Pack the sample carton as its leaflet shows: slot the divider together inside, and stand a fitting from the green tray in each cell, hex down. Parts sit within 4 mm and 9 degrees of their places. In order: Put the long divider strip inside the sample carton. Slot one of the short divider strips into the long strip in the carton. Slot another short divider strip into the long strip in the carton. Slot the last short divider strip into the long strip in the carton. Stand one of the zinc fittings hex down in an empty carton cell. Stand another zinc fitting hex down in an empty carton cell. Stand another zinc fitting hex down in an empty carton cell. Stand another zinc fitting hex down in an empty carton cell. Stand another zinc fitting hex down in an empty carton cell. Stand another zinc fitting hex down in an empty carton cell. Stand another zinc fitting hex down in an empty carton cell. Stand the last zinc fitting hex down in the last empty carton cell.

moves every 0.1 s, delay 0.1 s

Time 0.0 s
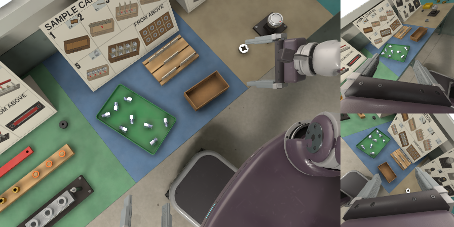C577 R552653320437573526488458590094e585547278 L489668234498550587587543477094e479571180

hold
B500501497
B499502489
B499504477
B499506465
B498507455
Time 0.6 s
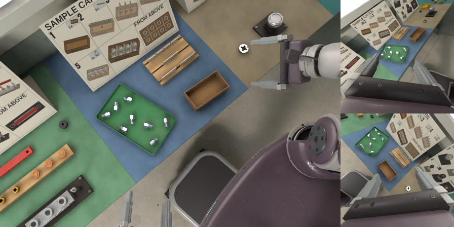C577 R556653319438573529493458590094e587547277 L489668237503550587586543473094e477571182

B497509446
B497511437
B497512430
B497512425
B497513422
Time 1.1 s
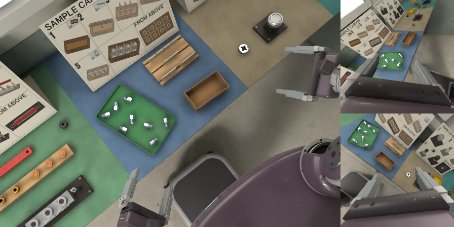C577 R576653314446573542513458590094e596547266 L492668248522550584578543454094e469571197

B497514421
B497514421
B497513423
B497512426
B498512432
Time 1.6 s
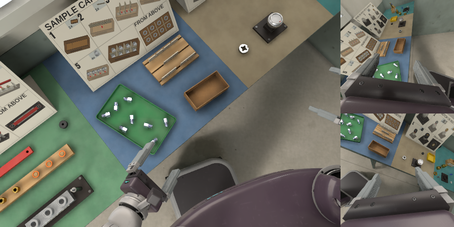C577 R599653301461573556538458582094e605547250 L499668262545550574562543434094e463571219

B498511439
B498509448
B498507457
R501500500 B498505468
B499503480
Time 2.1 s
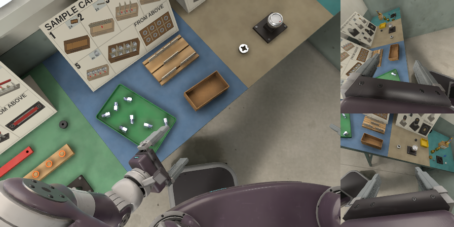C577 R612653288472573562554458573094e607547236 L506668270559550564547543423094e463571236

L501499500
hold
hold
hold
hold
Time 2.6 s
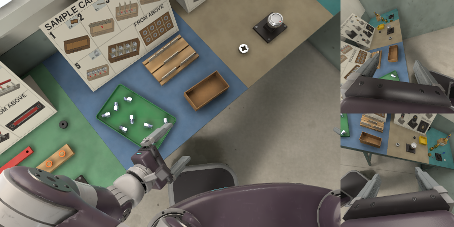C577 R613653287474573563555458572094e608547234 L508668271560550563546543422094e463571239

hold
R500504500e500504500 L500504500e500504500
R500511500e500512500 L500511500e500512500
R500519500e501519500 L500519500e500519500
R500524500e503523502 L500524500e498525501
R500527500e504526503 L501527500e497528502
R500525500e502525501 L500525500e499526501
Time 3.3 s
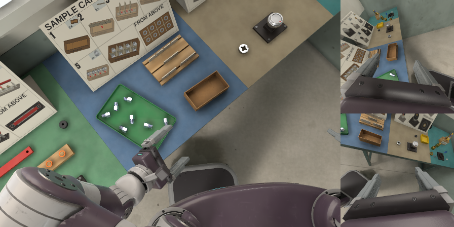C577 R613661287474573563555458572094e609554235 L508676271560550563546543422094e462579240

R501524500e500524500 L500523500e500524500
R501523499e500523500 L500523499e500523500
R500521499e499522499 L501521499e501521500
R500519500e498520499 L500519500e501519499
R500515500e495518497 L500515500e503515498
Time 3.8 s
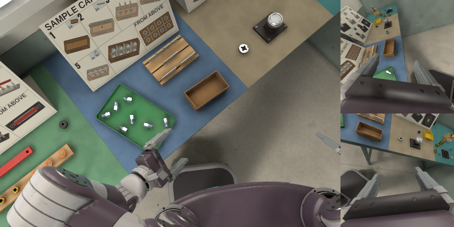C577 R613674287474573563555458572094e609567235 L508689271560550563546543422094e462592240

R500508500e495511496 L500508500e504508498
hold
hold
hold
hold
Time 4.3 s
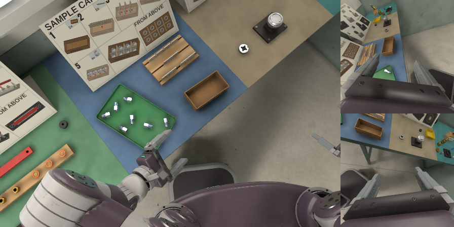C577 R613678287474573563555458572094e607572234 L508693271560550563546543422094e463596239

L499496506499498503460
L496493514497496507460
L493495525494494513460
L491498535492491517476
L489501544491488519500
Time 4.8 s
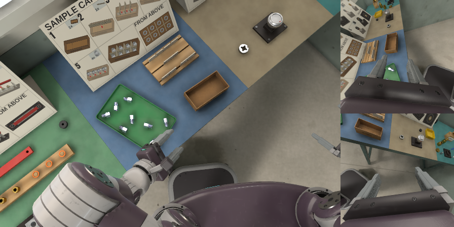C577 R613678287474573563555458572094e608572234 L506692277551559563545544422054e473589242

L487503550490486521500
L486504555489486520500
L487505556488486518500e531500513
Re499502498 L487507558487487516500e522510520
L489509557488489512500
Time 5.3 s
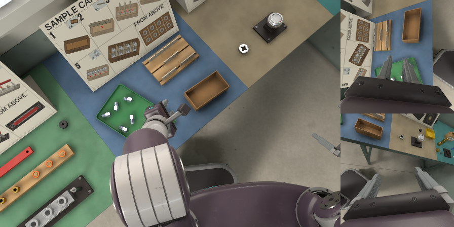C577 R613678287474573563555458572094e607572234 L499695303512582555547544424030e497582248

L490510556489491507500
L491511555490493503500
Re500500501 L490511551492495499500e494518548
L490512547494497495500
L491514545496498490500
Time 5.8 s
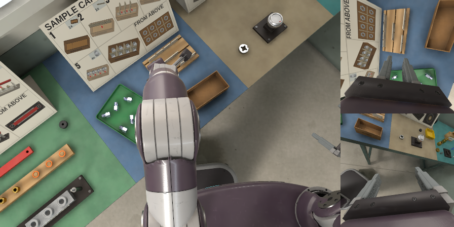C577 R613678287474573563555458572094e607572233 L495701333496593538554534423030e500592269

L494518548498499482500
L495519551501499475500
L496521549505499470500
L497520541507498471500
L497516527507498478500
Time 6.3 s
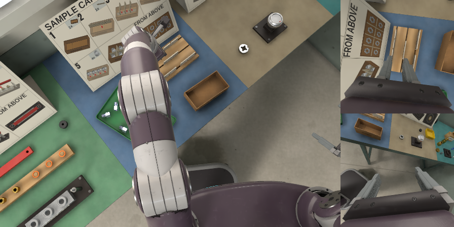C577 R613678287474573563555458572094e607572233 L493710358528590534564509423030e488615286

L498512514506499486500
L499506504504499493500
hold
hold
hold
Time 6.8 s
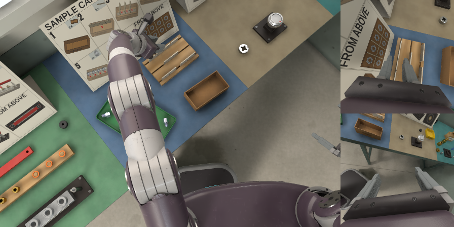C577 R613678287474573563555458572094e607572233 L492716366546579541566500425030e481629289

hold
L505506502500501500496
L511511504500502500500
L512512504500502500500
L510510503501502500500
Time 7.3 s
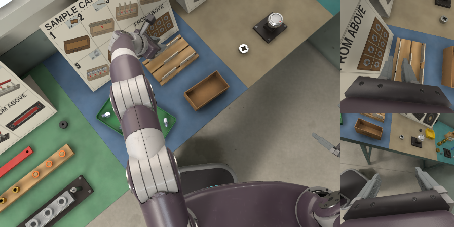C577 R613678287474573563555458572094e607572233 L494718367547579540565499424026e482632290

L506509502
L502510500
L500511499
L499511499
L499509499
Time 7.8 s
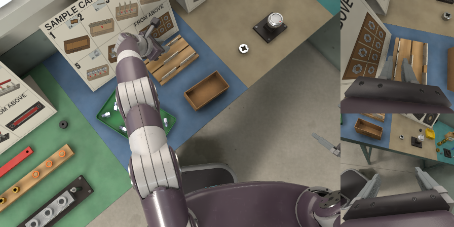C577 R613678287474573563555458572094e607572233 L497724368548579540564500423026e483638291

L500505499
L500503499
L500500499
hold
hold
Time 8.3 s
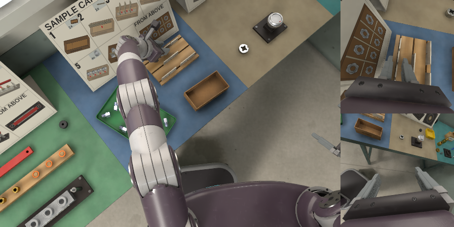C577 R613678287474573563555458572094e607572233 L497728368548578540564500423026e483641291

hold
hold
L501498499
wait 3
L500499499500500500474
hold
hold
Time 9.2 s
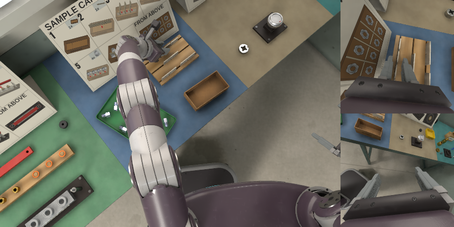C577 R613678287474573563555458572094e607572233 L497727368548579540564500423021e483640291

hold
hold
hold
L500491499
L501483498
L505475494
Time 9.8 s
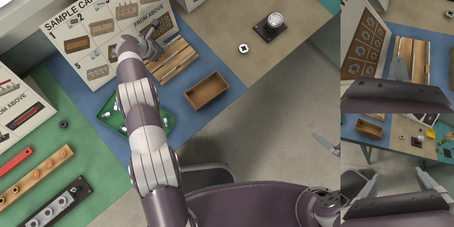C577 R613678287474573563555458572094e607572233 L497725368547578540564500423002e483639291

L512471487500499500500
L525474476500497500500
L537481464499496500500
L543488457499496500500
L544492455499496500500
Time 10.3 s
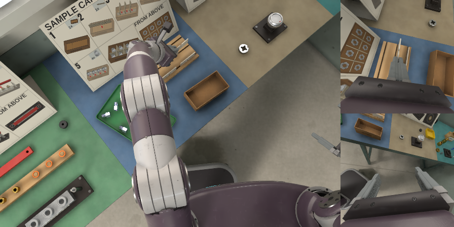C577 R613678287474573563555458572094e607572233 L509713357545578543568501427002e489620286

L545496454499496500500
L544498456500496500500
L543501457500496499500
L540505459500496499500
L529509470499497500500
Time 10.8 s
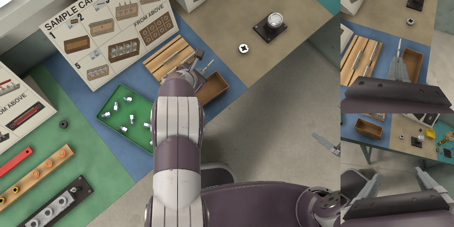C577 R613679287474573563555458572094e607572233 L532712334541578547574501433002e504608272

L518511480
L508507491
L502503496
hold
hold
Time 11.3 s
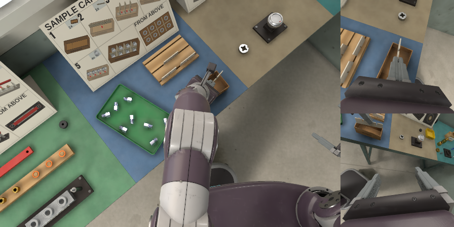C577 R613678287474573563555458572094e607572233 L538716327540579547575501434002e510610266

L498500499
L497502498500501499500
L496503498500502499500
L497503498500502499500
hold
L499500499
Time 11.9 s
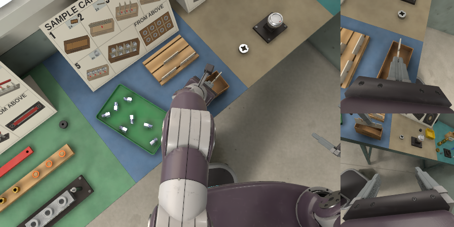C577 R613678287474573563555458572094e607572233 L537717327542578546574500433002e509611267

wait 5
L499499500
hold
hold
hold
L500501499500501500500
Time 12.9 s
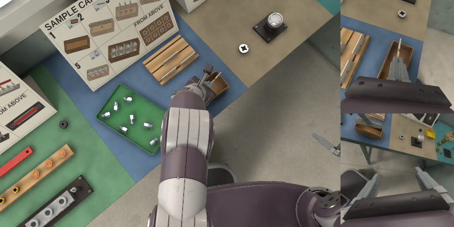C577 R613678287474573563555458572094e607572233 L537717327542578546574500432002e509611267

L500504499
L499507499
L499509499500501500500
L500510499500505500500
L500511499500510500500
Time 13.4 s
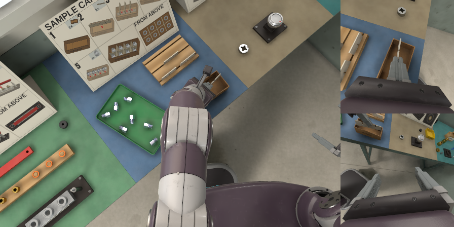C577 R613678287474573563555458572094e607572233 L537721327543578545572500431002e509613269

L500510499501511500500
L500508498501511500500
L499507499500508500500
L500507499500506500500
L500506499
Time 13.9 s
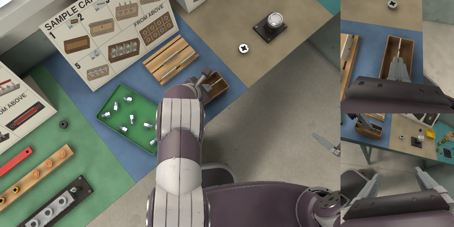C577 R613678287474573563555458572094e607572233 L537726326550578537559500419002e506618274

L500504499
hold
L500500499
hold
hold
L500499500500500500518
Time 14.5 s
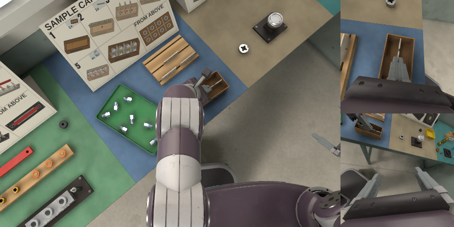C577 R613678287474573563555458572094e607572233 L537728326551578536557500418002e506620275

hold
hold
L499499499
L499495499
L500487499
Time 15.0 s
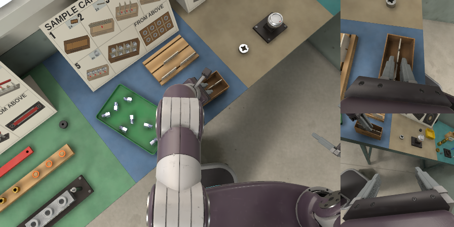C577 R613678287474573563555458572094e607572233 L537728326551578536557500418020e506620275

L496478502
L489469508500499500500
L477471518
L464480530500498500500
L456490538499497500500
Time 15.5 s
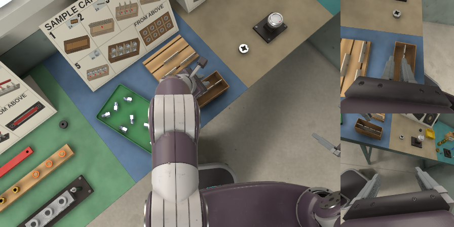C577 R614678287474573563555458572094e607572233 L530715332550578537558501419020e503611274

L453495541499497500500
L453499540500497500500
L455503537501496501500
L462506531
L475509521501498501500
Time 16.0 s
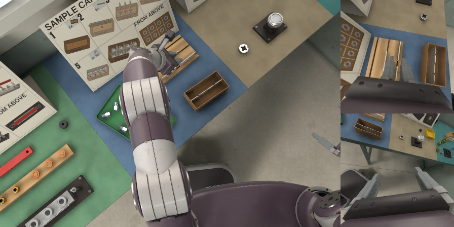C577 R613678287474573563555458572094e607572233 L507715353548579538563500422020e489617283

L486509512501498500500
hold
hold
hold
hold
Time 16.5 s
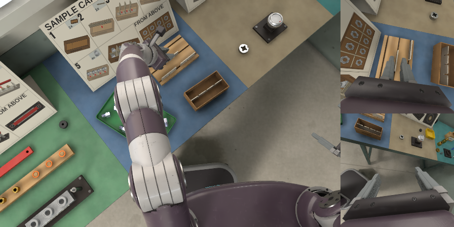C577 R613678287474573563555458572094e607572233 L501718357548579539564500423020e485624286

hold
L500502499500500500506
L501506499
L501512499
L500516499
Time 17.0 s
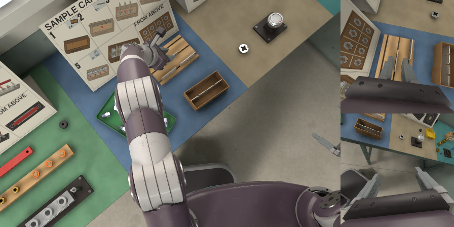C577 R613678287474573563555458572094e607572233 L502720357547579539564500423026e486625286

L500515499
L500511499
L500505500
hold
L500499499
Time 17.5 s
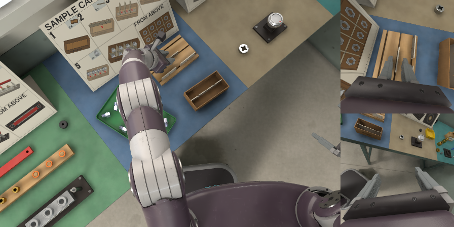C577 R613678287474573563555458572094e607572233 L502726357548579539564500423026e485631288

hold
L500499499500500500474
hold
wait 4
L500492499
L501483498500500501500
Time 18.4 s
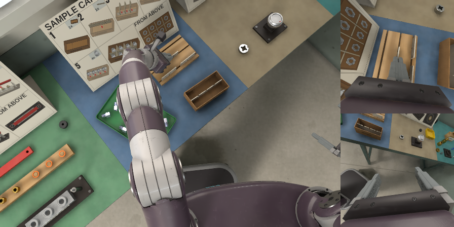C577 R613678287474573563555458572094e607572233 L502726357547579539564500423001e485631288

L504474495499497503500
L509469491497492505500
L521471481493481508500
L532477471490470510500
L538484464491464508500
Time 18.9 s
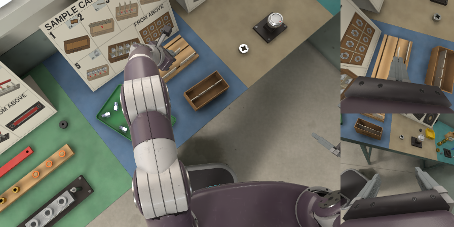C577 R613678287474573563555458572094e607572233 L506714354536583542574502433001e492614283

L539489463495462505500
L536495464500464501500
L531499466503467499500
L530502466507468498500
L532506467510467499500e536513471
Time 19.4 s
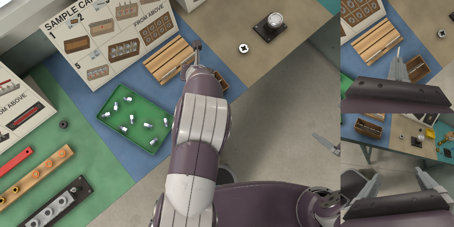C577 R614679287474573563555458572094e607572233 L525709336501587549600504491001e515601269

Re502500502 L528510472510472499500
L519513481508481500500
L510512490505489500500
L503507495
hold
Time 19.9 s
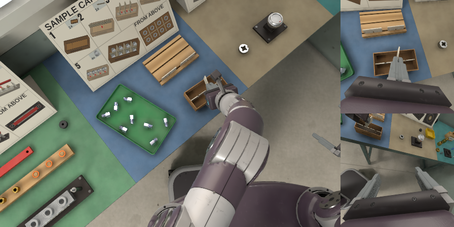C577 R614679287474573563555458572094e607572234 L536714324478579557594502534001e530609259

hold
hold
L500501500
L499504500
L499507499
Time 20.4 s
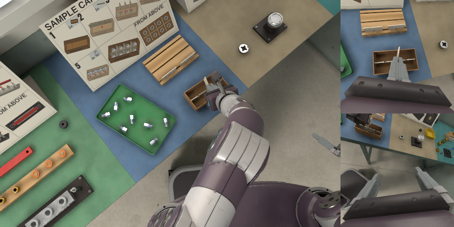C577 R614678287474573563555458572094e607572234 L537715324478579557594501534001e530610259

L498509499
L499508499501496500500
L500506499501491500500
L500503500500487500500
L500502500500486500500
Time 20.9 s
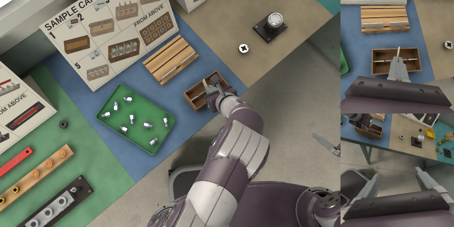C577 R613678287474573563555458572094e607572234 L536719324474579556592501540001e532614261

L500504500500488500500
L500507499500491500500
L499509499500495500500
L499509499
L499509499
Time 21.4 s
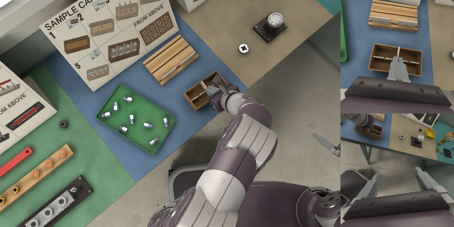C577 R614678287474573563555458572094e607572234 L537722324464579550582502557001e537618264

L500509499
L500508500
L499505500
L499502499
hold
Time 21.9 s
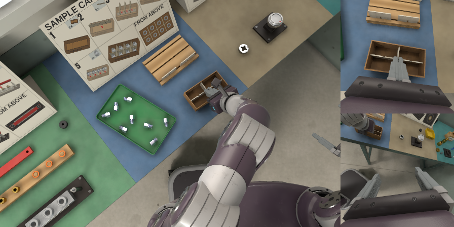C577 R614678287474573563555458572094e607572234 L537727324464579550582502557001e537622266

hold
hold
L499499499500499500515
L499499499500499500512
hold
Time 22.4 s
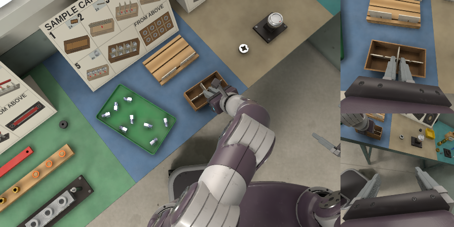C577 R614678287474573563555458572094e607572234 L537727324464579550582502557016e538622266

hold
L499496500
L499489500
L497478501499503499500
L492469503499507499500
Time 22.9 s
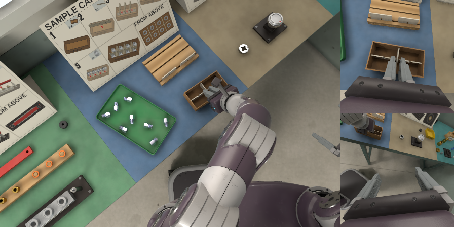C577 R614679287474573563555458572094e607572234 L537724324464579550582502557013e537620265

L483470507497515498500
L473478513494526497500
L466487516492534497500
L465493516493536498500
L466496515494537499500
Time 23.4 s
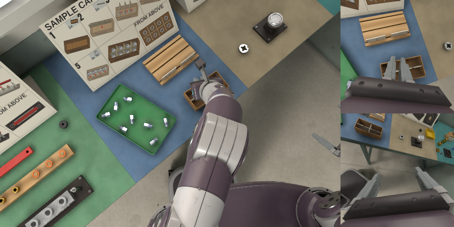C577 R613678287474573563555458572094e608572234 L525713330490585552598501518013e521606263

L467498514496537500500
L467500513498537500500
L468502513502537499500
L471504511505535498500
L473506510508533495500e467529508
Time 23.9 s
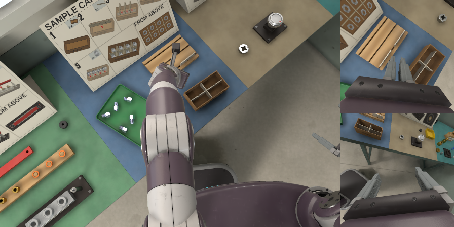C577 R613678287474573563555458572094e608572234 L508713338525587544587500451013e500611265

L479508508508527494500
L486511506507519494500
L493509503504510496500
L497504500502504498500
hold
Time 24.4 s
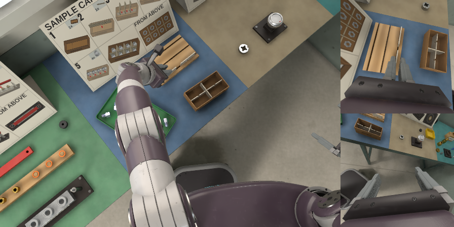C577 R613678287474573563555458572094e607572233 L500718341547579539564500423013e487624270

L501499499
hold
L501501500500500500512
L501503499500499500500
L501508499
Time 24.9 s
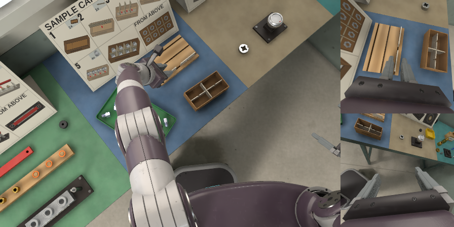C577 R613678287474573563555458572094e607572233 L500718341548579539564500423025e487625270

L501514499
L501515500
L500513499
L500508499
hold
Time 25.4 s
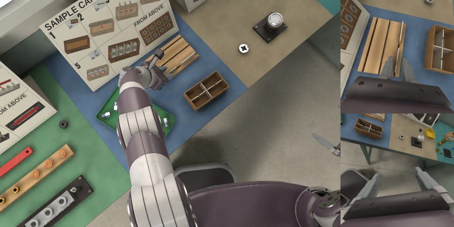C577 R613678287474573563555458572094e607572233 L500725341547579539564500423025e487630272

hold
hold
hold
L500499499500500500474
hold
hold
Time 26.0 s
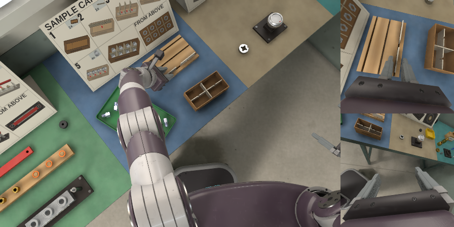C577 R613678287474573563555458572094e607572233 L500726341547579539564500423011e486631272

hold
L500499499
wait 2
L500492499
L501484499
L504475498500497500500
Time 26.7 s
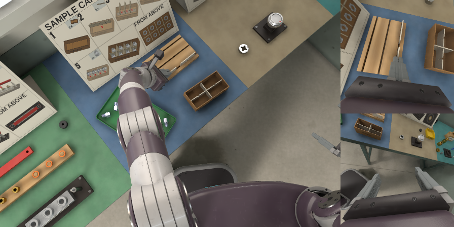C577 R613678287474573563555458572094e607572233 L500725341547579539564500423001e487630271

L510470497500491500500
L524473495499480501500
L538479492498469501500
L545486489497464501500
L546492487496463501500
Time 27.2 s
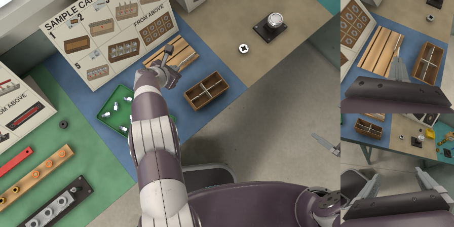C577 R613678287474573563555458572094e607572233 L510712340533580550583500444001e497616263

L546496486497462501500
L546498486498462501500
L545502486501464501500
L542507486503468501500e543512501
L532510489504477501500
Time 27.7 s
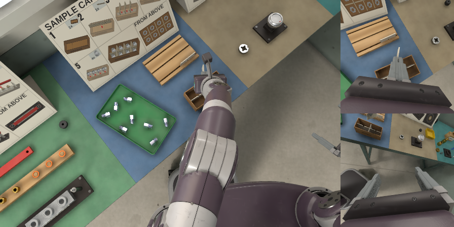C577 R613678287474573563555458572094e607572233 L534710333493582557599501511001e520612256

L519511493503486500500
L508508496502494500500
hold
L499499499500500500500
hold
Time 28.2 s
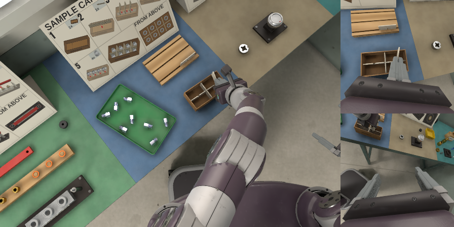C577 R614678287474573563555458572094e607572233 L544715329478579557594501534001e531618257

hold
L499502500
L499504500500500499500
L499507500
L499509499501499499500
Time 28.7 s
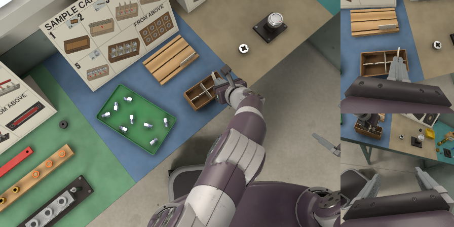C577 R614678287474573563555458572094e607572233 L544716330478579557594501535001e531618258

L500508499501495500500
L501505500500490500500
L501502500500487500500
L500502499500487500500
L500504499500489500500
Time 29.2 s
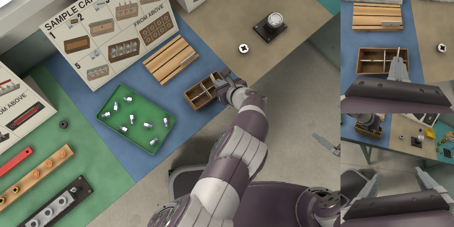C577 R614678287474573563555458572094e607572233 L544719330471579554589501546001e534622260

L499506500500491500500
L499509500
L499509500
L499509499501500499500
L499509499
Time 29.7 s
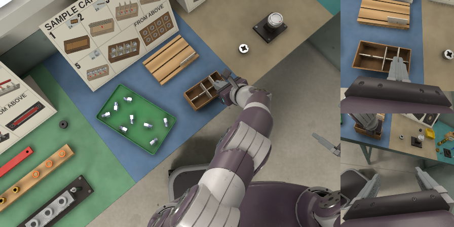C577 R614679287474573563555458572094e607572233 L544723330464579550582501557001e537627263

L499507499
L499505499
hold
L500501499
hold
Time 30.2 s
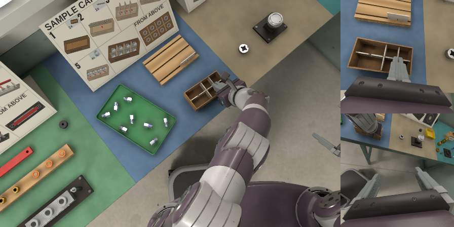C577 R614678287474573563555458572094e607572234 L544727330465579550582500557001e538629263

hold
L499501499499500500514
L499501499499500500512
hold
hold
L499495499
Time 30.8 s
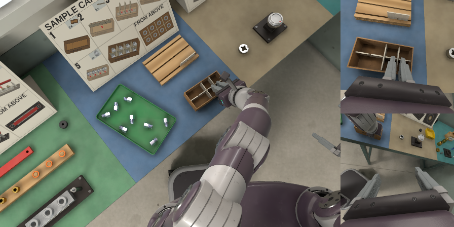C577 R614679287474573563555458572094e607572233 L544727330464579550582501557013e538630263

L499488499
L498480501500502500500
L495472504500507500500
L489472510500516500500
L482480517501526500500
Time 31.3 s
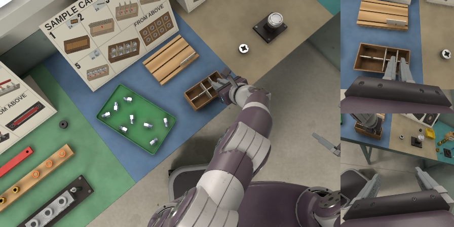C577 R614679287474573563555458572094e607572234 L543719331467579551584501554013e535623262

L477490521501533500500
L477494522500536500500
L477496521500537500500
L477498521500537500500
L477499522501537500500
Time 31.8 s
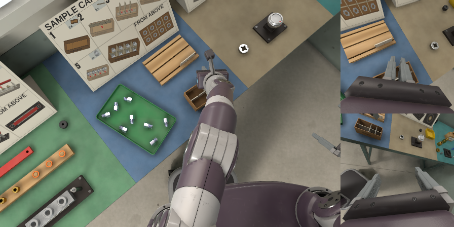C577 R613678287474573563555458572094e607572234 L533713341501579561600500498013e518617260

L477500523501537500500
L477502522501536500500
L478504520500534500500
L481507517500528500500
L486509511500520500500
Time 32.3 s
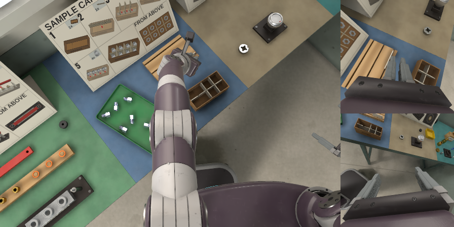C577 R613678287474573563555458572094e607572233 L522714353538579548578500437013e501624272

L492507506501511500500
L497503502501504500500
hold
L500499499
hold
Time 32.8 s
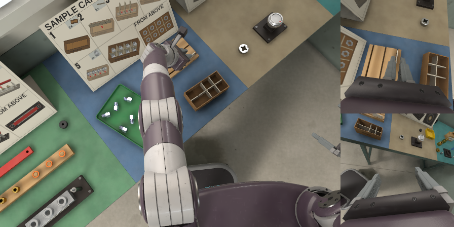C577 R613678287474573563555458572094e607572233 L518718356547579539564500423013e496631278

L500501499500500500512
L499503499
L499508499
L499514499
L500516499
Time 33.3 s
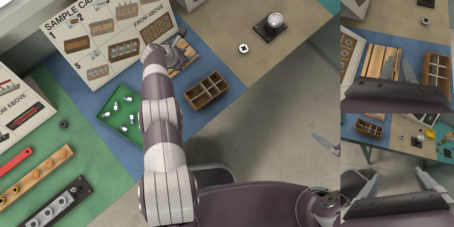C577 R613678287474573563555458572094e607572233 L518720356547579539564500423025e496632278

L500513500
L500508499
hold
hold
hold
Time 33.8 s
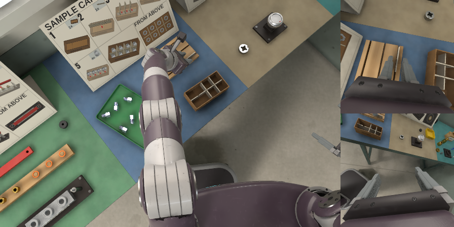C577 R613678287474573563555458572094e607572233 L518726356547579539564500423025e496637279

L500499499500500499474
hold
hold
hold
hold
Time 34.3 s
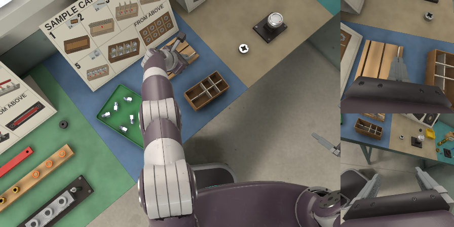C577 R613678287474573563555458572094e607572233 L518726356548579539564499423001e496637279

hold
L500492499
L500484499
L501475496500496501500
L504470490498491502500
L508472479496480503500
L512478467494469503500
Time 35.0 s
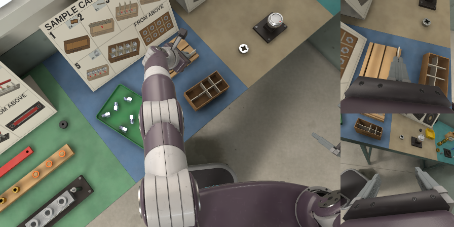C577 R613678287474573563555458572094e607572233 L518717355544580542569500428001e498628276

L514485460494463502500
L514490459496462500500
L513495459499462499500
L511499458502462500500
L509504459503463501500
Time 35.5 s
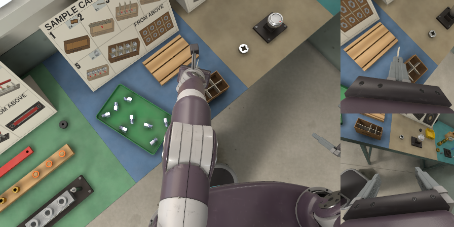C577 R613679287474573563555458572094e607572234 L525709336511583554598498483001e511609259

L508508461504466502500
L505513470503475502500
L502516481502485502500
L500511491501493501500
hold
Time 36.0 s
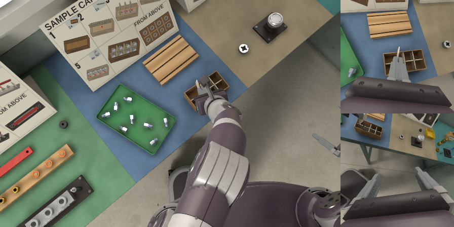C577 R614678287474573563555458572094e607572233 L529713319480579558594500533001e522610251

hold
hold
L500502500
L500504500
L500507499
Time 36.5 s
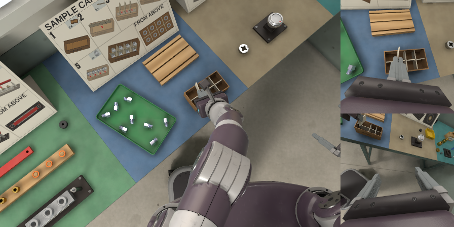C577 R613678287474573563555458572094e607572233 L529715319478579557594500535001e523612251

L500509499500499500500
L500508499499495500500
L500505500500490500500
L501503500500487500500
L501503500500487500500
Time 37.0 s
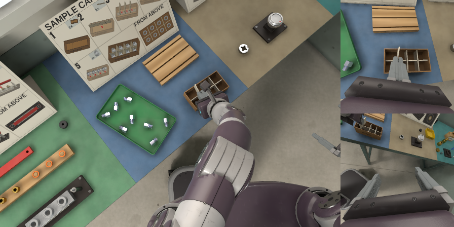C577 R613678287474573563555458572094e607572233 L529719319473579555590501544001e525615254

L500504500500489500500
L500507499500491500500
L500509499500495500500
L499509499
L499509499
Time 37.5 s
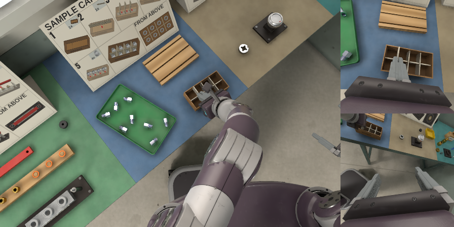C577 R614678287474573563555458572094e607572233 L529723319464579549582501558001e530618258

L499509499
L499507499
L500505500
L500503500
hold
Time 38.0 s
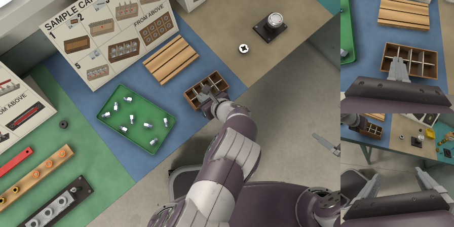C577 R614678287474573563555458572094e607572233 L529726319464579550582501558001e531622259

L499501499
hold
L499501499500500500515
L499501499500500500512
hold
hold
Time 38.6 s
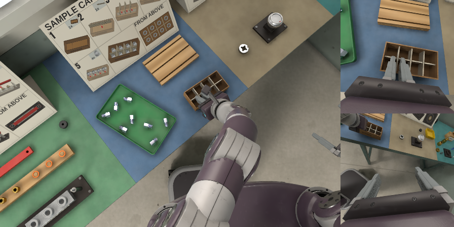C577 R614678287474573563555458572094e607572233 L529727319464579550582501558013e531622259

L500498499
L500493499
L499486500
L499476500
L499469499
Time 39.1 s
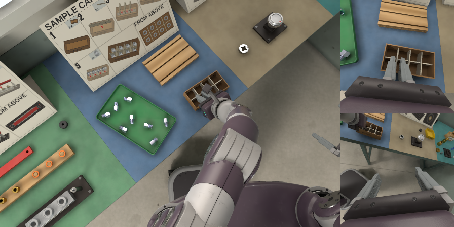C577 R614678287474573563555458572094e607572233 L529723319464579550582501557013e530620258

L499471499
L499478499
L499487500
hold
hold
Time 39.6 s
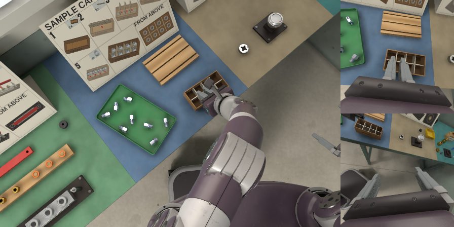C577 R613678287474573563555458572094e607572234 L529712319464579550582501557013e528610255

hold
B498503500
B492511502
B484523505
L496498496500500499500 B476534507
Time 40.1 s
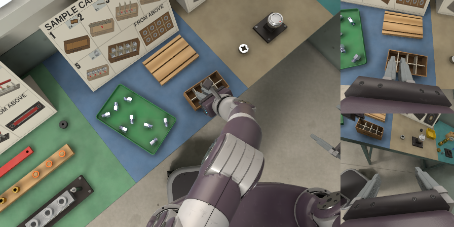C577 R611679286473573562555459572094e605572232 L527712317464579549582502558013e526610253

B470542509
B467547510
B465550511
B466548510
L501500501 B469543509
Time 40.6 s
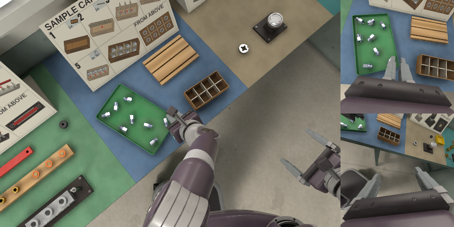C577 R586678267471573562552458574094e584572216 L500712296463579548580501561013e505610234

B475535508
B482526506
B491514503
hold
hold
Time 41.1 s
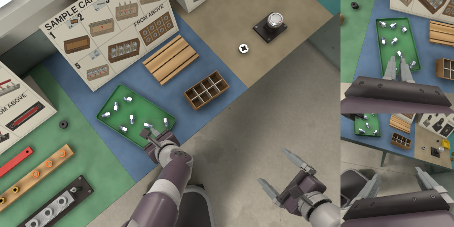C577 R571678256470573561551458575094e569572203 L485711283462579548578500562013e489610220

hold
hold
hold
R497496499500500500460 L498493499499505500514
R498494501500499501460 L499488500497511501500
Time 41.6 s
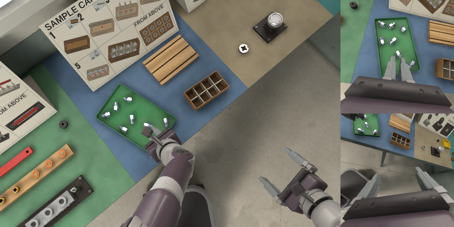C577 R572678257470573561551458575092e569572203 L486711283462579547579501562018e489610220

R495493504501496504460 L499488501494520503500
R490494507501493506470 L498491502491528505500
R485495512501491508500 L497494502490534506500
R482496516500490509500 L496495502490536507500
R479497518499490508500 L496496503491536508500
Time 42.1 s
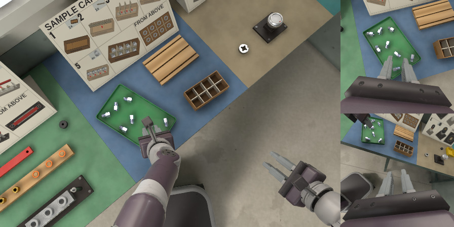C577 R568676261457569558546462580024e572572206 L486707284479584550597513518027e483603218

R478498520498490507500 L496498503491536508500
R477499520497491505500 L496499503492536509500
R477499520496492503500 L496499503493537510500
R477498519495492501500 L496500503494537510500
R477499519495493499500 L495500504495536510500
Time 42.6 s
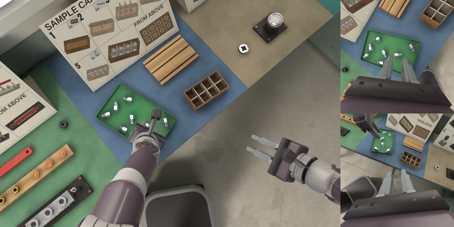C577 R556675272442568544535472589024e574574217 L484706286497589545583527451027e478596223

R477499519495494498500 L494501504496536511500
R478499518495494497500 L494501505497536511500
R479500519495495496500 L495501505497536512500
R479500519495495496500 L494502505498536512500
R478500519495495496500 L494503506499536513500
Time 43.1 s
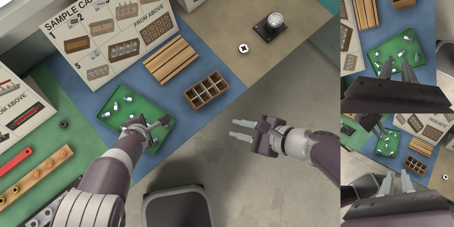C577 R545676282442576530523480595024e569575226 L481707289506593536527534410027e474593232

R478500518495495496500 L494502507500536513500
R479500519495495496500 L493503507500535514500
R479501519495494497500 L492503507501535514500
R478502519496494498500 L492504508502535515500
R478502519496494499500 L492505508504535516500
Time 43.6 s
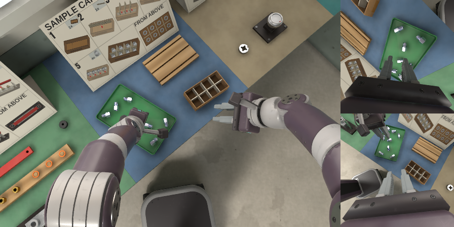C577 R534677292445582515511489599024e563578235 L478709293506594532458532415027e472593240

R478502519496494500500 L492506508506534517500
R479502519497495501500 L491506509507533517500
R481503517497495502500 L490507509508532518500
R482503515497496504500 L490509509510532518500
R485504512498496504500 L490511509512531517500
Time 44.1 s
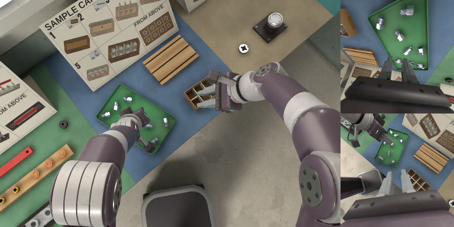C577 R523679303443582503501497600024e558585247 L473713298500591542409517462027e471597243

R488504510499497504500 L491512508513528515500
R491504507499498504500 L493513506511521511500
R495503504 L495513503507513507500
R498502501 L497508501504506503500
L499502499502502501500
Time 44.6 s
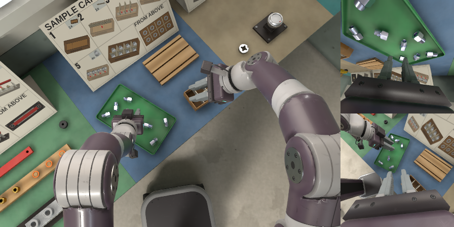C577 R518682307439579498497500600024e557592254 L470720302501583556400500502027e468605248

hold
hold
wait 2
R500498499
hold
hold
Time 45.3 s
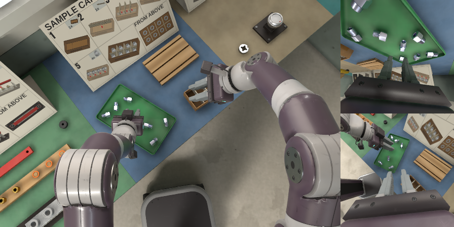C577 R518682307439579499497500600024e557592254 L469720302502582557400500503027e468606248

hold
L496503500500496500500
L493508500500492500500
L493509500500492500500
L495507500500494500500
L497509499500496500500
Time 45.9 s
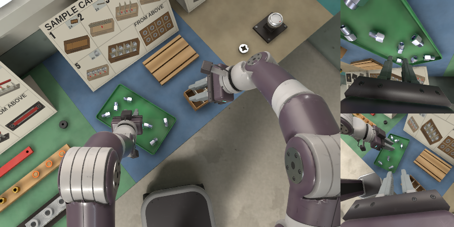C577 R518682307439579499497500600024e557592254 L467723303497582557400500495027e468609250

L499510499
L500511499
L500511499
L500508499
L500506499
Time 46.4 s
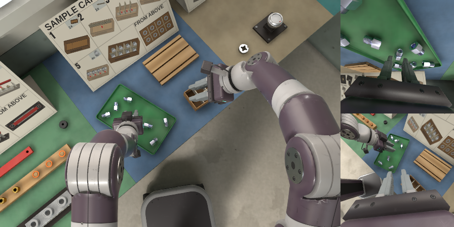C577 R518682307439579499497500600024e557592254 L467729303495582557400500491027e469614252

hold
hold
hold
L499499499500500500472
hold
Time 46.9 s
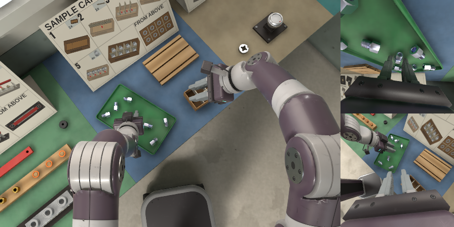C577 R518682307439579499497500600024e557592254 L467731303495582557400500491027e469616253

hold
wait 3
L500491499
L500483499501501500500
L502477500502509502500
L503476501503518504500
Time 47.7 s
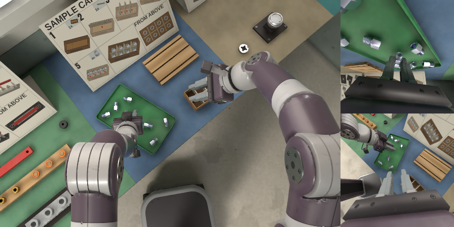C577 R518682307439579499497500600024e557592254 L467727303495582557400500492020e469613251

L504479502504527506500
L505485503505533507500
L506489503505536506500
L506490502504536505500
L505491501503534505500
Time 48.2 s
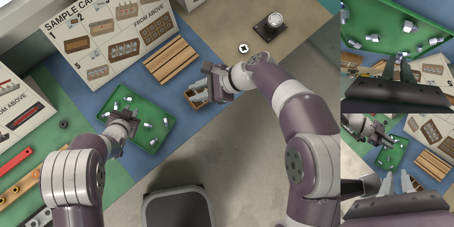C577 R518682307439579499497500600024e557592254 L469718304516578560409489539020e461607248

L506492502503532505500
L506493502503531505500
L506492502503532505500
L507492502503533506500
L507492501503533507500
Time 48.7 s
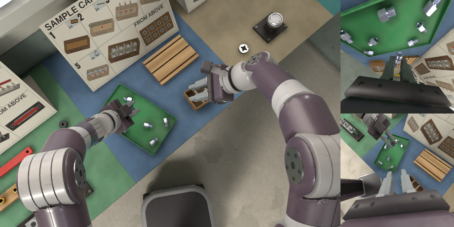C577 R518682307439579499497500600024e557592254 L472714306542578547448478583020e453607248

L508491501504535508500
L509491501505536509500
R501500499 L509491501505537510500
L509491502506537511500
L510491502508536512500
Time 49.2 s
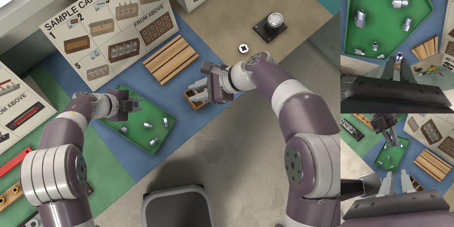C577 R518682307439579499497500600024e557592254 L477710307552583521512468594020e454609250

L511491501510535511500
L511490501512534511500
L512490500514534510500
L513490501516533509500
L513490500517533508500
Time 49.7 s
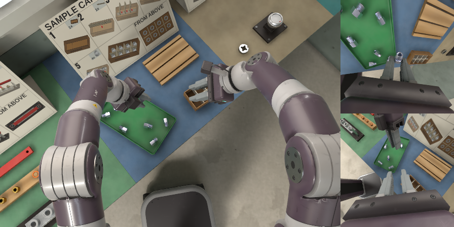C577 R518682307439579499497500600024e557592254 L482705309543590507572462558020e461609251

L513490500519532507500
R500499499 L513490500520531505500
L513490500521529502500
L514491500520527500500
R500499499 L513492499519525499500
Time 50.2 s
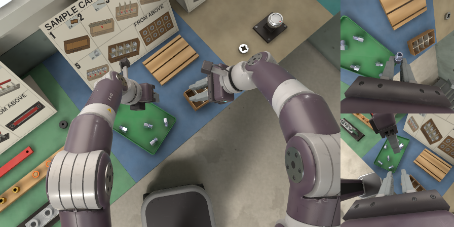C577 R518682307439579499497500600024e557592254 L489700310539591516592462494020e467603247

L512492499518524498500
L512492499518524496500
L513492498518525494500
L515491498519526492500
L517492498519528491500
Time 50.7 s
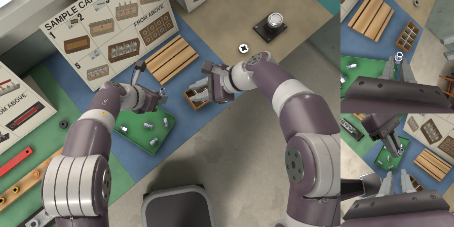C577 R518682307439579499497500600024e557592254 L496697309552582524576468443020e466600246

L519492498520531490500
L520492497520532489500
R500500499 L521493496518531490500
L520495495516529492500
L516500495513523494500
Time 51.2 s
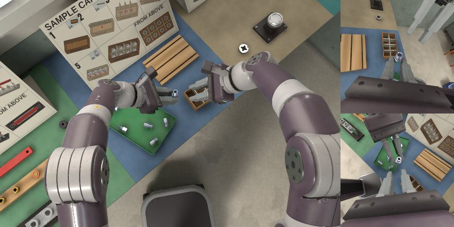C577 R518682307439579499497500600024e557592254 L507693309576563514528487405020e464608250

L511503496509516496500
L506503497505508498500
hold
hold
L500499499500500500500
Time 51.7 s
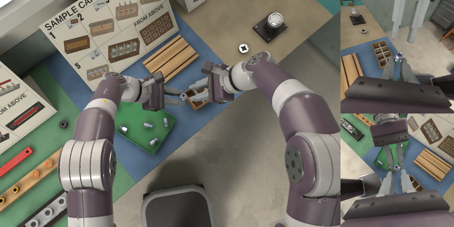C577 R518682307439579499497500600024e557592254 L512694308582557502503500400020e465615253

R500499499 L500499499
R499499499
R495500499
R490501498
R484503498499500501500
R480505498
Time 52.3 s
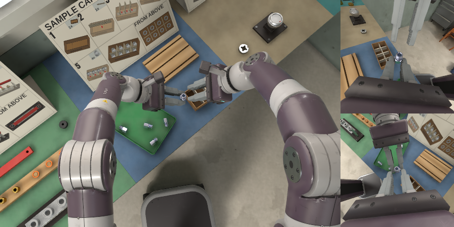C577 R516682307439579499497500600024e556592254 L512694308582557502503500400020e465615253

R483505499
R488503499500500500500
R494501498
hold
hold
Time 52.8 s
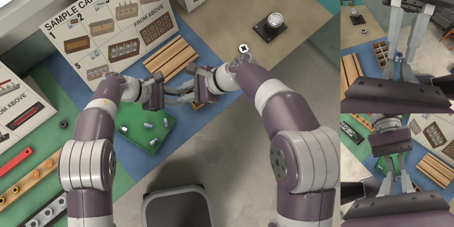C577 R509685307438579498497501600024e552594256 L512694308582557502503500400020e465615253

hold
R500499499500500500476
hold
hold
hold
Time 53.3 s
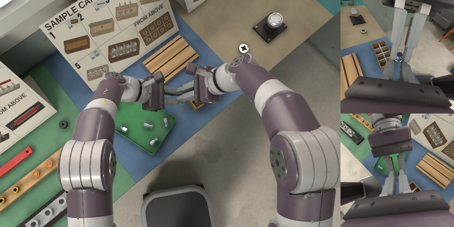C577 R509685307438579498497501600014e552594255 L512694307582557502503500400020e465615253

hold
hold
L500499499500500500514
L500499499500500500508
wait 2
R500495499 L497497498
R500488499 L493494498
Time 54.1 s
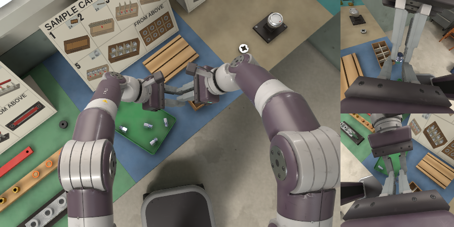C577 R509685307438579497497501600014e552594255 L512694308582557502503500400028e465615254

R505485501501503499500 L487490498
R513487505502509498500 L482486498
R524498510503518497500 L477493493500503503500
R536513517504527497500 L471508486500507509500
R543525521504531498500 L470522481500510512500
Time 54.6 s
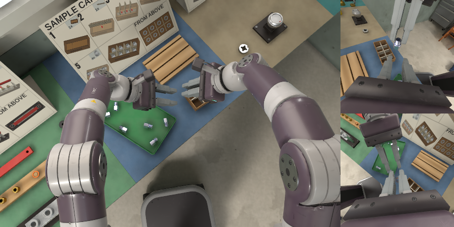C577 R515681310441580508511498599014e555590251 L504690306581559501502500400028e461612252

R545531523503532499500 L470531481501510513500
R544533524503531500500 L471537481501510513500
R543534524503529501500 L471539481501509513500
R540534524502526502500 L474537483502508512500
R536533523500524502500 L478535484502507510500
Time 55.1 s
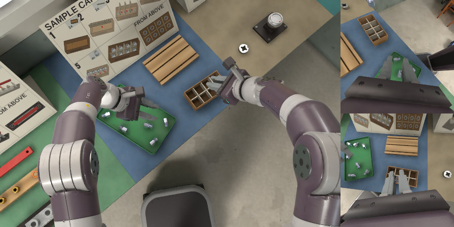C577 R537697322455579541561494579014e562596255 L488706297566575490485500401028e457615253

R528528518500519501500 L485529489501505507500
R519522512500513500500 L490521493501503505500
R510514506500507499500 L495513495501502503500
R503505502 L498505497
hold
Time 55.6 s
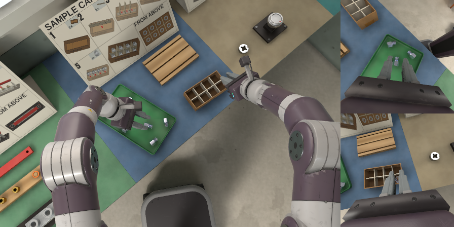C577 R550710331467579552581496558014e566607261 L481720292556582487477500403028e455620254

hold
hold
R491502508 L500503500
R482504517501500501500 L499507500
R481505518 L499508500
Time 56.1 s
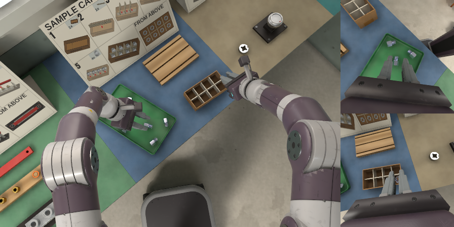C577 R549711332467579552582496558014e565608262 L481721292556582487477500403028e455621254

R484504514 L499507500
R491508507 L500508499500499500500
R497514502 L500510498
R500518499 L500511499500500500500
R501518499 L500511500
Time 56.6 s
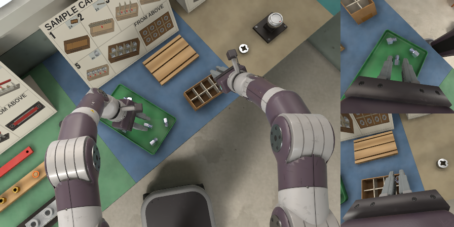C577 R542717339467578553582496558014e561615266 L481726292556582487477500403028e455625255

R500514499500500500500 L500509499
R500509499 L500506499
R500504499
hold
R500499498
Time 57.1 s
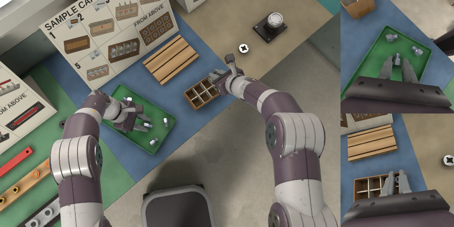C577 R542724339467578552582496558014e561621268 L481730293556582487477500403028e455629256

hold
R500499499500500500514 L500499499500500500472
R500499499500500500506
hold
hold
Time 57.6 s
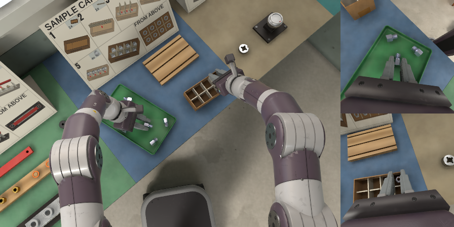C577 R542724339467578552582496558020e561621268 L481730293556582487477500403020e455629256

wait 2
R500492499 L500493499
R499484498 L500485499
R497474494500500502500 L503474500499499497500
R494467489500500504500 L508466502498498491500
R487462479499500508500 L518460507497496481500
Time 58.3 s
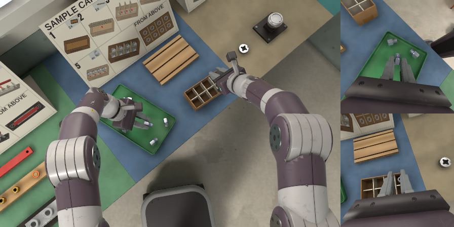C577 R542716338466578553582497558020e561616266 L482723293558580487478500402020e455625255

R480461469498500512500 L527458512495494472500
R476462463498500515500 L532458514495493467500
R475464461498500516500 L533460514495492466500
R474465460498501516500 L532463515497492465500
R473466459498501517500 L532466515498492465500
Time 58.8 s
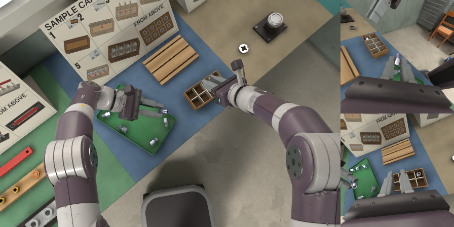C577 R531696321450569552581517556020e561598255 L497702300591541490490499401020e452629256

R474471460498501517500 L530470513499492467500
R476476463498501516500 L527476512499493470500
R481486472498501512500 L520486509500494477500
R487495480498500508500 L514495505500496484500
R493500489 L507499502500498492500
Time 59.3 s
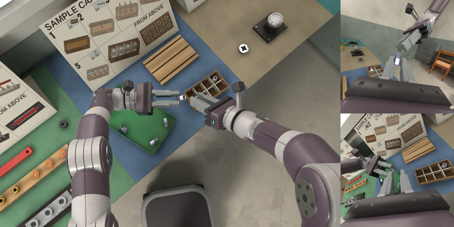C577 R520684304436557552576538552020e558589243 L510690307600492501501500400020e457644258

R497500496500500502500 L503500500500499497500
R499499499500500501500
hold
hold
R497499502500500500504
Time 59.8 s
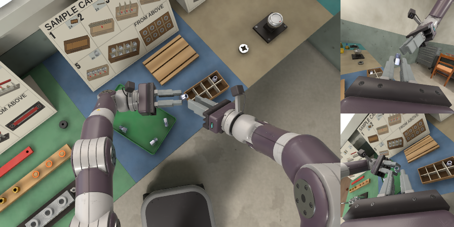C577 R519684302435555552575541552020e558589243 L511690307599488502502500400020e458648258

R494498507
R490499511500499499500
R489499513500499498500
R490500511
R493500508501501499500
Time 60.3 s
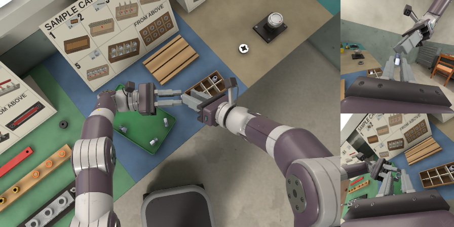C577 R514684308435556551575539553024e556590245 L511690308599488503503500400020e458648258

R496500504
R499499500
R501498499500500500500
hold
R500499499
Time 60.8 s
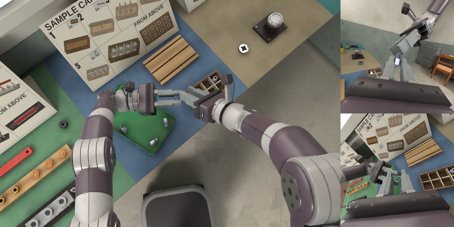C577 R513685309436556552576539552024e555591245 L511690307599488502502500400020e458648258

R500500499500500500476
hold
hold
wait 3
L499499499500500500515
L499499499500500500508
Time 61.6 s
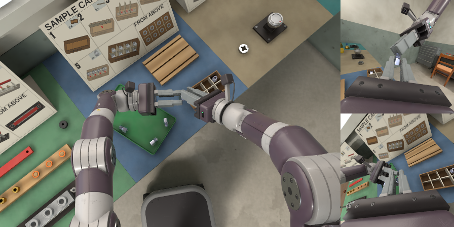C577 R513685309435556551576539552014e555591246 L511690307599488502502500400020e458648258

hold
hold
R500497499 L496499498
R501496499 L489500498
R502495499 L482499498500499503500
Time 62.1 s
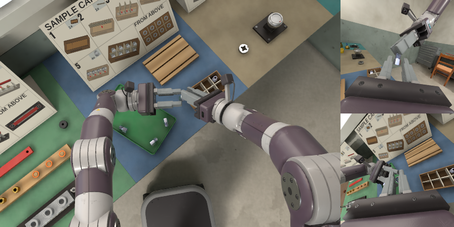C577 R513685309436557551576539552014e555591245 L511690307599488502502500400028e458648258

R502494499 L477497498499496509500
R503493498 L478496497498492518500
R504491498 L483497495496487527500
R505489499 L486500494493483532500
R506488499 L486502493490481533500
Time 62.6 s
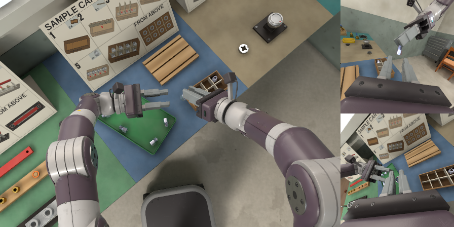C577 R514682309436557551576539552014e556589244 L500690307598512514515498401028e451629255

R508492501500500498500 L484504493488479532500
R511500505500499495500 L483506494486477529500
R513507507501498493500 L481507495485474525500
R514511508501499493500 L480508495484471521500
R514513508501499493500 L479509495484468517500
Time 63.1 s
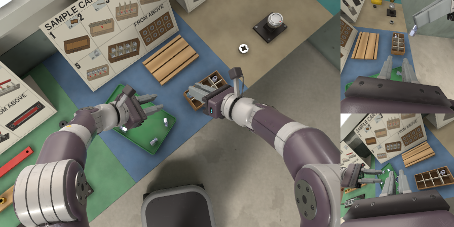C577 R519680311438560550577534554014e558587243 L491693304566564540555495416028e458598242

R514514507500499493500 L478510495485466513500
R513514507500499493500 L478511496486464509500
R513515507501499493500 L478511497488463506500
R513515507501499493500 L478511497489462504500
R513515506501500493500 L478512497491461502500
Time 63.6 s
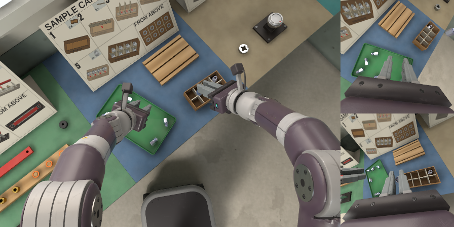C577 R526688316445567549579524556014e559591248 L480698302523585547594494465028e466591236

R513516506500500493500 L477512499492461501500
R513516506500499493500 L478512499493461500500
R512516507500499493500 L478512500493461499500
R512516506501500494500 L479512501493461499500
R512515506501500494500 L479512500494461498500
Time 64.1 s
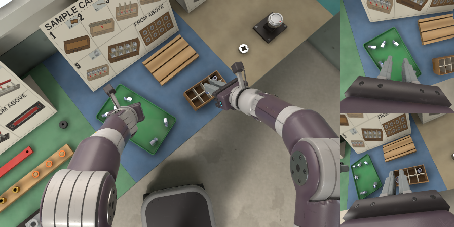C577 R533697320452573549580514558014e561596253 L468705301491592538594494535028e470594240

R511515505501500494500 L479511500494461496500
R510515504500500494500 L479511502494461495500
R509514504500500495500 L480512502494462494500
R508513504500500496500 L480513501495462492500
R506512503500500496500 L480513501496463490500
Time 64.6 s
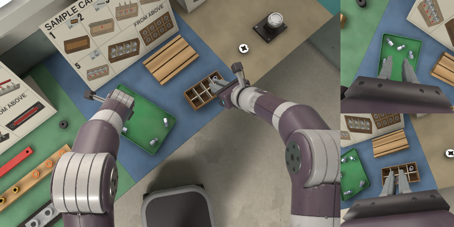C577 R539706323460578549581505558014e562602257 L457712302479597514547497588028e468603248

R504509502501500497500 L480513501497465489500
R503507501501500498500 L481514501498466488500
R502506500 L484514501500471489500
R502505500500500499500 L488513501501479491500
L493509500501487494500
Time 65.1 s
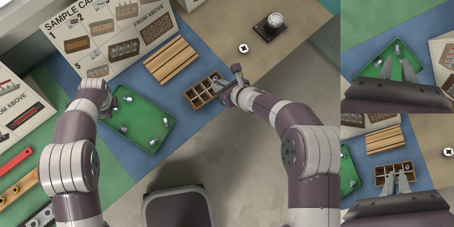C577 R541712324463579549581502559014e562606259 L447719303495600500485499599028e457614252

L497504499
R500499498
hold
hold
R492501510 L501504499500500500500
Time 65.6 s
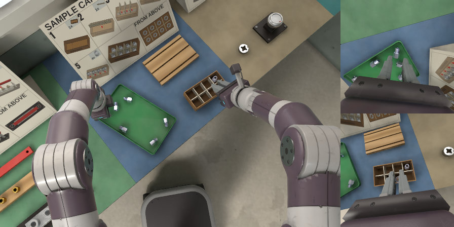C577 R542713324464579549581501559014e562607259 L445722303500600500474500597028e454616253

R484503520 L501508498500499500500
R483504522 L501510498
R487503517501501500500 L501509498
R492508509 L501509498
R497514502 L500510498
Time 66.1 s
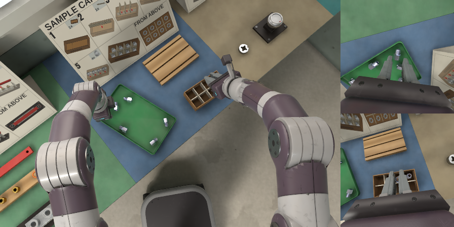C577 R536715333464579549581501558014e558611264 L446726303500600500473500596028e454619254

R500517499 L500511498
R500517499 L500510499
R500514499 L500508500
R500510498 L500506499
R500504499
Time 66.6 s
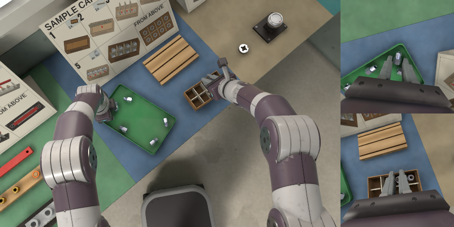C577 R535723334464579549581501558014e557619266 L446732303500600500473500596028e454623255

hold
hold
hold
R500499498500500500515 L500499499500500500472
R500499498500500500506
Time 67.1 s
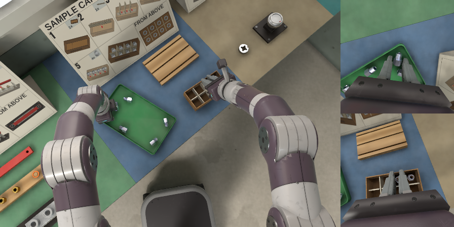C577 R535725334464579549581501558015e557620266 L446733303500600500473500596025e454624255

hold
hold
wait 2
R500497499 L500491499
R500495499 L501482499500501501500
R501492499 L505474499500508503500
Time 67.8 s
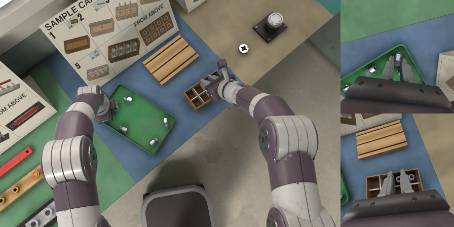C577 R535724334464579549581501558020e557620266 L446732303500600500473500596020e454623255

R501491499 L510469499499517506500
R500489499 L514472499499525510500
R500488498 L518478499500532512500
R499486497 L520482499502535512500
R498483496500500501500 L521483499503536511500
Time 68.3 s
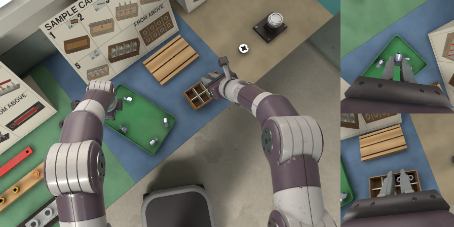C577 R535720333464579549581501558020e558616265 L451718303487599502509499600020e462612252

R496481492500500503500 L521484499504536509500
R495480489500500504500 L521485500505536508500
R493481486500500505500e501483495 L522486499506536506500e508490494
R492481485499500506500 L522485499506536505500e509483487
R492481485499500507500 L522485499507536504500e506484488
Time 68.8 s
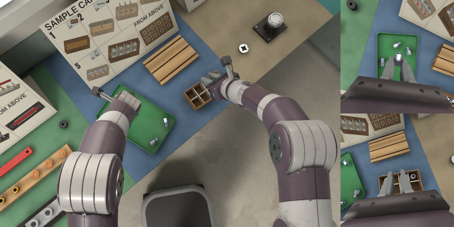C577 R533710330460577550582505558020e558608261 L463711303479595523569498572020e472601246

R492481484500500507500 L523486500507537503500e503485489
R492481483500500507500 L523486500507537502500e499488490
R491482484500500507500 L523487500506536501500e497490491
R491482484499501508500 L524487499506537500500e494493491
R491482483499501508500 L524488499507537499500
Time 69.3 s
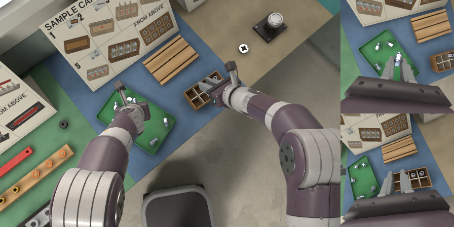C577 R529701322451572550581515557020e558599256 L475703304497590543599497512020e473593239

R491482483500500507500 L524488499507537498500
R491482483500500507500 L525486501507537497500
R491483482499501508500 L525487501507536496500
R491484482499501508500 L526488502508536495500
R491485483500501507500 L527488503509536492500
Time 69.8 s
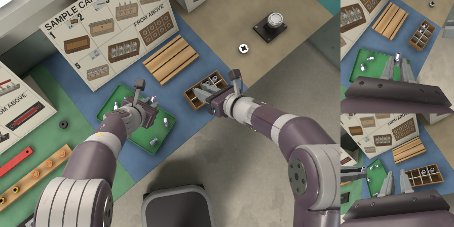C577 R524691313443565550579527555020e559593249 L489697304531584544584497446020e469592237

R491486484500501507500 L527487504510536490500
R492488485499501507500 L527488504510535487500
R493490486499500506500 L527490505509533484500
R494493488500500505500 L527493505507530481500
R494496490500500504500 L524496504506526480500
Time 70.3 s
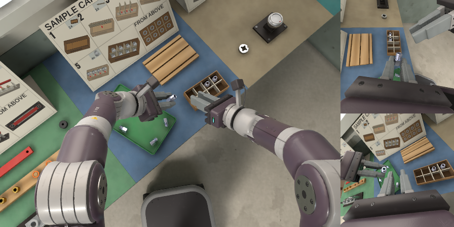C577 R520685305437558551577537553020e558589244 L504691306569568524534498406020e465601245

R496499493500500503500 L518502503504519482500
R498501495500500502500 L511506502503512487500
R499501497 L505505502502505493500
hold
L500499499500500499500
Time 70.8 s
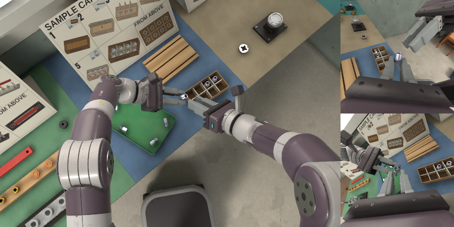C577 R519685302435555552575540552020e558589243 L513693307588547502503500400020e463619254

hold
hold
R497499503500500500504
R494498507
R490499510
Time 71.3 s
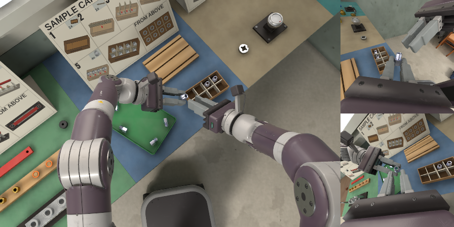C577 R518685303434555552575540552024e558589243 L513693307588547502503500400020e463619254

R489499512
R491500511
R493499508
R496500503 L500499499
R499499500
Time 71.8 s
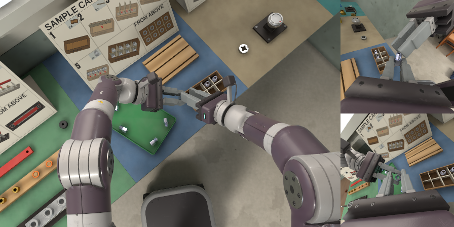C577 R514685309434555551575540552024e555591246 L513693307588547502503499400020e463619254

hold
hold
R500499499500500499476
hold
R499499499500500500500
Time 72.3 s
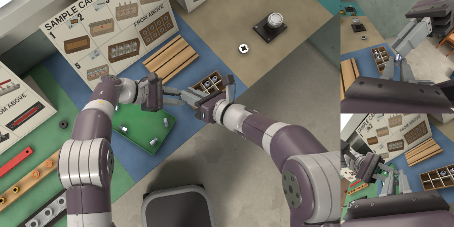C577 R513685309435556551575540552014e555591246 L513693307588547502503500400020e463619254

hold
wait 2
L500499499500500500515
L500499499500500500508
hold
hold
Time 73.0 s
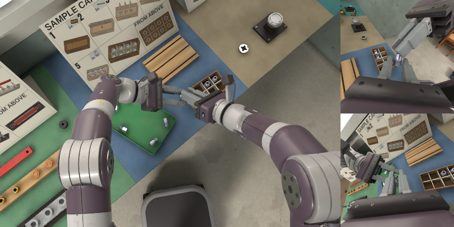C577 R513685309435556551575540552014e555591246 L513693307588547502503499400028e463619254

R501497499 L496497499
R502495499 L490494498
R504492499 L483487498501498502500
R505490498 L477479497502494504500
R507488499500500499500 L476479498504487508500
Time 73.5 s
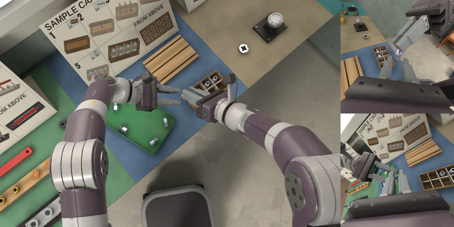C577 R514683309435556551575540552014e555590245 L507689307587548505505500400028e461617253

R509489501500499497500 L476487498506477514500
R512497503501499494500 L477496497505471518500
R515511506501498491500 L475503496502468520500
R516521508501498488500 L473508497498467519500
R517526509501498487500 L471512498495467518500
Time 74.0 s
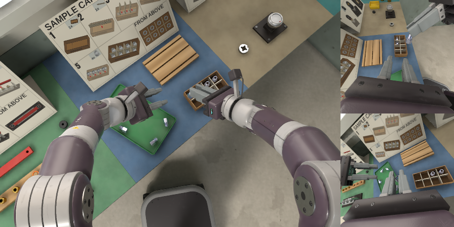C577 R520683311439562550577532555014e558588244 L494686306560567544548514413028e462594239

R516526508501499488500 L469514499493466515500
R516527507501499488500 L466517499491465513500
R515527507501500489500 L464521499490465509500
R514528507501500489500 L460525500490464505500
R512527506500500489500 L456530501492465499500
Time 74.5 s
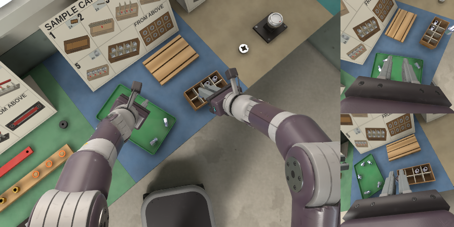C577 R529698316452573550581514557014e558595251 L476695306511584554586518453028e468590233

R511524505500500490500 L453533504496467493500
R509521503501500492500 L456535505501472490500
R507518502501500494500 L462536505506477490500
R505513501501500496500 L472532503508484492500
R503509500 L483525501506491495500
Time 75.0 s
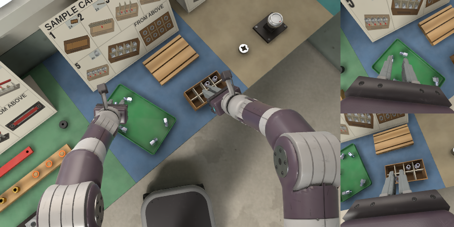C577 R534710319463579550581502558014e557603256 L455714308496584553600504501028e462608235

R502506499500500499500 L492516501504496498500
R501502500
hold
hold
hold
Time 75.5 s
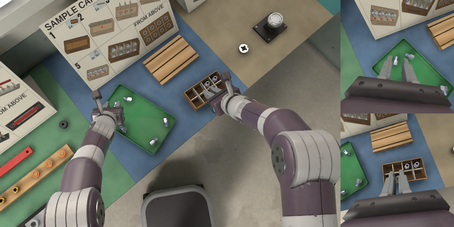C577 R535713319464579550581501558014e557605257 L452720309496582557600500507028e460619231

R492501510 L500505499500501500500
R485503520 L500509499500502499500
R484503521 L499510500
R486503517501500501500 L499508500500501500500
R493508509 L500509498
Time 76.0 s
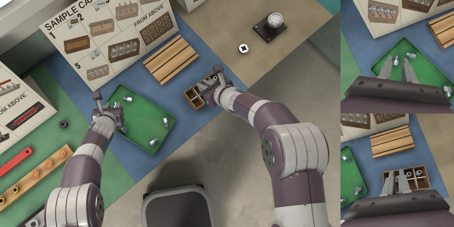C577 R529714326464579549581501558014e554608260 L452724309498582557600500505028e459621233

R498514502 L501510498501501500500
R500517499 L501510499
R500517499e499510504 L500511499e500514498
R500515499 L500508500
R500510499 L500506499
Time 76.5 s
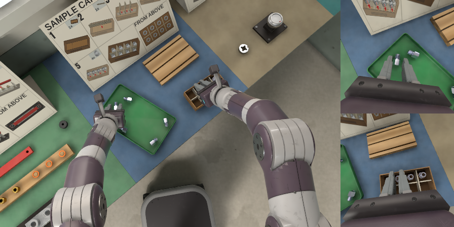C577 R528723328463579550581501558014e553616263 L452730309498582557600500504028e459627233

R500504499
hold
hold
hold
R500499499500500500514 L500499499500500500472
R500499499500500500506
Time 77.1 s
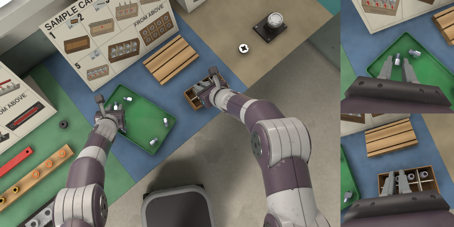C577 R528725328463579550581501558014e553618264 L452731309498582558600500504028e459629233

hold
hold
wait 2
R500495499 L500491499
R500490499 L501481500501501500500
R500483498 L508468502506505499500
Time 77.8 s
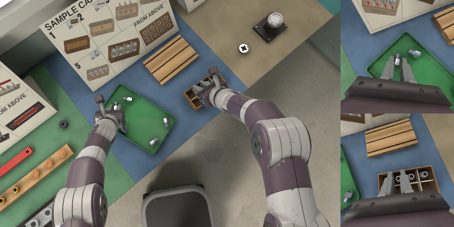C577 R528724328463579550581501558020e553618264 L452730309498582558600500504020e459628233

R500479497 L517460505512511497500
R498473493500497501500 L528459508520518495500
R496468489500494503500 L536462508527522492500
R494465484499491504500e504485496 L541466506531524490500e494510494
R493464480499488505500e508474487 L544468504532524488500e493517503
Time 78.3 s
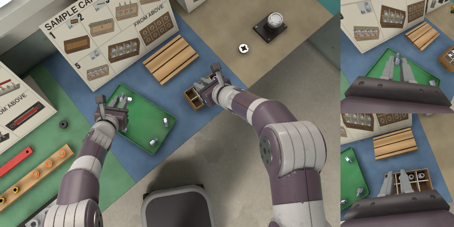C577 R527712326460578549579502561020e554608260 L462711312518563575598495480020e459621225

R492464477498487505500e508474487 L546471500531523485500e494525511
R491464476498487506500e508476487 L548472497530523483500e497533515
R491465476497486506500e507479487 L551474494530523482500e501540518
R491467475497486506500e507482488 L553477490529523481500
R492472477497487506500e505485490 L555479487526523480500
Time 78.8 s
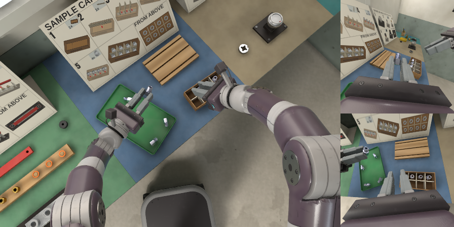C577 R523693315443574536563511577020e558594252 L487696313561508579580494440020e458633230

R493477480497488505500e504489494 L553483485522522481500
R495486484497491504500 L542493486516518485500
R496493487498493503500 L528500488511512490500
R497497492 L514502493505506495500
L504500496502502498500
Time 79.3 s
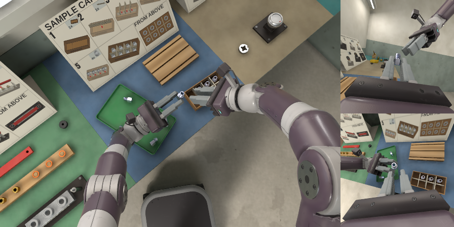C577 R520683306432570522547519586020e560588249 L511690308579465550554500416020e465655238

hold
hold
R495500501499499500504
R490500504500499501500
R485501506500499501500
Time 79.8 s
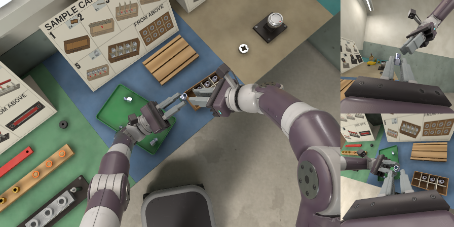C577 R519683305432570521546519587020e559589249 L512690307579463548552500415020e466657238

R483502506500499501500
R484502505
R489501503500500501500 L500499499
R494500501 L500499499
hold
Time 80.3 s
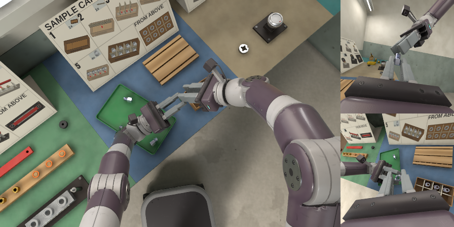C577 R511684309430569519544520587024e556591252 L512691307579463548552500415020e466657238

hold
hold
R500499499500500500476
hold
hold
hold
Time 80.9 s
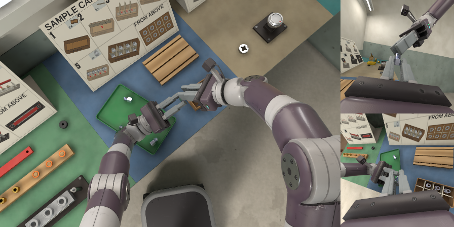C577 R511684309430569519544521587014e555592252 L512691307579463548552500415020e466657238

hold
hold
L500499499500500500515
L500499499500500500508
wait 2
R500498499 L496501496
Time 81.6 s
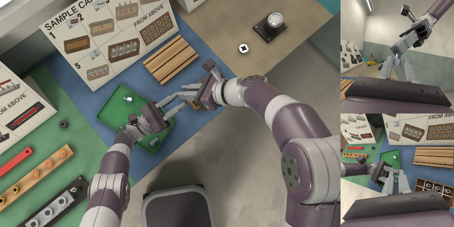C577 R511684309430569519544521587014e555592252 L512691307579463549552500415028e466657238

R501496499 L490504493
R501494499 L484502491498499502500
R501493499 L481497491495498506500
R502491499 L482492496490496512500
R502489500 L484490502483493520500
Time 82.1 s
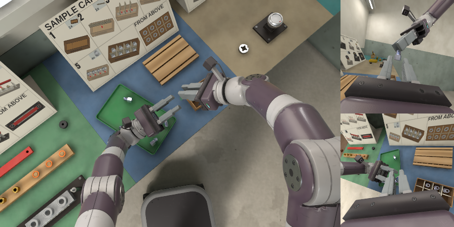C577 R511683309430569519544521587014e556591251 L506691304580468551554499416028e462653236

R503489500501501500500 L484492506477490525500
R505491501501503499500 L483495507473488526500
R508499501501506498500 L482499508472486524500
R510510502501508497500 L481502509471483522500
R511517504501509496500 L478505509470479519500
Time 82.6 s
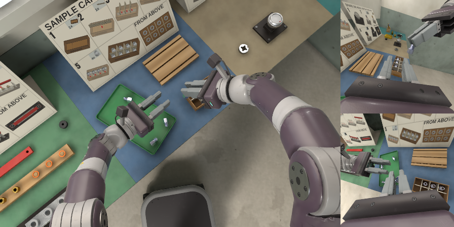C577 R513679310432570523548519585014e557588249 L497689307570524567570491429028e461621225

R511520504501510496500 L477507509471476516500
R511521503501510496500 L477508509473473512500
R510521502501510496500 L476510509475469508500
R510520502501509496500 L477513508479465505500
R510521502501509496500 L478514508483462502500
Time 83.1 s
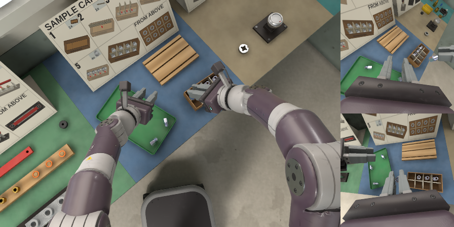C577 R519690312442574535563514576014e556591250 L485694312529571564595485473028e467603226

R510521501501508496500 L479515507485461501500
R509520501500508496500 L481516505487461500500
R508519501500508496500 L483518503489461500500
R507518501500507497500 L484518502490461499500
R506516500500506497500 L485519501490460498500
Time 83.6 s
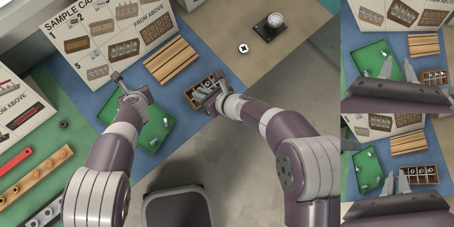C577 R524701313453577543575509566014e555596253 L474702316488587548589489544028e475600241

R505514500500505498500 L487520501490461496500
R504512500500504498500 L489523501490461495500
R503511500500503498500 L490525500491463494500
R502508500500502499500 L492525499493470494500
R501505499 L494523499496480495500
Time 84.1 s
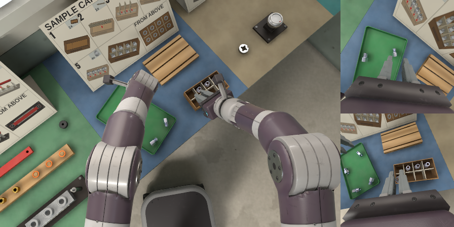C577 R527709314460579546580506559014e554602255 L467714316471595514537498593028e477617253

R501503499500501500500 L496518499498489496500
hold
hold
hold
hold
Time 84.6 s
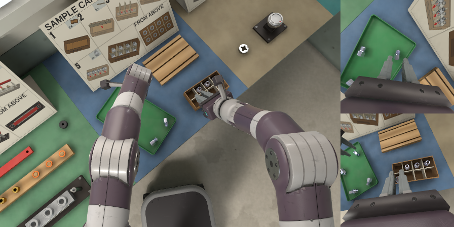C577 R527711314461579547581506558014e554603255 L466722317475597504518500598028e474627256

R492501509 L499504500500500500497
R484503519 L499509500
R483503522 L499510499
R486503518 L500509499
R492508509 L500509499
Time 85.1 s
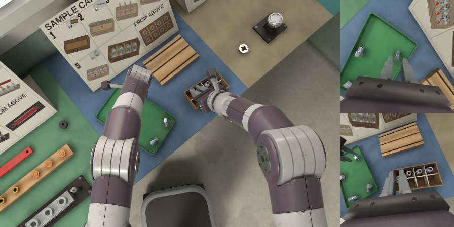C577 R523713321461579546581506558014e551606259 L465725317475597504518501598025e474629257

R498514502 L500510498
R500517499 L500511498
R500518499 L500510499
R500513499 L500508500
R500510498 L500506499
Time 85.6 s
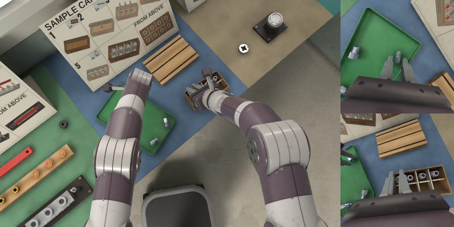C577 R521720323461579547581506558014e549614262 L465730317475597504518501598025e475634258

hold
hold
L499499499
hold
hold
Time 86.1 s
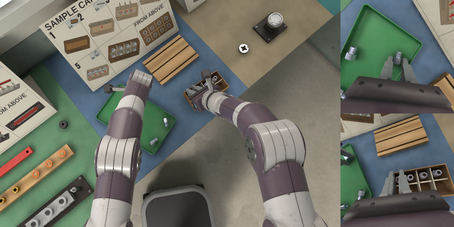C577 R521723323461579547581506558014e549616262 L465732317475597504518500598025e475635258

hold
R500500499500500500514 L500499499501499500475
R500499499500500500506
L500499499500500500500
hold
hold
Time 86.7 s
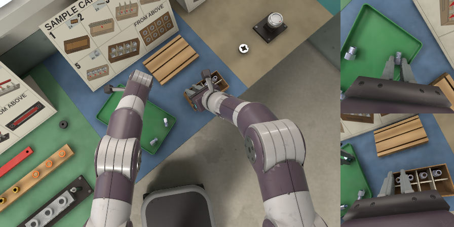C577 R521723323461579547581506558020e549616263 L465732317475597505518500598020e475636258

hold
R499497498 L500490498
R499495498 L501482498500502500500
R500493499 L504474498500510501500
R500491499 L507471497501519501500
R500489499 L511474496501528502500
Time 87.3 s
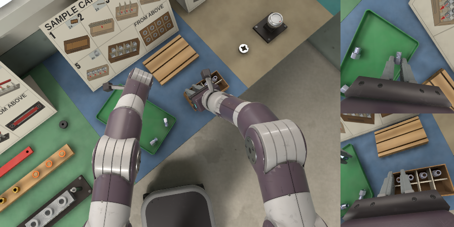C577 R521722323461579547581506558020e549615262 L466726317475597506524500597020e475629257

R500487499 L514480496502535502500
R500485498 L515483496503539503500
R500483496500500501500 L515483496504539503500
R499481493500500503500 L516484495505539503500
R499478491500500505500 L517484495507538503500
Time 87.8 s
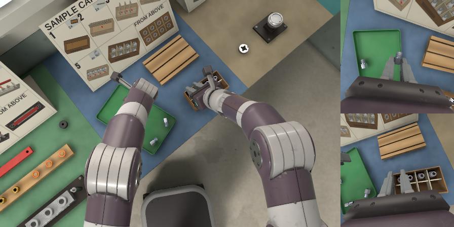C577 R521715323460579547581506558020e550609260 L473716315481595526577498564020e477613250

R498478488500500507500 L517484496509538503500
R499479487500501507500 L516486495509536502500
R499483489500501506500 L514488495509530501500
R499487492500500505500 L511490497508523499500
R499489493500500504500 L509493497506519499500
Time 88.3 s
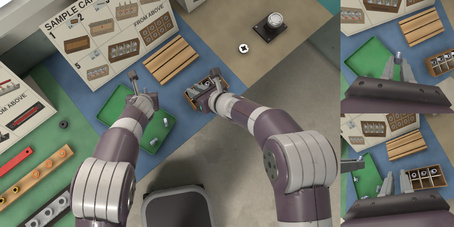C577 R520704318453574548581515557020e552601255 L482708314501589546600498503020e476602243

R499488493500500504500 L509493497507520499500
R498484489500500506500 L514490495510527497500
R499480486500501508500 L518487494513533495500
R499479484500501508500 L520486493514535492500
R498480485500501508500 L520486494514535490500
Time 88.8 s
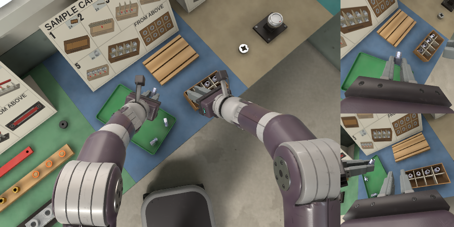C577 R520697313446569548580523556020e555596251 L489703312527579554591498458020e470598243

R498481486500501508500 L521486495514535487500
R498482486500502508500 L522485495513535484500
R498484487500502508500 L523485494512534482500
R498486488500501507500 L523485494511533480500
R499490489500500506500 L523487494509531479500
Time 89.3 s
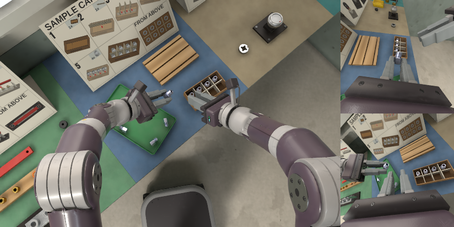C577 R519687306439561551578534553020e557590244 L501695310575554538547497412020e461607248

R499493491500501505500 L523490495507528479500
R499497494500501504500 L519496495504521483500
R499499495 L513500496502513488500
R500500496500500501500 L506501498501506493500
L502500499
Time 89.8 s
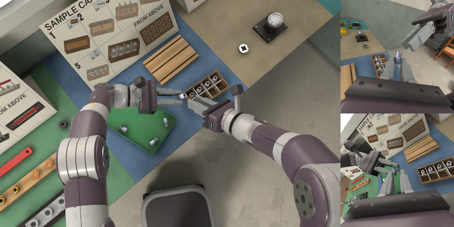C577 R518684302435556552575540552020e558589242 L512692307597525504504499400020e459628257

hold
hold
R497499503500499500504
R493498507
R489498511500500499500
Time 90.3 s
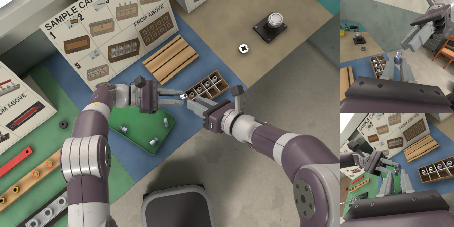C577 R518684303434555551575540552024e558589243 L512692307597522503503500400020e459630257

R488499513
R489499512501499499500
R493500508
R497500503 L500499499
hold
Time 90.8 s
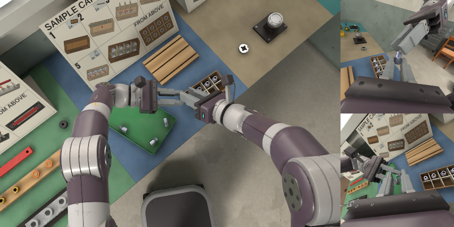C577 R513685309435556551575539553024e555591246 L512692307597522503503500400020e459630257

R500498499
hold
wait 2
R500499499500500500476
hold
hold
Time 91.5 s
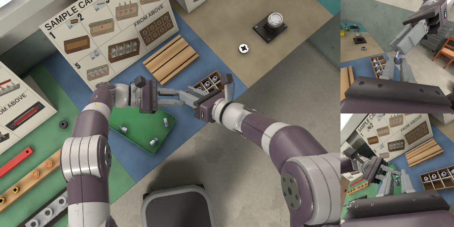C577 R513685309435556551575539553022e555591246 L512692308597522503503500400020e459630257

hold
hold
hold
L500499499500500500516
hold
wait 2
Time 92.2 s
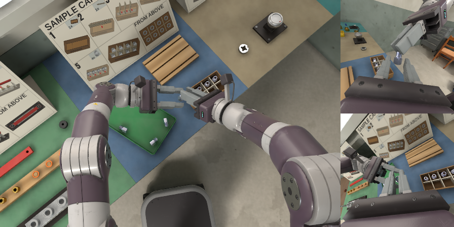C577 R513685309435556551575539553014e555591246 L512692308597522503503500400036e459630257

R501498499 L496498499
R502495499 L488496498
R504491499 L481495498499497502500
R505488499 L476495496498491507500
R509487500500500498500 L477498494495483512500
R513489502500500496500 L482505491492475517500
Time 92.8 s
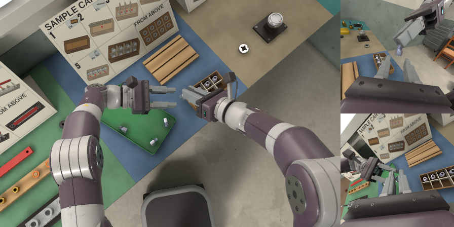C577 R514682309435556551575539553014e556589244 L505691307596526508509498400036e455625255

R519496506501499494500 L485511489489470519500
R524507509501498492500 L487514488486469519500
R527515512501499490500 L488515488484468518500
R527519512501499489500 L488516487483468517500
R526520511501499489500 L488517484482467515500
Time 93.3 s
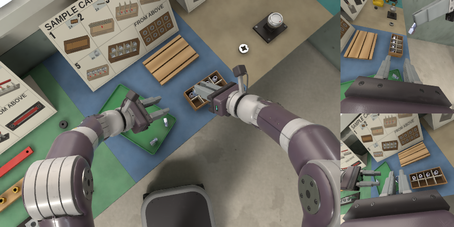C577 R524682313441563550578529555014e560588245 L496697302568559543559490420036e460601244

R525520511502499490500 L490517484482467513500
R525521511502500490500 L492517483481466511500
R525522510501500490500 L493517483480466509500
R524522509501500490500 L493517482480466507500
R523522510501500490500 L494518482480466505500
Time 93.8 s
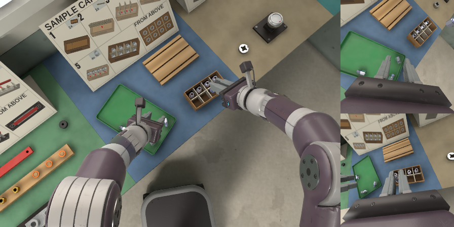C577 R538694319452572550580514558014e564595251 L490706293523586546596488473036e473594237

R522522509501500490500 L496517482480466502500
R520522508501500491500 L496518482480465500500
R517521507501501492500 L497519481481466499500
R513518505501501494500 L497518481483467498500
R509513503501500496500 L497516484486472497500
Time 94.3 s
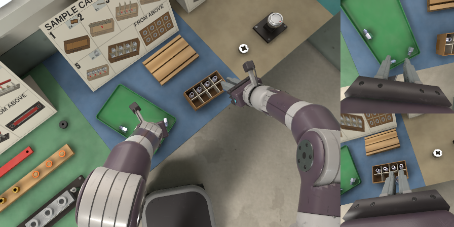C577 R549707325464578551581500558014e566603257 L488716283499599517592494539036e481598240

R505509501 L498515488489480497500
R502506500500500499500 L499510492493488498500
L499504496
L499500498500499499500
hold
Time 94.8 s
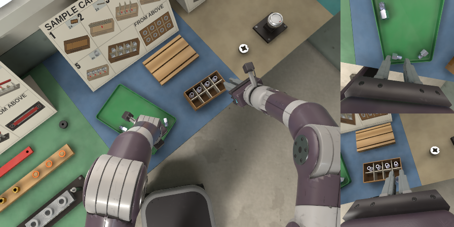C577 R552712326467579551581497558014e567607259 L487722278500600499574501567036e480604245

hold
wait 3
R499499498
hold
hold
R499498499
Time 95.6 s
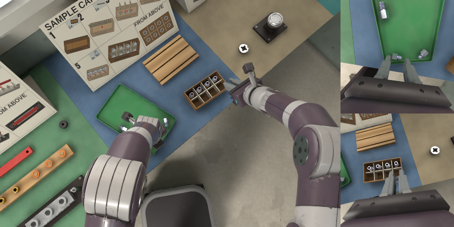C577 R552712326467579551581497558014e567607259 L487722278500600500574500567036e480604245

hold
R498499500 L500500499
R494501505 L499503500
R490502510501500500500 L499507500
R489502512 L498508500500499500500
R490503510 L498507499
R494509505 L499508499
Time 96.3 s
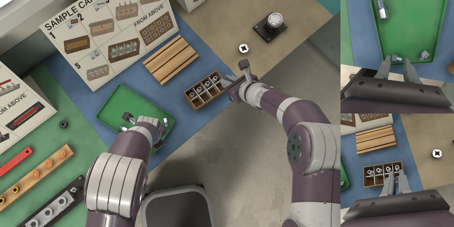C577 R549713330466579551581496559014e565609261 L487725278500600500574500567036e480606246

R498515500 L500510499
R500517499501501500500 L500511499
R500517499 L500511499
R500513499 L499508499
R500509499 L499506499
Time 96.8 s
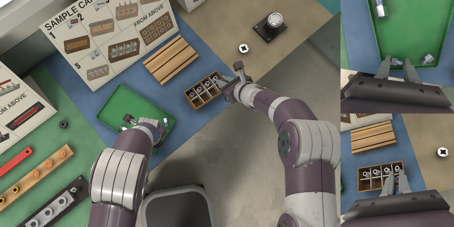C577 R547721331467579552581496558014e564616263 L487731278500600500574500567036e480610248

R499505498
hold
hold
R500498499
R500498499500500500514 L500499499500500500464
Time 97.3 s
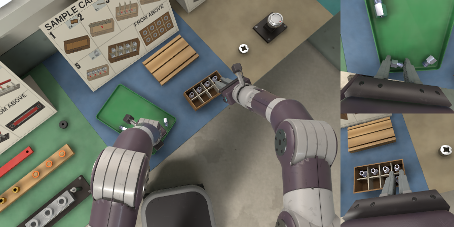C577 R547724331467579552581496558014e564618264 L487732278500600500574500567036e480611249

R500499499500500500506
hold
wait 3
L498498500
L496498502
L495499502501499500500
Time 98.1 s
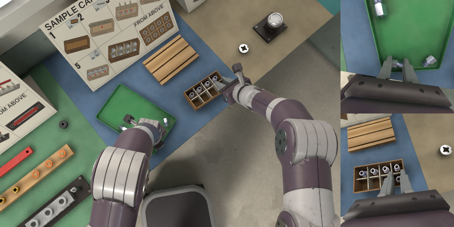C577 R548724331467579552581496558020e564618264 L487732278500600500574500567029e480611249

L496500502
hold
hold
L499499499
hold
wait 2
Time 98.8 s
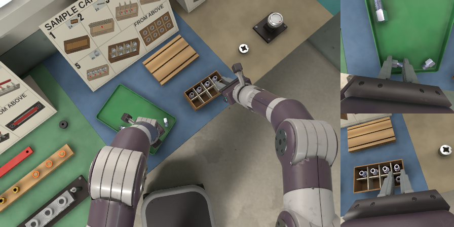C577 R548724331467579552581496558020e564618264 L485732280500600500573500568029e479612249

L500499499500500500515
L500499499500500500509
hold
hold
L499497499
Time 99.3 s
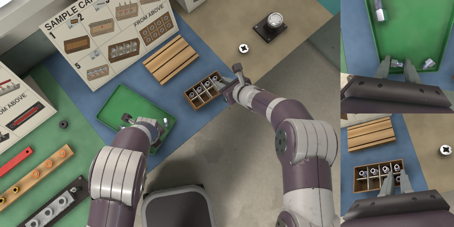C577 R548724331467579552581496558020e564618264 L485732280500600500573500568038e479612249

L499492499
L500487499
L500483499
L500485499501504501500
L499491498503512503500
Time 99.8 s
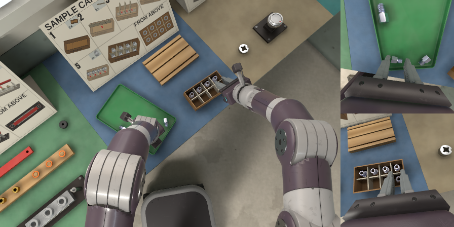C577 R548724331467579552581496558020e564618264 L485727280500600501574500568038e479608247

L499496498507522505500
L499497498510529506500
L500497498511532506500
L500496498512531504500
L500496498512531502500
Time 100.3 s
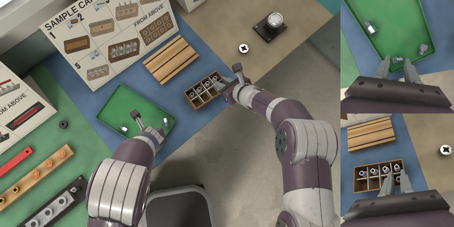C577 R548724331467579552581496558020e564618264 L485725279495598517596500528038e481604243

L500497497512531501500
L499498495512532501500
L498498494512533499500
L498498495513534497500
L498498495512534495500
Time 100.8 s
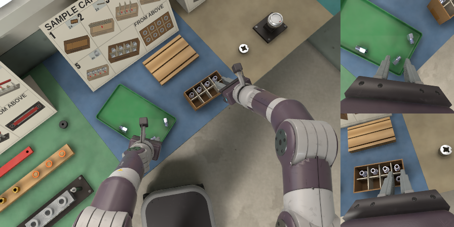C577 R548724331467579552581496558020e564618264 L485723279512592538595500469038e474609225

L498498496511533494500e478510497
Re500500500 L499498497509528494500e480505511
L499499498507522494500
L499500498503512496500
L500499498501504498500
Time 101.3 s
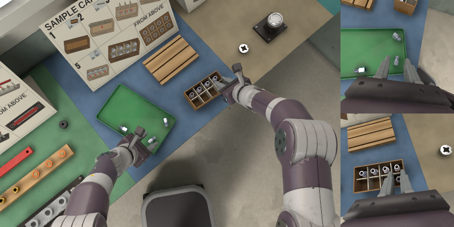C577 R547724331467579552581496558020e564619264 L485722278542582539568500427038e464614222

L500499498
hold
L500500499500500500489
L500504500
L500509500
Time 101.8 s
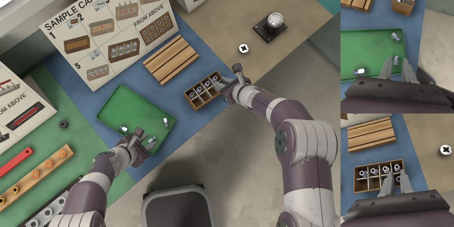C577 R547724331467579552581496558020e564618264 L485723278543582539567500426027e463614222

L500513500500499501500
L499515499
L499512499
L499509499
hold
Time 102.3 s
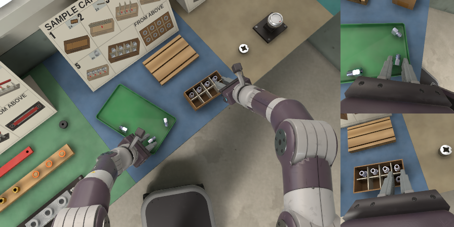C577 R547724331467579552581496558020e564618264 L485729278542582539568500426027e463620224

L500501498
L500499499
hold
L500499499500500500472
hold
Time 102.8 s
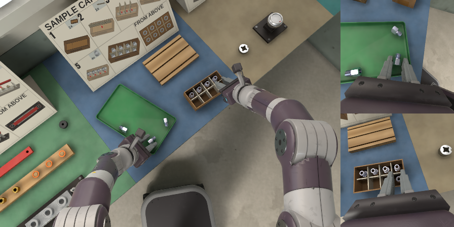C577 R547724331467579552581496558020e564618264 L485730278542582539568500427027e463621224

hold
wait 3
R499492499 L500491499
R499484498 L500482500501501499500
R497475496500500501500 L504471505504505494500
R493468492500500503500 L509464511507510488500
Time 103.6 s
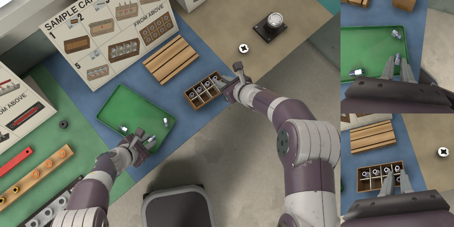C577 R547720331467579552582496558020e564616263 L485726278543581539567500426020e463618223

R484463484499500508500 L515460521511516482500
R476461476498500512500 L521461528513521476500
R471462471498500515500 L525461531513524472500
R469463469498500516500 L528460532512524471500
R468465467498500517500 L530461531511522469500
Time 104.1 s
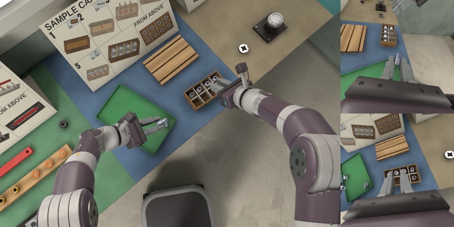C577 R537700320454572551582512556020e563600255 L495705292581549531538496407020e457620231

R468466467498501517500 L531465529510520468500
R468470467498501517500 L528471525508517468500
R471475470498501516500 L524478520506513471500
R477485476498501513500 L517488512505508477500
R484494484499501509500 L510497505503504485500
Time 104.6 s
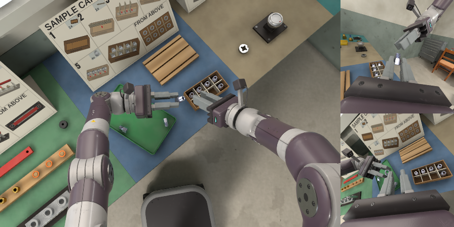C577 R522685305437558552577536553020e559590243 L510690306600498505505499400020e457647248

R491499491 L505500502501501492500
L502500500
hold
hold
hold
hold
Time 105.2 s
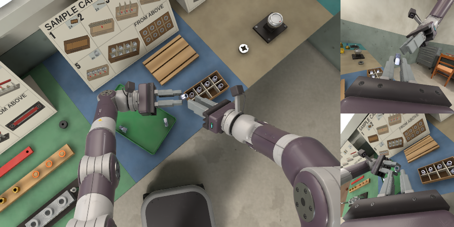C577 R518684302435555552575540552020e558590242 L512690308599488503503500400020e459657250

R497499503500500500504
R494498507
R490499511499501499500
R489500513
R490500512
R493500508
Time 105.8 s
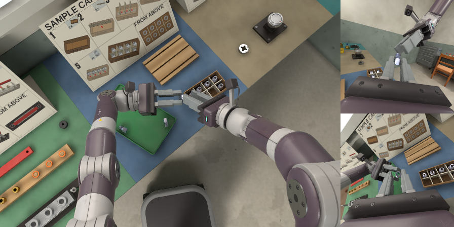C577 R515685307435556552576540551024e556591244 L512691308599488503503500400020e459657250

hold
R499499500
hold
hold
R500499499500501500476
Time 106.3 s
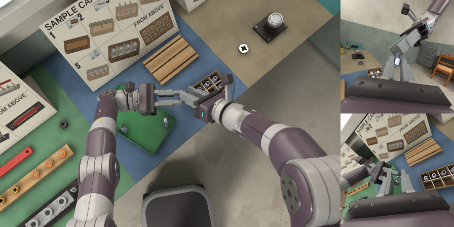C577 R513685309436556552576540551024e555592245 L512690308599488503503500400020e459657250

hold
R500499499500500500500
hold
hold
hold
hold
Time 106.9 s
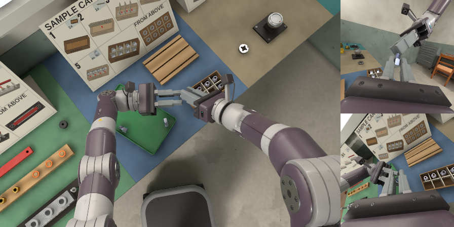C577 R513685310436556552576540551014e555592245 L512691308599488503503500400020e459657250

hold
R501499498
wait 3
L499499499500500500516
hold
hold
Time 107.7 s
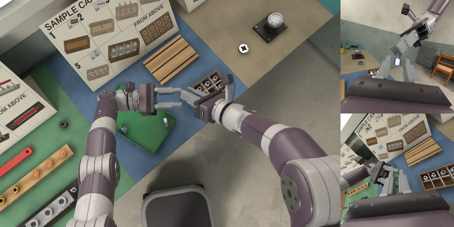C577 R513685309436556552576540551014e555592245 L511690308599488503503500400036e459657250

hold
R500498499 L496499499
R501497499 L488500498
R502495499 L481498498499499501500
R502494499 L477492498498497503500
R502494499 L478488497494492508500
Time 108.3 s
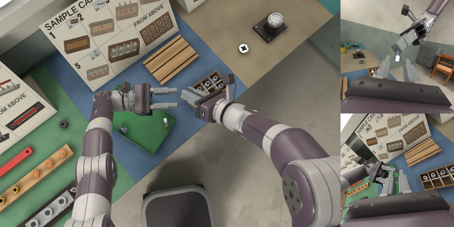C577 R514684309436556552576540551014e555591244 L507691307599488503503499400036e456657250

R503493498 L482489496489486514500
R504492498 L484492494485481518500
R505490498 L484496492482477520500
R506491500500500499500 L482500492479475519500
R508493502500500497500 L482503493478474517500
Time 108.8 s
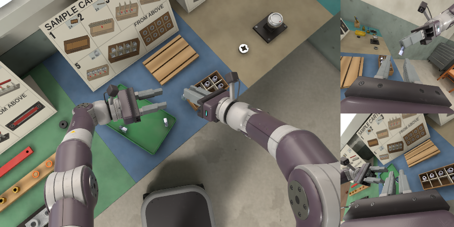C577 R515681309436556552576540551014e556589242 L497687306594516531533483407036e453629239

R510498503501499496500 L482506493479472514500
R512504504501499495500 L483507493479471512500
R513509504500499494500 L483508493479469510500
R514511505500499493500 L483508493480468507500
R514512505501499493500 L484509493481467505500
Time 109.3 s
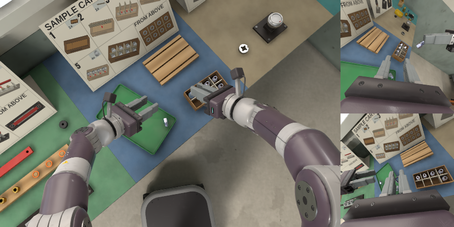C577 R521681311439561551578534552014e558588243 L487690302561553559579467448036e459607223

R514513504501498493500e502504503 L485509493481466503500e516480491
R514513504500499493500 L485509493482465501500
R513513504500499494500 L486510493484465500500
R513514504501499494500 L487510493485465499500
R512513504501499494500 L487510493485464498500
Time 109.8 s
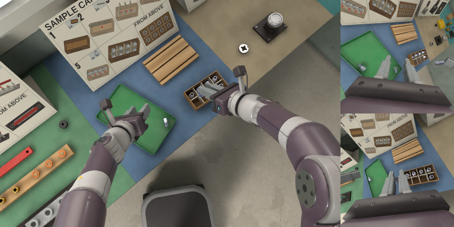C577 R528689314446568549580524555014e560591246 L479695299520575563592463515036e467598217

R512513504500500494500 L487510493486464496500
R513514504500500494500 L488510494488464495500
R512514504501499494500 L489510494489464495500
R512514503501499494500 L489510494489463495500
R511513503500500494500 L489511494490464494500
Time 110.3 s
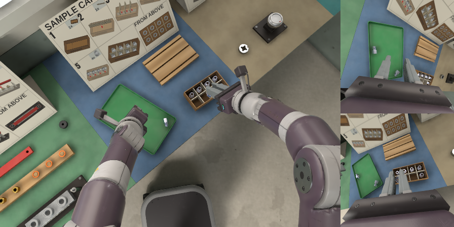C577 R535697317452573549581515556014e562596250 L472701296490588545558468575036e472599222

R511514503500500494500 L489511494491464493500
R510514503501499495500 L490511494492464492500
R510514503501500495500 L490511494493463491500
R509512503500500495500 L490511494494464491500
R508510502500500496500 L490512494495464491500
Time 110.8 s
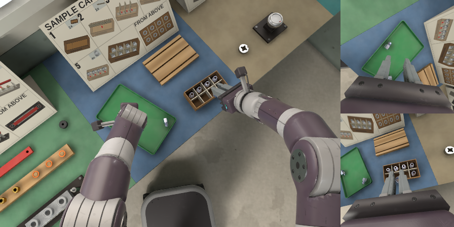C577 R541705319459577549582507557014e563601253 L466707293480596519494479598036e472604231

R507510501500500497500 L490513495496464491500
R505509501501500497500 L491513495497464490500
R504508501 L491514495498465490500
R503506500500500498500 L491516494499467491500
R502505499 L493518495500471492500
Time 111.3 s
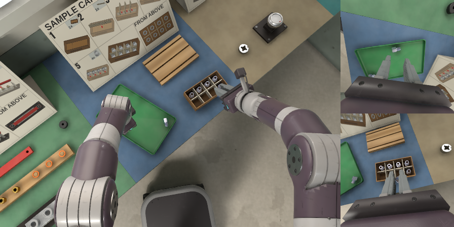C577 R544710320463579549582502558014e564605255 L462714291491600501432493573036e467610238

R501503499 L495518497501480494500
R500502499 L497513498501488496500
L499505498500495499500
hold
L500499499
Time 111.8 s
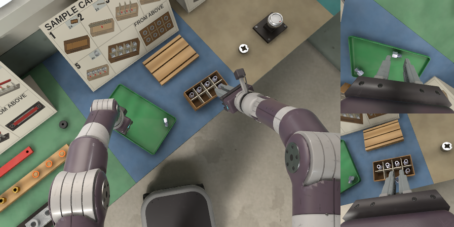C577 R545713320464580549582501558014e564606256 L459722290500600500411500546036e463615240

hold
R497500503501500500500 L500502499
R493502509 L500507499500501500500
R490503512502500501500 L500509499
R491502512 L500508499501501499500
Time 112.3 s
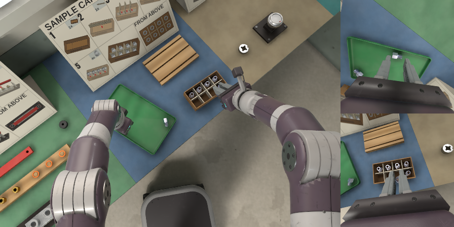C577 R543714323464579549582501558014e563608257 L460724290499600499412500547036e463616241

R494505508502500501500 L501508499
R497511503 L500510498500501500500
R499517499 L500511499
R500518499 L500511500
R500516499 L500510499
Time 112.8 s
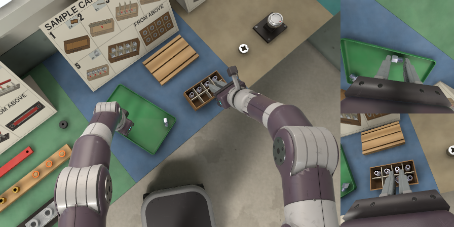C577 R541720326463578551581501558014e561614260 L460729290500600500412500548036e463620242

R500512499 L500507499
R500507498 L500504499
L500501499
hold
hold
hold
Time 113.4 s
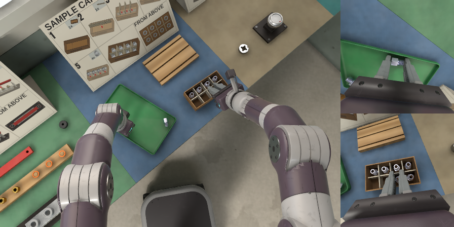C577 R541724326463578551582501558014e561619261 L460733290500600500412500548036e463623243

R500499499500500500514 L500499499500500500464
R500499499500500500506
hold
hold
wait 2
L501498502
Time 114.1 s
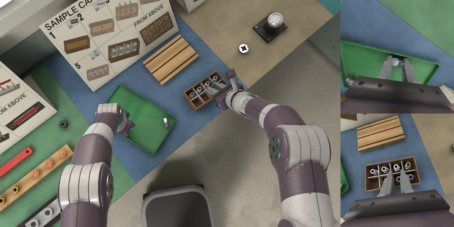C577 R541724326463578551582501558020e561619261 L460733290500600500412500548029e463623243

L503497504
L505498505
L505500504
hold
hold
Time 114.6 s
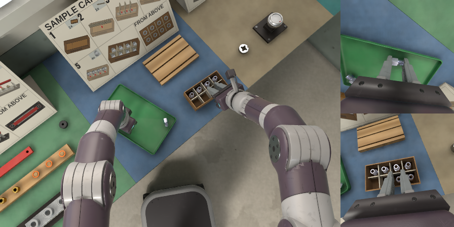C577 R541724326463578551582501558020e561619261 L462732292500600499412500548029e464624244

hold
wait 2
L500499499500501500514
L500499499500501500509
hold
hold
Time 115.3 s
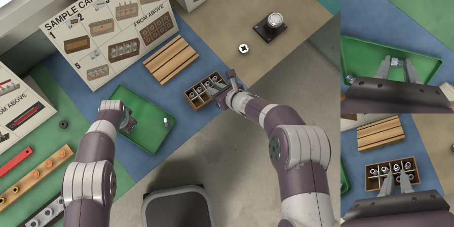C577 R541724326463578551582501558020e561619261 L462732292500600500413500549038e464624244

L500497499
L500492499
L500487499
L500483499
L500485499499504501500
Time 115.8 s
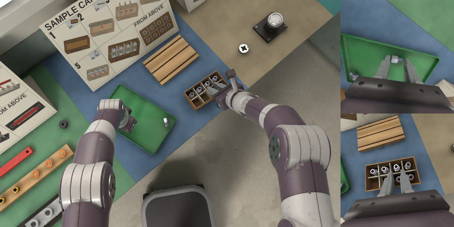C577 R541724326463578551582501558020e561619261 L462729292500600500413500549038e464622244

L500491499496512503500
L500496499493521505500
L500498499492528507500
L501497498492532510500
L501497498492534511500
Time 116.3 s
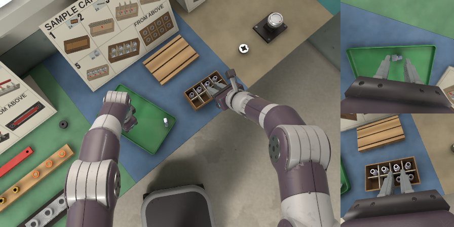C577 R541725326463578551582501558020e561619261 L462725292490599492434500575038e466621245

Re500501500 L501496498493534512500e518501505
L501496498495534513500
L501497498497534514500
L501497498499534514500
L500497498501534514500
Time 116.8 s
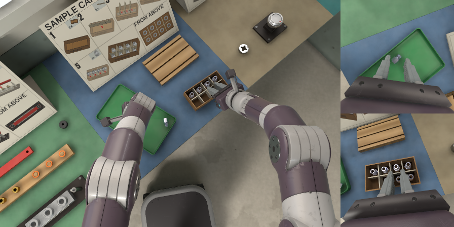C577 R541725326463578551582501558020e561619261 L462724291463593497492500600038e476621245

L500496498502534513500
L501497498503530512500
L501497498504525510500
L500498498503517506500
L500499498
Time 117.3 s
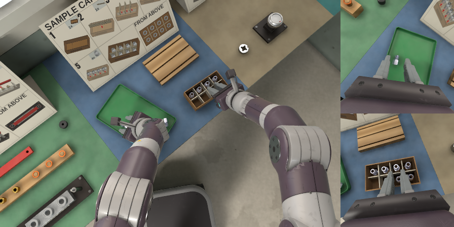C577 R541724326463578551582501558020e561619261 L463722291450583525545500589038e482618238

hold
hold
L499504499500500501489
L499509499
L499513499501499500500
L499514500
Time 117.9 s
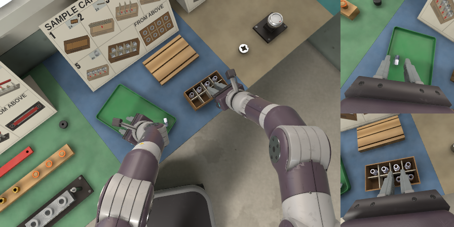C577 R541724326463578551582501558020e561619261 L463725291449582527548501588038e482620237

L499513499
L500509499
L500504499
hold
hold
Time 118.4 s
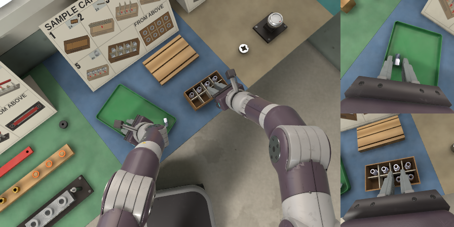C577 R541724326463578551582501558020e561619261 L462730291449582527547500588027e482624239

hold
L499499499500500500472
hold
hold
L500499499
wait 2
R499497499 L500491499
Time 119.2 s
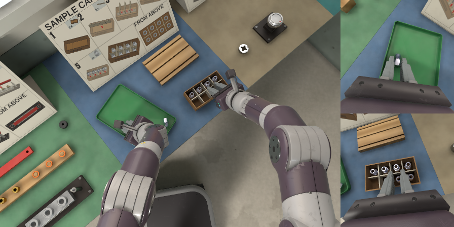C577 R541724326463578551582501558020e561619261 L462730291449582527547500588020e482624239

R499494499 L500482499500502500500
R500491499 L503471502499508498500
R500489498 L506464505499516496500
R500487498 L510465508498526494500
R499484498 L513471510497534493500
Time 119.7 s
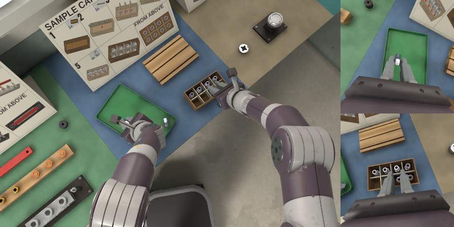C577 R541721326463578551582501558020e561616261 L465718293458584534561498579020e480614235

R497481497500500501500 L516475511497538494500
R494481494499499503500 L517477512499539496500
R492479491499500505500 L519478511501540497500
R490477489500500506500 L520478510502540498500
R488478486500500507500 L521479509505539499500
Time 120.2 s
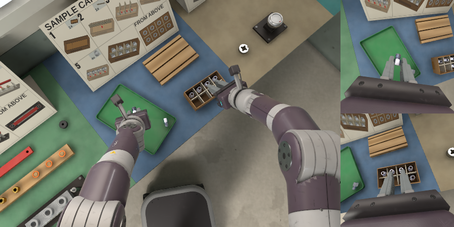C577 R538711324459576551582505558020e561608257 L474706299495587548597494522020e473600229

R487478485499500508500 L522480509508539499500
R487478485499500508500 L523482508511538497500
R487478485499500508500 L523482507513537495500e487511494
R486479485499500508500 L524483507516536492500e486513501
R486480485499501508500e499494494 L525484506517535490500e485519507
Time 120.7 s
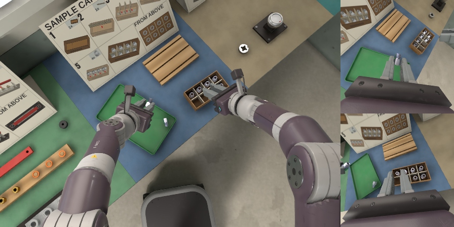C577 R532700316450570550581517557020e561600251 L486696304535577553588492453020e467600226

R486480485499501509500 L525485506518533486500
R486479484499501509500 L524486504518531482500
R486480484499501509500 L524488503518529479500
R486482485499501509500 L524490502517528476500
R487484486499500508500 L524492502515527473500
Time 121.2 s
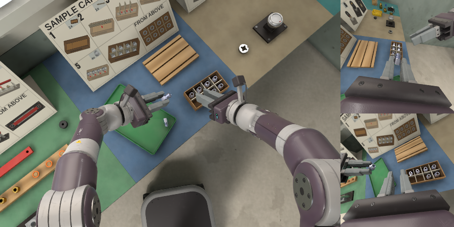C577 R525689309441563551579530554020e560593245 L499690307581544539546494412020e460613233

R488487487499500507500 L523494501513525471500
R490490488499501506500 L520498499510521471500
R491492490500501506500 L517501498507517474500
R494497492500500504500 L512505498504512481500
R496500494500500503500 L508508497502507488500
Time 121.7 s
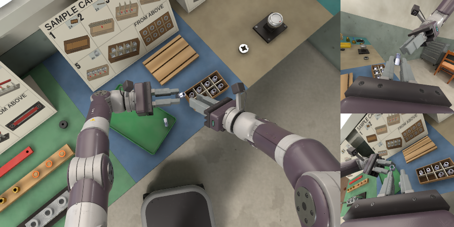C577 R519684303435556552576539552020e559590240 L510688308600496507507499400020e458645249

L504505498501503494500
R499500498 L501501498
hold
hold
R497499503500500500504
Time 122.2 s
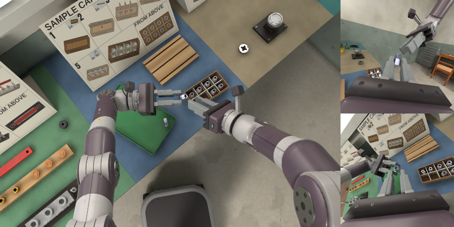C577 R519684302434555552575541552020e558590240 L511690307599488503503500400020e459656251

R493498507
R489499511500500499500
R488499513 L500499499
R490500511
R493500508
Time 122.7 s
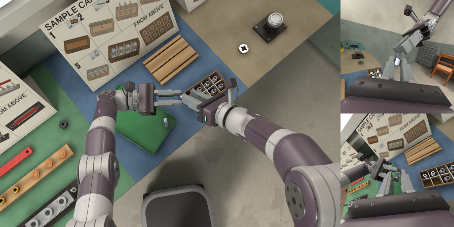C577 R514685307435556551575540552024e556592242 L511690308599488503503500400020e459656251

R496500504500500500500
hold
hold
hold
R500499499500500500476
hold
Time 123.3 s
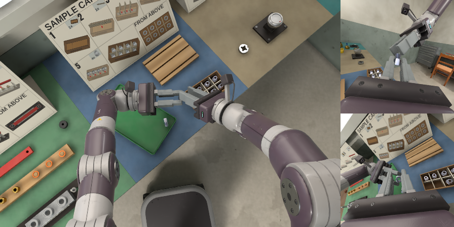C577 R513685309435556551575540552024e555593244 L511690307599488502502500400020e459656251

hold
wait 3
L500499499500500500515
L500499499500500500508
hold
hold
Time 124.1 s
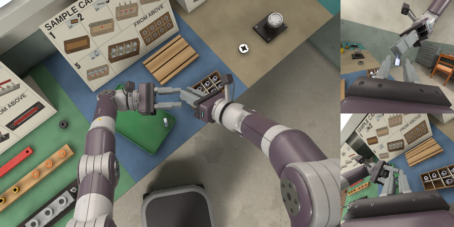C577 R513685309435556551575540552014e555593244 L511690308599488502502500400028e459657251

R501498499 L496499498
R501497499 L488500498
R501496499 L482500499500498502500
R502496499 L479499499499494505500
R502495499 L484498499497487510500
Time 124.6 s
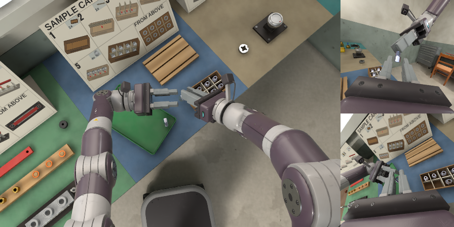C577 R513684309435556551575540552014e555592243 L507691307599489504504500400028e456656250

R502494498 L491498498494480516500
R503493498 L497499498491475520500
R504493498 L499501498488472522500
R504492499 L499502498486471521500
R504491500 L498503498484470519500
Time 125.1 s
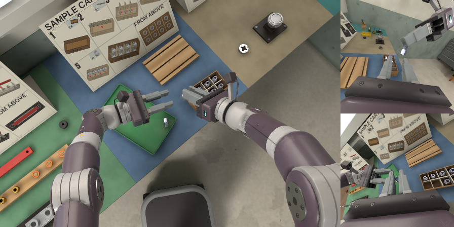C577 R514682309435556551575540552014e556590242 L502691307590520540542493409028e457628238

R505493500501500499500 L497504498482469517500
R507496501501500497500 L498504499480468514500
R508500501500499495500 L498503498479468511500
R509505502500499494500 L498504498478467508500
R510510502500499494500 L498504499478466505500
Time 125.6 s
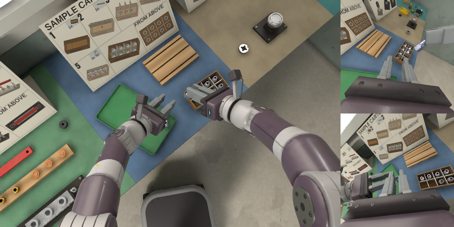C577 R518679310437558551576537553014e557588241 L501694306547559565586487450028e470607222

R510512502501499494500 L499504499479466502500
R510512502501499493500 L500504499480465500500
R509512502500499493500 L500505499481465498500
R509513501500499494500e500503504 L500505499483464495500e517501518
R509513501500499494500e501505508 L500506499485464493500
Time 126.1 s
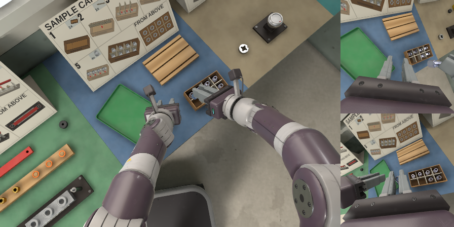C577 R523686311443565550579528555014e558590243 L499698304506585553597483517028e481600226

R508512501501499494500e501505507 L499506498487464492500
R508512502501499494500e501506507 L498507497489463491500
R508513502500500494500e501508505 L498508497491463490500e503507508
R508512501500500494500e500504503 L498507497492462490500e502512513
R508513501500499494500 L499508497494462490500
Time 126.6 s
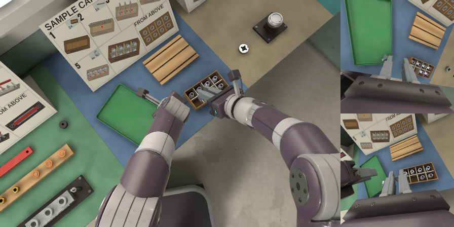C577 R528693313449571549580519556014e559594247 L499702303491595530561481577028e486605234

R508513501501499495500 L499508496496462490500
R508513501501500495500 L498508495497462491500
R508513501500500494500 L498509495498462491500
R507512501500500494500 L498508496499461492500
R507512501500500495500 L498509495499461493500
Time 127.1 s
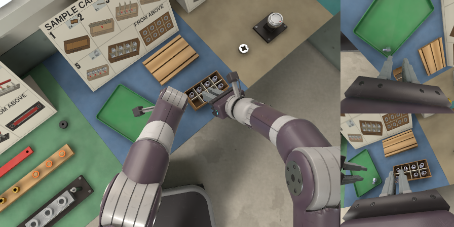C577 R532701314456575549581511558014e559597249 L498707302492598516492484598028e486610238

R506512501501500496500 L499509495499461494500
R505510500501500496500 L500509495499461495500
R505509500500500496500 L500509495499460495500
R504508500500500497500 L499510494499460496500
R503507500500500498500 L499511494499461496500
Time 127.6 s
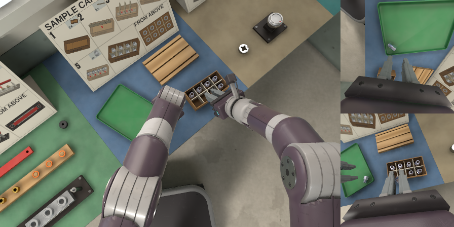C577 R535707315461578549581504558014e559601251 L498712300493599509427489567028e486614240

R503507500500500498500 L500510495499461495500
R502506500 L499511494498461495500
R501505499501500499500 L499512494498462495500
R500503499501500499500 L499512495498468496500
R500502499 L500510496498477497500
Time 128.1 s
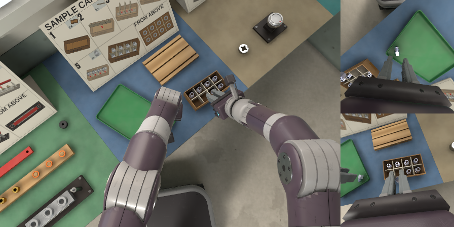C577 R537712315464579549581502558014e559604253 L498719297497600502400497502028e485618243

L500507497499486497500
R500500499
hold
L500499499
hold
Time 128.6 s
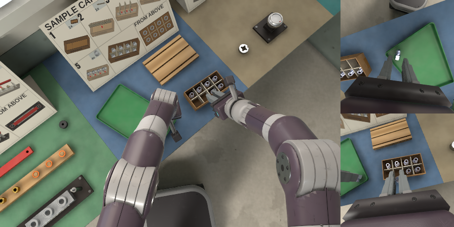C577 R537713315464579549581501558014e559605253 L498722296500600500402500478028e484620244

R497500502 L499502499500500500497
R492502508 L499506499
R490503512 L499508500
R490503512501500500500 L499508500
R493506508 L499508499
R497511502 L499509498501500500500
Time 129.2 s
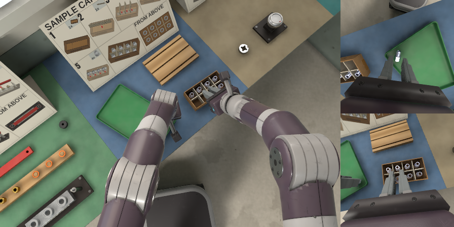C577 R534714320464579549581501558014e557608256 L498725296500600499402500478025e484623245

R499515500 L499511498
R500518499 L500511499
R500516499 L500510500
R500512498 L499507499
R500506499 L499503499
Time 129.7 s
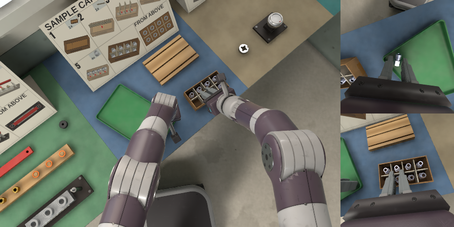C577 R533723321464579549581501558014e556616258 L498731296500600500402500478025e485627246

hold
L500500499
R499499499
R499499499
R499499499500500500514 L499499499500500500475
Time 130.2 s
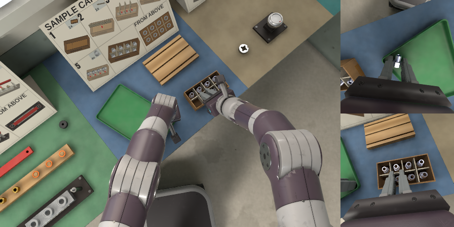C577 R533725321464579550581501558014e556617259 L498732296500600500402500478025e485628246

R500499499500500500506
hold
L500499499
hold
hold
L497498497
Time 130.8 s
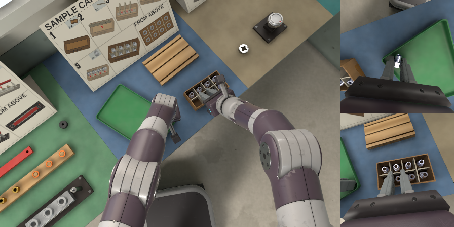C577 R533725321464579549581501558020e556617259 L498732296500600500402500478020e485628246

L494497495
L493498495
L493500496500499500500
hold
R499499499
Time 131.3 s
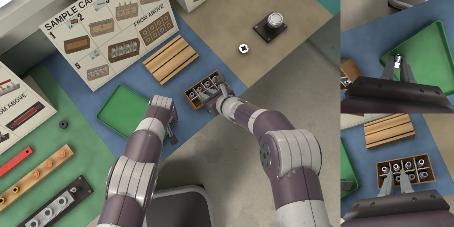C577 R533725321464579549581501558020e556617259 L495732295500600500402500478020e483626246

L500499498
hold
L499499499500500500514
L499499499500500500508
hold
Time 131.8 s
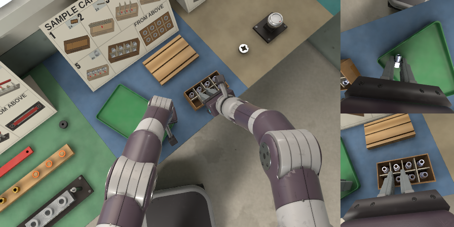C577 R533725321464579549581501558020e556617259 L495732295500600500403500478029e483626246

L500499499
hold
L500499501
L499499502
L499499503
L499499503500501500500
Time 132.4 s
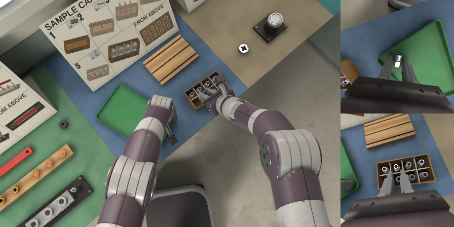C577 R533725321464579549581501558020e556617259 L495732295500600500403500478028e483627246

hold
hold
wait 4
L499499498
hold
hold
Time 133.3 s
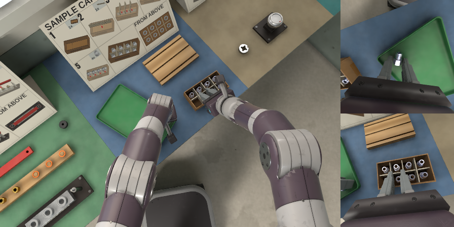C577 R533725321464579549581501558020e556617259 L495732296500600500402500479028e483627246

hold
L500499500500500500472
hold
hold
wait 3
R500497499 L499491498
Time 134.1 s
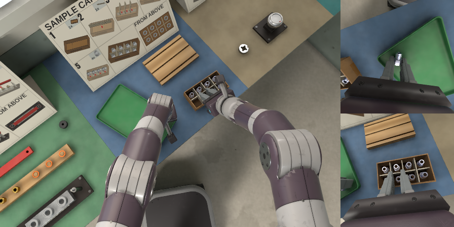C577 R533725321464579549581501558020e556617259 L495732296500600500402500479020e483627246

R500496499 L500482498500501500500
R499495499 L501476499500510501500
R499494498 L502477500500520502500
R500493498 L503481501499530504500
R500493499 L504486501499536505500
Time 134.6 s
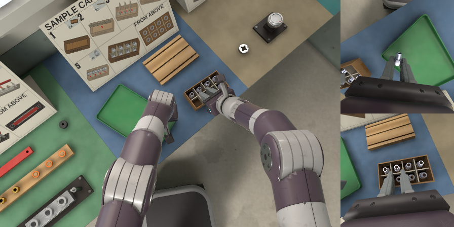C577 R533723321464579549581501558020e556616258 L496723296498600500400498499020e483621245

R500492500 L504488502499538505500
R499491499 L505489502499538505500
R499490498 L505489501499539505500
R499489498 L504490501499539505500
R498487498500500501500 L504489501499539506500
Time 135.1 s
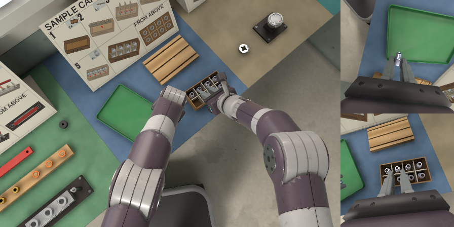C577 R533719321464579549581501558020e556612257 L498718298490599502424491564020e487618243

R497486496500500502500 L504490501499538506500
R496485495500500503500 L505490502500538507500
R496484493500500504500 L505490502501538507500
R495484492500500505500 L504489501501539508500
R494484492500500505500 L504490501502538508500
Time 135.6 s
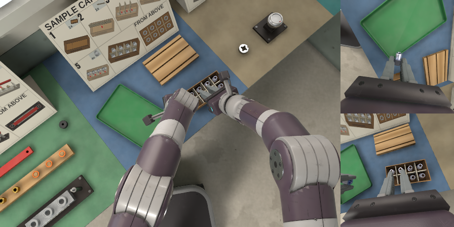C577 R532711319460577550581505558020e557607255 L501713299483598512486486598020e490615241

R494485492500500506500 L504490502503538508500
R494485492500500506500 L505490502503537508500
R493485492499500505500 L505489502504537508500
R493484491499500505500 L504489502506538508500
R493484491500500506500 L504489502507538507500
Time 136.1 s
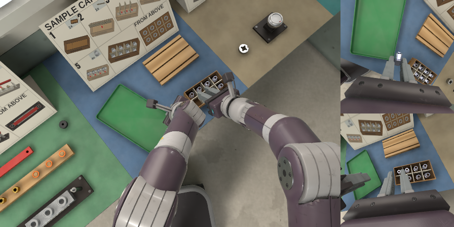C577 R529703315453573549581513557020e557601251 L503708301483594530555484582020e492609236

R493485491500501506500 L504490502508538507500
R493485491500501506500 L504490502509537506500
R493485491500500506500 L504490502510537505500
R493485491499500507500 L504490502511537504500
R493485491499501507500 L504490502512537503500
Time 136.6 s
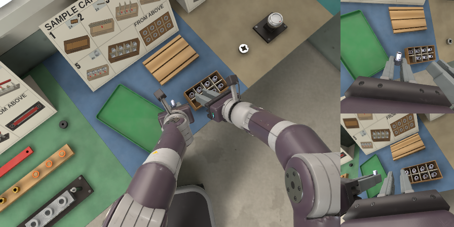C577 R525696311446568550580522556020e558596247 L506703303501586551596485524020e488603229

R493485490500501506500 L504490502512537501500
R492486490500501506500 L504490502512537500500e480501499
R493487491500501506500 L504490503513537499500
R494489492499500506500 L503490505513537497500
R494490493499500505500 L503491504512537495500
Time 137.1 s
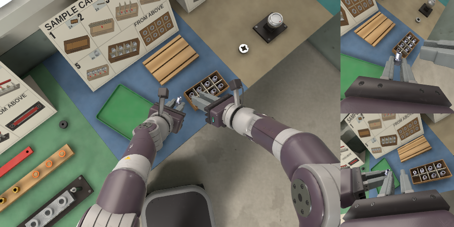C577 R522688306440562551578532554020e558592243 L509698304538574555588489454020e478603226

R494490493500501505500 L504491504512537494500
R495491493500501504500 L504491504511537492500
R496493493500500504500 L503491504510537491500
R496495494500500504500 L503492504509536490500
R496497495500501503500 L503494504508533490500
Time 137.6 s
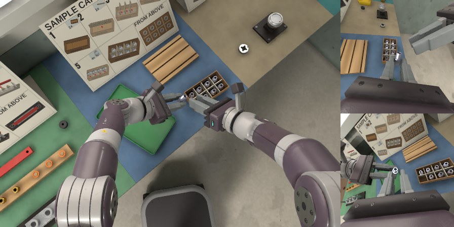C577 R519684303436557551576538553020e558590240 L511694306577558528537495407020e467611238

R497499496500500502500 L502497503506525491500
R499500497 L501499502504517494500
R500501498500500501500 L501499501502509497500
hold
L500499499
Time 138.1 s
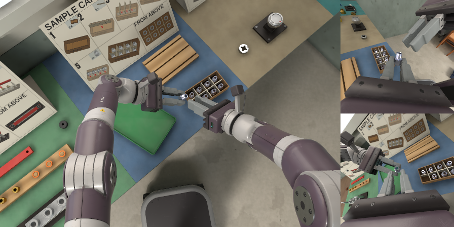C577 R519685302434555552575541552020e558590240 L512693307588548502503500400020e463626249

hold
R499499500500500500504
R497499503 L500499500
R494499507499501500500
R491499511
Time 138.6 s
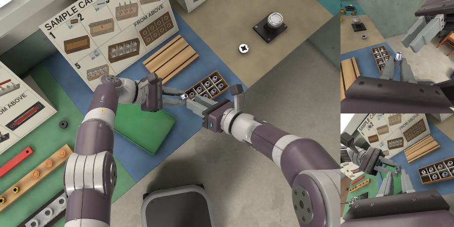C577 R518685303434555552575541552024e558591241 L512693308588547503503500400020e463626249

R490500513499502501500
R491500511
R493500508
R496499504
hold
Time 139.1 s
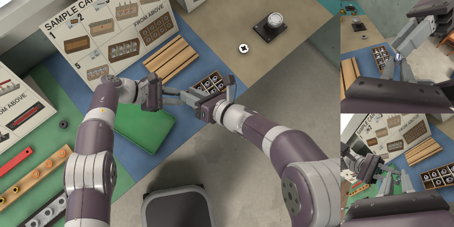C577 R513685309435555552576542550024e555593244 L512693308588547503503500400020e463626249

hold
R500499499500501500476
hold
hold
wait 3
L500499499500500500515
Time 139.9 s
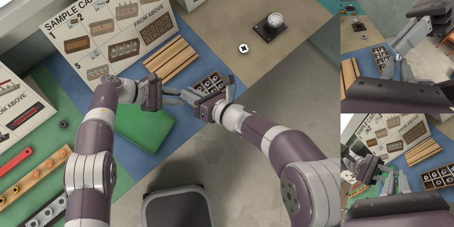C577 R513685310436555553576542549014e555593244 L512693308588547503503500400020e463626249

L500499499500500500508
hold
hold
R502496499 L497498499
R505490499 L492495498
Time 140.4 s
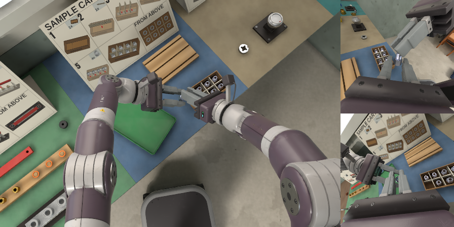C577 R513685309436556553576542549014e555593244 L512693308588547502503500400028e463626249

R511490499500499496500 L486490498
R517498499500497491500 L480484498
R521516500500495485500 L473479495
R523538501500495479500 L466476489
R523551502500496477500 L462478486
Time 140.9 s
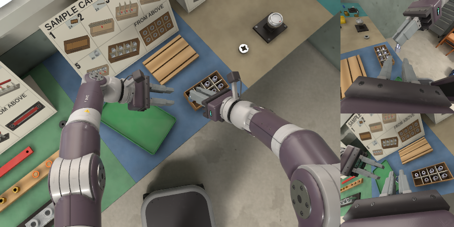C577 R521688310442565549579530554014e557590243 L502686306588547503503500400028e459622247

R521552500500497479500 L461485485
R516544499500498484500 L467494487
R510532499500499489500 L478503490
R505519499500500494500 L489506494
R503507499
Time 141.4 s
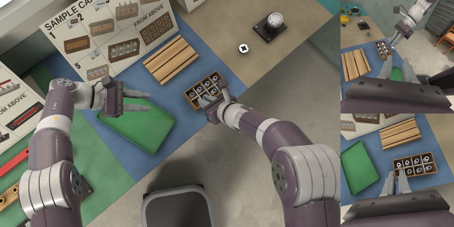C577 R530710310461580546581506558014e556602250 L486682301588547503503500400028e450616243

hold
hold
L500500499
R497500502501500500500 L500500499
R492502509501500501500
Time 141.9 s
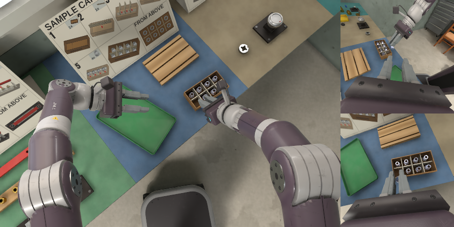C577 R530711310462580546582506558014e555603250 L485683300588547502503500400028e449617243

R490503512502500501500
R491503511502500501500
R494506507
R497512503501500501500
R500517500
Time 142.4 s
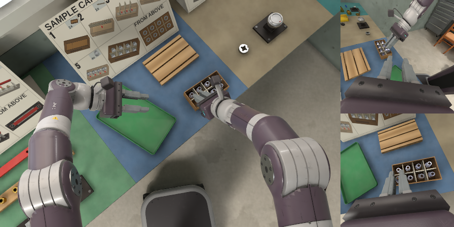C577 R526715316461578548581505558014e553607253 L485683300588547503503500400028e449617243

R501518499
R501515499
R500512499
R500507499
hold
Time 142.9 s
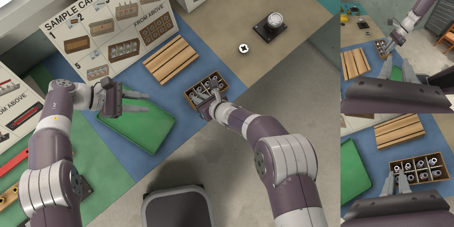C577 R526723316460578548581506558014e553615256 L485683300588547503503500400028e449617243

hold
hold
R500499499500500500514
R500499499500500500506
hold
hold
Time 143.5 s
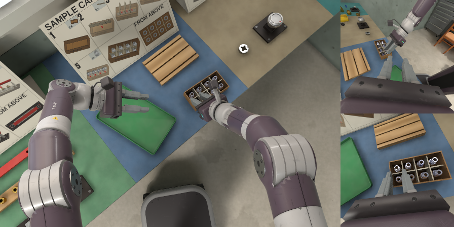C577 R526723316460578548581506558026e553616256 L485683300588547502503500400028e449617243

hold
hold
R500492499
R501483498
R505472493499499499500
R510466486497499498500
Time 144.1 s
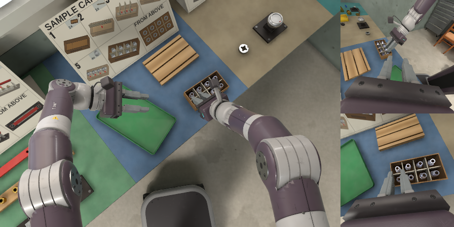C577 R526719315460578548581506558020e553613255 L485683300588547502503500400028e449617243

R515463478496500497500
R518465474495500496500
R515473477495500497500
R511482483496499498500
R506492491497499499500
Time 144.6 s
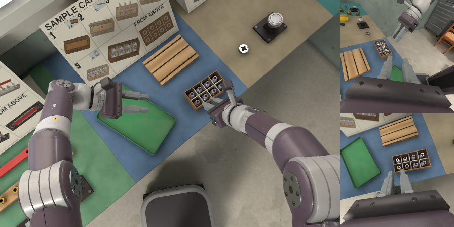C577 R534702305464583543582505558020e557594246 L485683300588547502503500400028e449617243

R502498496
hold
hold
hold
hold
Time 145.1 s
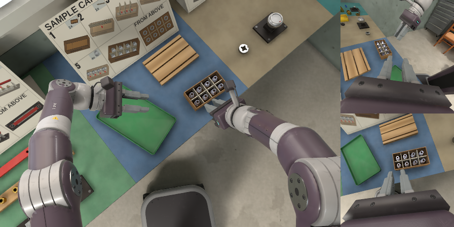C577 R535701303465584541581506558020e557592245 L485683300588547502503500400028e449617243

R500499499
hold
hold
hold
hold
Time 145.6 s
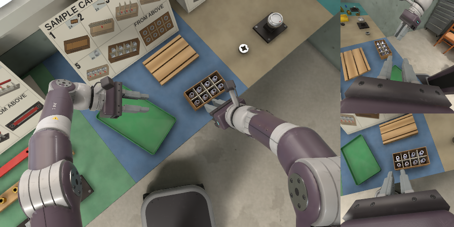C577 R535701303465584541581506558020e557591245 L485683300588547502503500400028e449617243

done
